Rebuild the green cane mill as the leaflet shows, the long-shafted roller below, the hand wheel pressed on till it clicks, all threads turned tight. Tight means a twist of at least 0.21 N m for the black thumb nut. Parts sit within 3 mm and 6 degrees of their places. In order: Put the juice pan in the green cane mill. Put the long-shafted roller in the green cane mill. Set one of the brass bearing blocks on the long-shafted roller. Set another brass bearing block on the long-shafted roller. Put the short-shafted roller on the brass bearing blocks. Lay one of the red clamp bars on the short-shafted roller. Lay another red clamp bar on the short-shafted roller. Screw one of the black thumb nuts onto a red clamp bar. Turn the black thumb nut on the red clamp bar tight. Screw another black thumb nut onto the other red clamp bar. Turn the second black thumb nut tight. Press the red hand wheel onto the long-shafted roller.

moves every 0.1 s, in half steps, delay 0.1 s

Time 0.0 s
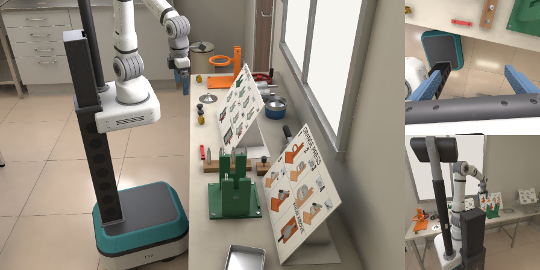C534 R477669593500600500531500405110e422579660

hold
B496500500
B486500500
B474500500
B467500501
B468500501
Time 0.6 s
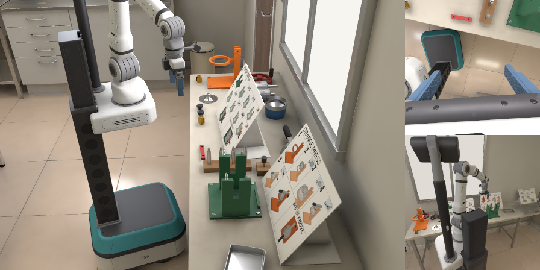C534 R471669591500600500531500405110e417579659

B476500501
B487500501
B496500505
B499500511
B500500520
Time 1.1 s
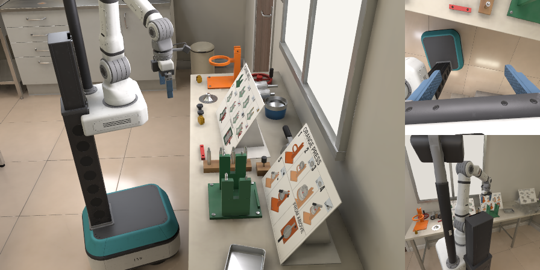C534 R463669588500600500531500405110e408579656

B500500529
B500500539
R503500502 B500500548
B501500558
B501500566
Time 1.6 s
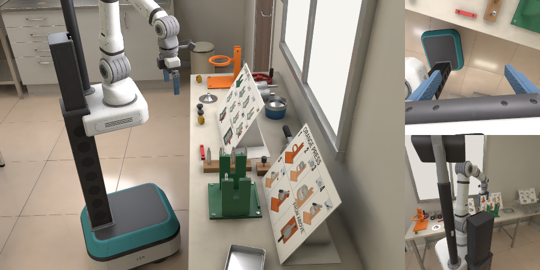C534 R469669595500600500538500408110e408579657

R500500503 B500499575
B499499584
R498500499 B500500593
B501500600
B499498605
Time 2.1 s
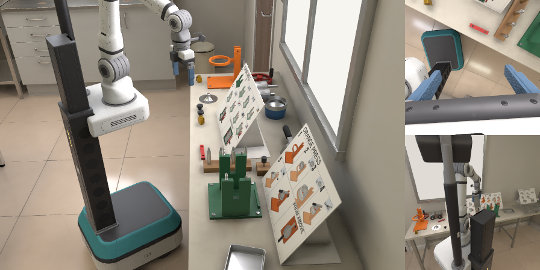C534 R480669613500600500555500417110e408579662

B500499611
B501500617
B500498620
R503500500500498500500 B497495618
B502501612
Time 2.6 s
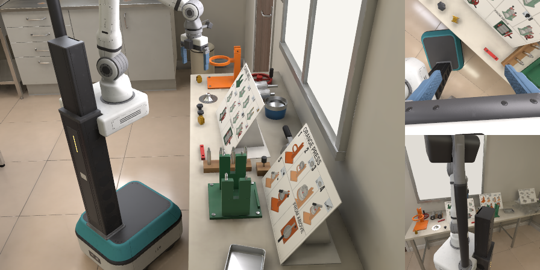C534 R491669643500600499578500437110e407579668

R498498513 B503502614
B501496608
B502497613
B503502611
B499497610
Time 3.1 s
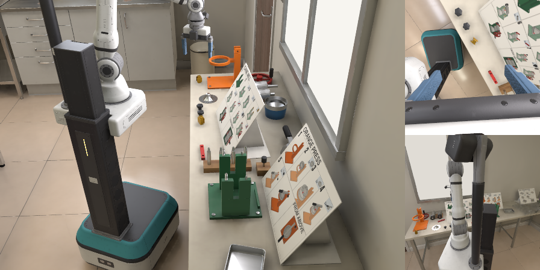C534 R491669678499600501594501466110e404579676

B497494609
B500501598
B500501600
R491498509 B497496594
B500499591
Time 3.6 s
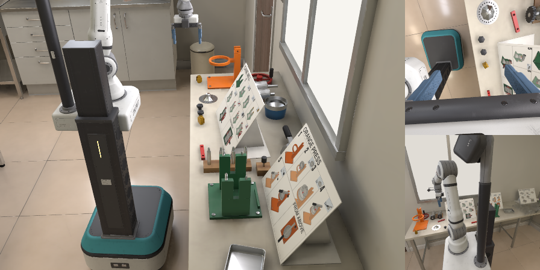C534 R479668711501600499600499497110e399579680

R501502498 B503503584
B502499581
B502497577
B502500569
B502500566
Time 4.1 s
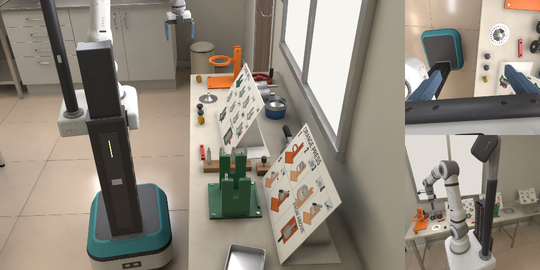C534 R469669728499600500598501519110e394579683

R493498503 B499498559
B501499553
R500500500500502500500 B501500546
B500498536
B500498527
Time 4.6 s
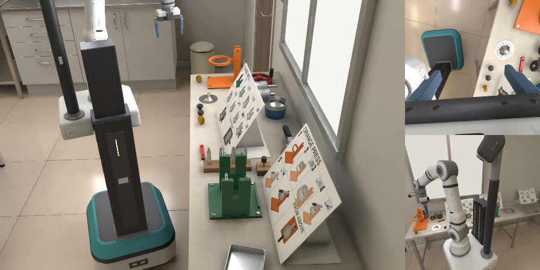C534 R456668740500600500595500531110e390579684

R507502497 B501499518
R496500502 B499499512
R500500500 B495498506
B490498501
B485499496
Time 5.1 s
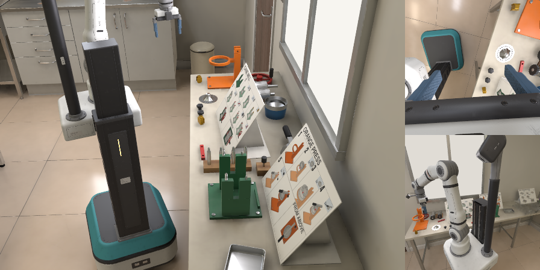C534 R455669741500600500594500535110e390579683

B479499492
B474500488
B470500483
B466500478
B461501473
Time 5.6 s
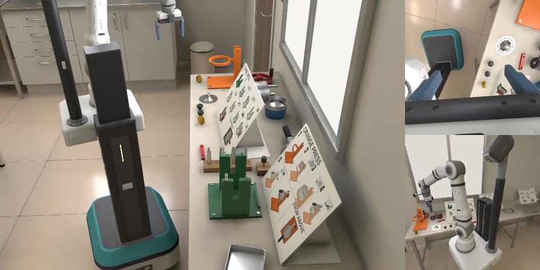C534 R459669730500600500594500535110e394579673

B457502468
R502498497 B453502466
B450503464
B447504463
B445504464
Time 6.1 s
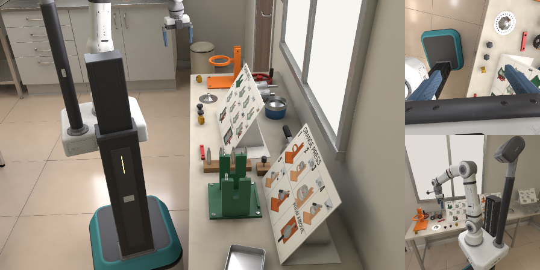C534 R471669705500600500595500530110e402579652

B442505465
B440505466
R500500497 B439506468
B439505471
B438506472
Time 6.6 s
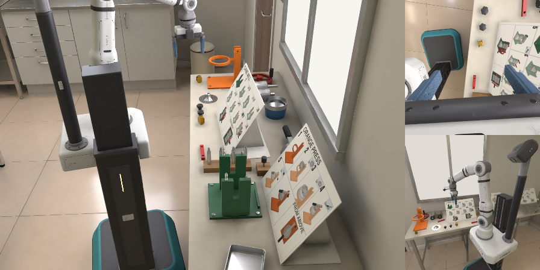C534 R484669670500600500598500522110e411579624

B438506474
B438506477
R500500500 B440506481
B441506484
B443505489
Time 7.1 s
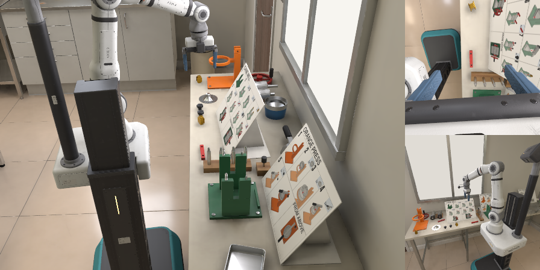C534 R497669631500600500599500512110e419579593

B445505491
R499500502 B448505492
B450505492
B453505493
B457505495
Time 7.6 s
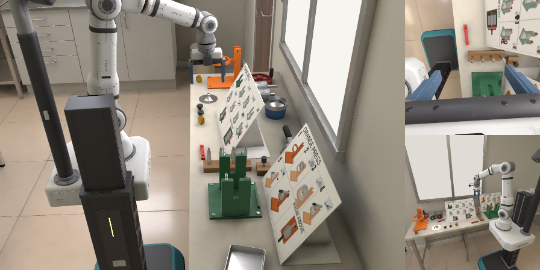C534 R503669600500600500600500506110e424579565

B461505496
B465504498
B470505499
B475504500
B479505502
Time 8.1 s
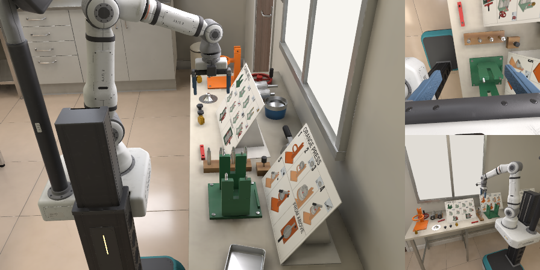C534 R506669578500600500600500502110e426579546

B484505503
B489505502
B494505503
hold
hold
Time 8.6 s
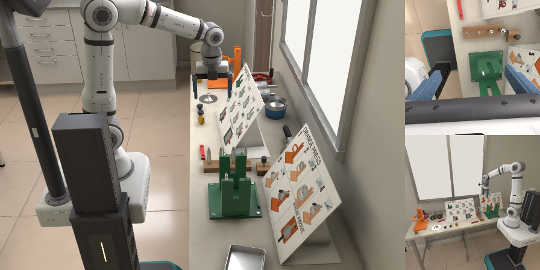C534 R507669571500600500600500502110e426579538

hold
R500502500 B500500500
R500512500e500512500
R500528500e500528500
R500542500e500542500
R500544500e500546500
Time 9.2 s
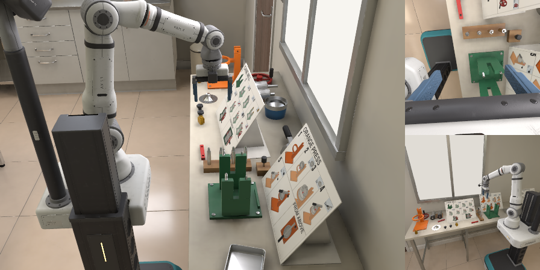C534 R507673571500600500600500502110e427581538

R500536500e498540499
R500520500e498524499
hold
hold
R505490479500504500497
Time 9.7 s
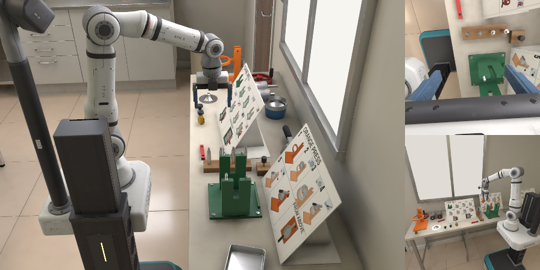C534 R507679571500600500600500502110e426589538

R509482455500508500490
R517480424500518500500
R521488405500528500489
R523500391500538500500
R523508387500542500493
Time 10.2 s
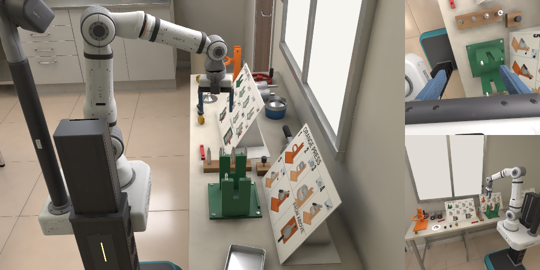C534 R510675556500600500599500487093e425588536

R523518387498546499500
R525528388497550500493
R524540392497554500500
R523546394499558502492
R522552396500560500500
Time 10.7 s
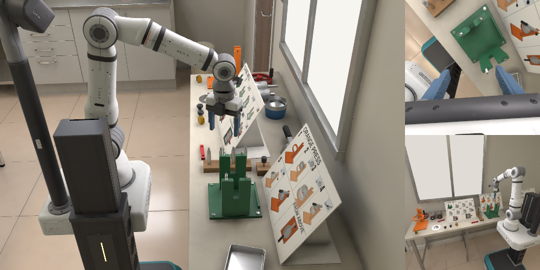C534 R516682528500600500585500448074e429589533

R523558398498560499493
R522564403497560500500
R520566406497560500493
R520566406498560499500
R521566405498560499493
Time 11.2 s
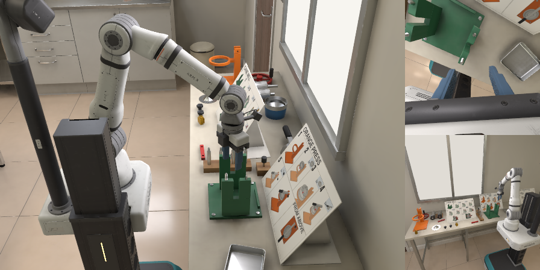C534 R521696504500600500548500412057e442592526

R521570407498558499500
R522572410500556500492
R519576413500552500500
R517580417498548499493
R516588425497544500500
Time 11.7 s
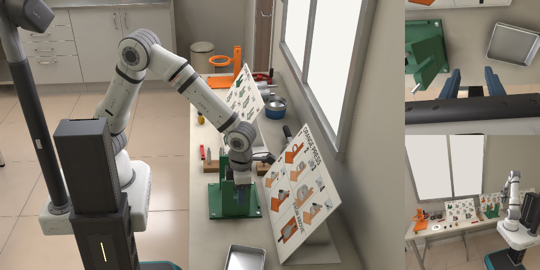C534 R525714481500600501502501400037e457599514

R513594436497540500495
R511602456498530499500
R504602476498520499500
R500586493500512500500
R500564500
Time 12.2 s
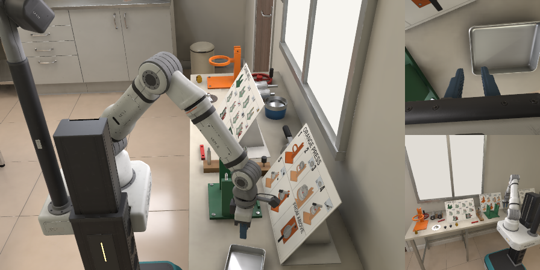C534 R528738470500600500476500403030e471611502

R500534500
hold
R499500502
hold
hold
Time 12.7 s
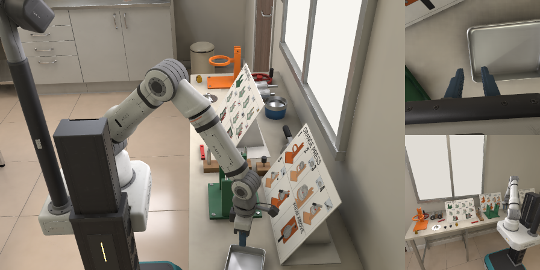C534 R528744470500600500474500403030e475615499

R503526502498498499500
R505552503
R504568505500498500500
R503558502
R499536502
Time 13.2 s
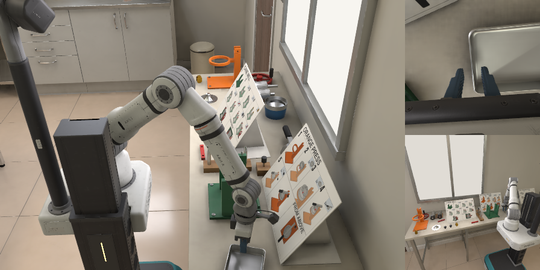C534 R528754470500600500475500403030e479620498

R500514500
hold
R500500500500500500470
hold
hold
hold
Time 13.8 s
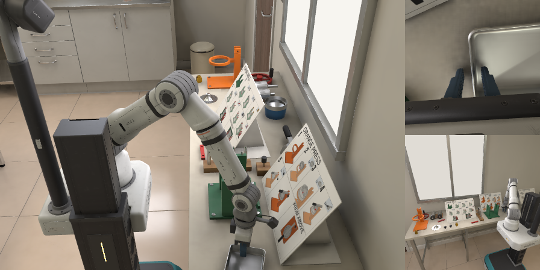C534 R528757470500600500476500403030e482623496

hold
hold
hold
hold
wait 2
R500474500
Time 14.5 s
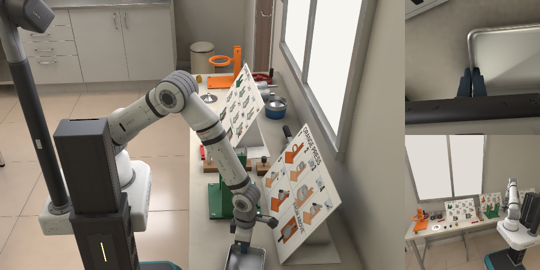C534 R528757470500600500476500403003e482623496

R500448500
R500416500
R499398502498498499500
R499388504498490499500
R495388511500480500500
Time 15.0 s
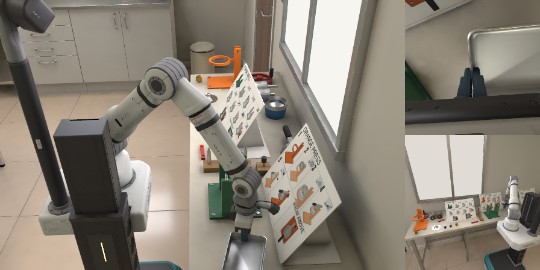C534 R528740470501600500476500403003e475615500

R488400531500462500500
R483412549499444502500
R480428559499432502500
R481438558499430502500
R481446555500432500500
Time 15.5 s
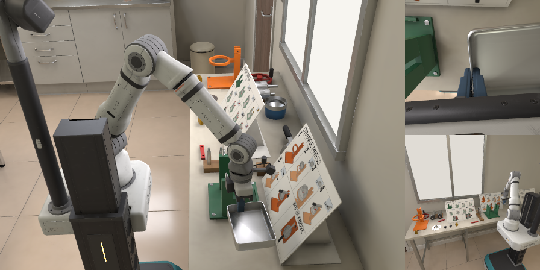C534 R525718480500600500519500402003e461602510

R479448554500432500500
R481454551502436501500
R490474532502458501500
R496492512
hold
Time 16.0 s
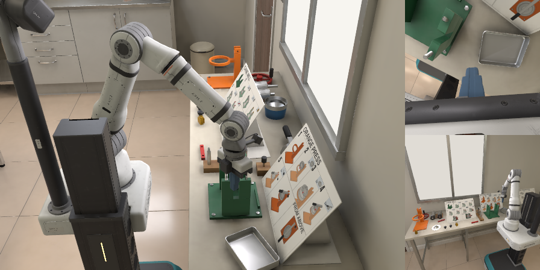C534 R521708491500600500562500422000e451596519

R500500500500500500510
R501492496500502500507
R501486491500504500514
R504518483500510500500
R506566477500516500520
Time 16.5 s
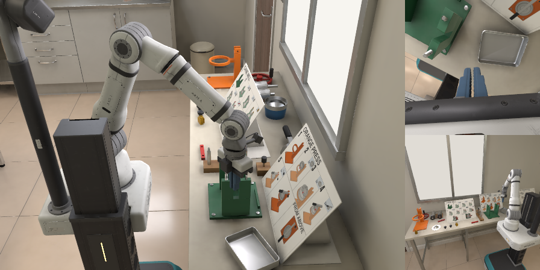C534 R521706490500600500561500421004e450595519

R506604475500520500500
R507612476500522500513
R503608482500520500500
R503604485500514500500
R501588491500508500500
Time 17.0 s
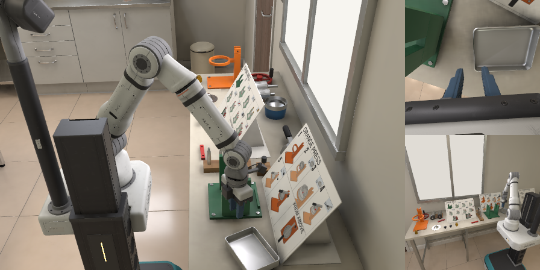C534 R523731485500600500547500412031e464603511

R500568497
R500538500
R500516500
hold
hold
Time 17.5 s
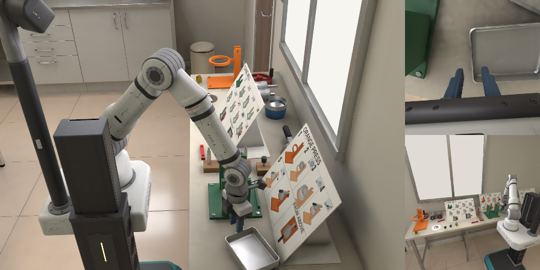C534 R523744484500600500545500411031e472611507

hold
R500514503
R500532503498502499500
R499548502497504500500
R499554502
R499548502500502500500
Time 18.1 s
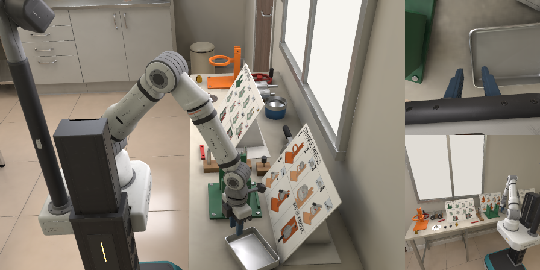C534 R523749484500600499544499410031e476613506

R500538500
R500520500
R500508500
hold
R500500500500500500470
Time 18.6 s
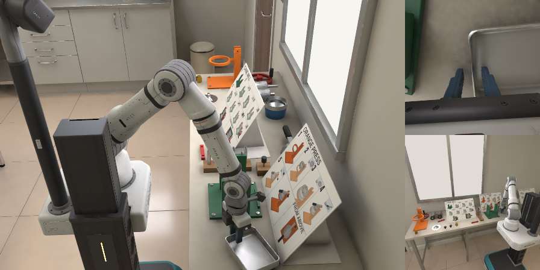C534 R523757484500600500543500410031e480618504

hold
hold
hold
hold
hold
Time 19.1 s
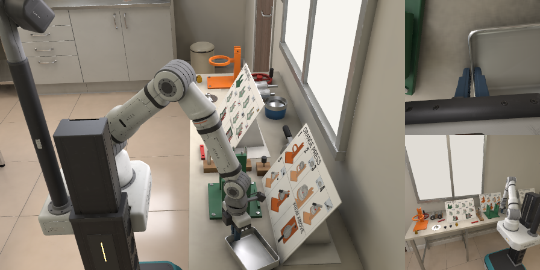C534 R523757484500600500543500410003e480618504

hold
hold
R500472500
R500442500
R500406500
R499388502500498500500
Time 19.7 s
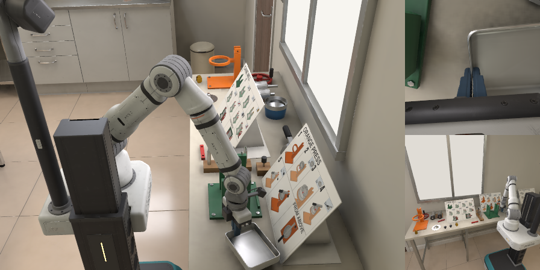C534 R523750484500600500543500410002e477615505

R499378502500490500500
R499376504500478500500
R498378510500458500500
R494382523500442500500
R486394541500430500500
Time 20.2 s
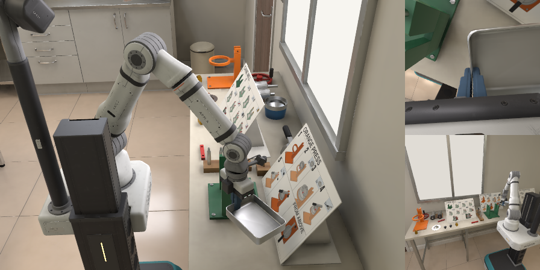C534 R522720486500600500560500420002e460601513

R479410561498428499500
R472436581500426500500
R468458597500426500500
R465474605500430500500
R464480607500438500500
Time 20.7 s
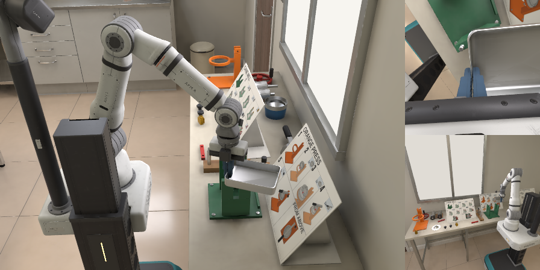C534 R516702504500600500596500472002e444592524

R468488590500454500500
R477494567502470501500
R489500536
hold
R500500503501500498500
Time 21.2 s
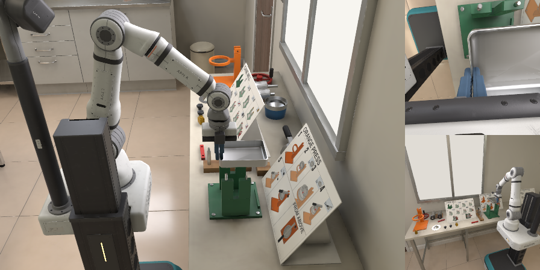C534 R510700521499600500600501501002e435590530

hold
R500498500
hold
R492502504
R480506515500500497500
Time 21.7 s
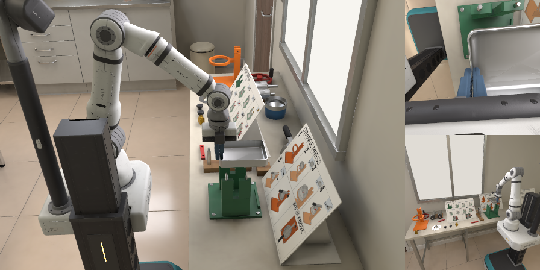C534 R510700521500600500600500501002e434590530

R469512523
R469522523
R480536515
R490548508
R496554502
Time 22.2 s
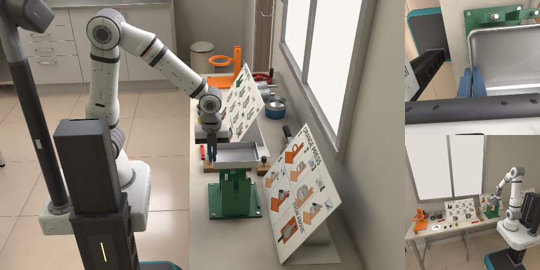C534 R504706525500600500600500501002e432589531

R500556500
R500564500
R500576500
R500586500
R500592500
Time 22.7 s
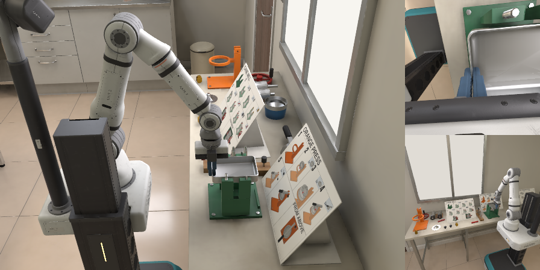C534 R504723525500600500600500501002e444592531

R500594500
R500594500
R500584500
R499566502
R500542500
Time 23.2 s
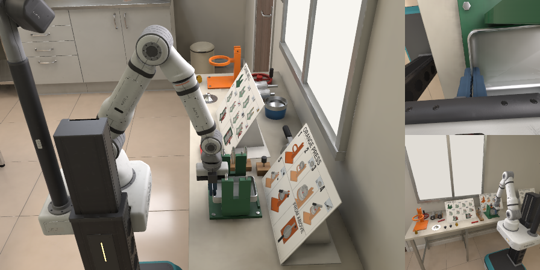C534 R504746525500600500600500501002e465601529

hold
R500504500
hold
hold
R500504500
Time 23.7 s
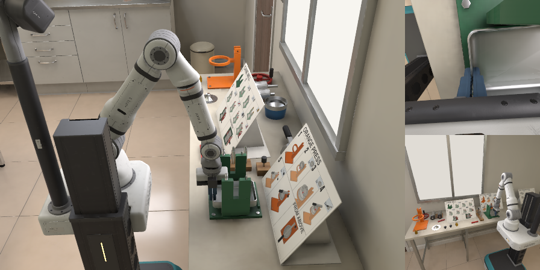C534 R504750526501600500600500501002e470605529

R500510500
R500516500
R502516501
R499514502
R500508500
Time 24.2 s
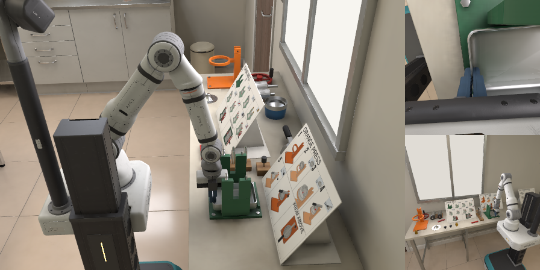C534 R504753526500600500600500501002e473607528

R500504500
R500502500500500500516
R500502500
hold
hold
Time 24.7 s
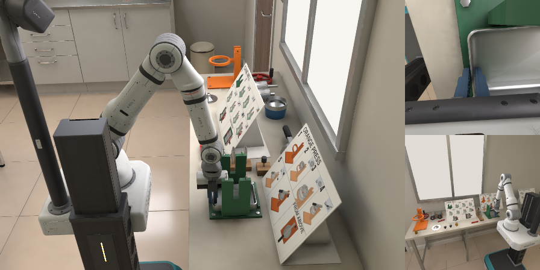C534 R504754526500600500600500502013e474608528

hold
hold
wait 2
R500474500
R500446500
R500414500
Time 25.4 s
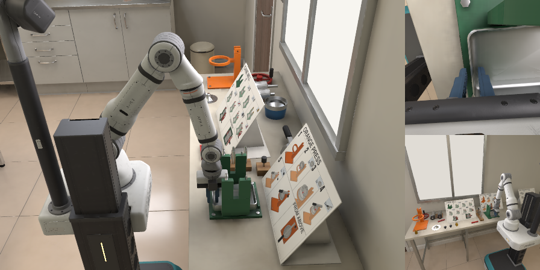C534 R505751526500600500600500502018e473607528

R499398502
R500388500
R498384499
R498384499
R502384501502500501503
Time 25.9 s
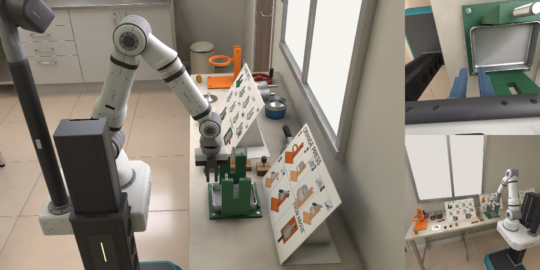C534 R504725525501600500600499502018e450594530

R506388512502504501500
R514394525500510500506
R529412550500520500500
R543430572500528500506
R554446587500534503500
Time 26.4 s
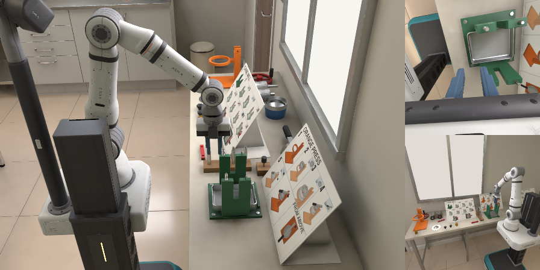C534 R508700532501600500600499492031e431589532

R555452592500538503505
R555456592502542501500
R554456594501544498506
R555458595501546498500
R555458595500548500506
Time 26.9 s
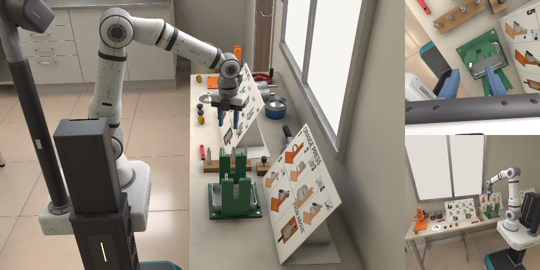C534 R521687555501600499591499459044e437590537

R556460594502550501500
R556464594502550501505
R557472596503552500500
R557478599501552498506
R557490599501550498500
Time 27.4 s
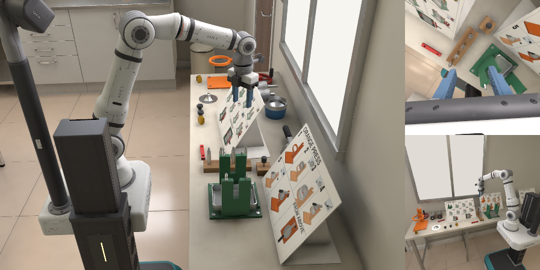C534 R536679578500600500565500424059e451595546

R557500599500548500505
R557514599502546501500
R559522598500546500506
R555534595501542498500
R555544592501538498505
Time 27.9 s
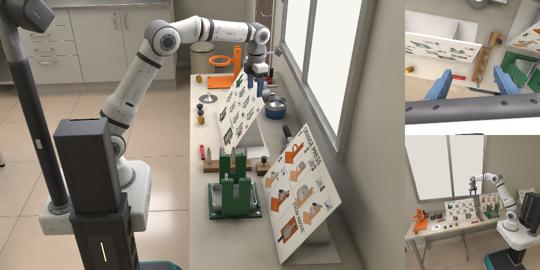C534 R550680603499600499529499404072e467607560

R551554587503534500500
R548558578501530498503
R537550563501522498500
R525538544501514498500
R514520522
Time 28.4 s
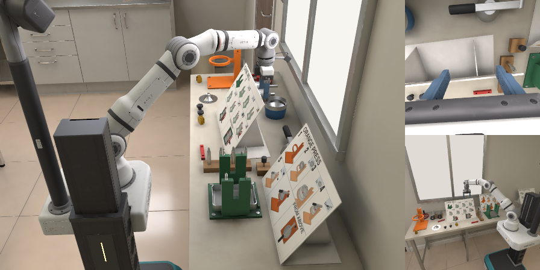C534 R562693622500600499504499400080e482626574

R506508509
hold
R500498500500502500500
hold
R498500499500500500500
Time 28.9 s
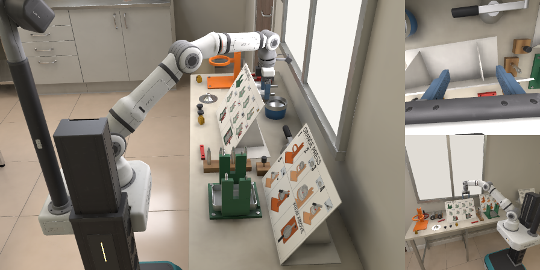C534 R563694624500600500502500400080e484630576

hold
hold
hold
B501500500
B504500500
B509500500
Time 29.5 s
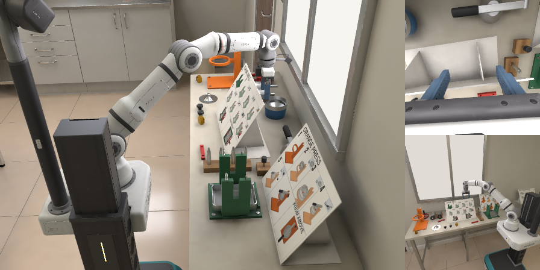C534 R563695624500600500502500400080e484630576

B515500499
B520500499
B525500498
B530500498
B534500497
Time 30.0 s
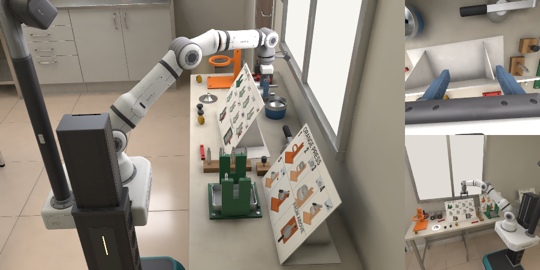C534 R563694632500600500502500400080e484630584

B538500496
B543500495
B547499494
B549499494
B552499494
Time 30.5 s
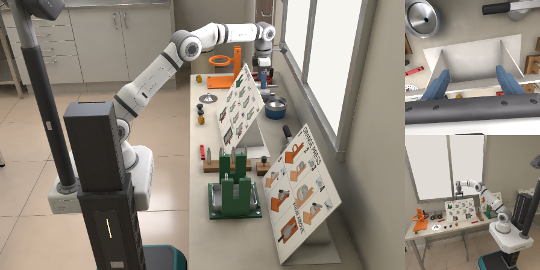C534 R563694651500600500502500400080e484630603

B555499495
B557499496
B558499497
B558499497
B559499497
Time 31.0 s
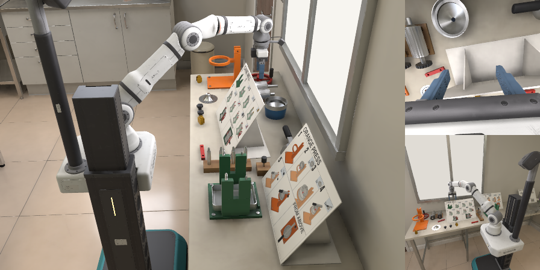C534 R564695676500600500500500400080e484630630

B559498498
B558498498
B557498500
B555498501
B553498502
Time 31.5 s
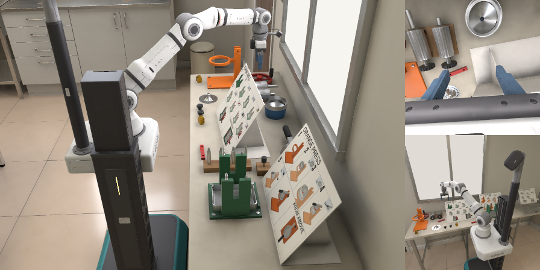C534 R566695702500600500498500400080e485630657

B551498502
B548498503
B544498503
B540498504
B536498505
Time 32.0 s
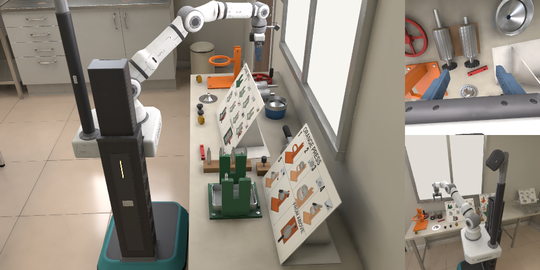C534 R567695725500600500497500400080e486630681

B532498506
B527498507
B522498507
B517498507
B512498507
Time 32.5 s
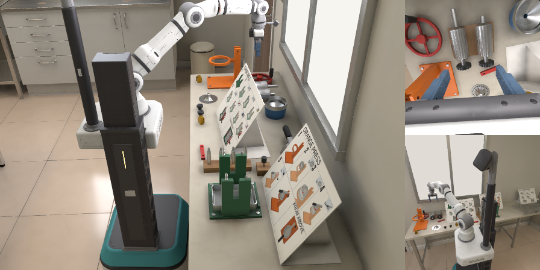C534 R568695739500600500497500400080e487630696

hold
hold
hold
hold
hold
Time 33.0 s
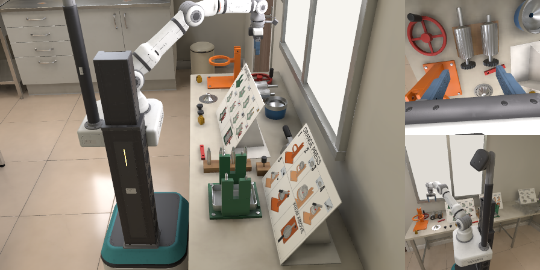C534 R568695743500600500497500400080e487630699

R500502500 B500500500
R497518505
R495540511500498500500
R492566519
R491580520500496500500
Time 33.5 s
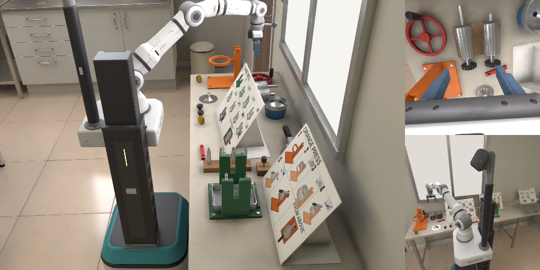C534 R567700745500600500498500400080e487630700

R489590522500496500500
R489592522500496500500
R491592520500496500500
R493586517500496500500
R495570511
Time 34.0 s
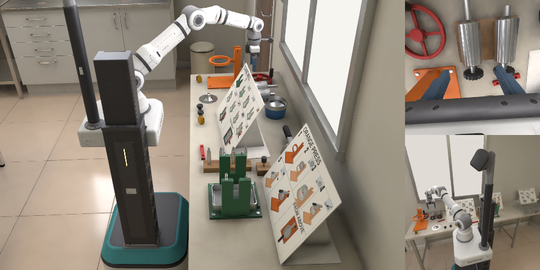C534 R565722750500600499501499400080e489636704

R497550508
R498526503
hold
hold
hold
hold
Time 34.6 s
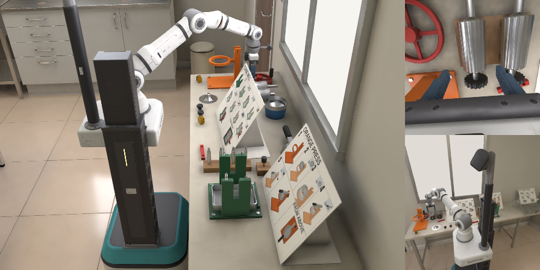C534 R564731751500600500502500400080e490641706

R517512497
R533528494
R539550493501500498500
R531560495
R516566499
R507568500
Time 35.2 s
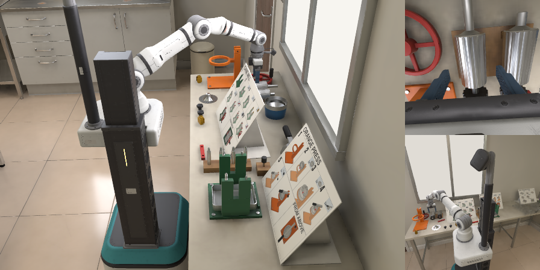C534 R571739750500600500502500400080e495649707

R502562501
R498550499
R500530500
hold
hold
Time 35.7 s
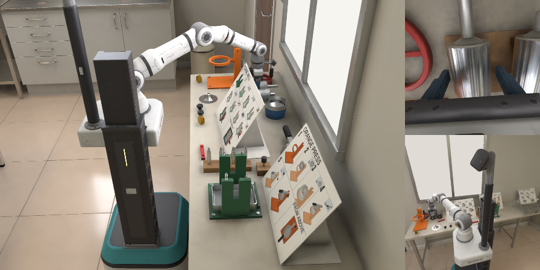C534 R571753750500600500502500400080e497657708

R498498499500500500460
R498500499500500500460
R500500500500500500460
R500498500500500500460
R500498500500500500460
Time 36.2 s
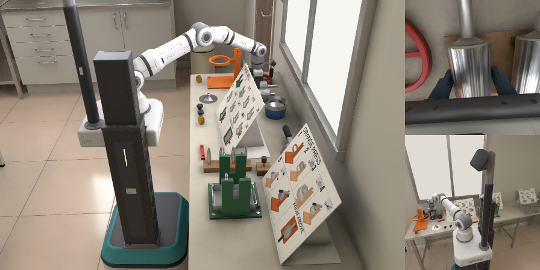C534 R571753750501600500502500400060e497657708

R500498500500500500490
R500498500500500500490
R500498500500500500490
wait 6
R501498498
R501496498
hold
hold
R501472498
R501444498
R500404500
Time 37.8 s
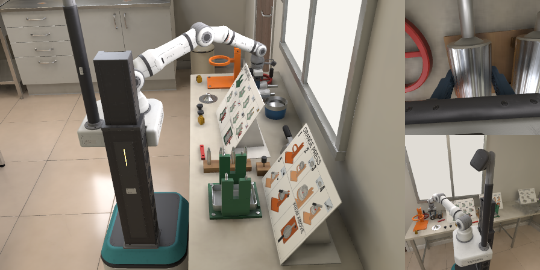C534 R571753750500600500502500400059e497657708

R497380498
R495372487502504501500
R488378472502508501500
R479386456500514500500
R475390448500520500500
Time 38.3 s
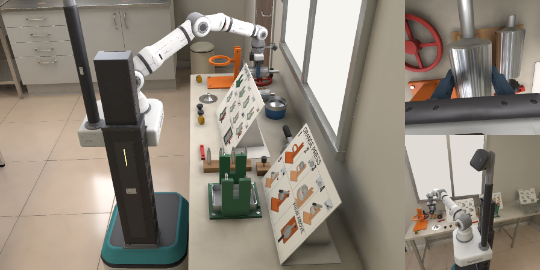C534 R571728748500600500499500400059e493642704

R473392444500524500500
R474392443500528500500
R474392443499530502500
R474392443499532502500
R472396439500534500500
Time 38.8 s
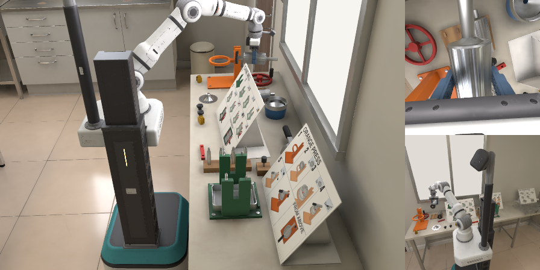C534 R564702735501600500478500402059e483623694

R470400435500536500500
R465408424500538500500
R463418417500538503500
R459436410502538501500
R454450402500540500500
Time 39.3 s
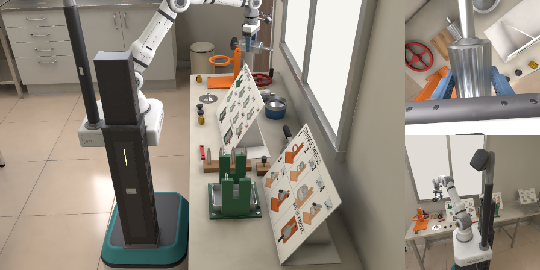C534 R557681718501600500449500414059e471608683

R452470398500540500500
R452486395499540502500
R453506393499540502500
R452518395499540502500
R452526398500540500500
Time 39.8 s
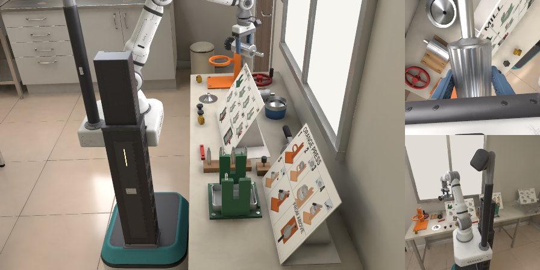C534 R545676693500600500423500436059e457597671

R454530399500538500500
R454534399500536500500
R454534399502536501500
R454534402500534500500
R454534402499532502500
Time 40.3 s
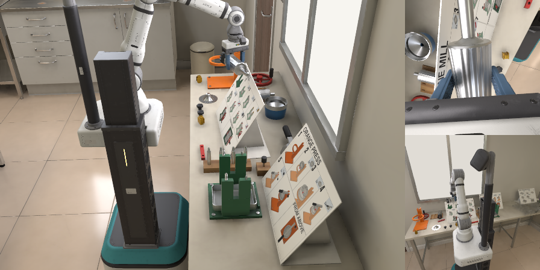C534 R533685667501600500407501464059e446593662

R454534402499530502500
R454532399500528500500
R455532400500524500500
R458530407500522500500
R465526424500516500500
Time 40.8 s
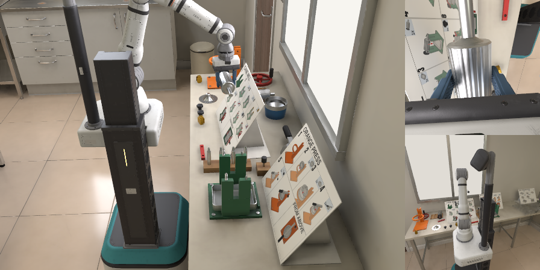C534 R521695643501600500401501489059e441591656

R475516446500510500500
R486504471
R495498489499502502500
R500494500
R500494503500500500500
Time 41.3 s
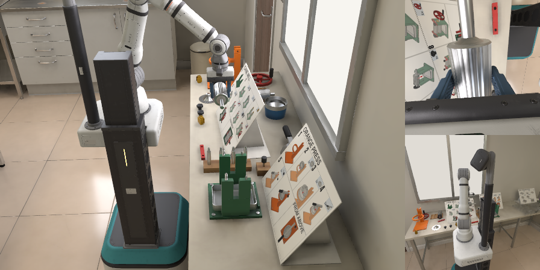C534 R516700631500600500400500498059e441591652

hold
B499500500
B495500500
B488500500
B482500501
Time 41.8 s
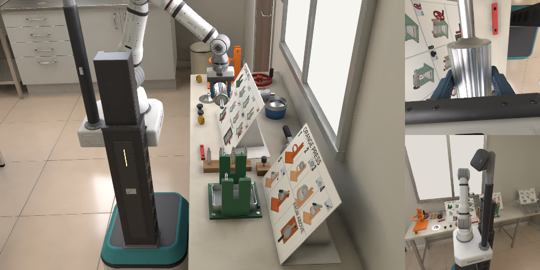C534 R516700630500600500400500498059e441591652

B476500501
B470500502
B464500502
B459500503
B455500504
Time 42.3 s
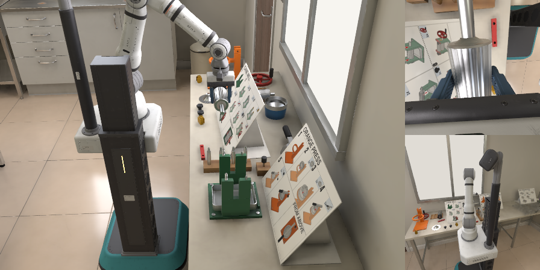C534 R516700617500600500400500498059e441591639

B451500505
B448499505
B446499506
B444499505
B443499504
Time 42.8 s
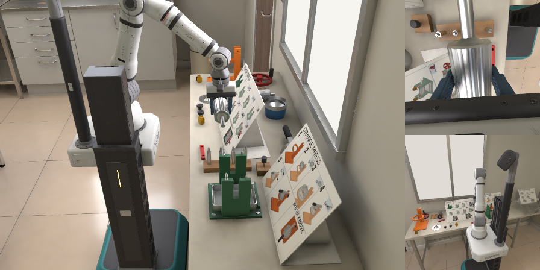C534 R515700594500600500400500497059e440591615

B443499503
B444499502
B445499501
B447498500
B451498500
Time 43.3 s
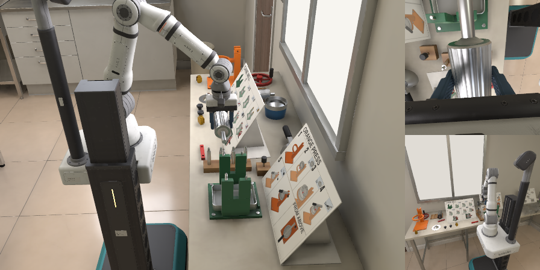C534 R514700567500600500400500496059e439591587

B455498498
B459498497
B464498496
B470498496
B476498495
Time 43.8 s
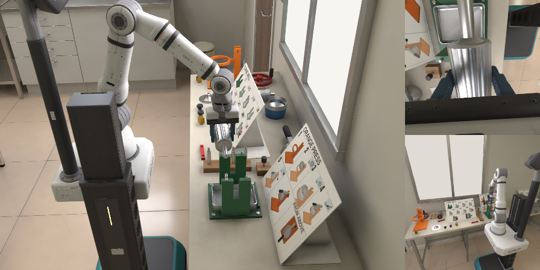C534 R514700546500600500400500494059e439591566

B482498494
B488498494
hold
hold
hold
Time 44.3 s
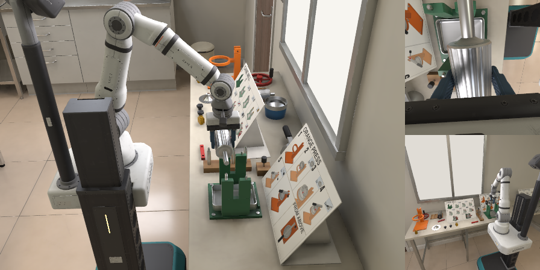C534 R514700538500600500400500494059e439591557

hold
hold
R514498488500502500500 B500500500
R527504475500504500500
R537508465500504500500
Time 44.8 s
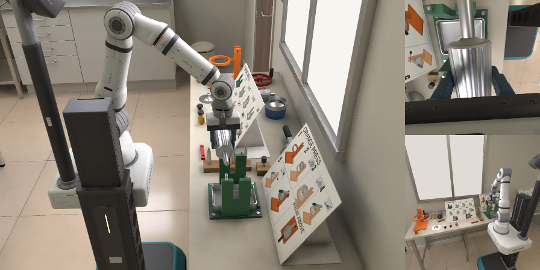C534 R515700538500600500400500495059e440592557

R537510465500504500500
R530520472500504500500
R522532479
R512550489
R505556496
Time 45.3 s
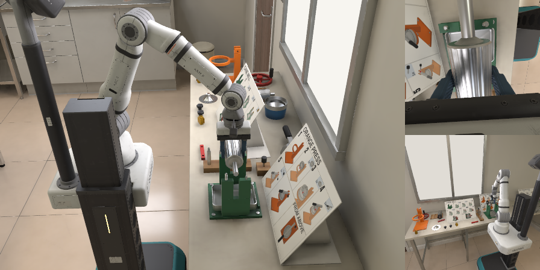C534 R523707530500600500400500499059e450596552

R499554502
R497546500
R497542500
R497544500
R499554502
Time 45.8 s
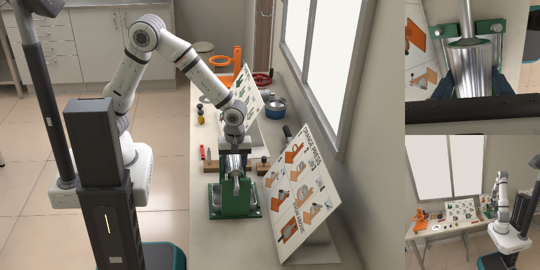C534 R524721529500600499400500498059e458600550

R499562502
R497562500
R497550500
R497526500
hold
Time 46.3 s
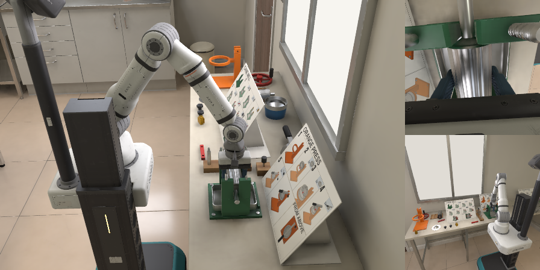C534 R524737529500600499400500498059e468606547

hold
R497500500500500500514
hold
hold
R500500500
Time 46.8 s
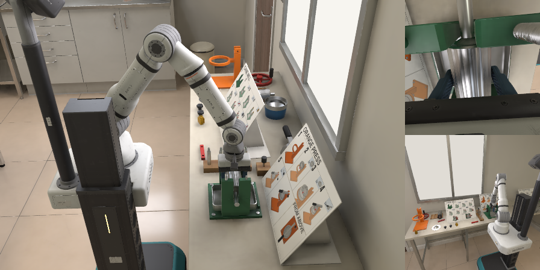C534 R524738529500600500400500498068e469607547

hold
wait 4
R500500503
hold
hold
R500500500
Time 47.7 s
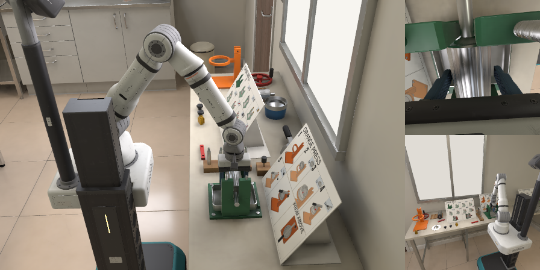C534 R524738530500600500400500498073e469607547

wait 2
R500474500
R500444500
R500412500
R499394502
R500384503
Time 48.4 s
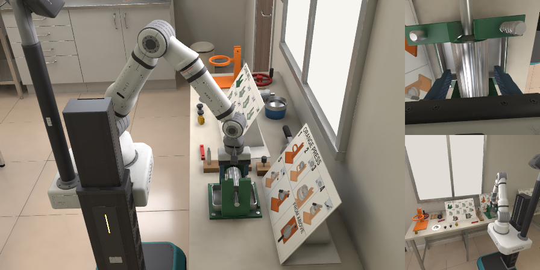C534 R524729530500600500400500498073e463603548

R496386512500498500497
R489410546500484500500
R481438582499466502500
R476458608499450502500
R477466613502442501496
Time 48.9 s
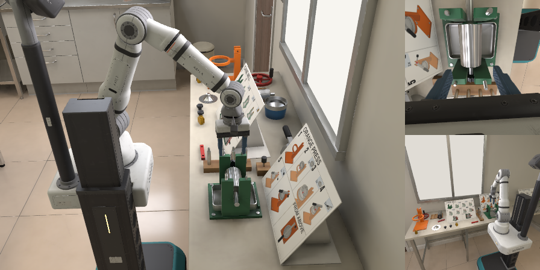C534 R522705538501600499401500488070e447594556

R475472612502436501500
R475478612502430501500
R476486610502428501500
R477492606502426501496
R479498603502426501500
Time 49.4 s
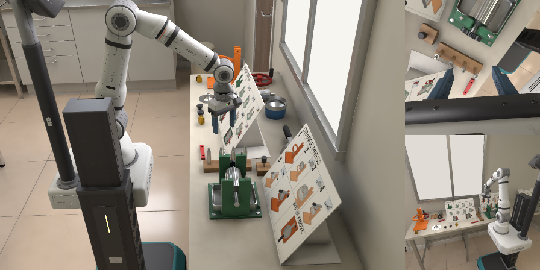C534 R516698565500600499422500437066e437591564

R479502600500426500500
R479506595500426500500
R479508593502426501496
R480514591502428501500
R481518589502428501500
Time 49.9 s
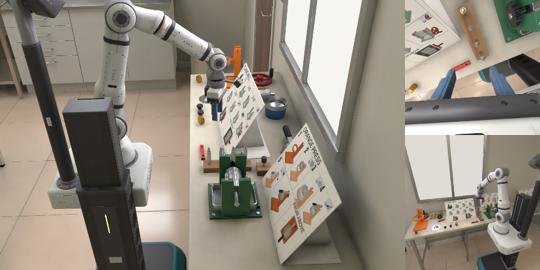C534 R511698590501600499475499403058e435590570

R482520588502426501500
R483520586502426501497
R482522585502428501500
R479524585502428501500
R479524588501428498500
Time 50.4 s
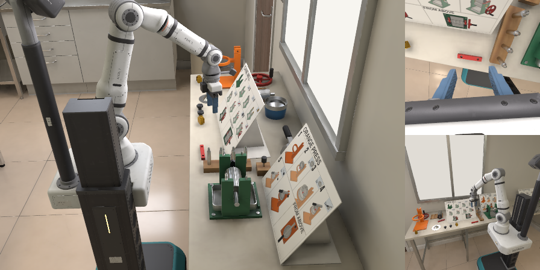C534 R506703611500600500537499407055e438592577

R481524589501428498496
R481526589502428501500
R478526590502428501500
R479526593502428501500
R478528597500428500496
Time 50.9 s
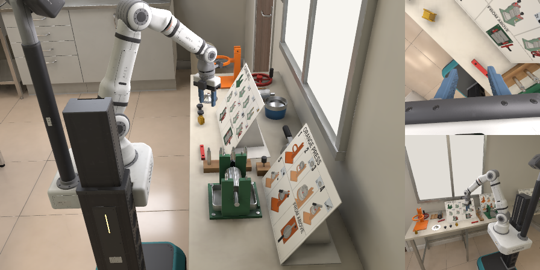C534 R502709634500600500585500447051e443595588

R479532600500428500500
R478538604501428498500
R476546603503432500500
R477558599502436501495
R480572584502444501500
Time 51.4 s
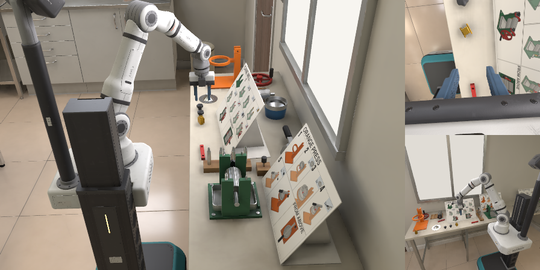C534 R496718659501600500600499507047e447603604

R486582566500452500500
R492576536501468498500
R498562513503482500500
R500536500
hold
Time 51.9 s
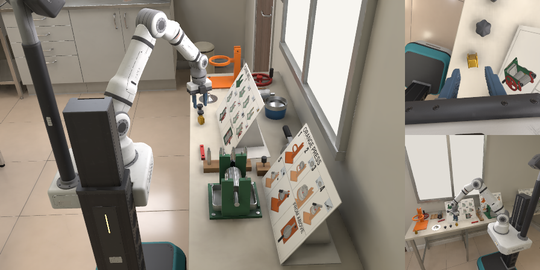C534 R493736673500600500591500541042e453614618

hold
hold
hold
R502516497
R503536495497500500500
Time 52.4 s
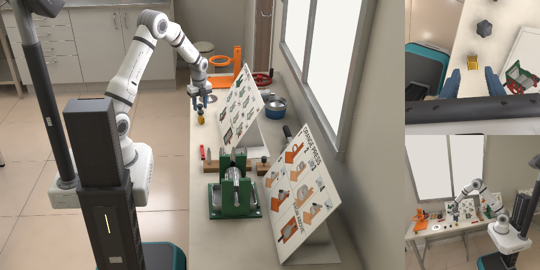C534 R493738673500600501591499542042e453615619

R505554493
R503558495
R501552496
R501542498
R500524500
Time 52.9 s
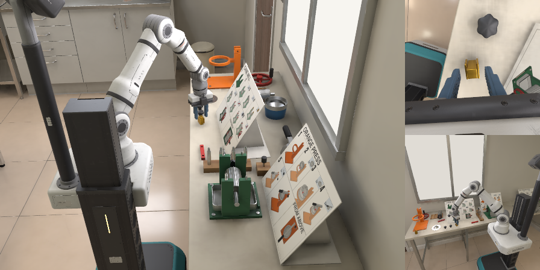C534 R494750671500600500591500542042e457621623

hold
hold
R501500498500500500460
R500500500500500500460
R500500500500500500460
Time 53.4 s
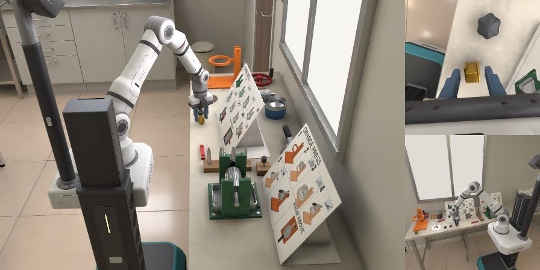C534 R494753671500600500591500542042e458623625

R500498500500500500461
hold
R500500500
hold
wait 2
R500474500
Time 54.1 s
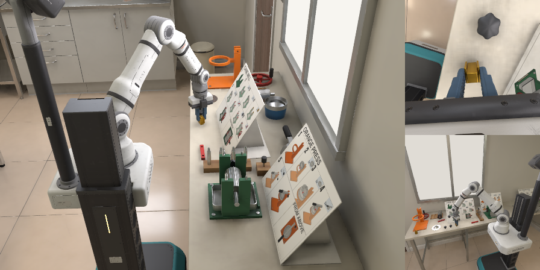C534 R494752672500600500591500542024e458623625

R500446500
R500412500
R500396500500502500500
R501384498500504500500
R502384490500508500500
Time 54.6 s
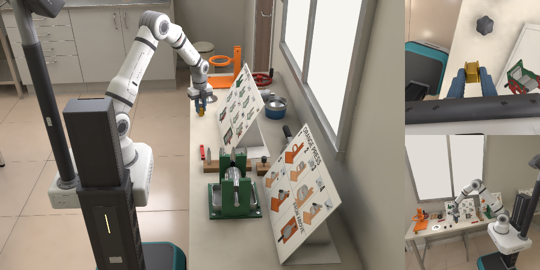C534 R494738672500600500591500541024e454615619

R508396464500516500500
R513412436500524500500
R518432412499528502500
R520446399499530502500
R522460393500534500500
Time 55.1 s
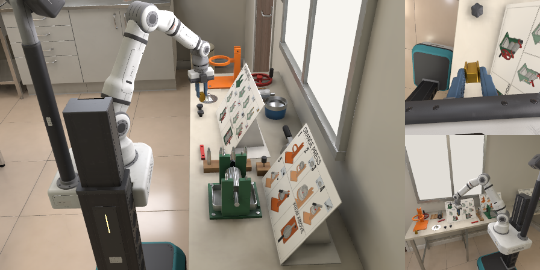C534 R496714661500600500596500527024e446602603

R521468390498538499500
R521474387498540499500
R522478388497540500500
R523480387499542502500
R523478387500544500500
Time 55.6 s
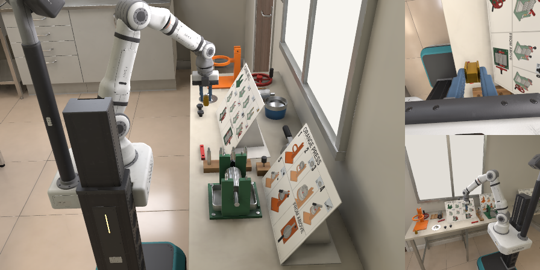C534 R501706633500600500600500495024e441595586

R522478386500546500500
R522478386498546499500
R523480387497546500500
R523480387497548500500
R523480387500548500500
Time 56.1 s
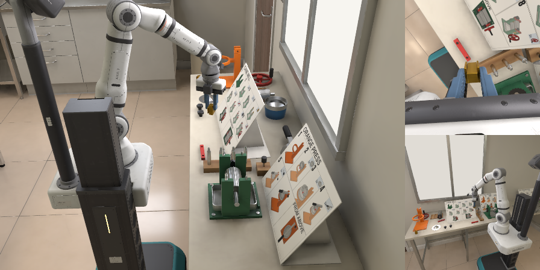C534 R506701605500600500591500458024e436591574

R525480385498548499500
R523482384498548499500
R523484384498548499500
R523488384500546500500
R525492385499544502500
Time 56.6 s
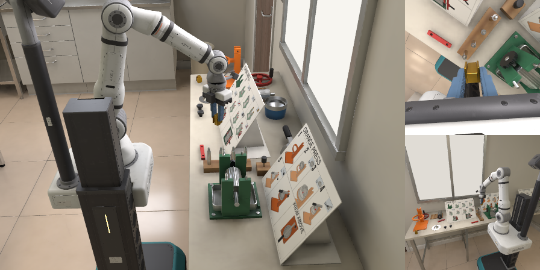C534 R512696577500600501566500425024e433590566

R526496384497544500500
R526498384497542500500
R523500384498540499500
R523504384498538499500
R526508384498536499500
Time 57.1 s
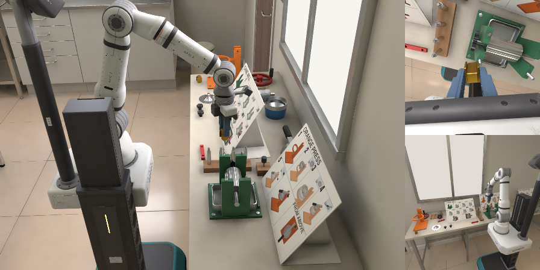C534 R517695548500600501534501406024e437591560

R525510385498532499500
R523512387500530500500
R522514393498526499500
R519512411497520500500
R514510434497512500500
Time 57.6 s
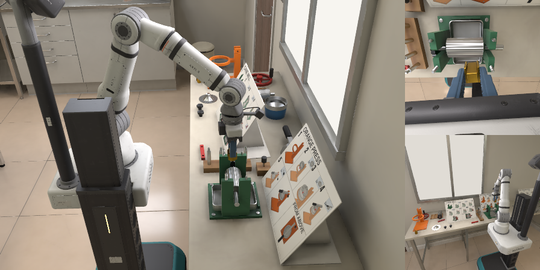C534 R522698521501600501507501400024e446594550

R508504464
R502502487500502500500
R501498498
hold
hold
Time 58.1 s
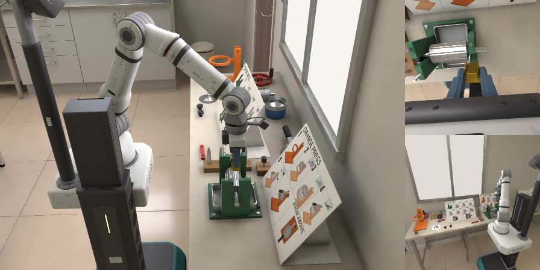C534 R524699512500600500501500400024e450596546

R502518501
R504536501
R504548501
R503544500
R500540500
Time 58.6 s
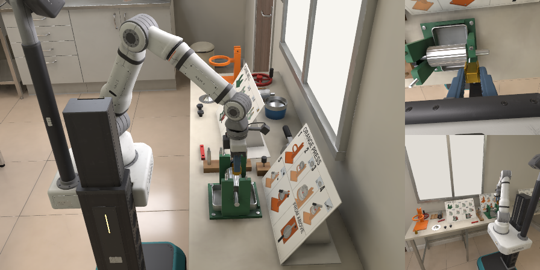C534 R525705512500600500501500400024e453598545

R500536500
R500534500
R500536500
R500540500
R500546500
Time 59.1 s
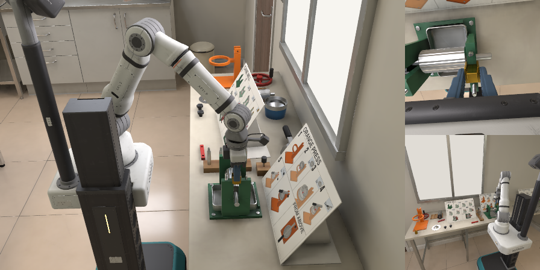C534 R524714512500600500501500400024e457600543

R500550500
R500546500
R499530502
hold
hold
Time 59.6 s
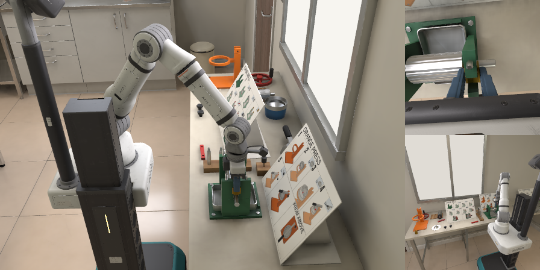C534 R524725512500600500501500400024e462604541

R500502500500500500510
hold
hold
hold
hold
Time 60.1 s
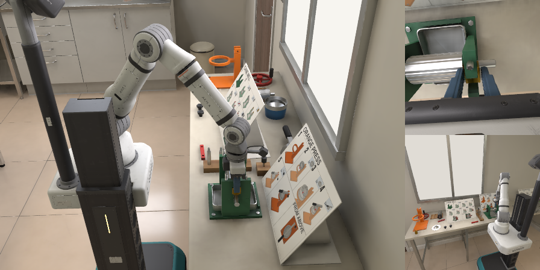C534 R525726512500600500501500400034e463604541

R499500502
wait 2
R500472500
R500442500
R499410504
R497402518
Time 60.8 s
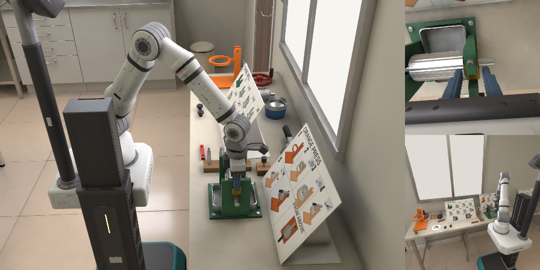C534 R524721512500600500501500400034e460602542

R492418553
R485448590
R481470614500498500500
R480474618501496498500
R479474617
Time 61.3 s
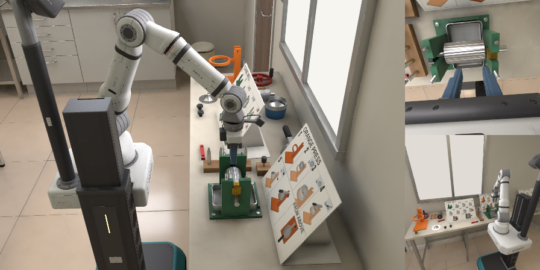C534 R522704527501600499502499400034e448595552

R479474617503496500500
R480476618
R480480618501496498500
R479484620
R478488622501496498503
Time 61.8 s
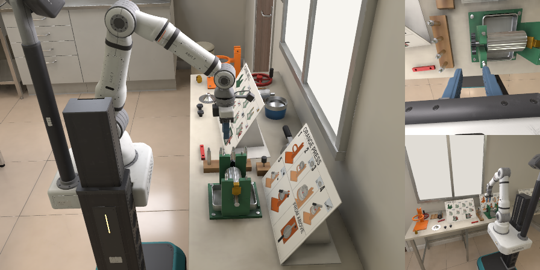C534 R517698556502600500505500400034e437591562

R478494622
R479500620501496498500
R479504620501496498500
R479508620501494498500
R479512620
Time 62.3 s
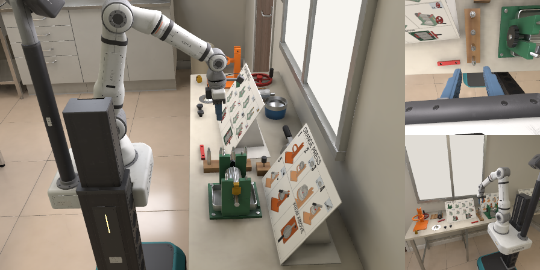C534 R512696586503600499508499400037e433590568

R481516621504496498500
R481520621504496498500
R479524620501494498500
R480526618501494498500
R482528619
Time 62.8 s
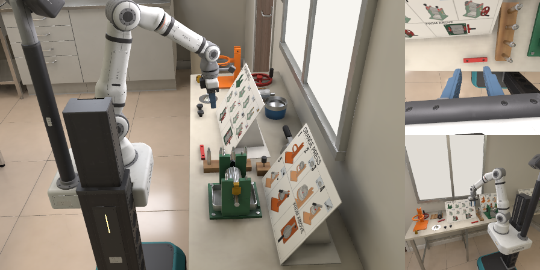C534 R507700615505600500511499401037e436591577

R480528618502496497500
R479526620502496497503
R479526620501494498500
R480526618501496498500
R482528619501496498500
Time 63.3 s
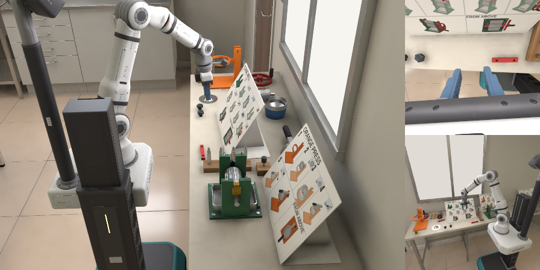C534 R502706644507600500515499401040e442596592

R479526620504496498500
R480526618503494500500
R480526618501496498500
R480528618501496498500
R480528618502496497500
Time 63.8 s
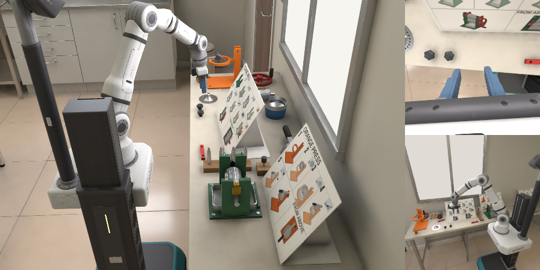C534 R497713674508600501519499402040e446605610

R480526615
R479526617501496498500
R479526617
R479526617501496498500
R481524614
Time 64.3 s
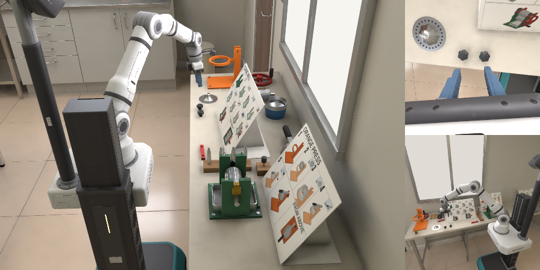C534 R492719703510600501522499402040e447620629

R480524608503498500500
R485520590503498500500
R488514565
R495506535
hold
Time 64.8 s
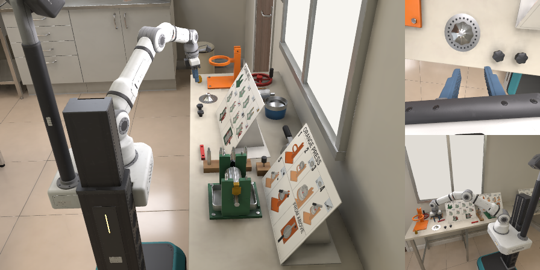C534 R488724727510599502523499403040e447640645

hold
hold
hold
R500500500
B504500500
B510500500
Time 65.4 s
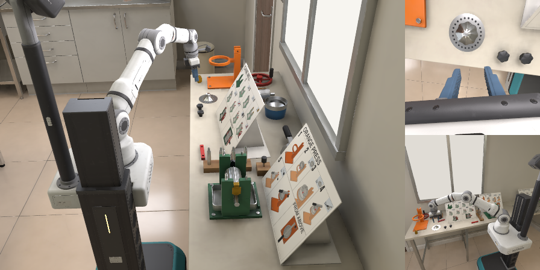C534 R488725729510599502524500403040e447641646

B518500499
B525500498
B531500498
B537500497
B542500496
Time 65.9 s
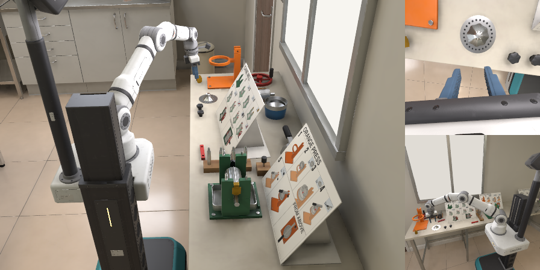C534 R488725739510599503524500403040e447641655

B546500495
B548499494
B549499493
B548499493
B547498495
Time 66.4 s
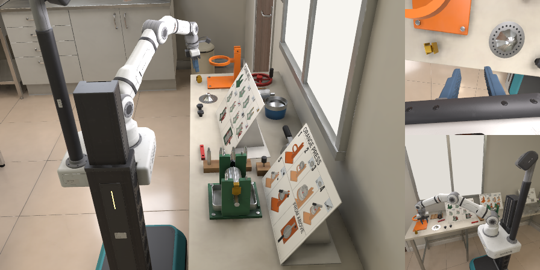C534 R489725761510599502523500403040e447641678

B544498496
B540498498
B534497501
B527497503
B520497506
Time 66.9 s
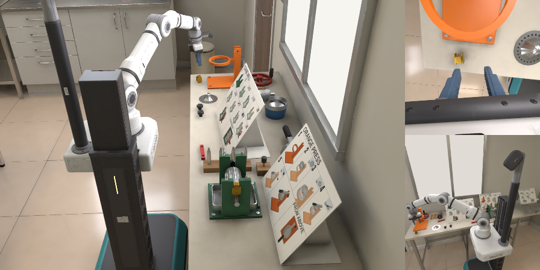C534 R493725780510599502521500402040e449641698

B513497507
hold
hold
hold
hold
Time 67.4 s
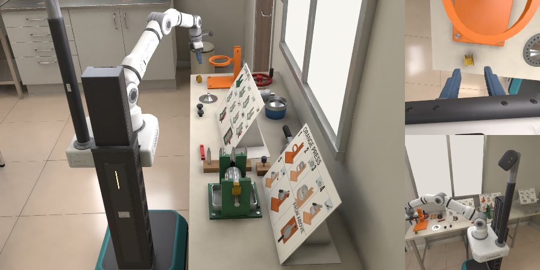C534 R493725786510599502521500402040e449641704

hold
R492512504 B500500500
R483526510500498500500
R480544515500496500500
R484552516500496500500
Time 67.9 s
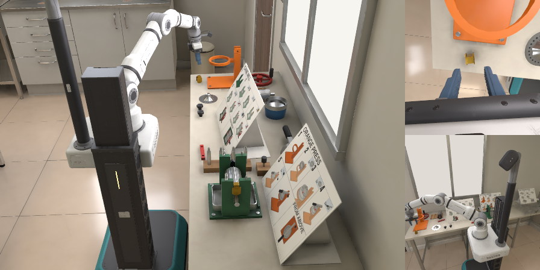C534 R491727787510599502521500402040e449643705

R490550510
R497540505500498500500
R499520502
R500506500
hold
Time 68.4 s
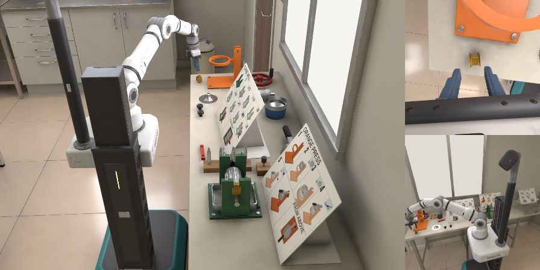C534 R489738789510599502524500403040e448648708

hold
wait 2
R502498497
hold
hold
R501500498
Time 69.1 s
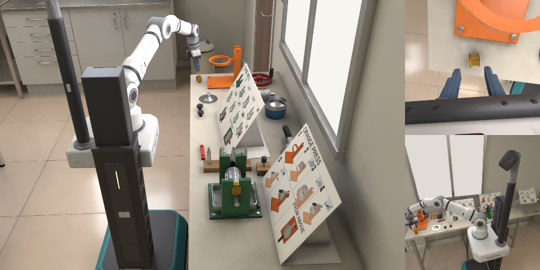C534 R489738789510599502524500403040e448648707

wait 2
R504516498
R507536497500498500500
R510556497
R508560499500496500500
R507554497
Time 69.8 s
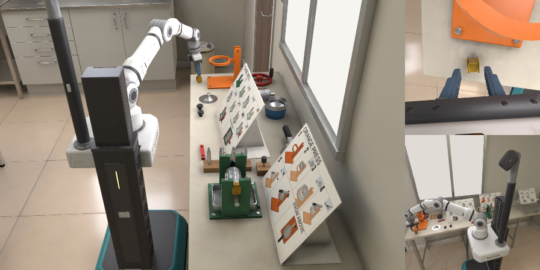C534 R491745789510599502525500403040e450651708

R506542499
R503522500
hold
R500500500
R500500500500500500460
hold
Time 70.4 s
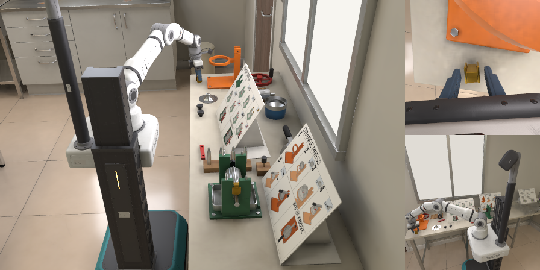C534 R491752788510599503526500403040e451656710

hold
hold
hold
hold
hold
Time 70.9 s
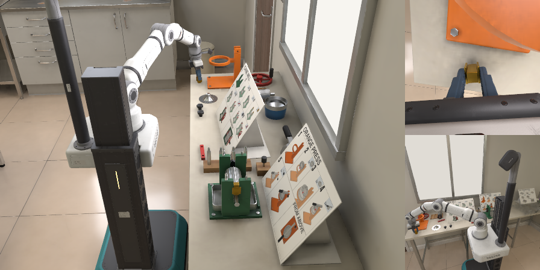C534 R491753789510599502526500403024e451656710

hold
R498472499
R496442499
R491406499
R489392495
R489382492
R491382481500502500500
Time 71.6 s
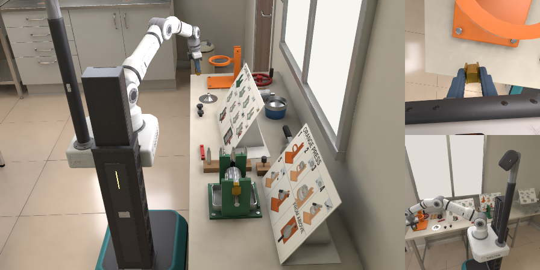C534 R490737788510599503526500403024e449647707

R496398453
R505420423500502500500
R513444399500502500500
R515460388
R516474384499504502500
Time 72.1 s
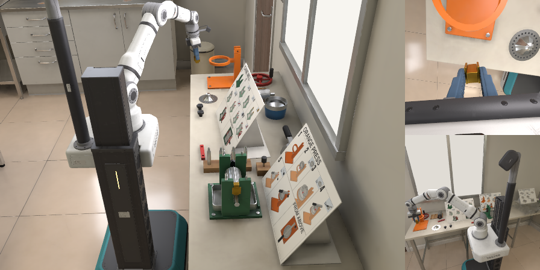C534 R490715775511599503524500403024e446626694

R518482381
R518486381
R518490381498502499500
R520490382498504499500
R521492380
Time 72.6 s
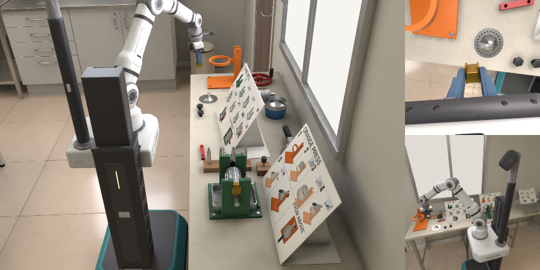C534 R494711745510599503522501403024e445608674

R521490380499504502500
R520490382499504502500
R520490382500506500500
R520492382
R518490381498504499500
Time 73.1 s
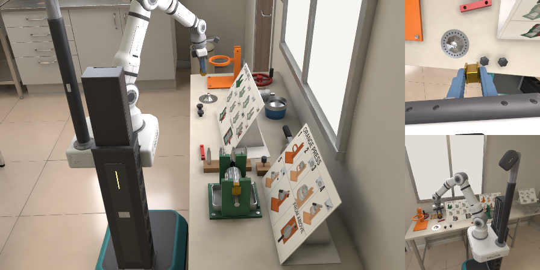C534 R499709715510599503519501402024e442598656

R520490382498504499500
R520490382497504500500
R521492380499504502500
R521492380500504500500
R521492380498506499500
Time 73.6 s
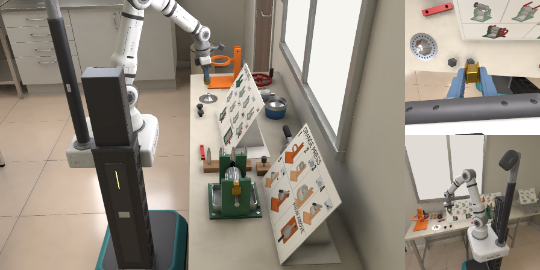C534 R503707686510599502516501401024e438593641

R520490382
R521490383497504500500
R521490380500504500500
R521490380500504500500
R521490380498504499500
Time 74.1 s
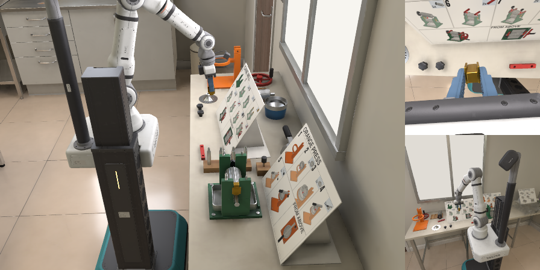C534 R507705656510599502512501401024e433590630

R522492381497504500500
R521492380497504500500
R521492380498504499500
R521490380498504499500
R522490381498504499500
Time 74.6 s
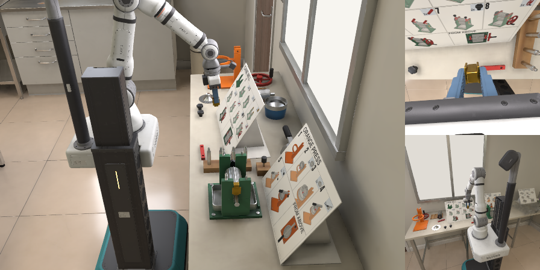C534 R512704626510599502509501400024e432589623

R524492380497504500500
R522492378497504500500
R522492378499504502500
R521490380500504500500
R522492378
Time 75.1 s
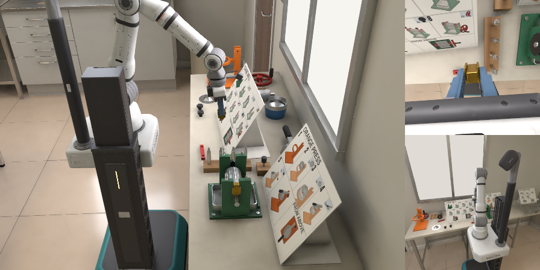C534 R516702597510599501505501400024e437591616

R522492378498504499500
R522492378
R522490381
R521492383497502500500
R521492387
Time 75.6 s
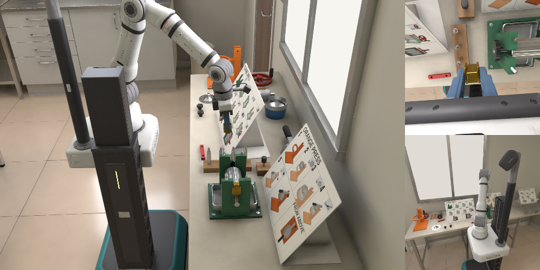C534 R521700567511599501503501400024e445594605

R517494407500502500500
R512494430
R507498463
hold
hold
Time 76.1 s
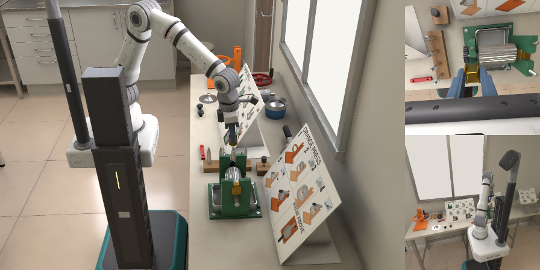C534 R524699546510599501502501400024e451599595

hold
hold
hold
R499498502
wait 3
R499518502499500502500
R499536502
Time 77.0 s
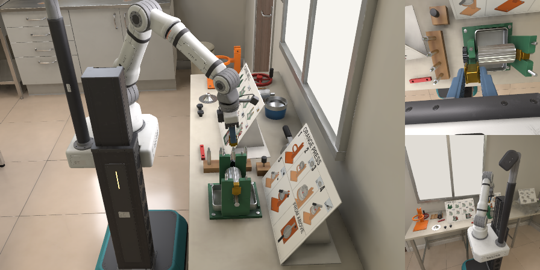C534 R524699546510599501502500400024e451599595

R499548502
R499544502
R499542502
R500538500
R500534500
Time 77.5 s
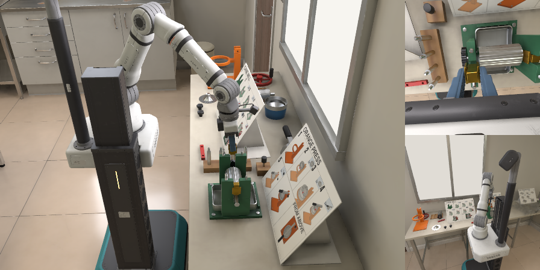C534 R524709547510600500502500400024e454602593

R499534502
R499540502
R500548500
R500550500
R500546500
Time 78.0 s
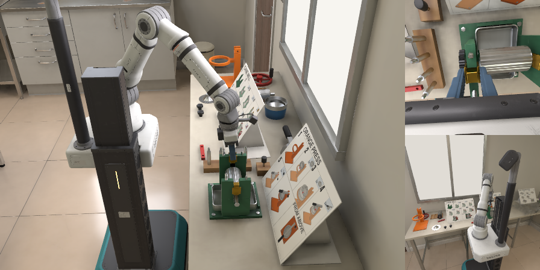C534 R524719547510600500502500400024e458605590

R499528502
hold
hold
R500500500
hold
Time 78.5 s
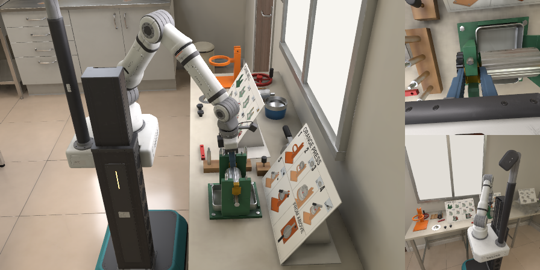C534 R524726547510600500502500400024e461607588

R500502500500502500510
hold
hold
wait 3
R497474500
R494444501
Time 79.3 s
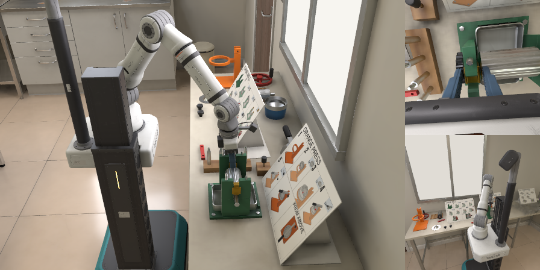C534 R524726547510600500501500400034e461607588

R492412501
R493400510500500500503
R504408539
R515424572499498502506
R524438595
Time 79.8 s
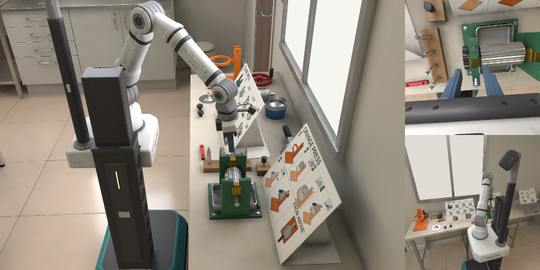C534 R523707549510599500501500400037e452600595

R526444602500500503503
R525448603
R528452603502500501503
R528458606502500501500
R530464607500500503504
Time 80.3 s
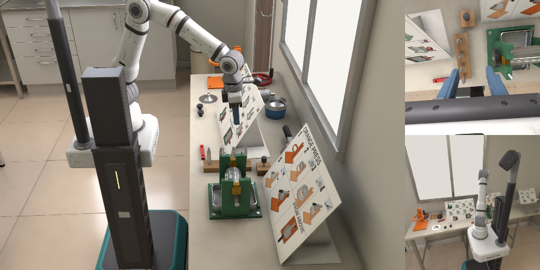C534 R529693574509600499501499400046e447595608

R530468610
R532474611500500503503
R531482612
R534486612503500502503
R534492612
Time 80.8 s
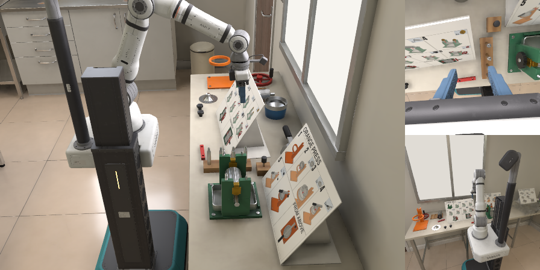C534 R537685601507600499501499400053e448594617

R534496612502498501503
R534502612500498503500
R535506613500500503504
R535508613
R534506612502500501503
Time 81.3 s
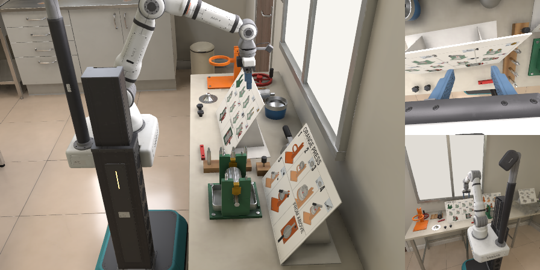C534 R546684629504600499502499400063e455597625

R534506612
R535506610500500503503
R534510612
R534512612502500501503
R533520609502500501500
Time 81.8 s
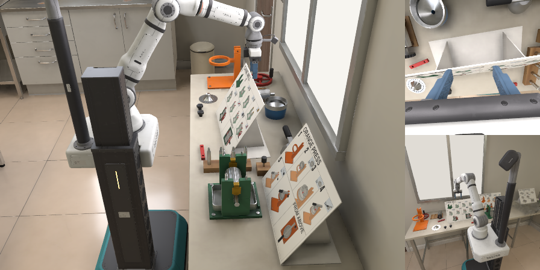C534 R555686657503600499501499400069e466604636

R533530606502500501503
R530548600500498503500
R529564591502498501503
R523582572502500501500
R516590550
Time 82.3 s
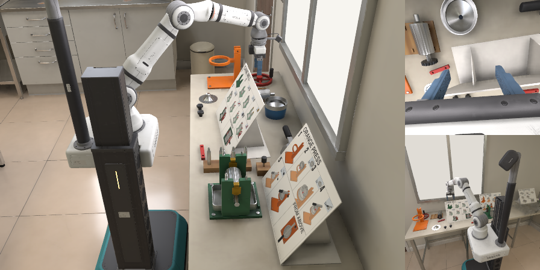C534 R563695682501600499502499400078e478617649

R508580527
R504562512
R500534503
R500514500500500500503
hold
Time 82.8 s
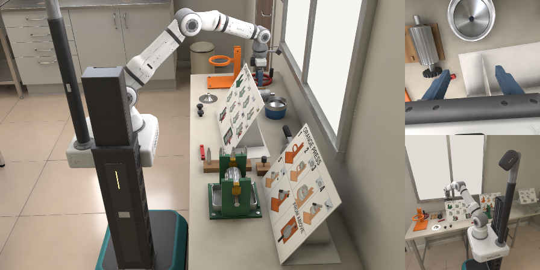C534 R565713690500600500502500400078e484625655

hold
hold
hold
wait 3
B506500500
B516500500
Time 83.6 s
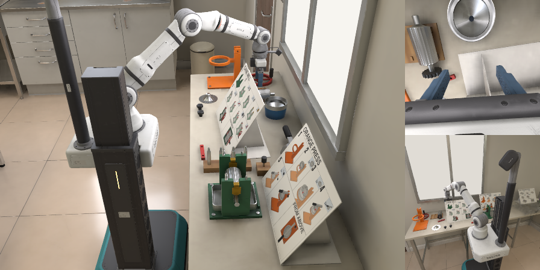C534 R565713690500600500502500400081e484626655

B527500501
B536500502
B543500502
B547500503
B548500504
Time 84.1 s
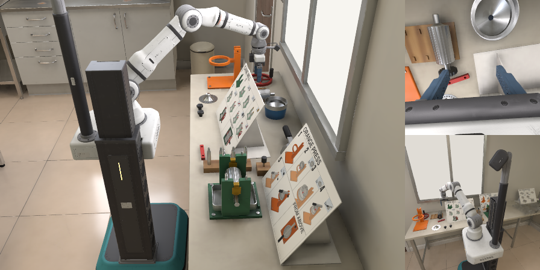C534 R566713706500600500502500400081e485626669

B546501504
B540501505
B531501505
B520501503
hold
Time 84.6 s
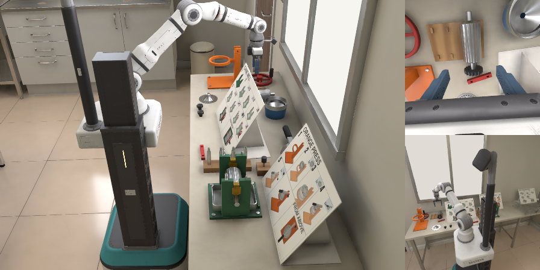C534 R565713727500600499502499400081e485626690

hold
hold
hold
R500520500 B500500500
R500542497
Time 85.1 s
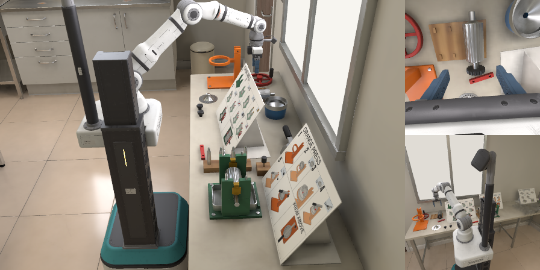C534 R565713728500600500502500400081e485626692

R501566496
R501572498500502500500
R501566498
R501550498
R498528499
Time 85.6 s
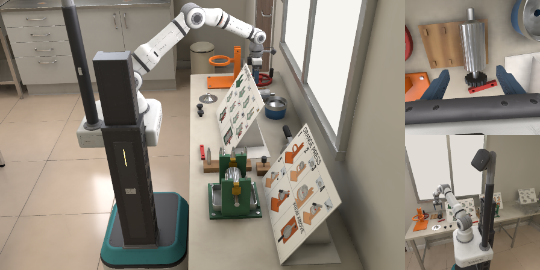C534 R566729728500600500501500400081e488631693

hold
hold
hold
hold
R517514497
R531530495
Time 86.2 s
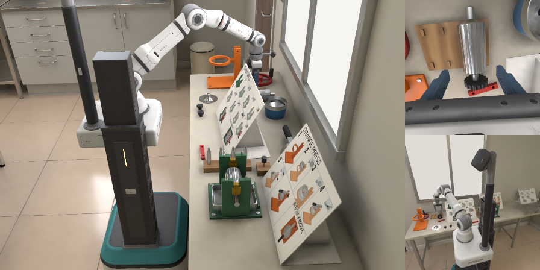C534 R566731727500600500502500400081e489632694

R533552494
R527560497
R513568499
R506570499
R500562500
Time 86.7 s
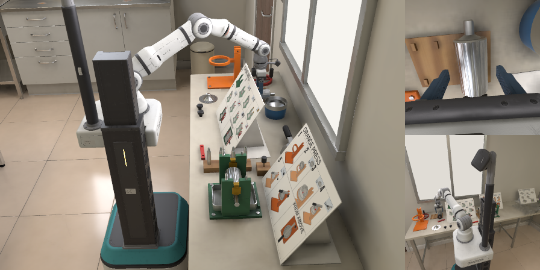C534 R572745727500600500501500400081e496642695

R500548500
R500528500
hold
hold
R498498499500500500460
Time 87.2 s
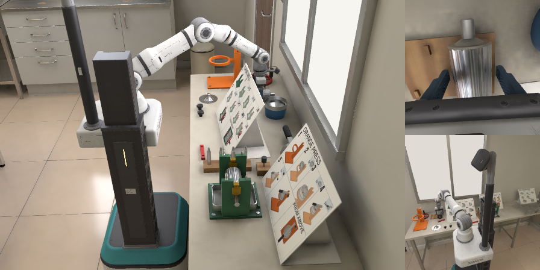C534 R572753727500600500502500400081e498648696

R500500500500500500460
R500500500500500500460
R500498500500500500460
R500498500500500500460
R500498500500500500490
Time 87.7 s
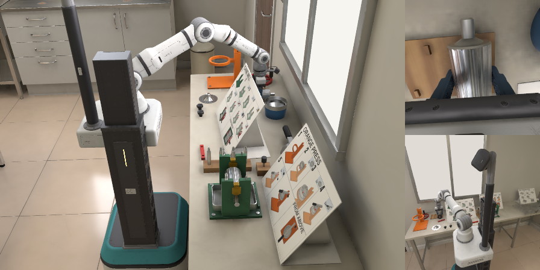C534 R572753727500600500502500400059e498648696

R500498500500500500490
R500498500500500500490
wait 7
R501496498
hold
hold
R500470500
R500442500
R500404500
R498378499
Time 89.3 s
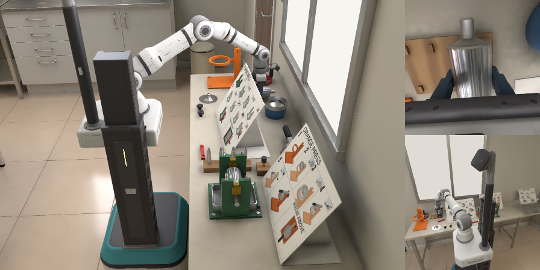C534 R572747726500600500502500400059e497645695

R501368498502504501500
R501368498502508501500
R500374497500514500500
R500374497500520500500
R496374492500524500500
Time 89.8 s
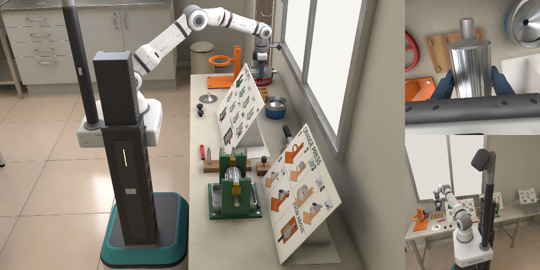C534 R572717726500600500495500400059e490633692

R493376483500526500500
R485382465500526500500
R477390449500528500500
R469404429500530500500
R464418416500532500500
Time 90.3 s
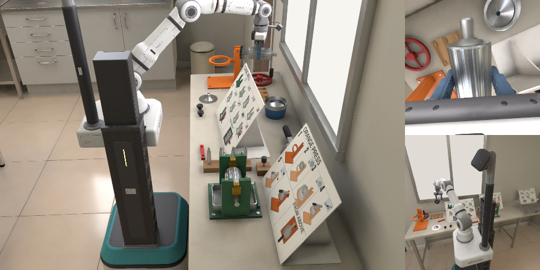C534 R569690718501600500472500404059e483621687

R458438404499534502500
R455454397499534502500
R453470393499536502500
R452478391500536500500
R451484389500536500500
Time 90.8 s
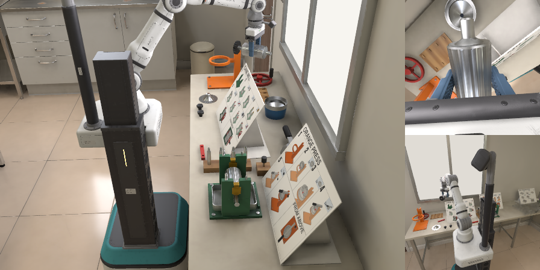C534 R558679694500600499445500417059e470606674

R451486389502536501500
R450486391500538503500
R452488391499538502500
R452492391500538500500
R452496391500536500500
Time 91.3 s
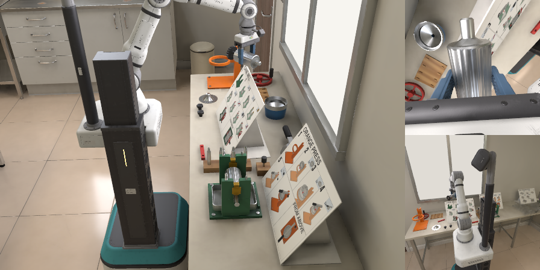C534 R546677667500600499421499439059e457598663

R451500389500536500500
R451506392499534502500
R453514393499534502500
R453522393499532502500
R454528395500530500500
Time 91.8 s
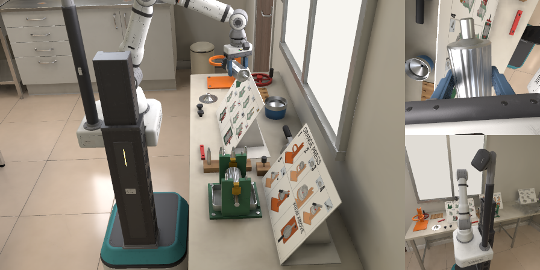C534 R533680640500600499406499465059e447594655

R453532396500530500500
R455540400500528500500
R456546403500526500500
R458550407500522500500
R460548411500520500500
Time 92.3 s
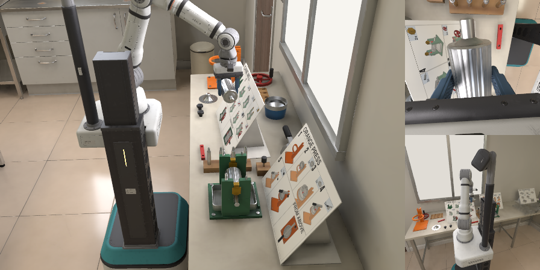C534 R522691615500600499401500489059e444593648

R469542426500514503500
R476530447500510503500
R488514472500504500500
hold
hold
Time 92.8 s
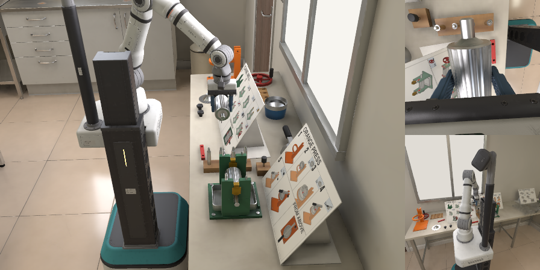C534 R516700601499600500400499499059e446595641

hold
hold
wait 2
R499496502
hold
R499494502
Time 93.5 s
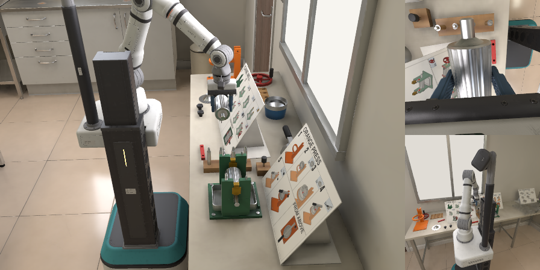C534 R516700601499600499400499499059e446595641

hold
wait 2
B498500500
B493500500
B486500500
B479500500
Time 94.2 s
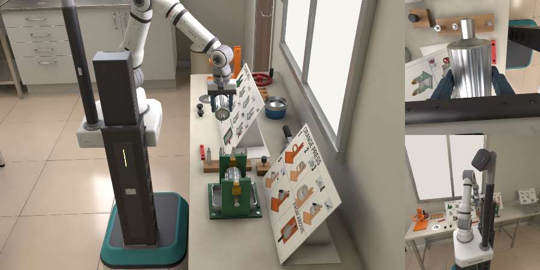C534 R516700600499600499400499499059e446595640

B472500500
B465500501
B459500501
B454500501
B450500501
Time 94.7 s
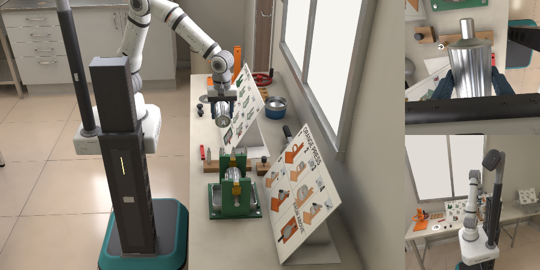C534 R516700585499600499400499499059e446595625

B448500502
B448500502
B448500502
B449500502
B452500503
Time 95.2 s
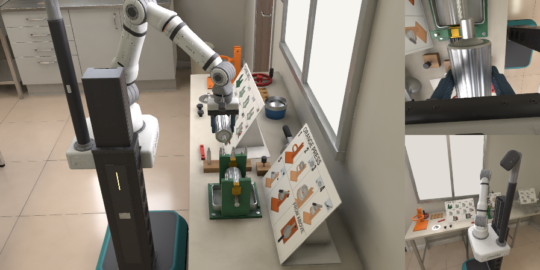C534 R515700560499600499400499499059e446595600

B457499503
B462499503
B468499502
B474499501
B482499500
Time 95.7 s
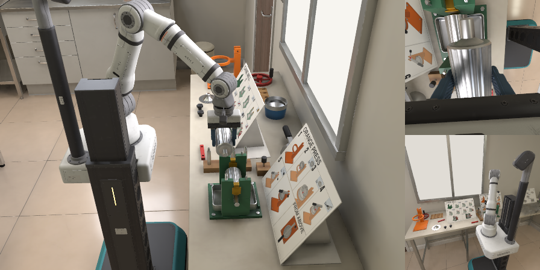C534 R515700540499600500400499498059e445595579

B490499500
hold
hold
hold
hold
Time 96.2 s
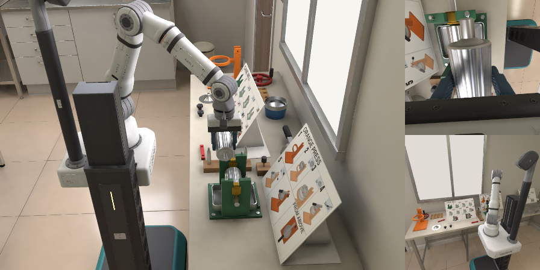C534 R515700535499600499400499498059e445595574

R513500492 B500500500
R526506484
R536510477
R536512477
R529522484
R520536489501502498500
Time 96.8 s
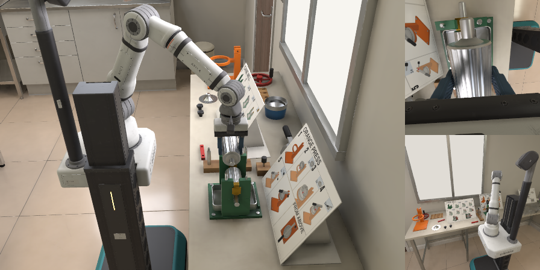C534 R521703531499600500400499498059e452598571

R509546494
R501550498
R499548502
R499540502
R499534502
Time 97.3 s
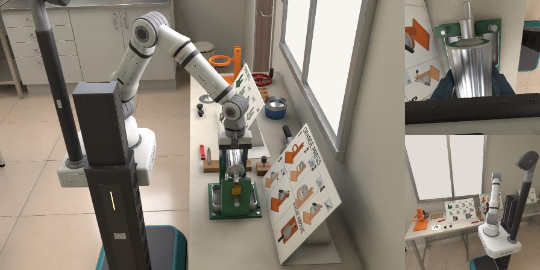C534 R524715529500600500400500499059e459603567

R499526502
R499514502
R499502502500500500500
hold
hold
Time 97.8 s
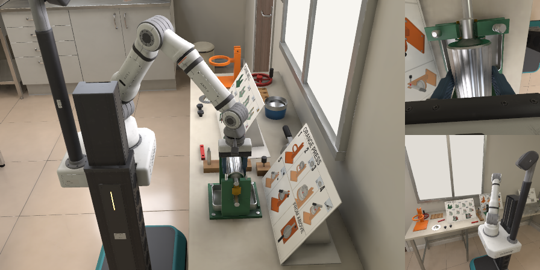C534 R524722529500600500400500499059e462605565

R500502500500500500514
hold
hold
hold
hold
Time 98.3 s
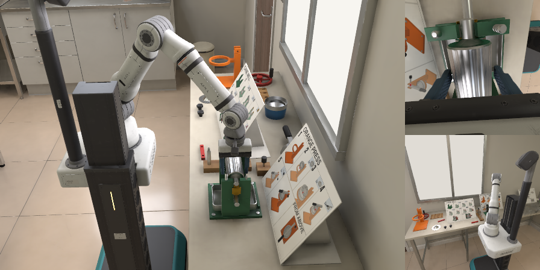C534 R524722529500600500400500499073e462605565

hold
R499474502
R499444502
R501414513
R501406530500498500497
R502414560
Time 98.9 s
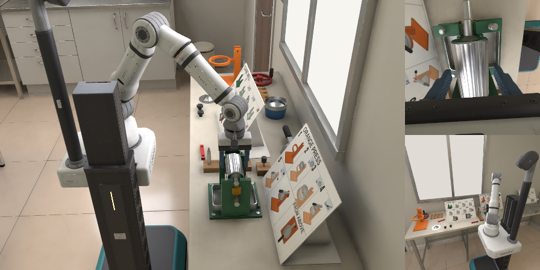C534 R524713530500600500400500499073e457602568

R501428586
R502436602500498500500
R505438604500496500497
R503436603
R503438603502496501500
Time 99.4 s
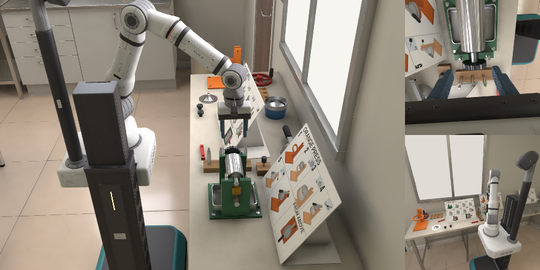C534 R525694550501600499400501497067e447595580

R502442604502496501500
R504446606502496501496
R504452608500496500500
R504460613500496500500
R504468616502496501500
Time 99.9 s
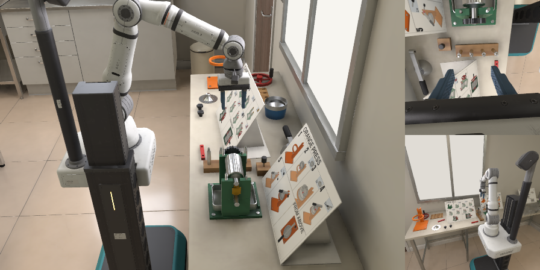C534 R526680576500600499400500494063e439591589

R505476618502496501496
R506484619503494500500
R504494620
R504502620500496500500
R505508618500494500496
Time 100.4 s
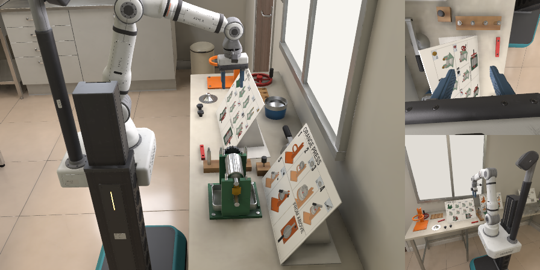C534 R527675605500600499401500490059e438591596

R505516618502494501500
R505520618503494500500
R505524618
R505524618500494500496
R503524617502494501500
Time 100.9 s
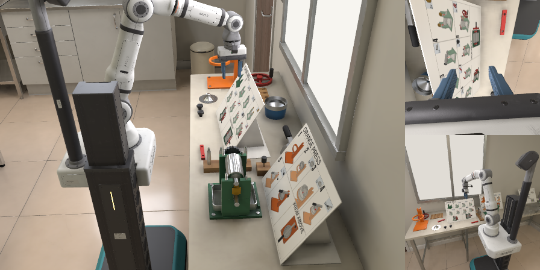C534 R528678635500600499401500485055e445594605

R503524617502494501500
R505522618503496500500
R505522618501496498496
R505524618501496498500
R503524617500494500500
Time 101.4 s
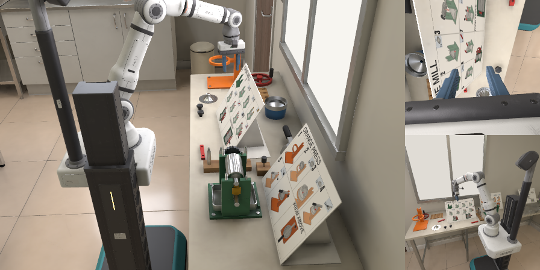C534 R529684664500600499402500481047e454600618

R503524617502494501500
R503524617502494501496
R504524616
R504526616501496498500
R503534614501496498500
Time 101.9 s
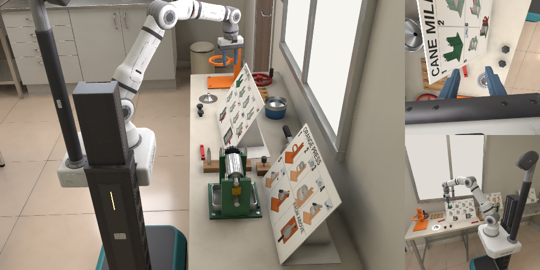C534 R531690694499600499403499477043e462612636

R503544610501496498496
R503558603502496501500
R503570593502496501500
R502586577500496500500
R501598564501496498496
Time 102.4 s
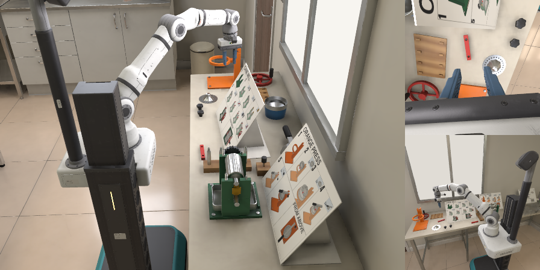C534 R532702720499600499404499473039e469632654

R502608546
R503612531503498500500
R501614516
R500610507501498498500
R499592502
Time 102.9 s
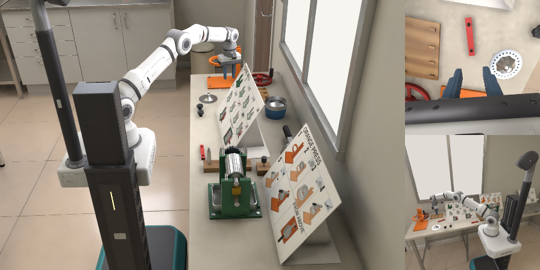C534 R532729731500600499404499471035e473650663

R500566500
R500534500
R501512498
hold
hold
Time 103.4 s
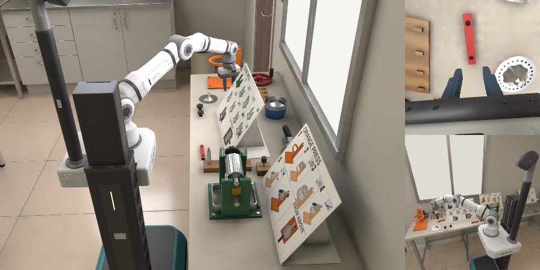C534 R532743732500600499404500471035e474656665

hold
R501516498
R503536495
R505554493500500503500
R503558495
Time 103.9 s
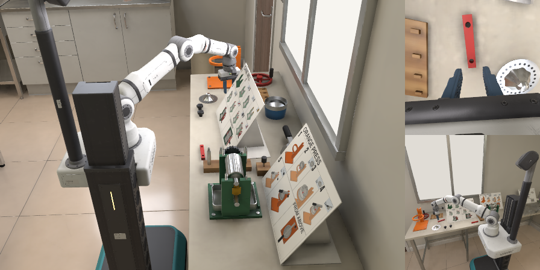C534 R533748731500600499404500471035e475658665

R501552496
R501542498
R501524498
hold
hold
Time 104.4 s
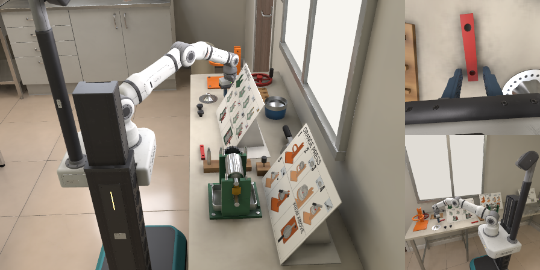C534 R533758730499600500404499471035e476664666

R500498500501500498465
hold
hold
hold
hold
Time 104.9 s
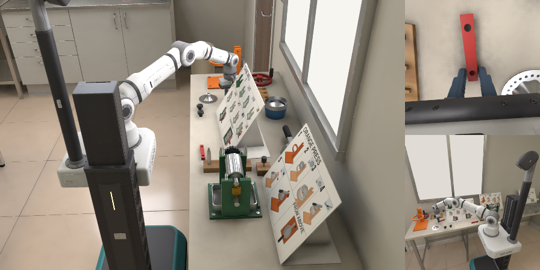C534 R533758730500600500404500471018e476663666

hold
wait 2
R500474500
R500444500
R500408500
R500390497
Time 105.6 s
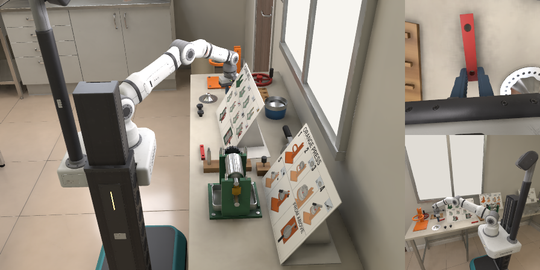C534 R533753731500600500404500471016e476660665

R501380498499496502500
R501378498499494502500
R500380500498490499500
R500378500498488499500
R498378499500484500500
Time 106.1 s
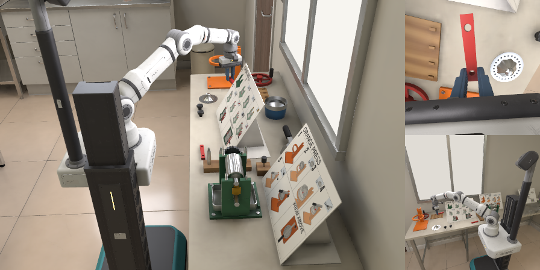C534 R533725730500600500406500467016e473648662

R500378497499482502500
R500378493500480500500
R498382486500478500500
R496386470500476500500
R496394451500476500500
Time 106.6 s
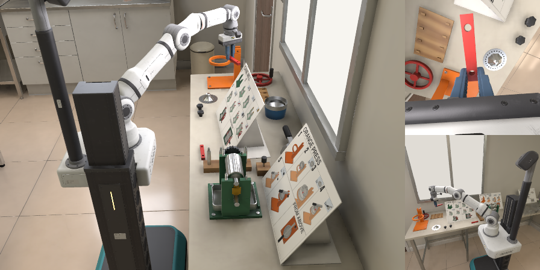C534 R533695729500600500412500453016e471642660

R491414425498474499500
R488436406498474499500
R485464389499474502500
R487488383499474502500
R486510380497472500500
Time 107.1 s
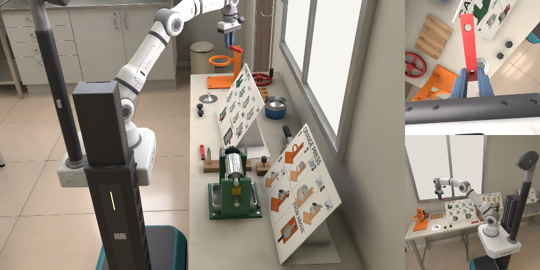C534 R530676710500600500425500434016e464620645

R484520384498470499500
R484524384500472500500
R486526385500472500500
R487526383498472499500
R486526385498472499500
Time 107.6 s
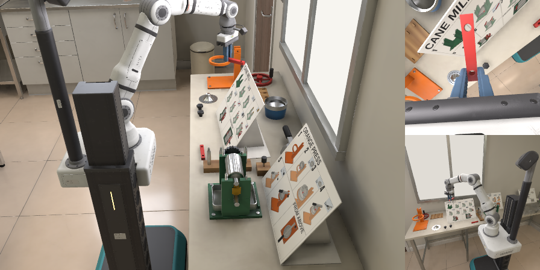C534 R526681681500600501443500418016e455603625

R486526385497472500500
R486526385497472500500
R486528385498472499500
R484526384500474500500
R485526382500474500500
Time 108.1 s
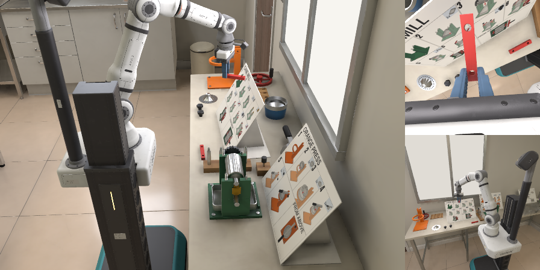C534 R523688652500600500465500406016e447596611

R487526383498476499500
R486528385498476499500
R486528385498478499500
R486528385497480500500
R486528385497482500500
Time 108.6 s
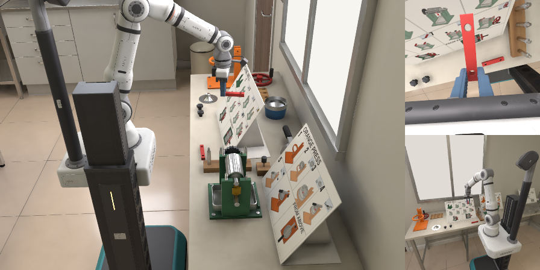C534 R519696623500600501486501401016e440592601

R487526386498482499500
R488524391500484500500
R490520410500488500500
R493516434
R495508465498496499500
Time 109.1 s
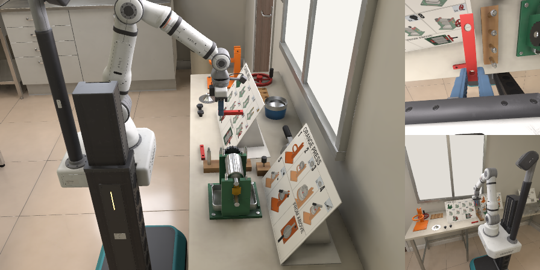C534 R515702596500600501500501400016e439591594

hold
R500498500
hold
hold
B498500500
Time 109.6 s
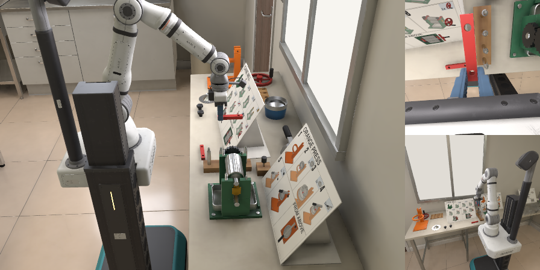C534 R514704592500600500502500400016e439591593

B491500500
B480500500
B470500500
B462500501
B455500501
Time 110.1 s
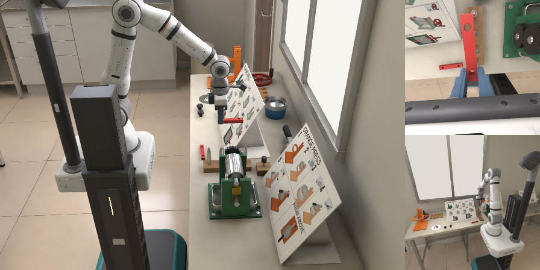C534 R514704583500600500502500400016e439591585

B451500501
B449500501
B450500501
B453500502
B460500502
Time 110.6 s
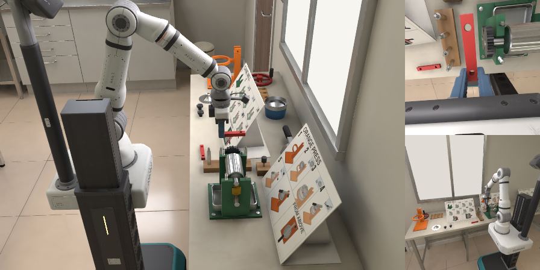C534 R514704559500600500502500400016e438591562

B468500502
B478500502
B489500502
hold
hold
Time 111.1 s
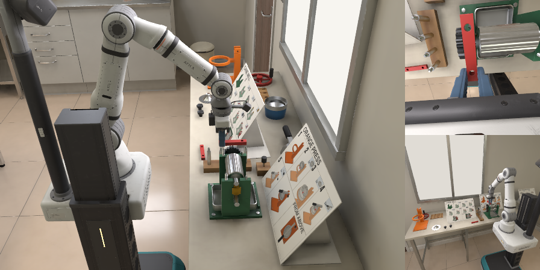C534 R514703547500600500502500400016e438591548

hold
hold
hold
hold
hold
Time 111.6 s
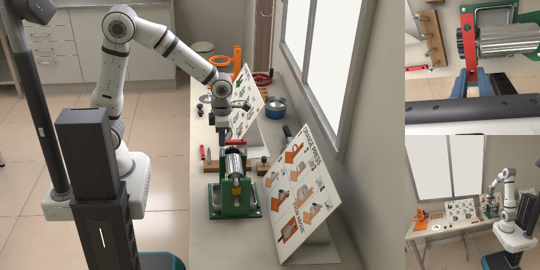C534 R514704547500600500502500400016e438591548

R500506497 B500500500
R501514496
R502520494
R501520496
R501518498
R500516500
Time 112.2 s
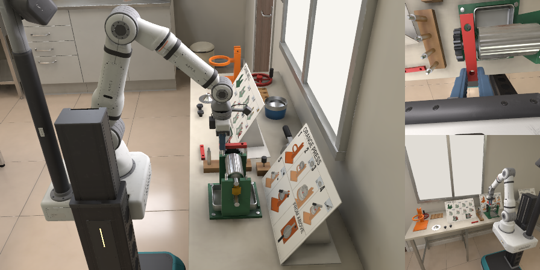C534 R514707546500600500502500400016e441592548

R500518500
R500518500
R498518499
R500516500
R500518500
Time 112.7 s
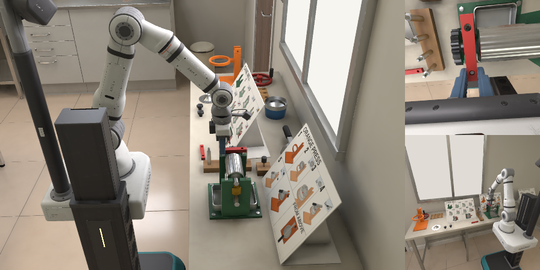C534 R514712546500600500502500400016e444593548

R500518500
R500512500
hold
hold
R500502500500500500510
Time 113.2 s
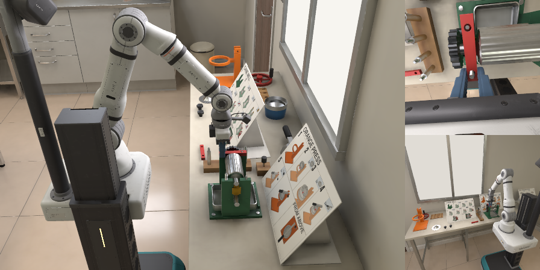C534 R514715546500600500502500400016e446594547

R500502500500500500506
hold
hold
hold
hold
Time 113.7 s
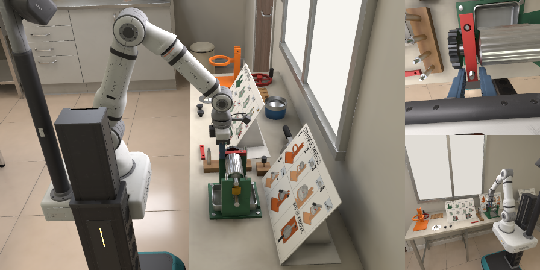C534 R514715546500600500502500400022e446594547

R500474500
R498448506500502500500
R490432535500512500500
R480438569500524500503
R474452596500538500500
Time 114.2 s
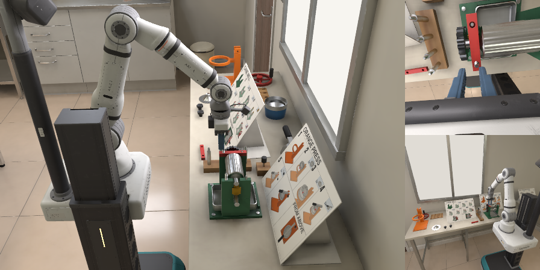C534 R513706550500600500497500400022e440592548

R470470606500548500500
R467492609502558501500
R468512612502564501503
R468530612502568501500
R468544607500570500500
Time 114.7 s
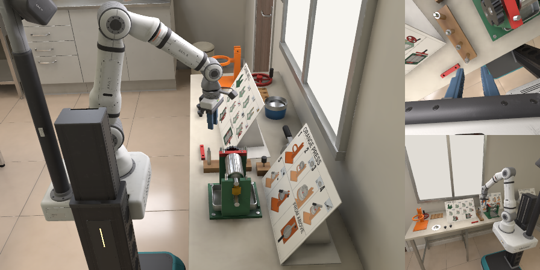C534 R506702577500600499453500412028e433590554

R470554601500572500500
R471562600503572500503
R472568595503570500500
R472572592502566501500
R473576591502560501500
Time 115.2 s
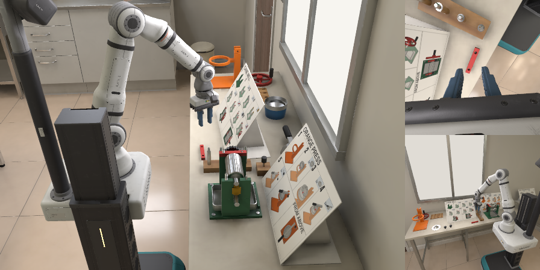C534 R499716601500600499411500455031e440593565

R476580586500554500503
R480588569501544498500
R487594550501532498500
R492584526503518500500
R496566509
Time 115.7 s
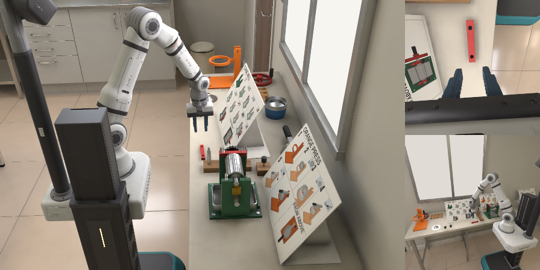C534 R494737619500600499400500491034e451602582

R498536499
R500514497
R500500500500500500500
R500500500
hold
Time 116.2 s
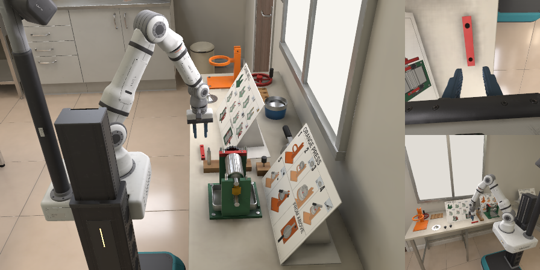C534 R493743619500600500400500493034e456606587

R501510498
R504526498
R504544498
R504558498
R501558498
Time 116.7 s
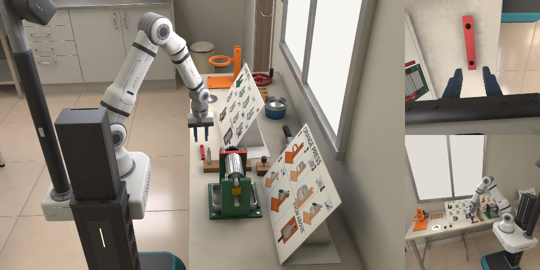C534 R494749619500600499400500493034e459609589

R501550498
R502532501
R500516500
hold
hold
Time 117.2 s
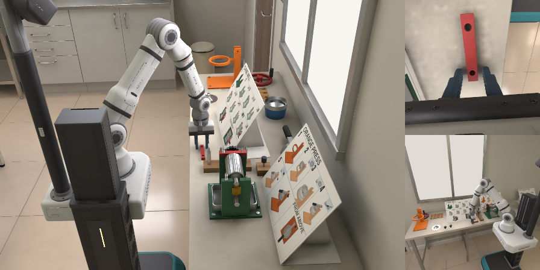C534 R494758619500600499400500493034e465616594

R500498500502502501466
hold
R500500500500500500500
hold
hold
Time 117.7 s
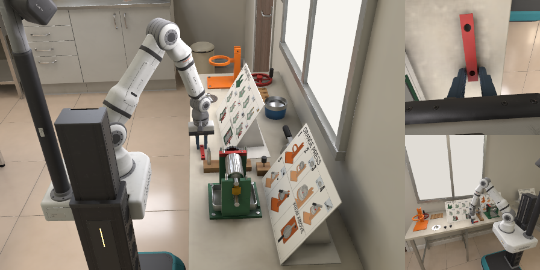C534 R494758619500600500400500493018e465616593

hold
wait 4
R500472500
R500442500
R500408500
R500390497
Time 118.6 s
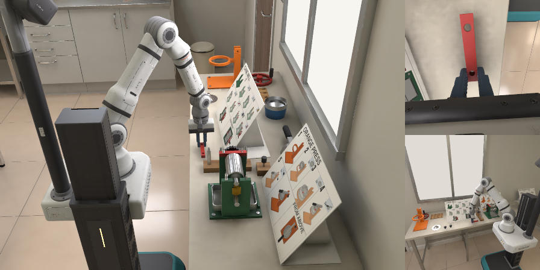C534 R495753619500600500400500493016e462612591

R502380494500496500500
R503380485500488500500
R509392460500478500500
R514408434499470502500
R518426408499464502500
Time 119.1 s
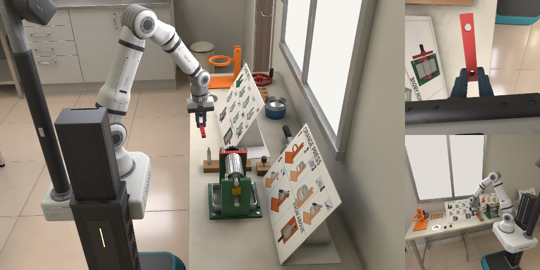C534 R495726616500600501401501485016e447598576

R521438397498458499500
R521450390498454499500
R523458387497452500500
R525464385497450500500
R524466382498448499500
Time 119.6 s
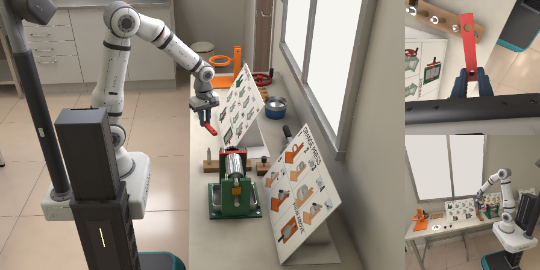C534 R500711591500600501413500451016e436591560

R522468381498446499500
R525472381498444499500
R527476382497444500500
R525480381497446500500
R524486380498448499500
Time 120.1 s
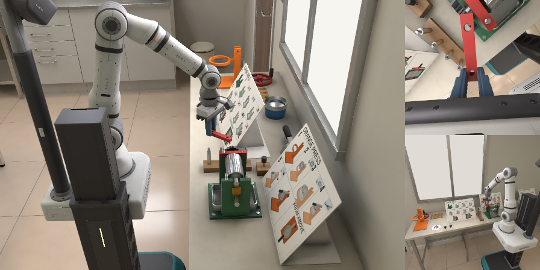C534 R505703562500600501444501417016e431590551

R525490378498450499500
R528496378498452499500
R526502379497456500500
R525508381498462499500
R523512387498468499500
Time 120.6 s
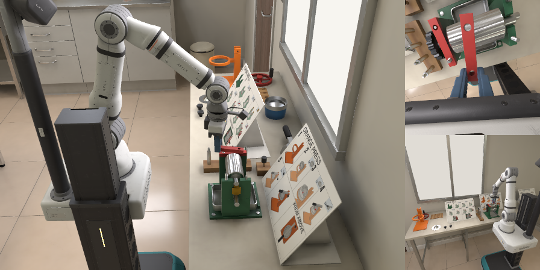C534 R511701532500600501482501402016e435590544

R521512405498476499500
R515512430497482500500
R509506460
R503502485498496499500
hold
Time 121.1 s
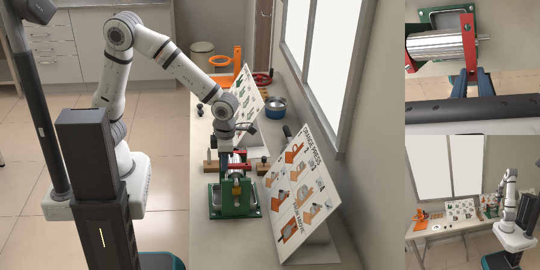C534 R514703512499600501502501400016e443593537

hold
hold
hold
R500508500500500497500
R500516500
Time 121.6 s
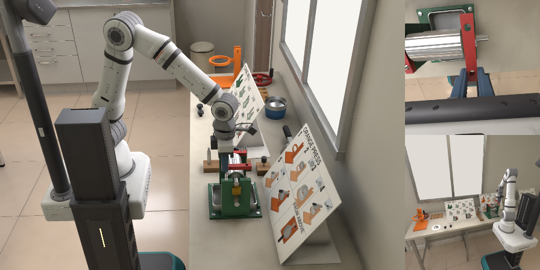C534 R515703511500600500502500400016e443593537

R500522500500502497500
R500520500
R500518500
R500516500
R500518500
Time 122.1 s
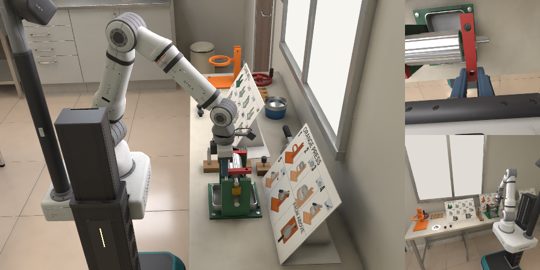C534 R515709511501600500501500400016e444594536

R500518500
R500518500
R500516500
R500518500
R500518500
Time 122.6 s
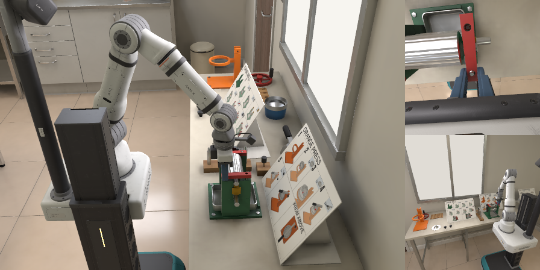C534 R515713511501600500501500400016e447595535

R500514500
hold
hold
R500502500500500500510
R500502500500500500506
hold
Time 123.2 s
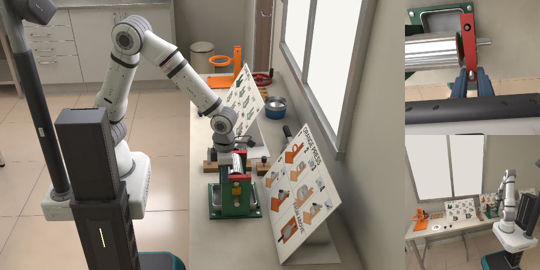C534 R515715511501600500501500400016e449595535

hold
hold
hold
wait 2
R500474500
R499446502500498500500
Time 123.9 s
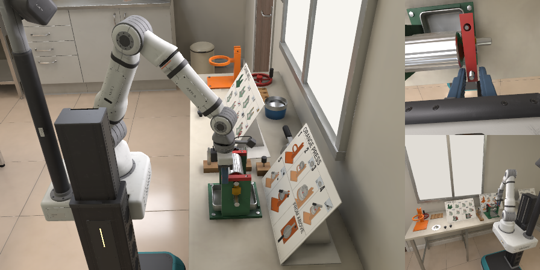C534 R515716511501600500501500400022e449596535

R497416515500490500500
R493410534500482500503
R492426567500474500500
R486456596500468500504
R485484614500462500500
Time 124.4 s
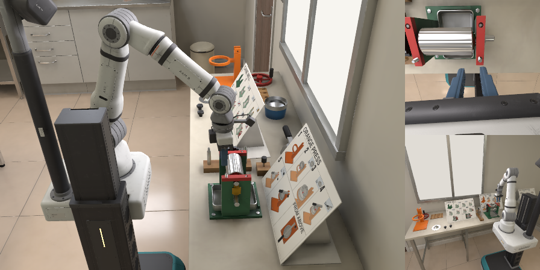C534 R514698518502600500512500401025e437591541

R486498617500458500500
R485508619502456501500
R485514619502454501504
R483518618502450501500
R483518618502446501500
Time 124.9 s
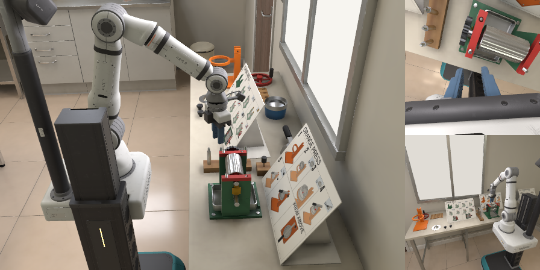C534 R510697546501600500546499411030e431589548

R484518616502444501500
R486520617502444501503
R485520619502442501500
R485520619503440500500
R485518619503440500500
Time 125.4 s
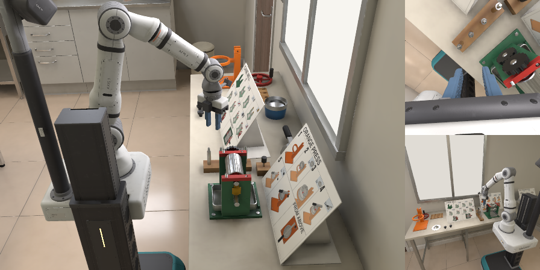C534 R506702575500600500582500442033e433590554

R485520619500440500503
R485520619500438500500
R485520619502438501500
R484520616502438501500
R484520616502438501504
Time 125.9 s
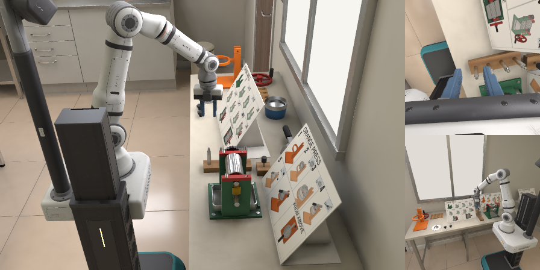C534 R503706604500600500600500491036e439593565

R485520619502438501500
R485520619503440500500
R486520617503440500500
R486520617502442501503
R486520617500444500500
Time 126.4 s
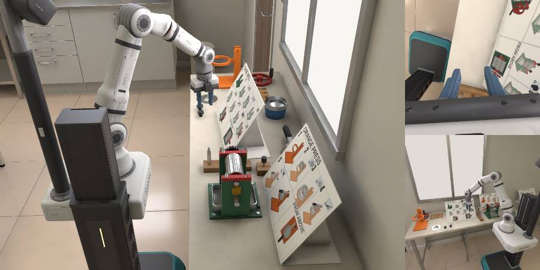C534 R499710633500600500591500542040e445599580

R484520616500446500500
R484520616503448500500
R484522616502450501503
R484526616502454501500
R484532613500456500500
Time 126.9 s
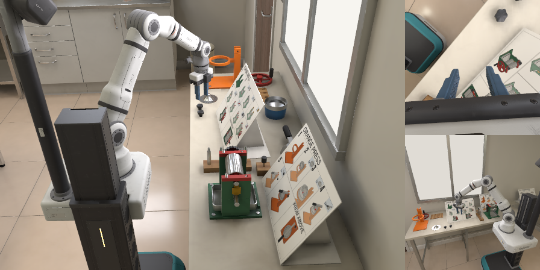C534 R496715662499600500562500578046e449609598

R486542607501460498500
R489554600503462500504
R491572579503468500500
R494586554502474501500
R496582527500484500500
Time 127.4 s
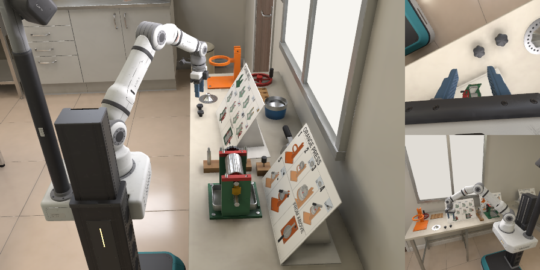C534 R493727688499600500532501595050e451626617

R499564509
R500534500
hold
R501500498
hold
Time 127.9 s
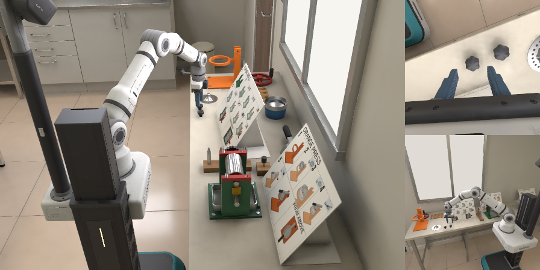C534 R492740691499600499525501597050e453634622

hold
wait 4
R504518498501500498500
R507536497
R507554497
R504558498
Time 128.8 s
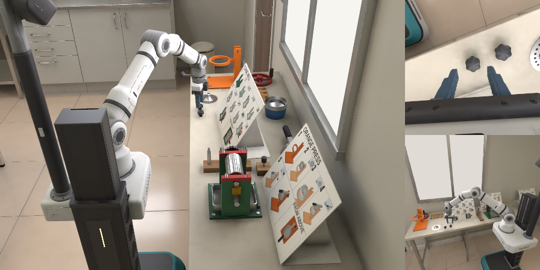C534 R493744691500600500525500597050e454636623

R501554498
R501544498
R502524501
hold
hold
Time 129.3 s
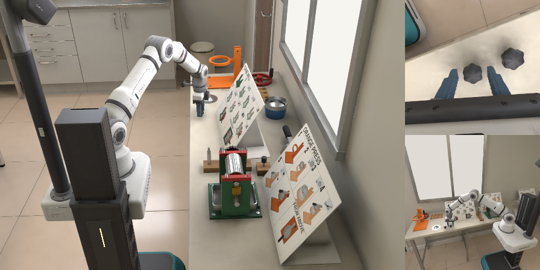C534 R494755691500600500525500597050e456642626

R498498499500502500460
R500498500500502500460
R500498500500500500460
R500500500500500500460
R498500499500500500464
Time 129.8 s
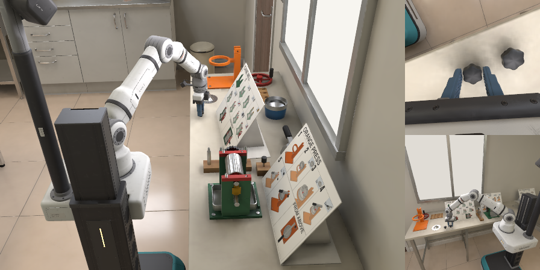C534 R494755691500600500526500597032e456642626

hold
R500500500
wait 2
R500474500
R500446500
R500412500
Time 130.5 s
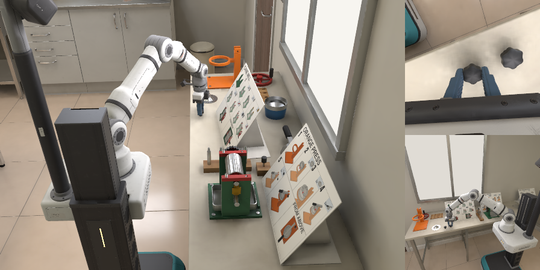C534 R494752691500600500526500597030e456641625

R501398496
R502390487
R505396469
R509418438
R515440410500502500500
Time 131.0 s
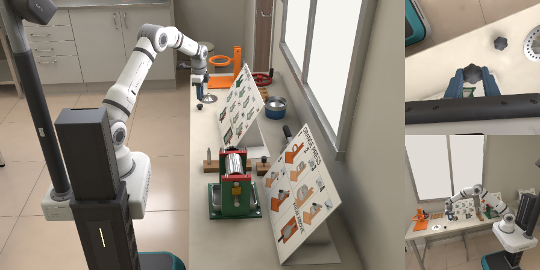C534 R494728687500600500526500597030e452628617

R517458392
R518462388
R518468388499502502500
R520468389
R519470386
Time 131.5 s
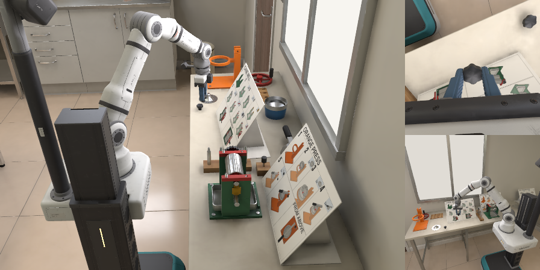C534 R498718660500600501528499596030e450611599

R519470386497502500500
R519472386
R519472386498504499500
R519472386
R519470386500504500500
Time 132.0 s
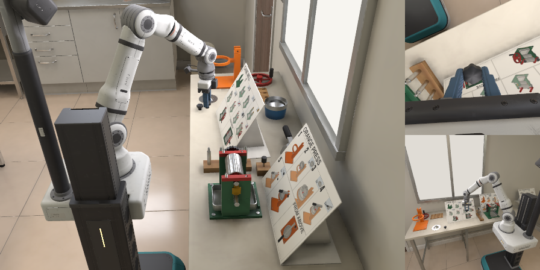C534 R502711632500600501530499596030e447600582

R518472388
R521474387497502500500
R519478386497502500500
R520480385
R520482385499502502500
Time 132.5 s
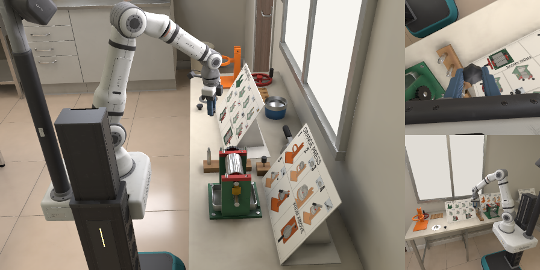C534 R506704603500600501532499595030e441594566

R520482385498502499500
R520486385498504499500
R519488383
R519492383
R521494383497502500500
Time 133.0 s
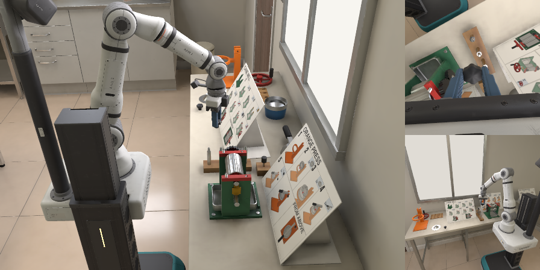C534 R511701575500600501534499594030e437591555

R522496386
R520496392
R516498411
R513498433
R508500464
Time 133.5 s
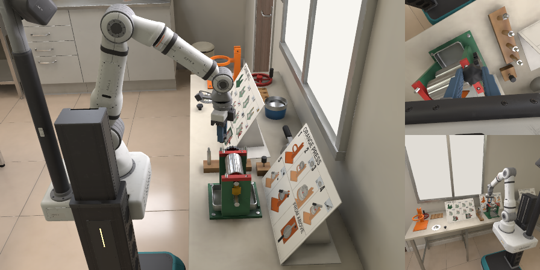C534 R514700549499600500534500594030e437591549

R505500486
hold
hold
hold
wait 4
R500512503500502500500
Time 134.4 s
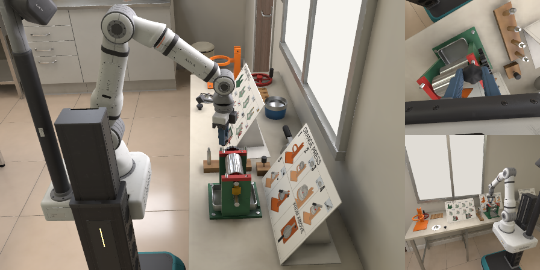C534 R515700546500600500534500594030e438591548

R500522503501502498500
R502528501
R500524500
R500524500
R500526500
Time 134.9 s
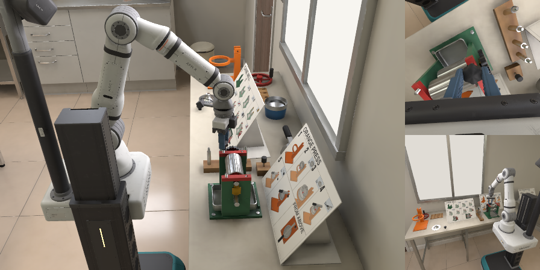C534 R515705546500600500535500594030e440592548

R500518500
hold
hold
R500504500500544500500
R500504500500590500500
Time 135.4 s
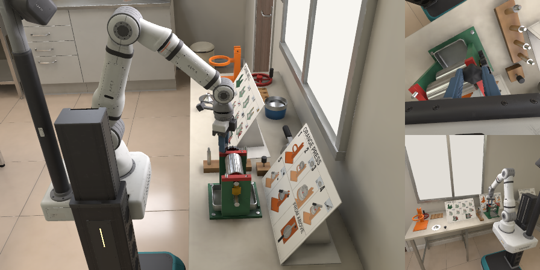C534 R516708546500600500536500593030e442592548

R500504500500616500500
R500504500500618500500
R499504502500618500500
R499504502500618500500
R499504502500620500500
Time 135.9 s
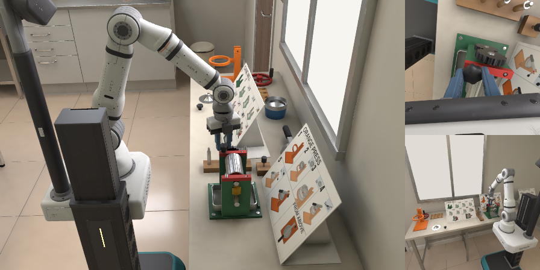C534 R515708546500600500597500523030e442592548

R499504502501620498500
R499504502501618498500
R499504502500618500500
R500504503500618500500
R500504503500618500500
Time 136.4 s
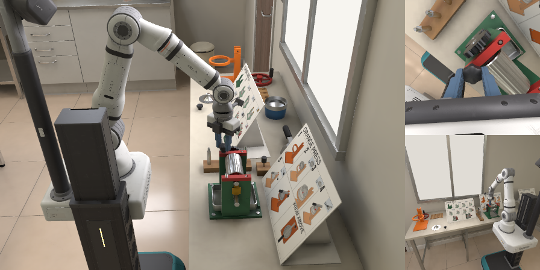C534 R515708546500600500571500429030e442592548

R500504503500618500500
R502504501500620500500
R502504501500620500500
R502504501498618499500
R502502501498618499500
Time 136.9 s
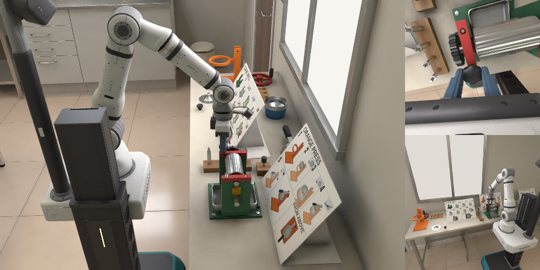C534 R515708546500600500477500403030e442592548

R502502501500618500500
R502502501500618500500
R502502501498618499500
R502502501500620500500
R502502501500620500500
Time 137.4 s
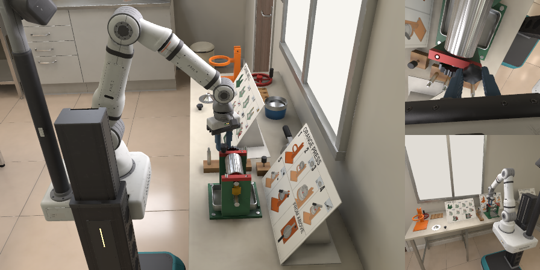C534 R515708546500600500406500467030e442592548

R502502501500618500500
R500502500500618500500
R500502500500618500500
R500502500500618500500
R500502500500618500500
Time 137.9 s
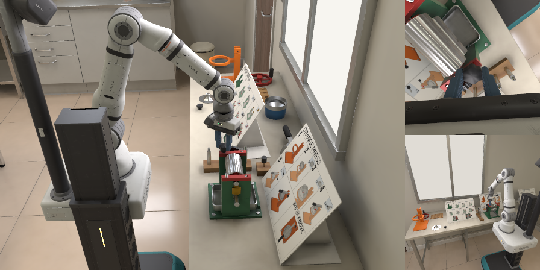C534 R515708546500600500422500562030e443592548

R500502500500612500500
R500502500500574500500
R500502500500532500500
hold
R500502500500502500500
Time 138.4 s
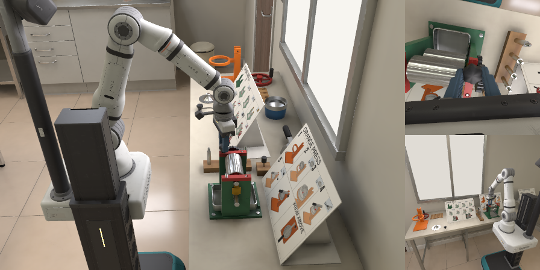C534 R516708546500600500473500596030e443592548

hold
hold
R500502500500500500511
hold
hold
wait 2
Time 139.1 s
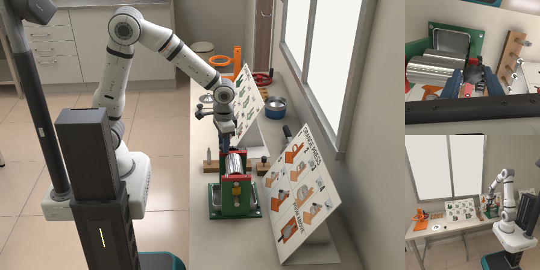C534 R516708546500600500474500597041e443592548

hold
R499500502500476500500
R499500502500434500500
R500500500500398500500
R500498500500386500500
R500500500500384500500
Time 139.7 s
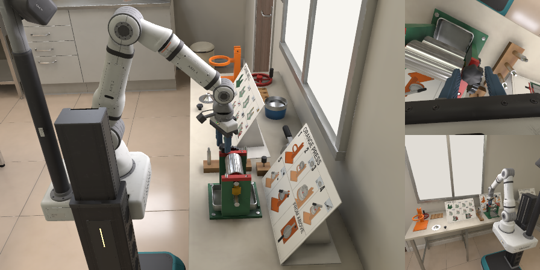C534 R515708546500600500440500580041e443592548

R500500500500384500500
R500500500500382500500
R500500500500382500500
R500500500500384500500
R500500500500384500500
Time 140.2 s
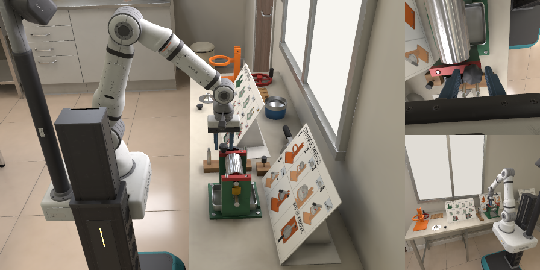C534 R515708546500600500400500491041e443592548

R500498500500384500500
R500498500500382500500
R500500500500384500500
R500500500500384500500
R500500500500384500500
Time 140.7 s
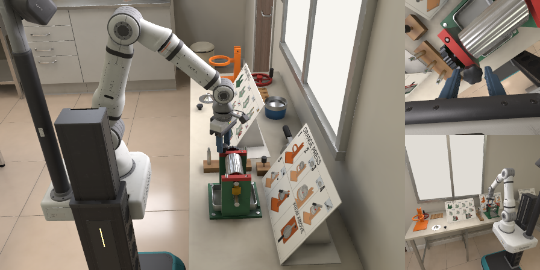C534 R515708546500600500454500411041e442592548

R500500500500382500500
R500500500500382500500
R500500500500384500500
R500500500500384500500
R500500500498384499500
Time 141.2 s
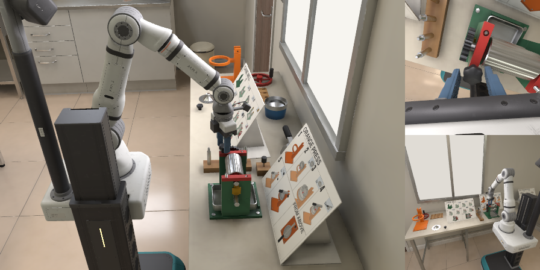C534 R515708546500600500550500414041e442592548

R502500501500384500500
R500500500500384500500
R500500500500382500500
R500500500500382500500
R500498500500384500500
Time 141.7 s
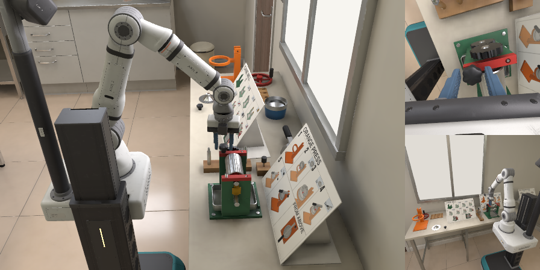C534 R515708546500600500600500496041e443592548

R500500500500384500500
R500500500500408500500
R500500500500450500500
hold
hold
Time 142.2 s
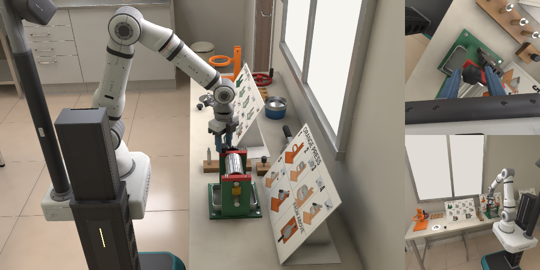C534 R516708546500600500571500570041e443592548

R499500502500500500460
hold
hold
hold
hold
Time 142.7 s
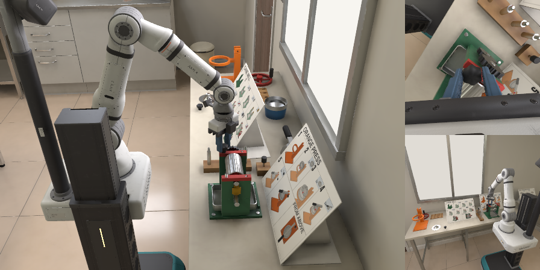C534 R515708546500600500570500571031e443592548

hold
R502498501500524500500
R502498501500568500500
R502498501500602500500
R502498501500616500500
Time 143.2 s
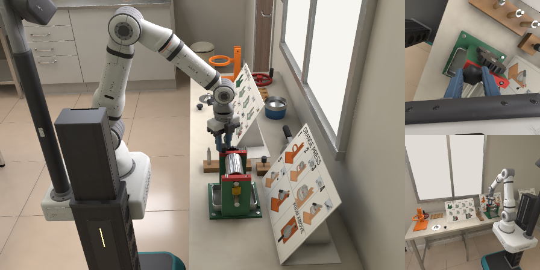C534 R515708546499600500588500548030e443592548

R502498501500618500500
R500498500500618500500
R500498500500618500500
R500498500500618500500
R500498500500616500500
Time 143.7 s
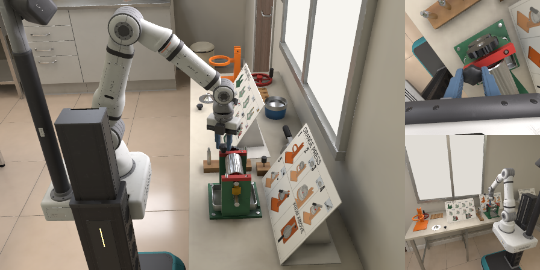C534 R515708546500600500587500451030e443592548

R500498500500616500500
R500498500500616500500
R500498500500618500500
R500498500500618500500
R500498500500618500500
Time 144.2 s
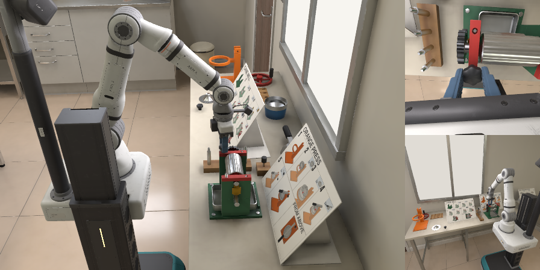C534 R516708546500600500506500400030e442592548

R500498500500616500500
R499498502500616500500
R499498502500616500500
R499498502500618500500
R499498502500618500500
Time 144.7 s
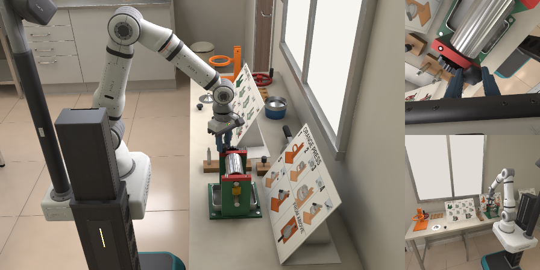C534 R515709546501600500419500442030e442592548

R500498503500618500500
R500498503500616500500
R500498503500616500500
R500498503500616500500
R500498503500618500500
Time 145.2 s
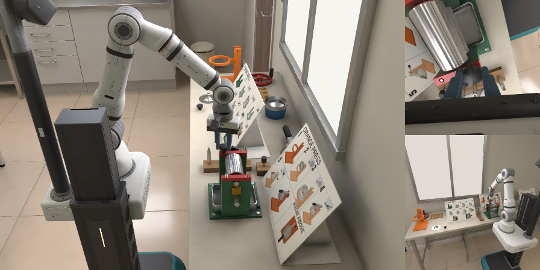C534 R515709546500600499407500538030e443592548

R500498503500618500500
R502498501500618500500
R502498501500592500500
R502496501500550500500
hold
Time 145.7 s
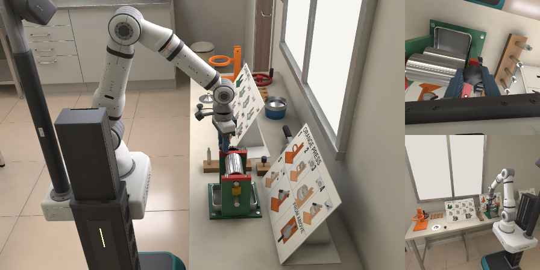C534 R515709546500600499472501596030e443592548

hold
hold
R502496501500498500511
hold
hold
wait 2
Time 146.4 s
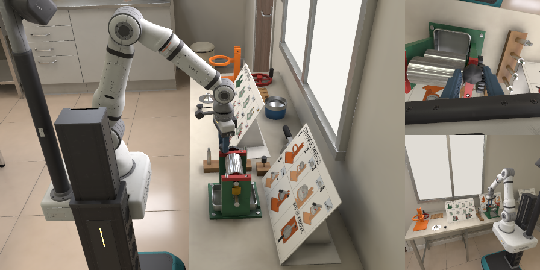C534 R516708546500600499475501597041e443592548

hold
R500502500500476500500
R500500500500434500500
R500500500500398500500
R500500500500386500500
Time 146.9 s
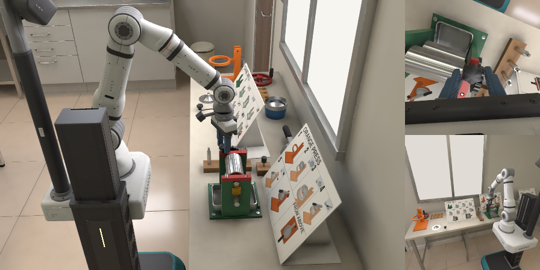C534 R516708546500600499449501586041e443592548

R500500500502384501500
R500500500502384501500
R500500500500382500500
R500500500500382500500
R500498500500384500500
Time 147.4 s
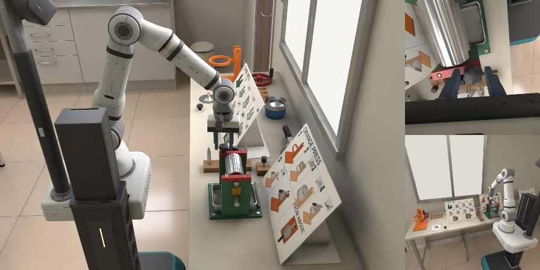C534 R515708546500600499400500502041e443592548

R500498500500384500500
R500500500500384500500
R499500502500382500500
R500500500500384500500
R500500500500384500500
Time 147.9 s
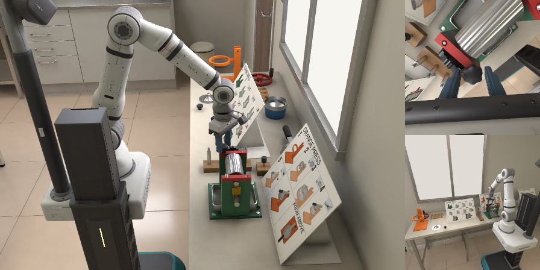C534 R515708546500600500445500417041e442592548

R500500500500384500500
R502500501500382500500
R500500500500382500500
R500500500498384499500
R500500500498384499500
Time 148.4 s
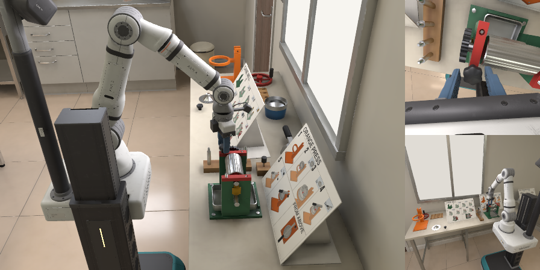C534 R515708546500600501541500409041e442592548

R500498500500384500500
R500498500499384502500
R500500500500384500500
R499500502500382500500
R500500500500382500500
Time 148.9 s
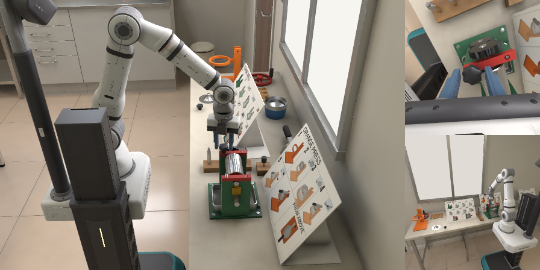C534 R516708547500600501599500485041e443592548

R500500500500384500500
R500500500500384500500
R498500499500408500500
R500500500500450500500
R500500500
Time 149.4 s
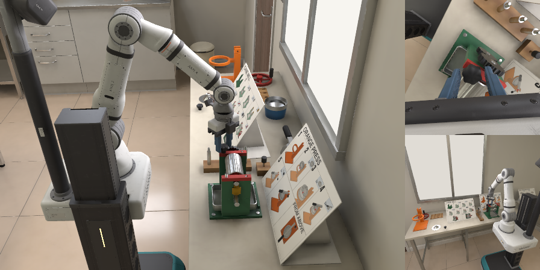C534 R515708546500600500573500569041e443592548

R500500500500498500500
R500498500500500500460
hold
hold
hold
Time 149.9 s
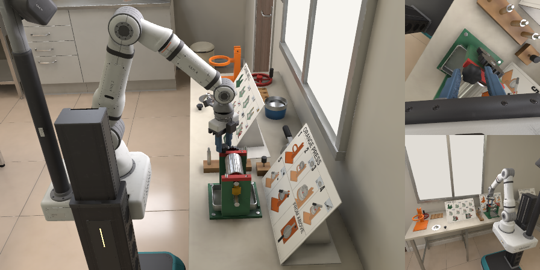C534 R516708546500600500571500571036e443592548

hold
hold
R502500501500524500500
R502500501500566500500
R502500501500602500500
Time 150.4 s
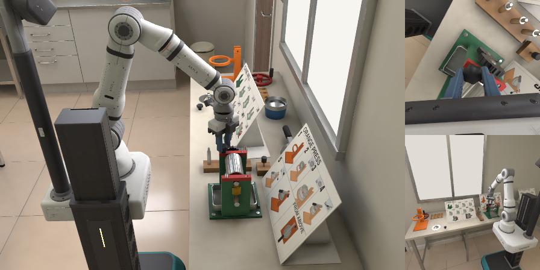C534 R515708546499600500578500563030e443592548

R502500501498616499500
R502500501498618499500
R502500501498618499500
R502500501501618498500
R502500501501618498500
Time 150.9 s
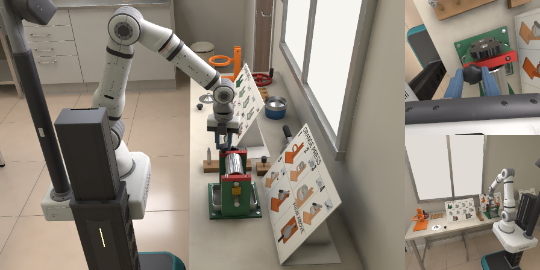C534 R515708546500600500596500471030e443592548

R502500501498616499500
R502500501498616499500
R502500501498616499500
R502500501498616499500
R502500501498616499500
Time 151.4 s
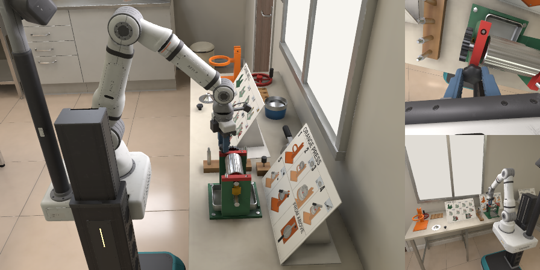C534 R515708546500600500527500404030e443592548

R502500501498616499500
R502500501498618499500
R502500501498616499500
R502500501498616499500
R502500501498616499500
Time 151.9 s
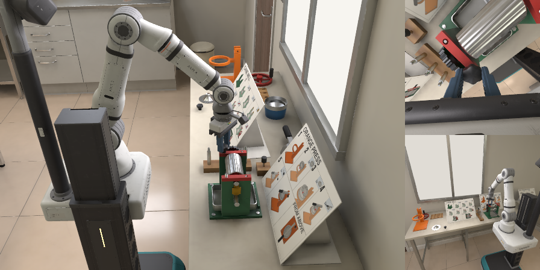C534 R515708546500600500433500426030e443592548

R502500501500616500500
R502500501500616500500
R500500500500616500500
R500498500500618500500
R500498500500618500500
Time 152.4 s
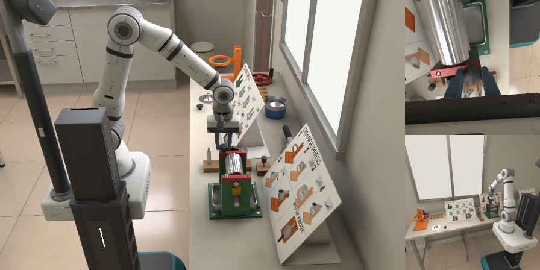C534 R515708546500600500401500516030e443592548

R500498500500616500500
R500498500500616500500
R500498500500616500500
R500498500500592500500
R500498500500550500500
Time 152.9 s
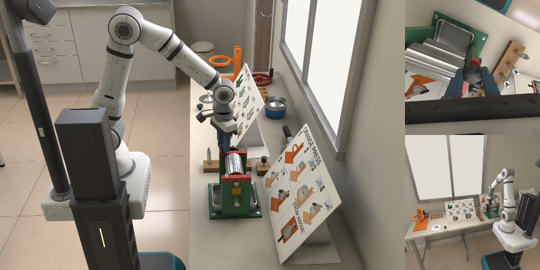C534 R515708546500600500460500592030e443592548

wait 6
R500496500
hold
hold
R500496500500500500511
hold
hold
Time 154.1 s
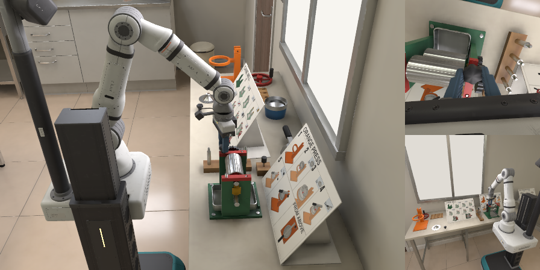C534 R515708546500600500472500596030e443592548

hold
hold
hold
R500502500500478500500
R500500500500436500500
R500500500500404500500
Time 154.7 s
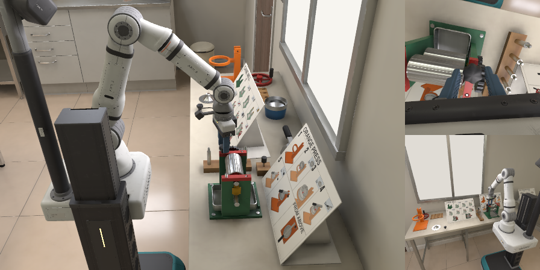C534 R515708546500600500468500595041e442592548

R499500502500392500500
R499500502500390500500
R500500500500390500500
R501500498500390500500
R500500500499390502500
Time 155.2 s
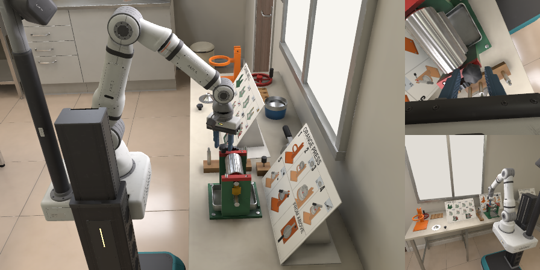C534 R515708546500600500406500535041e442592548

R500500500499390502500
R500498500500390500500
R500498500500390500500
R500500500500390500500
R500500500500388500500
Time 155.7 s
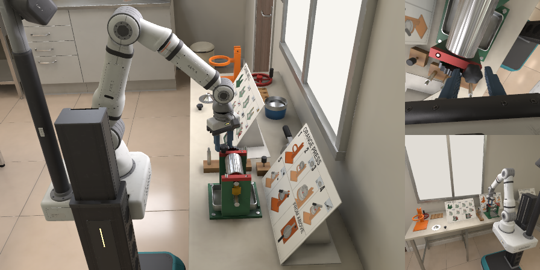C534 R515708546500600499417500444041e442592548

R500500500500390500500
R500498500500390500500
R500500500500390500500
R500500500500390500500
R500500500500390500500
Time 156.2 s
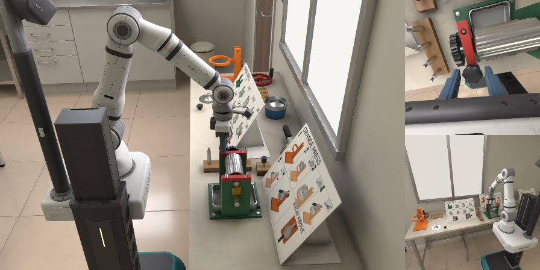C534 R515708546501600500498500400041e442592548

R500500500499390502500
R500500500499390502500
R500500500500390500500
R499500502500390500500
R500500500500412500500
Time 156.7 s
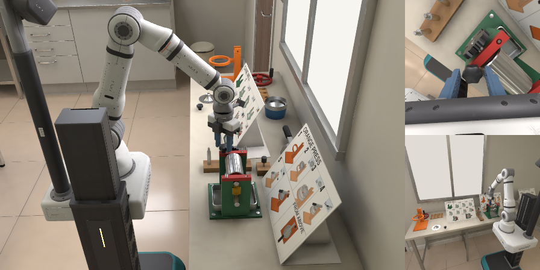C534 R515708546500600500580500440041e442592548

R500500500500452500500
hold
hold
R500500500500500500460
hold
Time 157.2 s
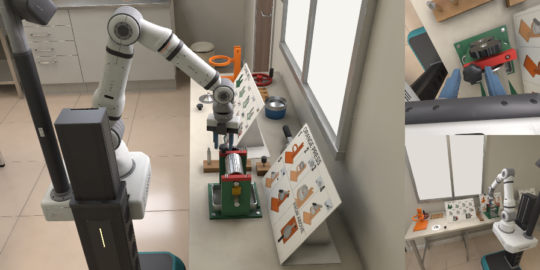C534 R515708546500600500597500476041e442592548

hold
hold
hold
hold
R500498500500526500500
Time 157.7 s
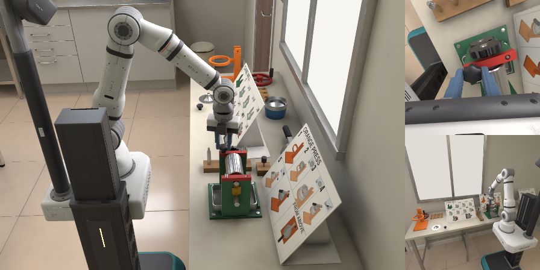C534 R515708546500600500597500477030e443592548

R500498500500568500500
R500498500500602500500
R500498500500614500500
R500498500500618500500
R500498500500618500500
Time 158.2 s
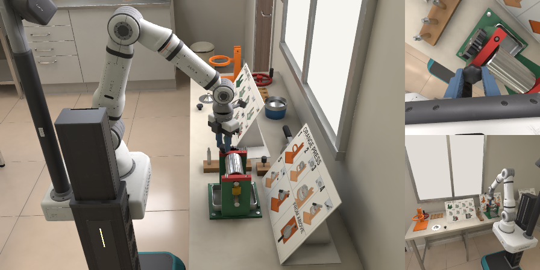C534 R515708546500600500560500420030e442592548

R500498500500618500500
R500498500500618500500
R500498500500618500500
R500498500500616500500
R500498500500616500500
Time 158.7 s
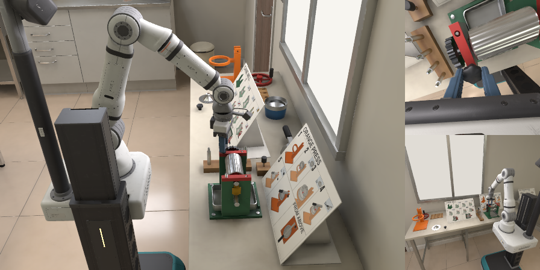C534 R515708546500600500464500407030e442592548

R500498500500618500500
R500498500500618500500
R500498500500618500500
R500498500500618500500
R500498500500618500500
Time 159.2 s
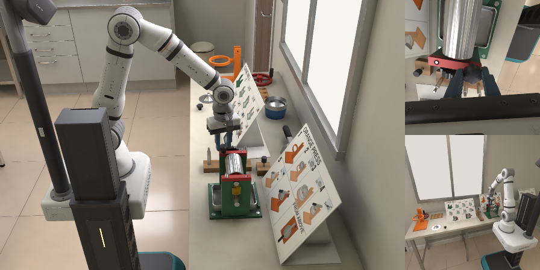C534 R515708546500600500402500481030e442592548

R500498500500618500500
R500498500500618500500
R500498500500596500500
R500498500500554500500
R500498500500520500500
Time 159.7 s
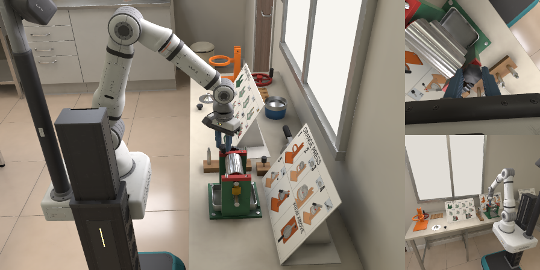C534 R515708546500600500424500565031e443592548

hold
hold
R500498500500502500511
hold
hold
hold
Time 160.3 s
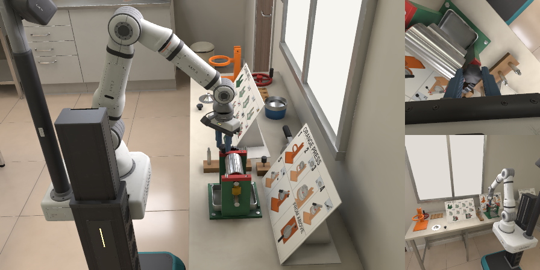C534 R515708546500600500426500567035e443592548

hold
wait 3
R500502500
hold
hold
hold
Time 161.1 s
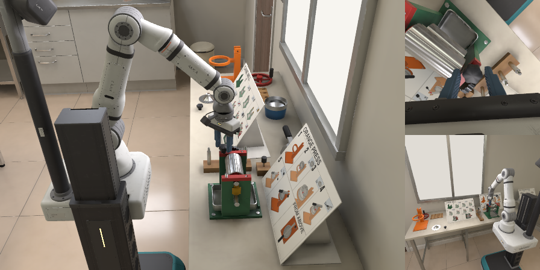C534 R515708546500600500426500568041e443592548

R498478510
R494460525500496500500
R489460561500482500500
R485476594500470500500
R485486614500458500500
R482488619500450500500
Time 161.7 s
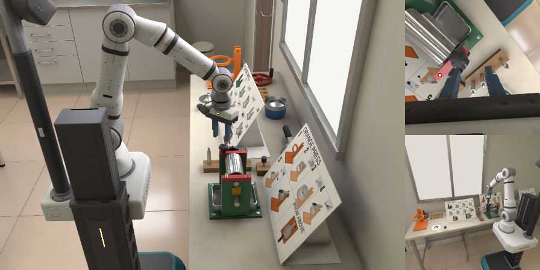C534 R514702557500600499420500559041e438591550

R480490618500444500500
R480492618502440501503
R482498619502436501500
R482500619502432501500
R483504618502430501500
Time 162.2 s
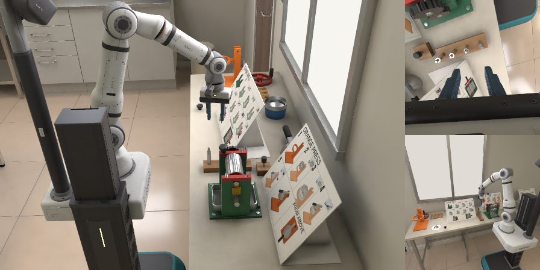C534 R509700586500600499401500516044e437591558

R483508615502428501500
R482512612502426501500
R483512611503426500500
R483516608503426500500
R484518606502426501500
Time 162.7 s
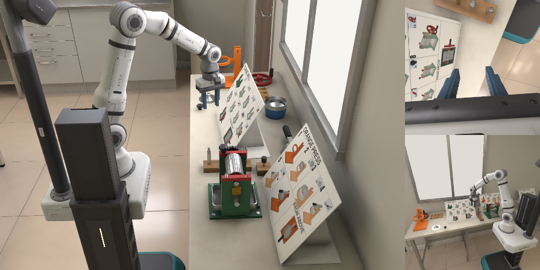C534 R505701615500600499410500455044e441594569

R484520606500426500500
R484520606500428500503
R483520603502428501500
R483520603502428501500
R485522604502428501500
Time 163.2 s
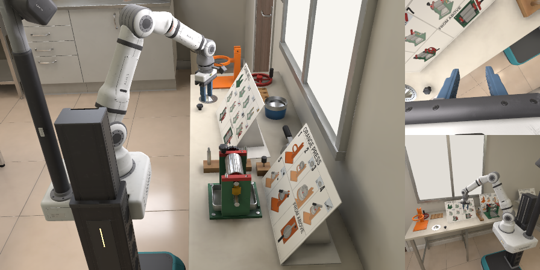C534 R501706641500600499454499411048e446601584

R483522608503428500500
R482522609502428501500
R482522612500428500500
R481524614500428500500
R481526614503432500500
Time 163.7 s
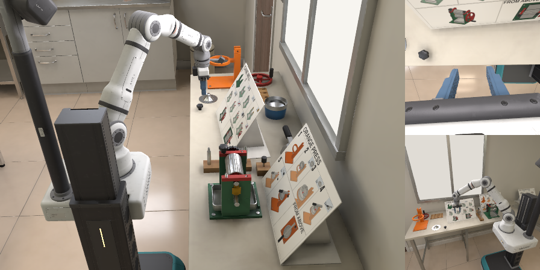C534 R497711668500600499515499401047e449611601

R482530612503436500500
R483536611503440500503
R483548608500444500500
R484558599500448500500
R487576577500454500500
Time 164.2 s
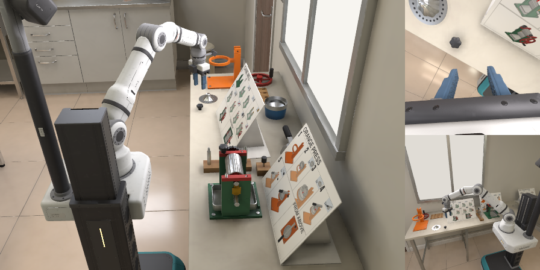C534 R493720696500600500565500424050e451630620

R492588553503464500500
R497582525503480500500
R500562510503492500500
R500534500
R501514498500500500500
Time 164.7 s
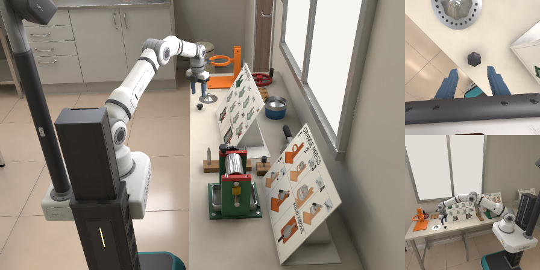C534 R492738708500600500583500444050e452647630

hold
hold
hold
hold
R501516498
R504536498
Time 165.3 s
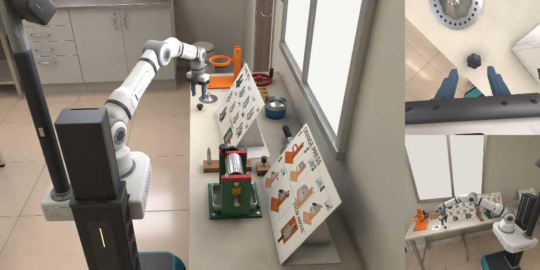C534 R492740708500600500583500444050e453648631

R505556496
R504560498
R501554498
R501542498
R501522498
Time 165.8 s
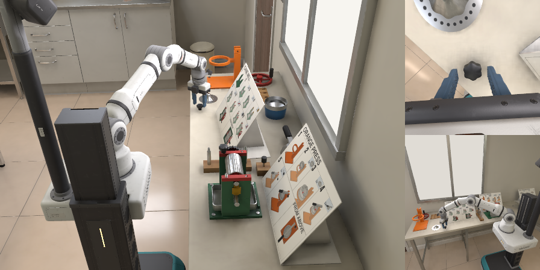C534 R492753708500600500583500444050e454654633

hold
R500500500
R500500500500502500460
R500500500500502500460
R500498500500500500460
R500498500500500500460
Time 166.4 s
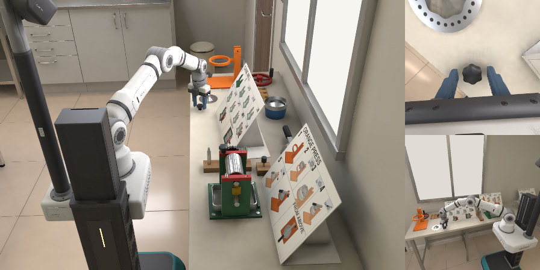C534 R493755708500600500582500443045e455656633

R500500500500500500464
R500500500
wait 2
R500474500
R500444500
R500408500
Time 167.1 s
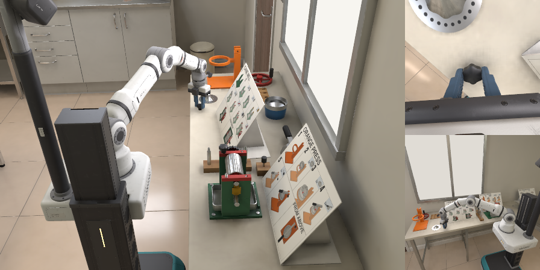C534 R493754708500600500582500443030e454655633

R500390497
R500380493500496500500
R503382482499492502500
R507400451499488502500
R511420422500486500500
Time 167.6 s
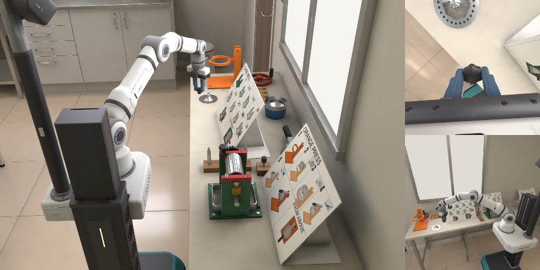C534 R493728706500600500584500445030e452641627

R514442397500482500500
R513454387500480500500
R516470384497478500500
R517476382497476500500
R515482381497476500500
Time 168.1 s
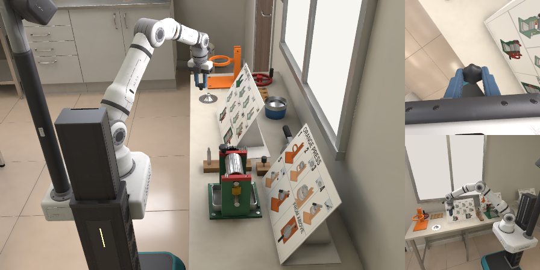C534 R496714682500600501591500459030e450619610

R515484381500474500500
R515486381500474500500
R516484379500472500500
R516486379498472499500
R516484379498470499500
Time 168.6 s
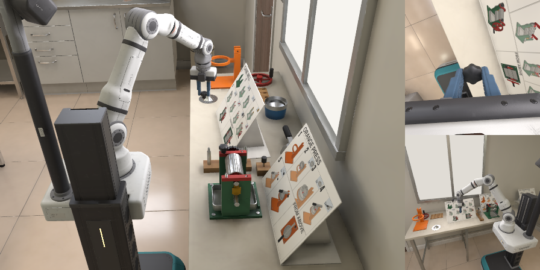C534 R499710652500600501598500480030e448604591

R515484381498470499500
R516484379497470500500
R516486379497468500500
R516486379497468500500
R515484381500468500500
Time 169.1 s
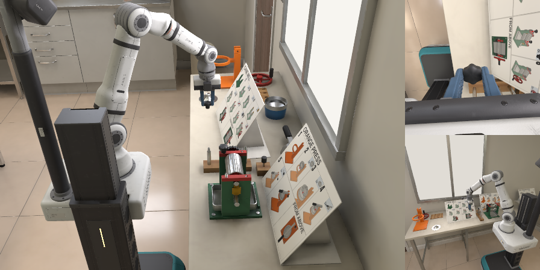C534 R503706622500600500600500507030e443596573

R517484382500470500500
R518486381498470499500
R518488381498470499500
R516488379498470499500
R516488379497470500500
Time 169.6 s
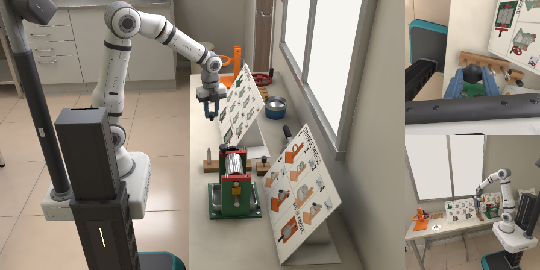C534 R506703593500600501594500533030e437592560

R518490378497470500500
R518492378497472500500
R518492378498472499500
R518494378498474499500
R518496378500474500500
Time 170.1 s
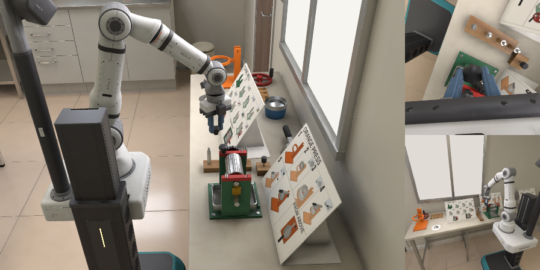C534 R510701562500600501583500556030e434590551

R518496378499476502500
R519496379497478500500
R519498379498480499500
R518500381498482499500
R517500385498484499500
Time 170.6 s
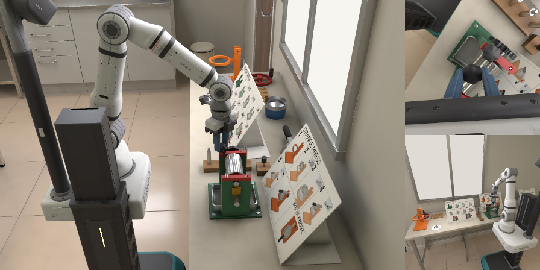C534 R513700533500600501570500572030e437591544

R514500404497488500500
R511500429497492500500
R508500461
R503500485
hold
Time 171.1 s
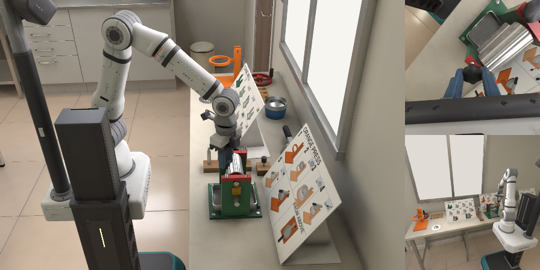C534 R516700512500600500563500578030e441593538

hold
hold
hold
R503498500
hold
R502500501
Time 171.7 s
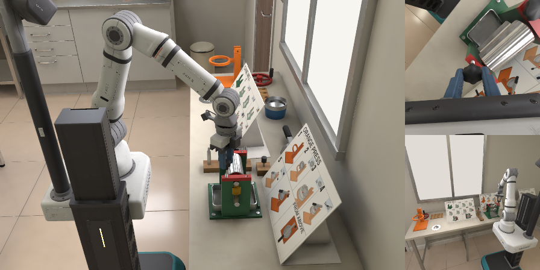C534 R516700511500600500563500578030e442593538

hold
hold
hold
R500510500503500500500
R500522500
R500528497
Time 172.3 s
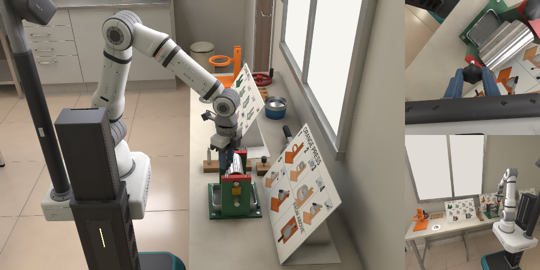C534 R516700512500600500563500578030e442593538

R500526497
R500526500
R499526502
R500518500
hold
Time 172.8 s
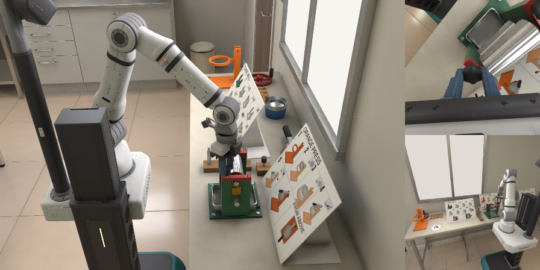C534 R516707511500600501563499578030e446594536

hold
R500504500500546500500
R500504500500592500500
R500504500501616498500
R500504500501618498500
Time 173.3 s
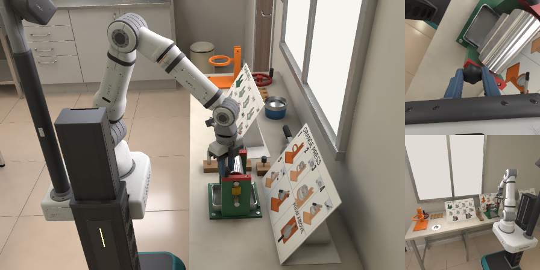C534 R516708511500600501582499557030e446594536

R500504500501618498500
R500504500501620498500
R500504500501620498500
R500504500501618498500
R500504500500618500500
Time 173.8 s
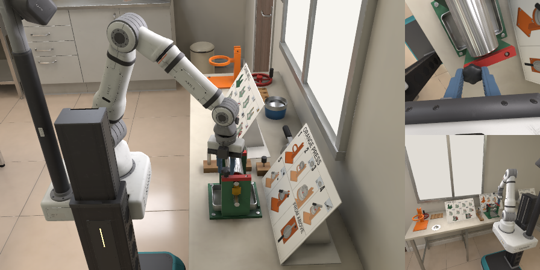C534 R516708511501600500592499460030e445594536

R500502500500618500500
R500502500501620498500
R500502500501620498500
R500502500500620500500
R500502500500618500500
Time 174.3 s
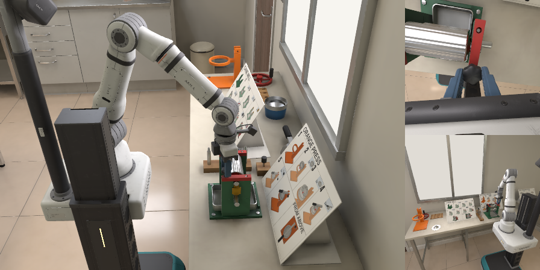C534 R516708511501600499515499401030e445594536

R500502500500618500500
R500502500500618500500
R500502500500618500500
R500502500500618500500
R501502498500620500500
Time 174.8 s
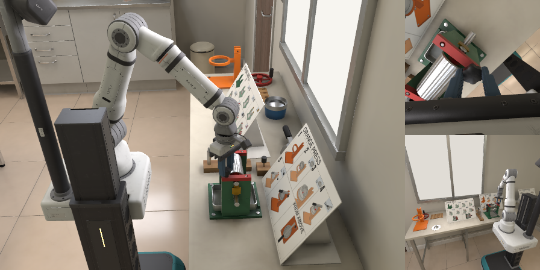C534 R516708512500600499424499435030e446594537

R501502498500620500500
R501502498500618500500
R501502498500618500500
R501502498501618498500
R501502498501620498500
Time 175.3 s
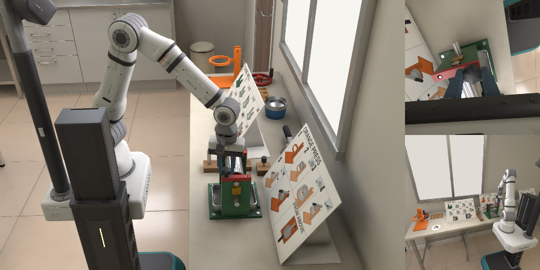C534 R516708512499600500404499530030e446594536

R501502498500620500500
R501502498500618500500
R501502498500618500500
R501502498500612500500
R500502500500574500500
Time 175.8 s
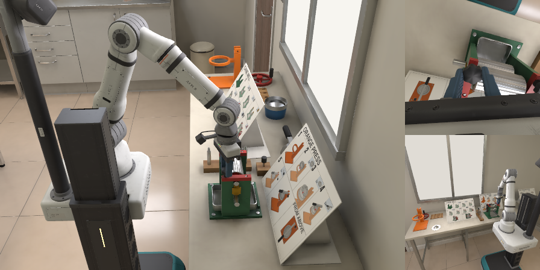C534 R516708511499600501474499597030e446594536

R500502500500532500500
hold
hold
R500502500500500500511
hold
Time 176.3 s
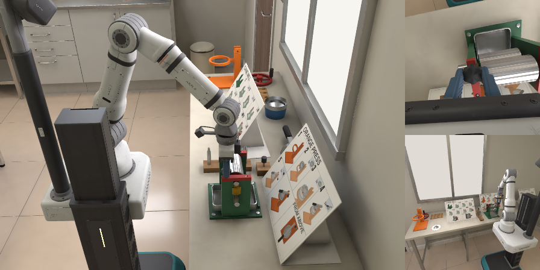C534 R516708511500600501507499600030e446594536

hold
hold
R500498500500494500500
R500498500500456500500
R500498500500414500500
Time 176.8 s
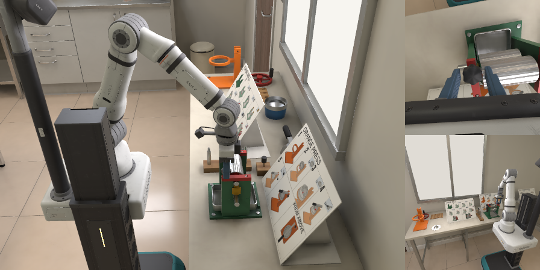C534 R516708511500600501504499600041e446594536

R500500500500388500500
R500500500498384499500
R500500500498384499500
R499500502500384500500
R500500500500382500500
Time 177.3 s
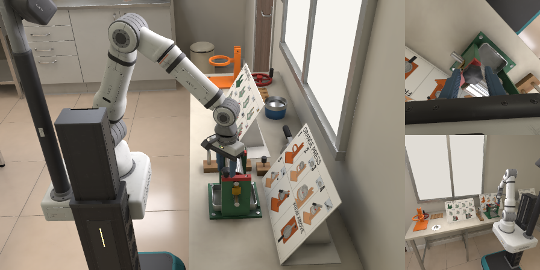C534 R516708511500600499421500561041e446594536

R500500500500382500500
R500500500500384500500
R500500500500384500500
R500500500500384500500
R500500500500382500500
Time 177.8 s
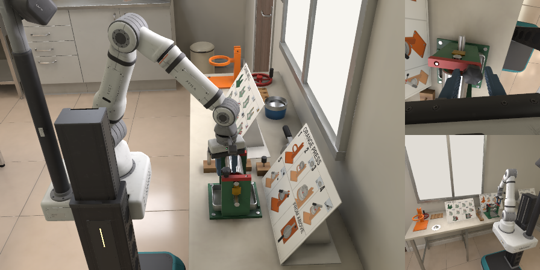C534 R516708511500600499406500466041e446594536

R500500500500382500500
R500500500500384500500
R500500500500384500500
R500500500498384499500
R500500500498384499500
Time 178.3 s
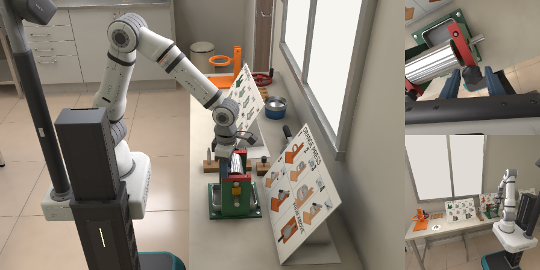C534 R516708511501600500479500402041e446594536

R500500500499384502500
R499500502499382502500
R500500500500382500500
R500498500500384500500
R500498500500384500500
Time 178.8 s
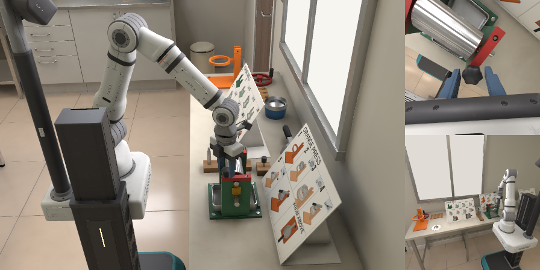C534 R516708511501600500572500430041e446594536

R500500500500384500500
R500500500500382500500
R500500500498382499500
R500500500498390499500
R500500500500428500500
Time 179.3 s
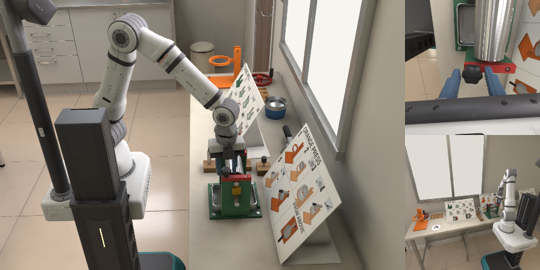C534 R516708511500600500597499523041e446594536

hold
R500500500500496500500
R500500500500500500460
hold
hold
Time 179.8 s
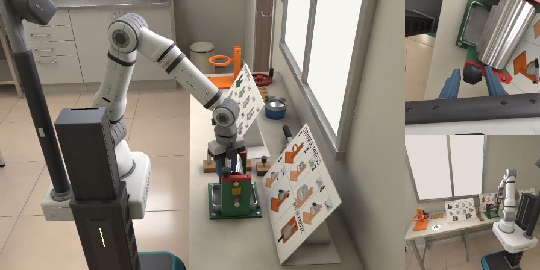C534 R516708511500600501590500544039e446594536

hold
hold
hold
R500498500500508500500
R500498500500546500500
R500498500500586500500
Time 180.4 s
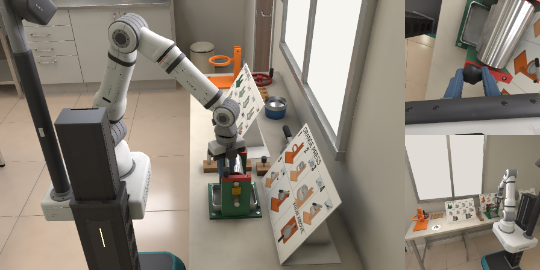C534 R516708511500600501592500540030e446594536

R500498500500610500500
R500498500500616500500
R502498501500618500500
R502498501500616500500
R502498501500616500500
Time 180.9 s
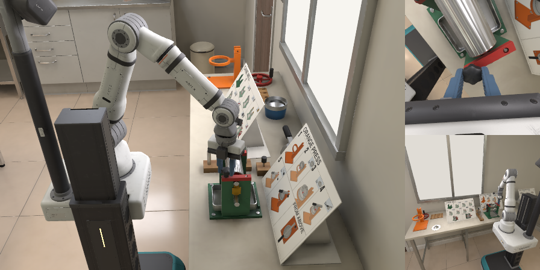C534 R516708511500600500586500449030e446594536

R502498501500616500500
R502498501500618500500
R503498500500618500500
R503498500501616498500
R503498500501616498500
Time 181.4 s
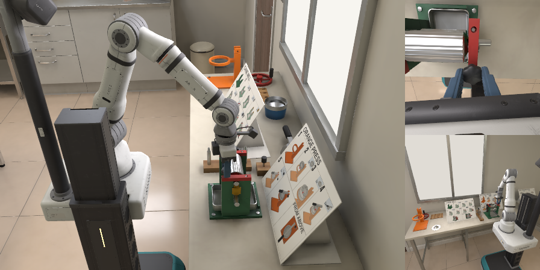C534 R516708511500600500503500400030e446594536

R503498500500616500500
R503498500501618498500
R501498498501618498500
R501498498501616498500
R501498498501616498500
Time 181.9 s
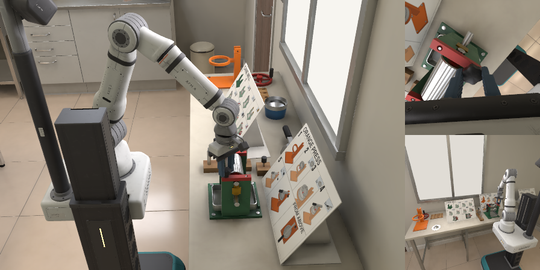C534 R516708512500600499417500444030e446594536

R501498498501616498500
R501498498501618498500
R501498498501618498500
R500498497501616498500
R500498497501616498500
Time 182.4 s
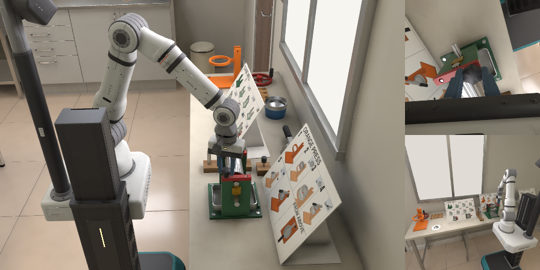C534 R516708512500600500408500540030e446594536

R500498497498616499500
R500498497498618499500
R498496499500618500500
R498496499500610500500
R498496499500572500500
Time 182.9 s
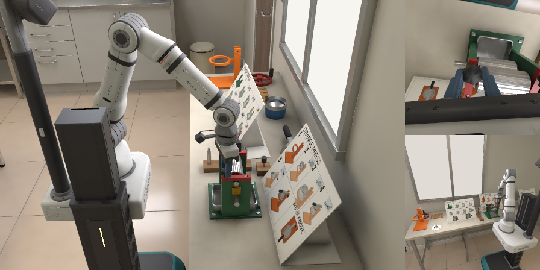C534 R516709511500600500485500599030e446594536

hold
hold
R498496499500500500500
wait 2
R498496499500500500511
hold
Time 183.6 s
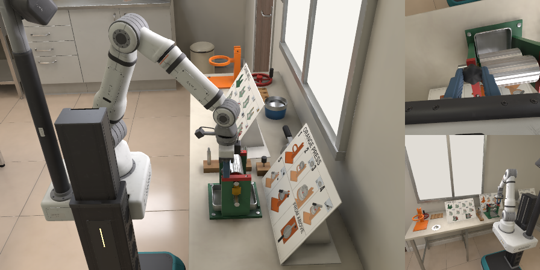C534 R516709511500600500507500600030e446594536

hold
R500500500500498500500
R502502501500474500500
R500500500500432500500
R500500500500398500500
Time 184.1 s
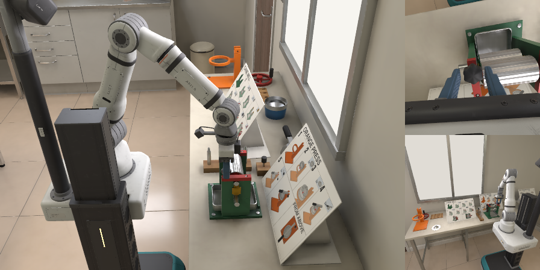C534 R516708511500600500502500600041e446594536

R500500500498386499500
R499500502498384499500
R499500502500384500500
R500500500500382500500
R501500498500384500500
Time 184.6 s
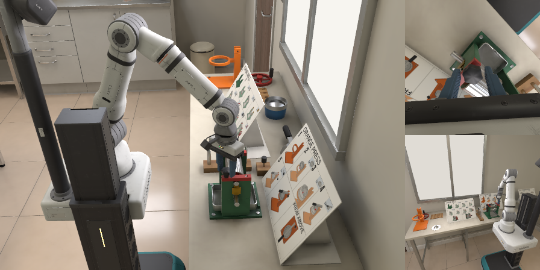C534 R516708511500600500420501561041e446594536

R500498500500384500500
R499498502499384502500
R500500500499382502500
R500500500500382500500
R500500500500384500500
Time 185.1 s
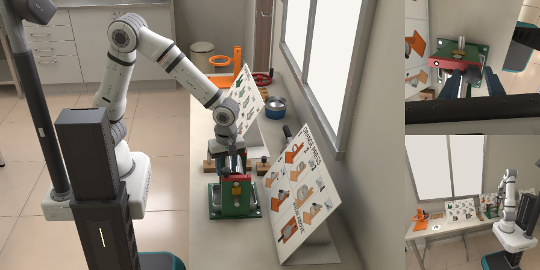C534 R516708511500600500406500465041e446594536

R500500500500384500500
R502500501500384500500
R500500500500384500500
R500500500498384499500
R500500500498382499500
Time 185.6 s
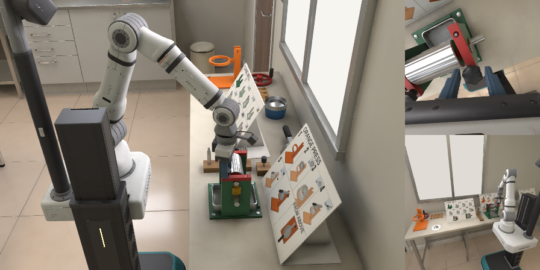C534 R516708511500600500479500402041e446594536

R500500500500382500500
R500500500500384500500
R500500500500384500500
R499498502500384500500
R500498500499382502500
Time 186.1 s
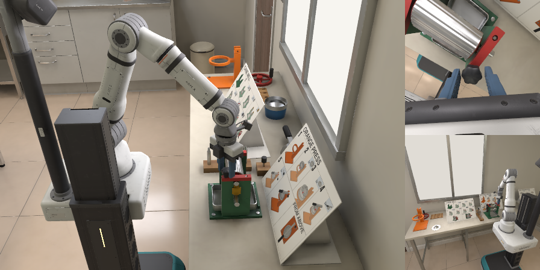C534 R516708511501600501572500430041e446594536

R500500500498382499500
R500500500498384499500
R500500500500384500500
R500498500500408500500
R500500500500450500500
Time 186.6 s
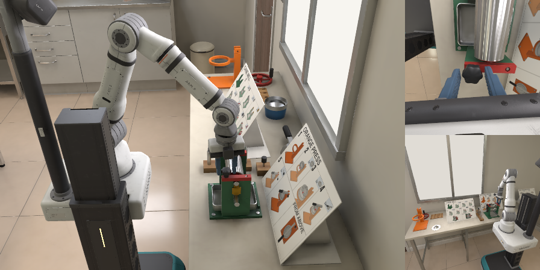C534 R516708511500600500597500523041e446594536

hold
hold
R500500500500500500460
hold
hold
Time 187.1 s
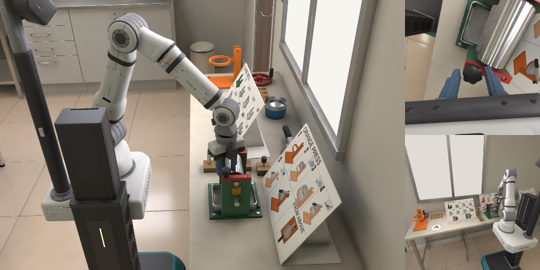C534 R516708511500600500590500544041e446594536

hold
R500500500
hold
R500500500500524500500
R500500500500568500500
R500500500500602500500
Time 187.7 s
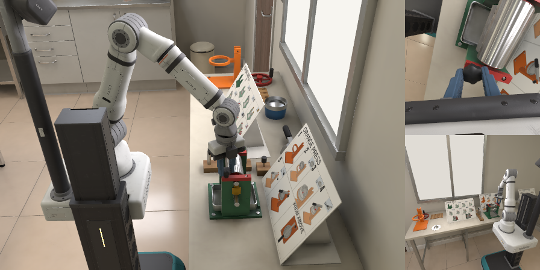C534 R516708511500600500592500540030e446594536

R500500500500614500500
R500500500500616500500
R502500501500618500500
R502500501500618500500
R502500501501616498500
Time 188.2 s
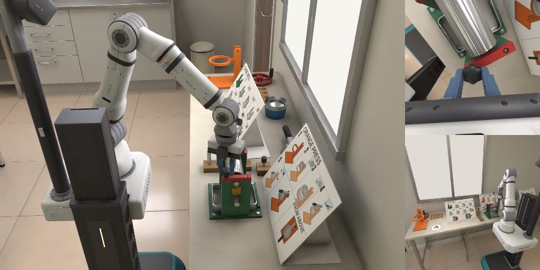C534 R516708511500600500586500449030e446594536

R502500501501616498500
R502500501501616498500
R503500500501616498500
R503500500501616498500
R503500500501618498500
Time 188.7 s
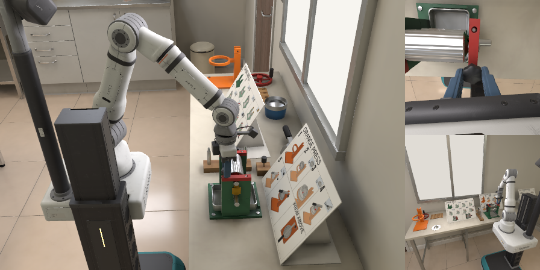C534 R516708511500600500504500400030e446594536

R503498500501618498500
R501498498501616498500
R501498498501616498500
R501498498501616498500
R501498498501618498500
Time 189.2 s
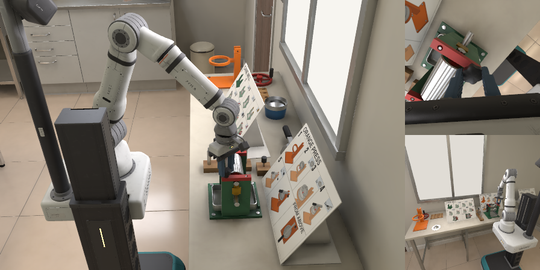C534 R516708512500600500418500443030e446594536

R501498498501618498500
R501498498500616497500
R501498498498616499500
R501498498500616500500
R500498497498618499500
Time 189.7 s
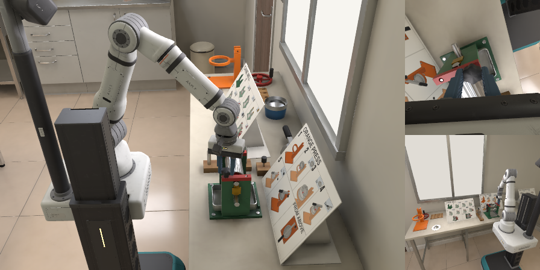C534 R516708512500600500408500539030e446594536

R500498497498616499500
R500498497500616500500
R498498499500616500500
R498498499498594499500
R498498499500550500500
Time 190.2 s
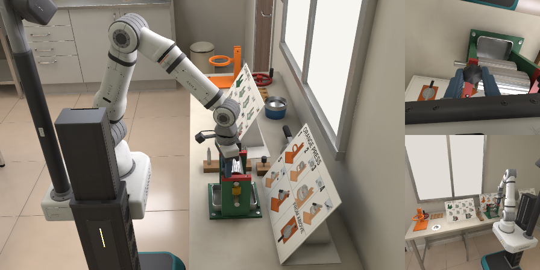C534 R516708511500600500484500599030e446594536

hold
hold
R498498499500500500511
hold
hold
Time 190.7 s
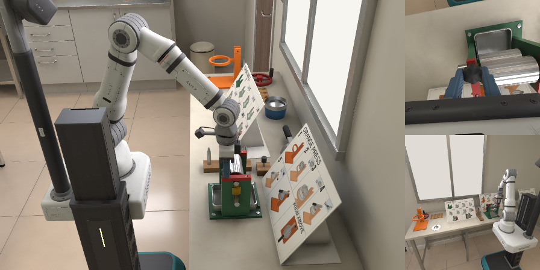C534 R516708511500600500506500600030e446594536

hold
R502500501500492500500
R500500500498458499500
R500500500498418499500
R500500500500394500500
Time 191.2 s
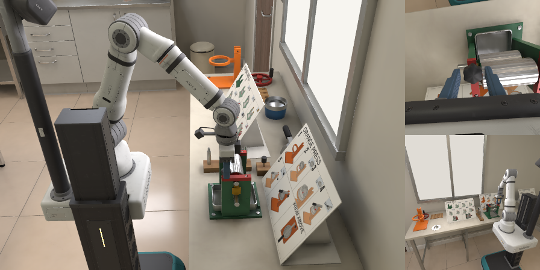C534 R516708511500600500496500600041e446594536

R500500500500390500500
R500500500500390500500
R499498502500390500500
R500500500500390500500
R502500501500390500500
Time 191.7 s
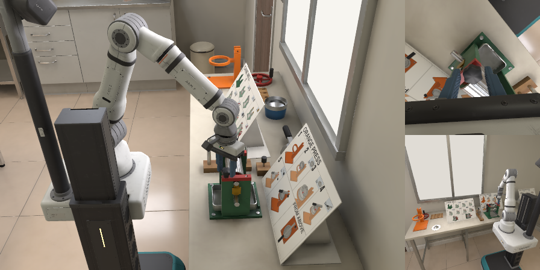C534 R516708511500600500417500556041e446594536

R500500500500390500500
R500500500498390499500
R500500500498390499500
R500500500499390502500
R499500502499390502500
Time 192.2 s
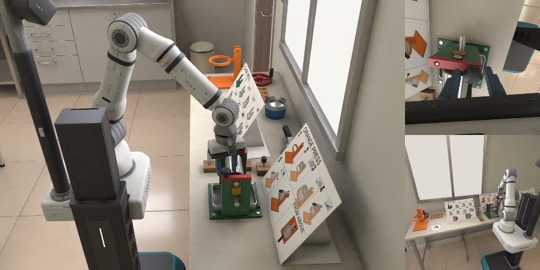C534 R516708511501600500406501466041e445594536

R500500500500390500500
R500498500500390500500
R500498500500390500500
R500500500500388500500
R500500500500390500500
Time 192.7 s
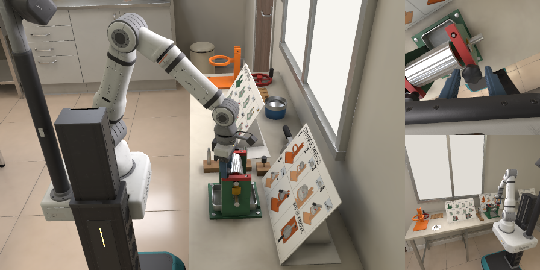C534 R516708511501600500473500404041e446594536

R500500500498390499500
R500500500498390499500
R500500500500390500500
R500500500499396502500
R500500500500432500500
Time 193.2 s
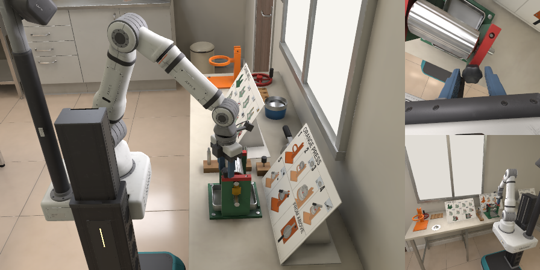C534 R516708511501600501563500423041e446594536

R499500502500470500500
hold
R500500500500500500460
hold
hold
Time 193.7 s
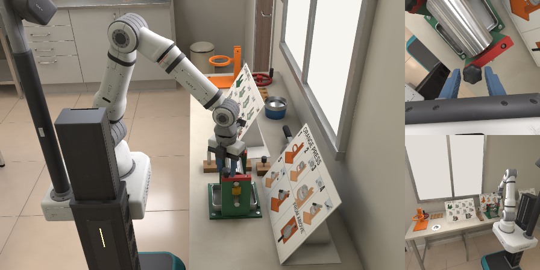C534 R516708511500600501584500446041e446594536

hold
hold
hold
R500500500498508499500
R500500500500546500500
R500500500500586500500
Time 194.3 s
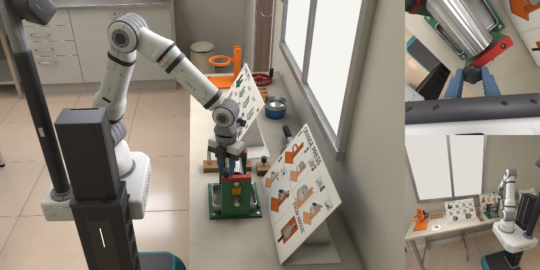C534 R516708511501600501583500444030e446594536

R500498500500610500500
R500498500500616500500
R501498498500618500500
R501498498500616500500
R501498498500616500500
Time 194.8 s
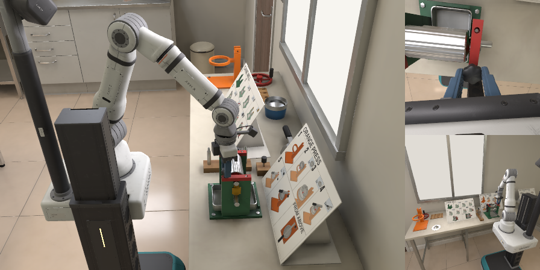C534 R516708511501600500510500401030e446594536

R501498498500616500500
R501498498500618500500
R501498498500618500500
R501498498500618500500
R501498498501616498500
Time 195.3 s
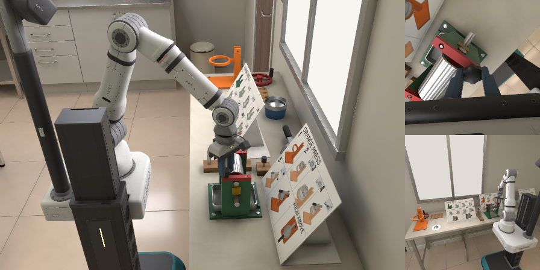C534 R516708511501600499421500438030e446594536

R501498498501616498500
R501498498501616498500
R501498498501616498500
R501498498501618498500
R501498498501618498500
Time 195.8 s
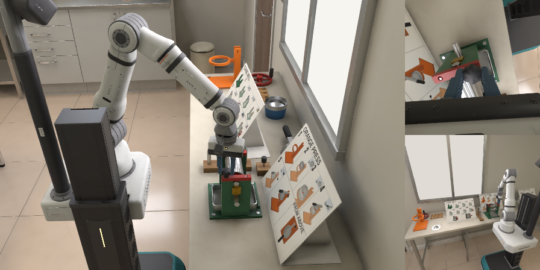C534 R516708511500600499405500533030e446594536

R501498498501612498500
R500498500500576500500
hold
hold
hold
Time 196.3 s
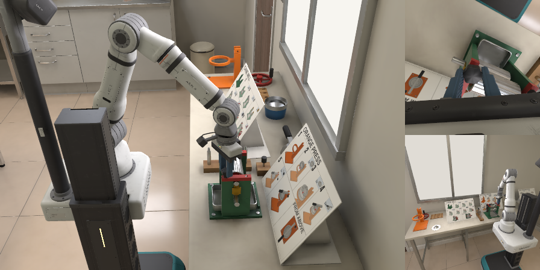C534 R516708511499600500450500586031e446594536

R501498498501504498511
hold
hold
hold
R499500502
hold
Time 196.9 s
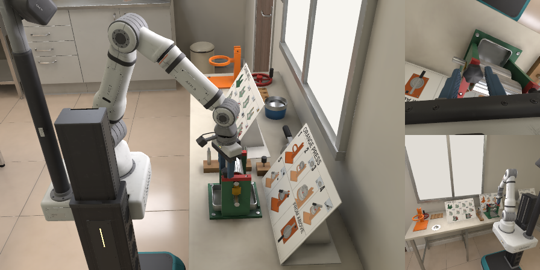C534 R516708511500600500451500587041e446594536

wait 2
R505478506
R513460519500494500500
R533458547498478499500
R550474575500460500503
R561486590501444498500
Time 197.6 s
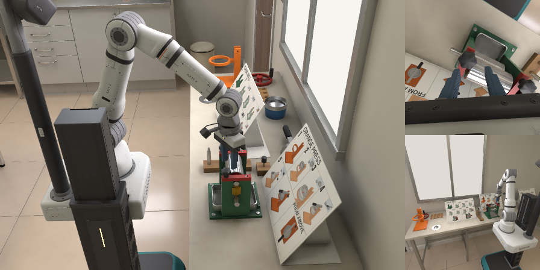C534 R520702517501600500443501582041e444593538

R562492593503436500504
R558494588504430498500
R556496581504430498500
R552500576504430498500
R549502573503430500500
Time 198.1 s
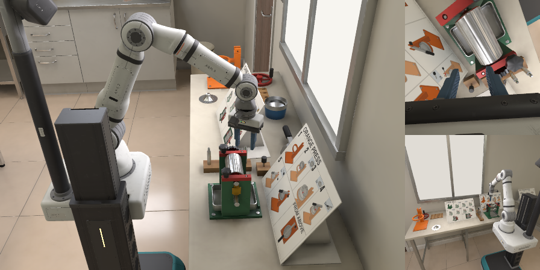C534 R535700539501600502408500539045e453596544

R547506572503430500503
R546508569503430500500
R545508568504430501500
R544510566504430501500
R544512566504430501500
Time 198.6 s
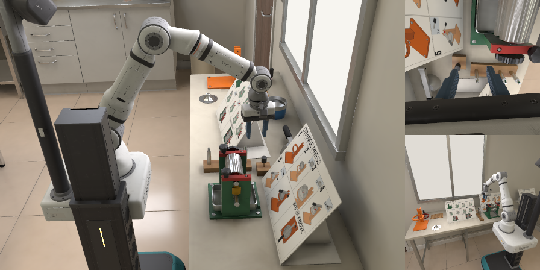C534 R547701556499600504402500479048e463602550

R543514567503430500503
R543514567503430500500
R545516568502430501500
R546518569503430502500
R550518572503430502500
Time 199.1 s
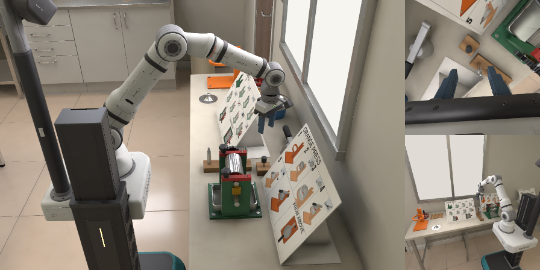C534 R558705573495600504432500427051e475610557

R552520576502430501500
R554520580502432501504
R556522584500436503500
R556520584500442503500
R546518569502456501500
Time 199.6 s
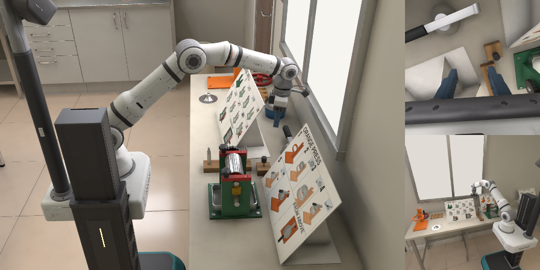C534 R572710592490600501484500401055e489627567

R535512551501472498500
R519506525501486498500
hold
hold
hold
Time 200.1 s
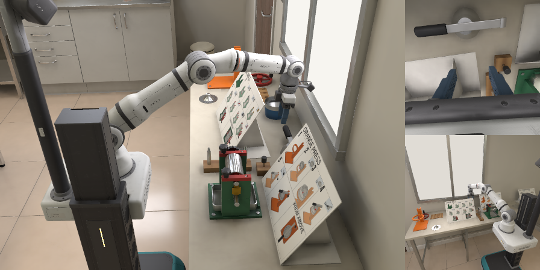C534 R578712601490600500502500400055e496640574

hold
B501500500
B503500500
B507500500
R499500502 B512500500
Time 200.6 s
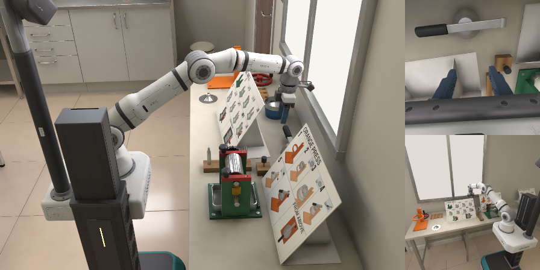C534 R578712602490600500502500400055e496640575

B516500500
B520500500
B524500500
B528500500
B532500499
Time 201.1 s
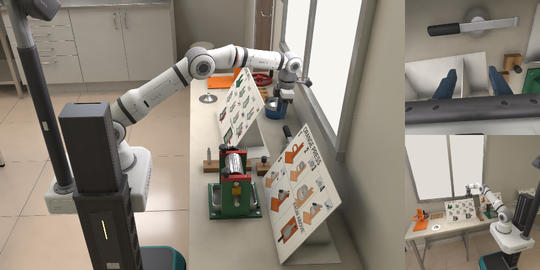C534 R578712611490600500502500400055e496640583

B536500499
B539500499
B542500499
B546500499
B549500499
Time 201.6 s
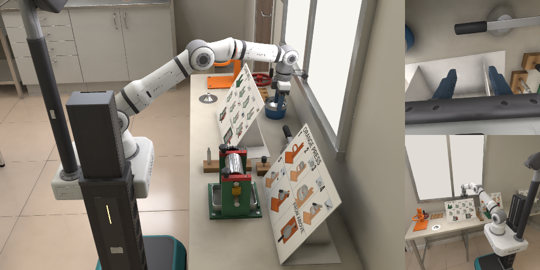C534 R578712630490600500502500400055e496640601

B551500498
B553500498
B556500498
B558499498
B559499497
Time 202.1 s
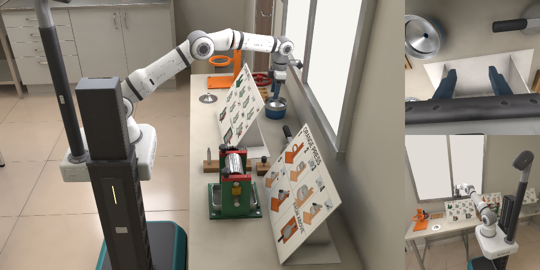C534 R578712657490600500502500400055e496640627

B560499498
B562499499
B563499500
B563499500
B563499500
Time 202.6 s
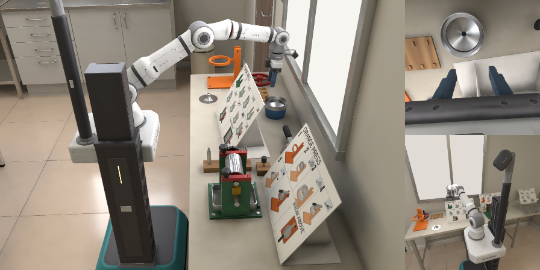C534 R579712686490600500501500400055e497640657

B563499500
B562499501
B561499501
B561499502
B560500502
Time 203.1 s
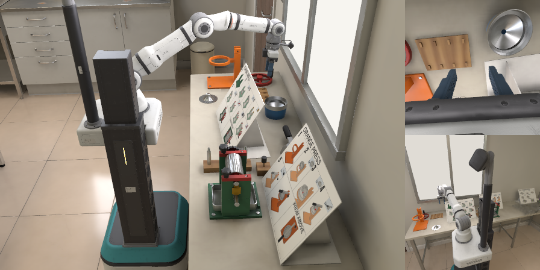C534 R580712716490600500501500400055e498640688

B558500502
B556500502
B554500501
B552500501
B549500501
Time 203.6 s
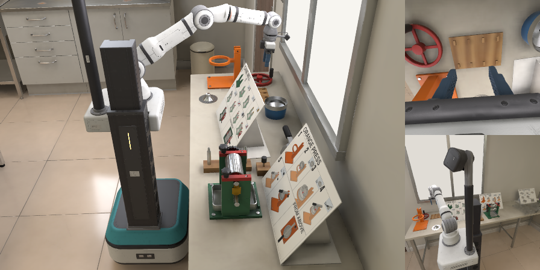C534 R581712745490600500501500400055e498640716

B546500501
B543500501
B540500501
B536500500
B532500500
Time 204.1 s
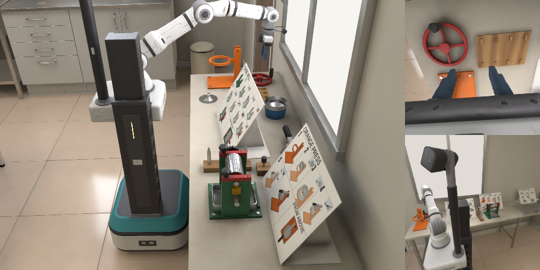C534 R581712767490600500501500400055e499640739

B529500500
B525500500
B521500500
B517500500
B513500500
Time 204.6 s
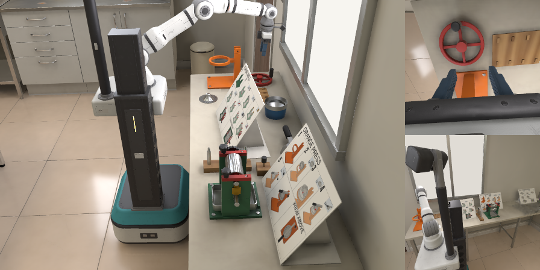C534 R581712779490600500501500400055e499640753

B508500500
B504500500
hold
hold
hold
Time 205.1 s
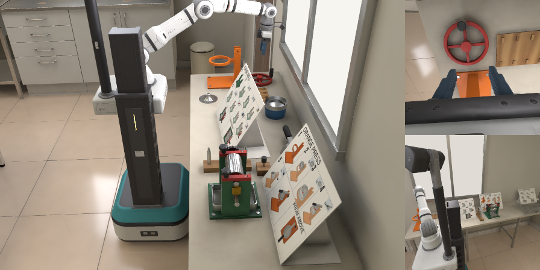C534 R581712782490600500501500400055e499640757

R499518504
R499538509
R496562517
R498574520500498500500
R495580521
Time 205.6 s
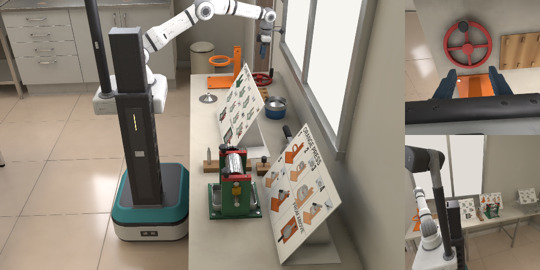C534 R581720785490600500501500400055e500642758

R496576519
R495562514
R496546509
R497524505
R497508500
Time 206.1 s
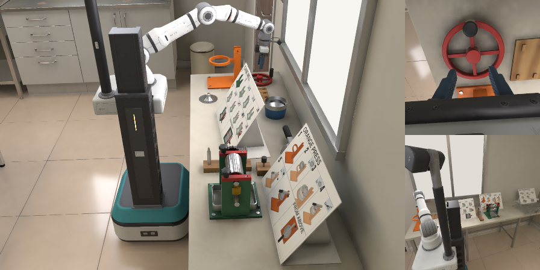C534 R580736788490599500502500400055e502648761

hold
hold
hold
R504522498
R508546496
R506568495
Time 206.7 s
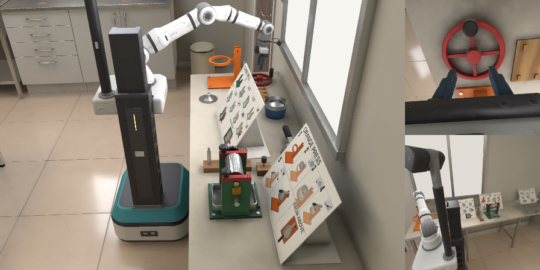C534 R580738788490600500502500400055e502649761

R500570497
R494566498
R496554499
R497532500
R500512500500500500500
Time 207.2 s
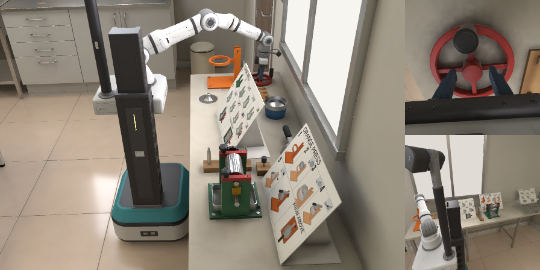C534 R580754787490599500502500400055e505658761

R498500499
R498500499500500500460
R500500500500500500460
R500500500500500500460
R500500500500500500460
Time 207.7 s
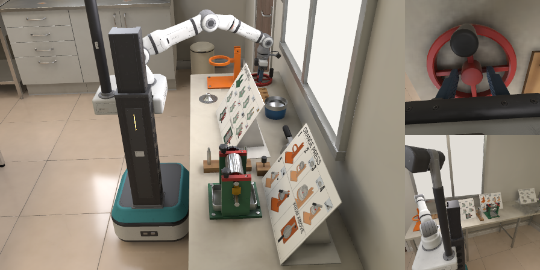C534 R580755787490599500502500400044e506658761

R500500500500500500464
hold
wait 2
R503476500
R506448499
R512412501
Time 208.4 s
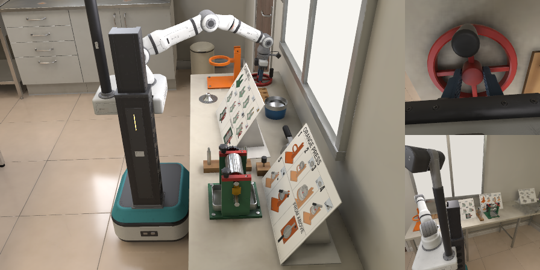C534 R580755787490599500502500400036e506658761

R512392501
R512382501
R510380500
R503382492
R493386485
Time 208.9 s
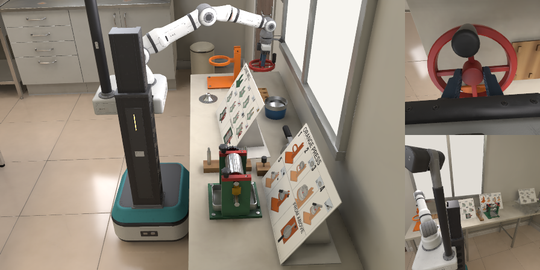C534 R583729787490599500502500400036e503649760

R478390475
R464394467
R450404457
R439412452500502503500
R429422448501512513500
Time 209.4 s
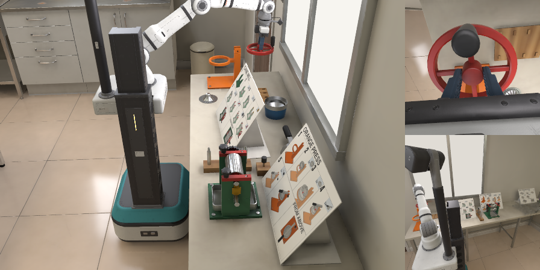C534 R576703781490600500502500400036e494631755

R424430449500524524500
R426444453502536538500
R430454460507544546500
R437462465511550550500
R441466469517550549500
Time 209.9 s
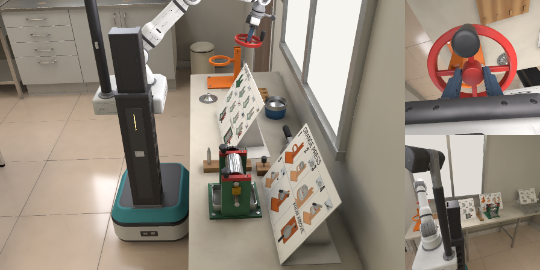C534 R558687769469595507479501402036e486620747

R444470472520550548500
R448472476524550546500
R452476478528550544500
R453478477533550540500
R456480476535550537500
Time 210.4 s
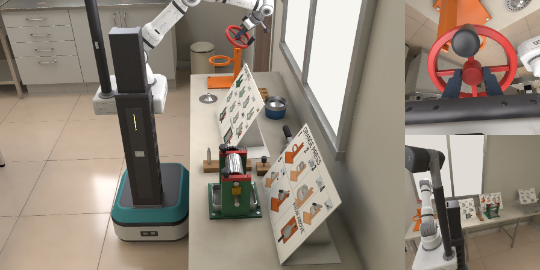C534 R544680763446572542440501420036e486617735

R456482476538550536500
R458486476541550532500
R458492473544550528500
R459496468544550524500
R457500467545548519500
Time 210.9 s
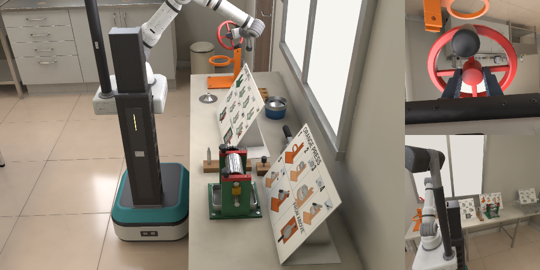C534 R533676757457536583411502454036e478611721

R458506463547548513500
R456512462545546509500
R459516464537536507500
R466516471527526504500
R480512483516514502500
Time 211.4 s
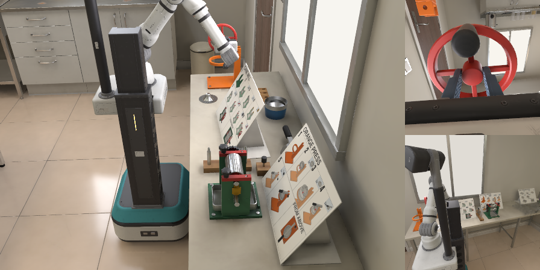C534 R523678749493497600400501493036e472608710

hold
hold
hold
R500498500
B498500500
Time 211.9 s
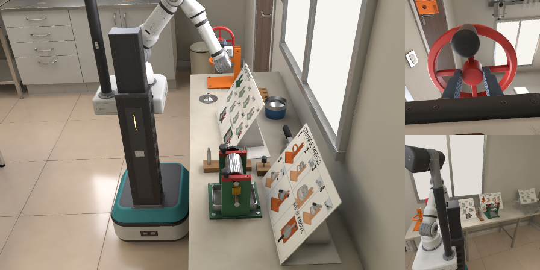C534 R520680747499490600400501499036e472609708

B495500500
B492500500
B490500500
B487500500
B484500500
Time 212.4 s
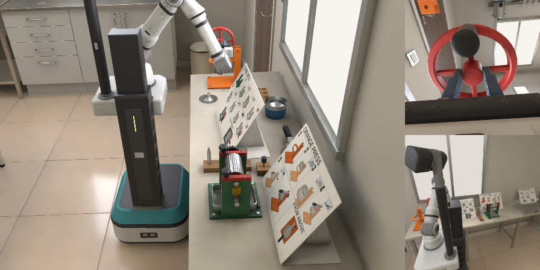C534 R520680743499490600400501499036e472609705

B481500500
B479500500
B476500500
B473500500
B471500500
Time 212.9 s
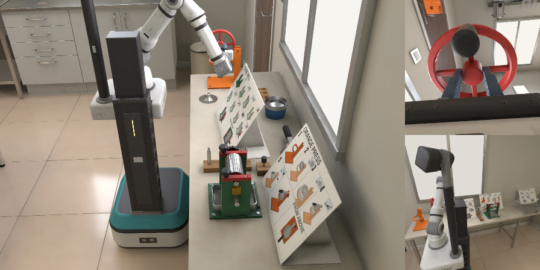C534 R520680733499490600400501499036e472609696

B469500501
B466500501
B463500501
B461500501
B460500501
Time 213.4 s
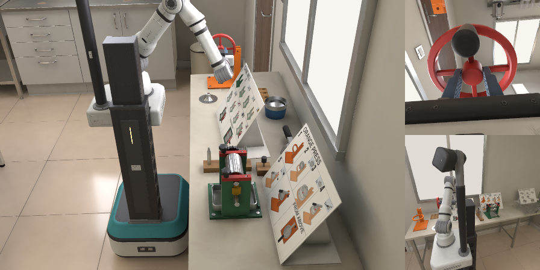C534 R520680716499490600400501499036e472609679

B458500501
B455500501
B453500501
B452500501
B450500502
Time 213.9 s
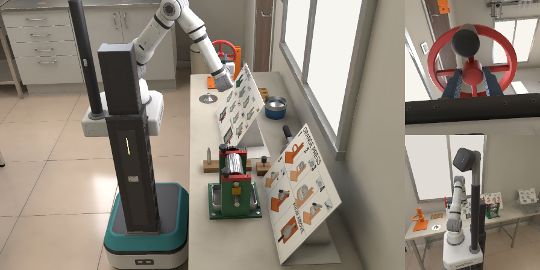C534 R519680694499490600400501499036e471609658

B448500502
B447500502
B446499502
B445499502
B444499501
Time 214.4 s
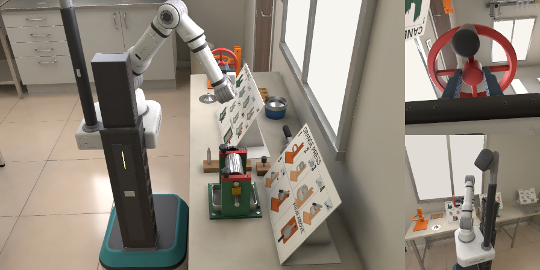C534 R519680668499490600400501499036e471609632

B443499500
B441499500
B441499500
B441499500
B440499499
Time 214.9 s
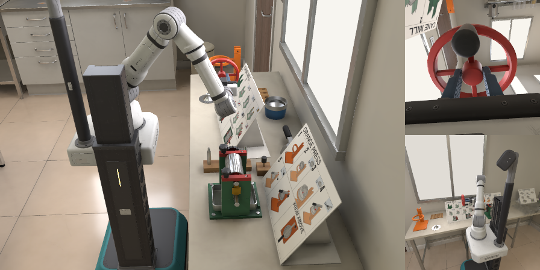C534 R518680639498490599400501498036e470609604

B439499498
B440499498
B440499498
B440499498
B440500498
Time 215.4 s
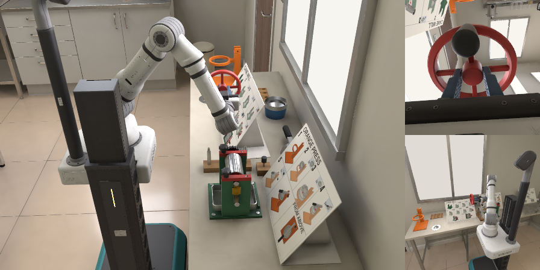C534 R517680610498490600400501498036e470609574

B440500498
B440500498
B441500498
B442500498
B443500499
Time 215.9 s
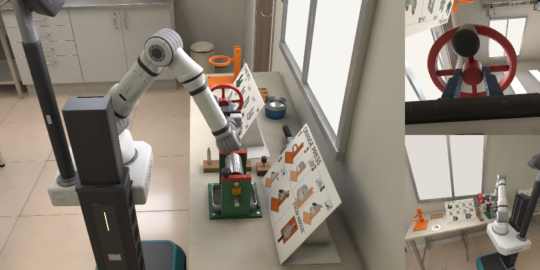C534 R517680580498490600400501498036e470609544

B444500499
B445500499
B446500499
B448500499
B449500499
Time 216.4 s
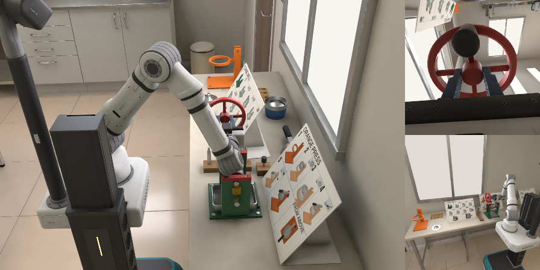C534 R517680553498490600400501498036e470609516

B451500499
B452500499
B454500500
B456500500
B458500500
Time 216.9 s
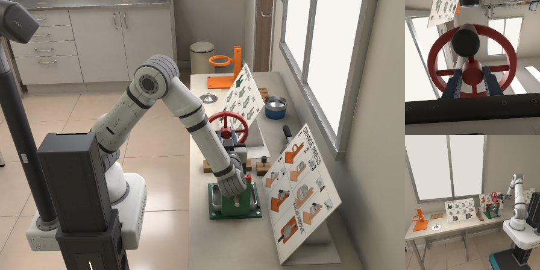C534 R517680529498490600400501498036e469609492

B460500500
B462500500
B465500500
B467500500
B469500500
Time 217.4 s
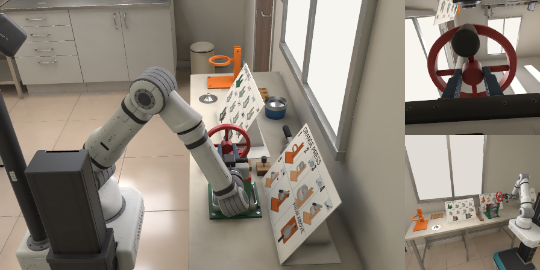C534 R517680509498490600400501498036e469609472

B471500500
B474500500
B477500500
B480500500
B482500500
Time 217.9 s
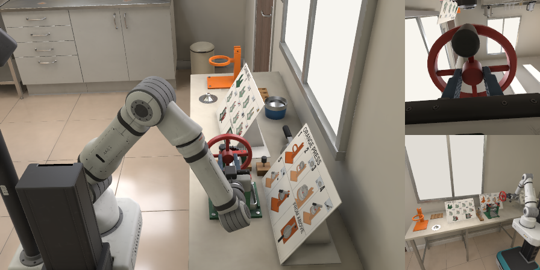C534 R516680496498490600400501498036e469609458

B485500501
B487500501
B490500501
B493500501
hold
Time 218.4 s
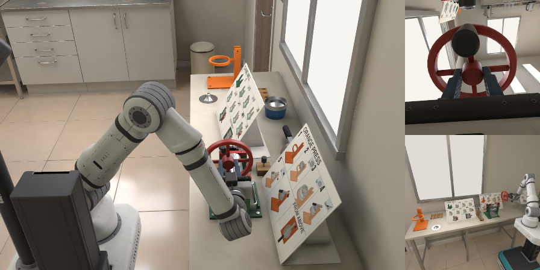C534 R516680489498490599400501498036e469609451

hold
hold
R500524500 B500500500
R501554498
R504586498
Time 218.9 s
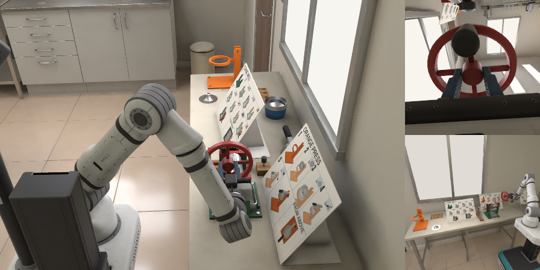C534 R516683489498490600400501498036e470610450

R505602496
R502614497500502500500
R502616497
R502614497
R501608498
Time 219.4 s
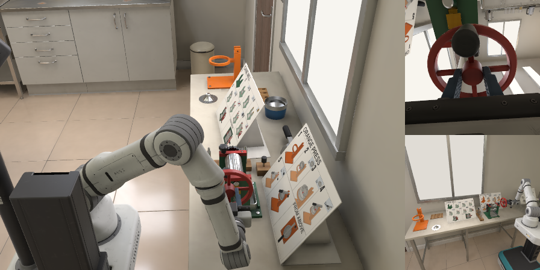C534 R517710488499490599400501499036e485627443

R498590499
R497564500
R499534502
hold
hold
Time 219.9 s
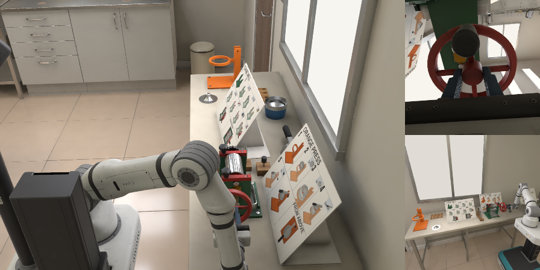C534 R517727488499490600400501499036e494643439

hold
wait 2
R515510506
R530522514
R538530519
R534528521502500501500
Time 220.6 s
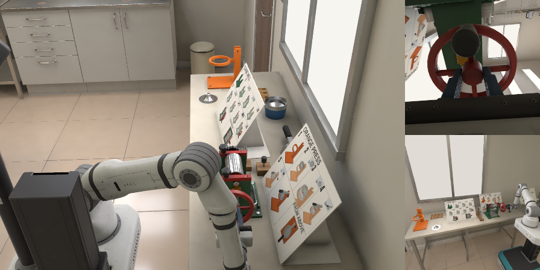C534 R520729489499490600400501499036e496646441

R522518525
R511510530
R502502528
R500500524
R499498522
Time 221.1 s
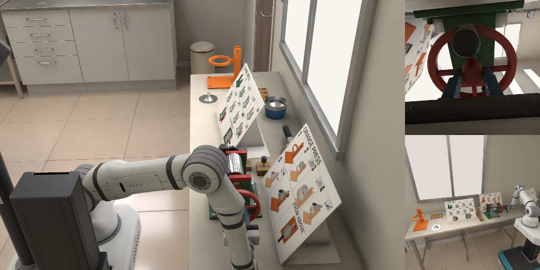C534 R525734496499490599400501499036e500651445

R501498520
R498498513
R499498504
hold
hold
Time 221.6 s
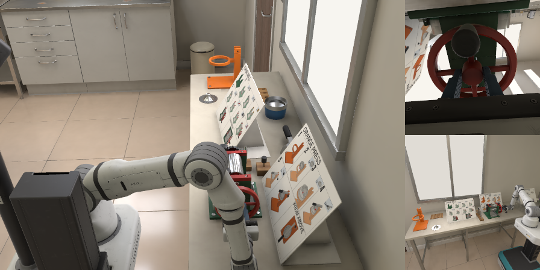C534 R525734499499490599400501499036e501651448

R499498509
R498498516
R501498520
R500498517
R500498514
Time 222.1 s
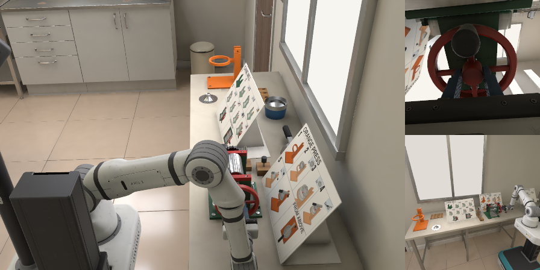C534 R525733502499490599400501499036e501650450

R500498517
hold
hold
R500498510
R501498506
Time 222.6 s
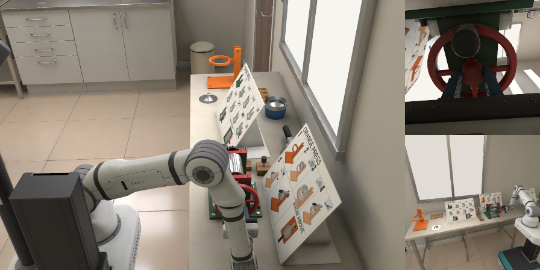C534 R525733502498490599400501498036e501650451

R501498498
R502498494
R500498493
hold
hold
R501498498
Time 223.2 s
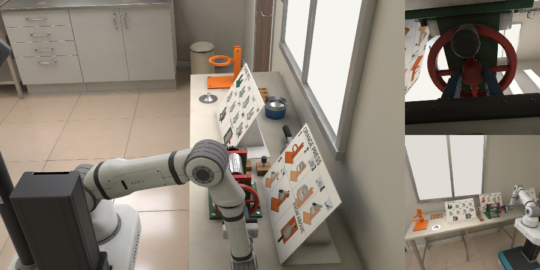C534 R525733502498490599400501498036e501650450

R502498501500500500516
hold
hold
hold
R497500498
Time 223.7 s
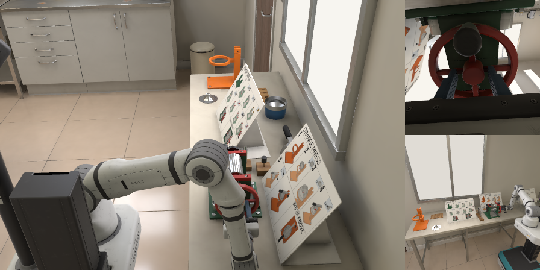C534 R525733502498490599400501498052e501650450

R498498479
R500492458
R502462448
R501428454
R501404464
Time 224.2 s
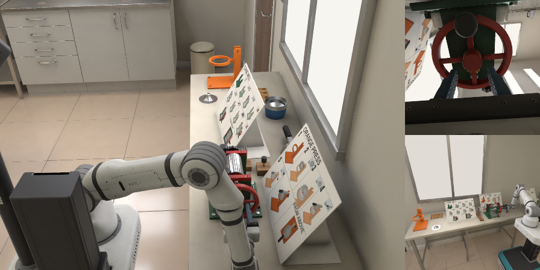C534 R525729494499490599400500499052e499649446

R501396471
R500396476
R501402478
R501420481
R500442486
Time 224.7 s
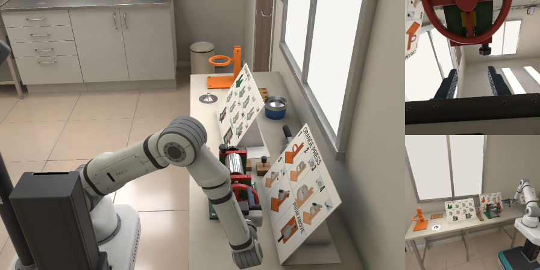C534 R525704488499490600400501499052e487629445

R500470493
hold
hold
hold
R500498500
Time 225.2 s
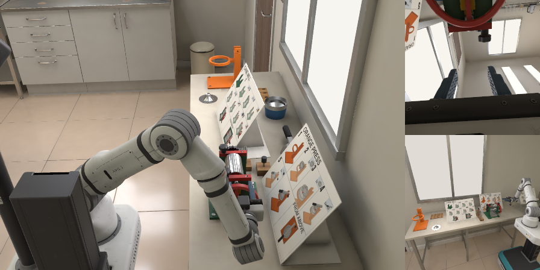C534 R525699486498490599400500498052e483624445

hold
hold
hold
hold
hold
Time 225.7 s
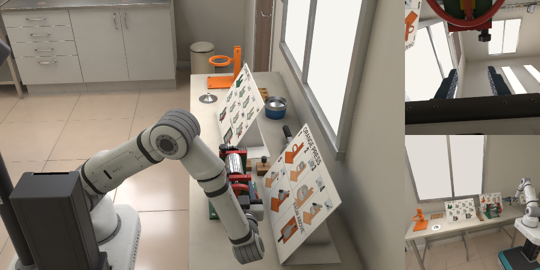C534 R525698486498490599400501498052e483624445

hold
hold
hold
hold
hold
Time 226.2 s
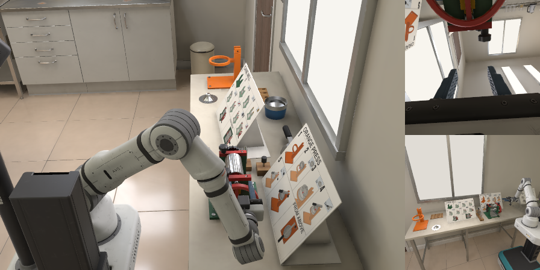C534 R525698486498490599400501498052e483624445

done
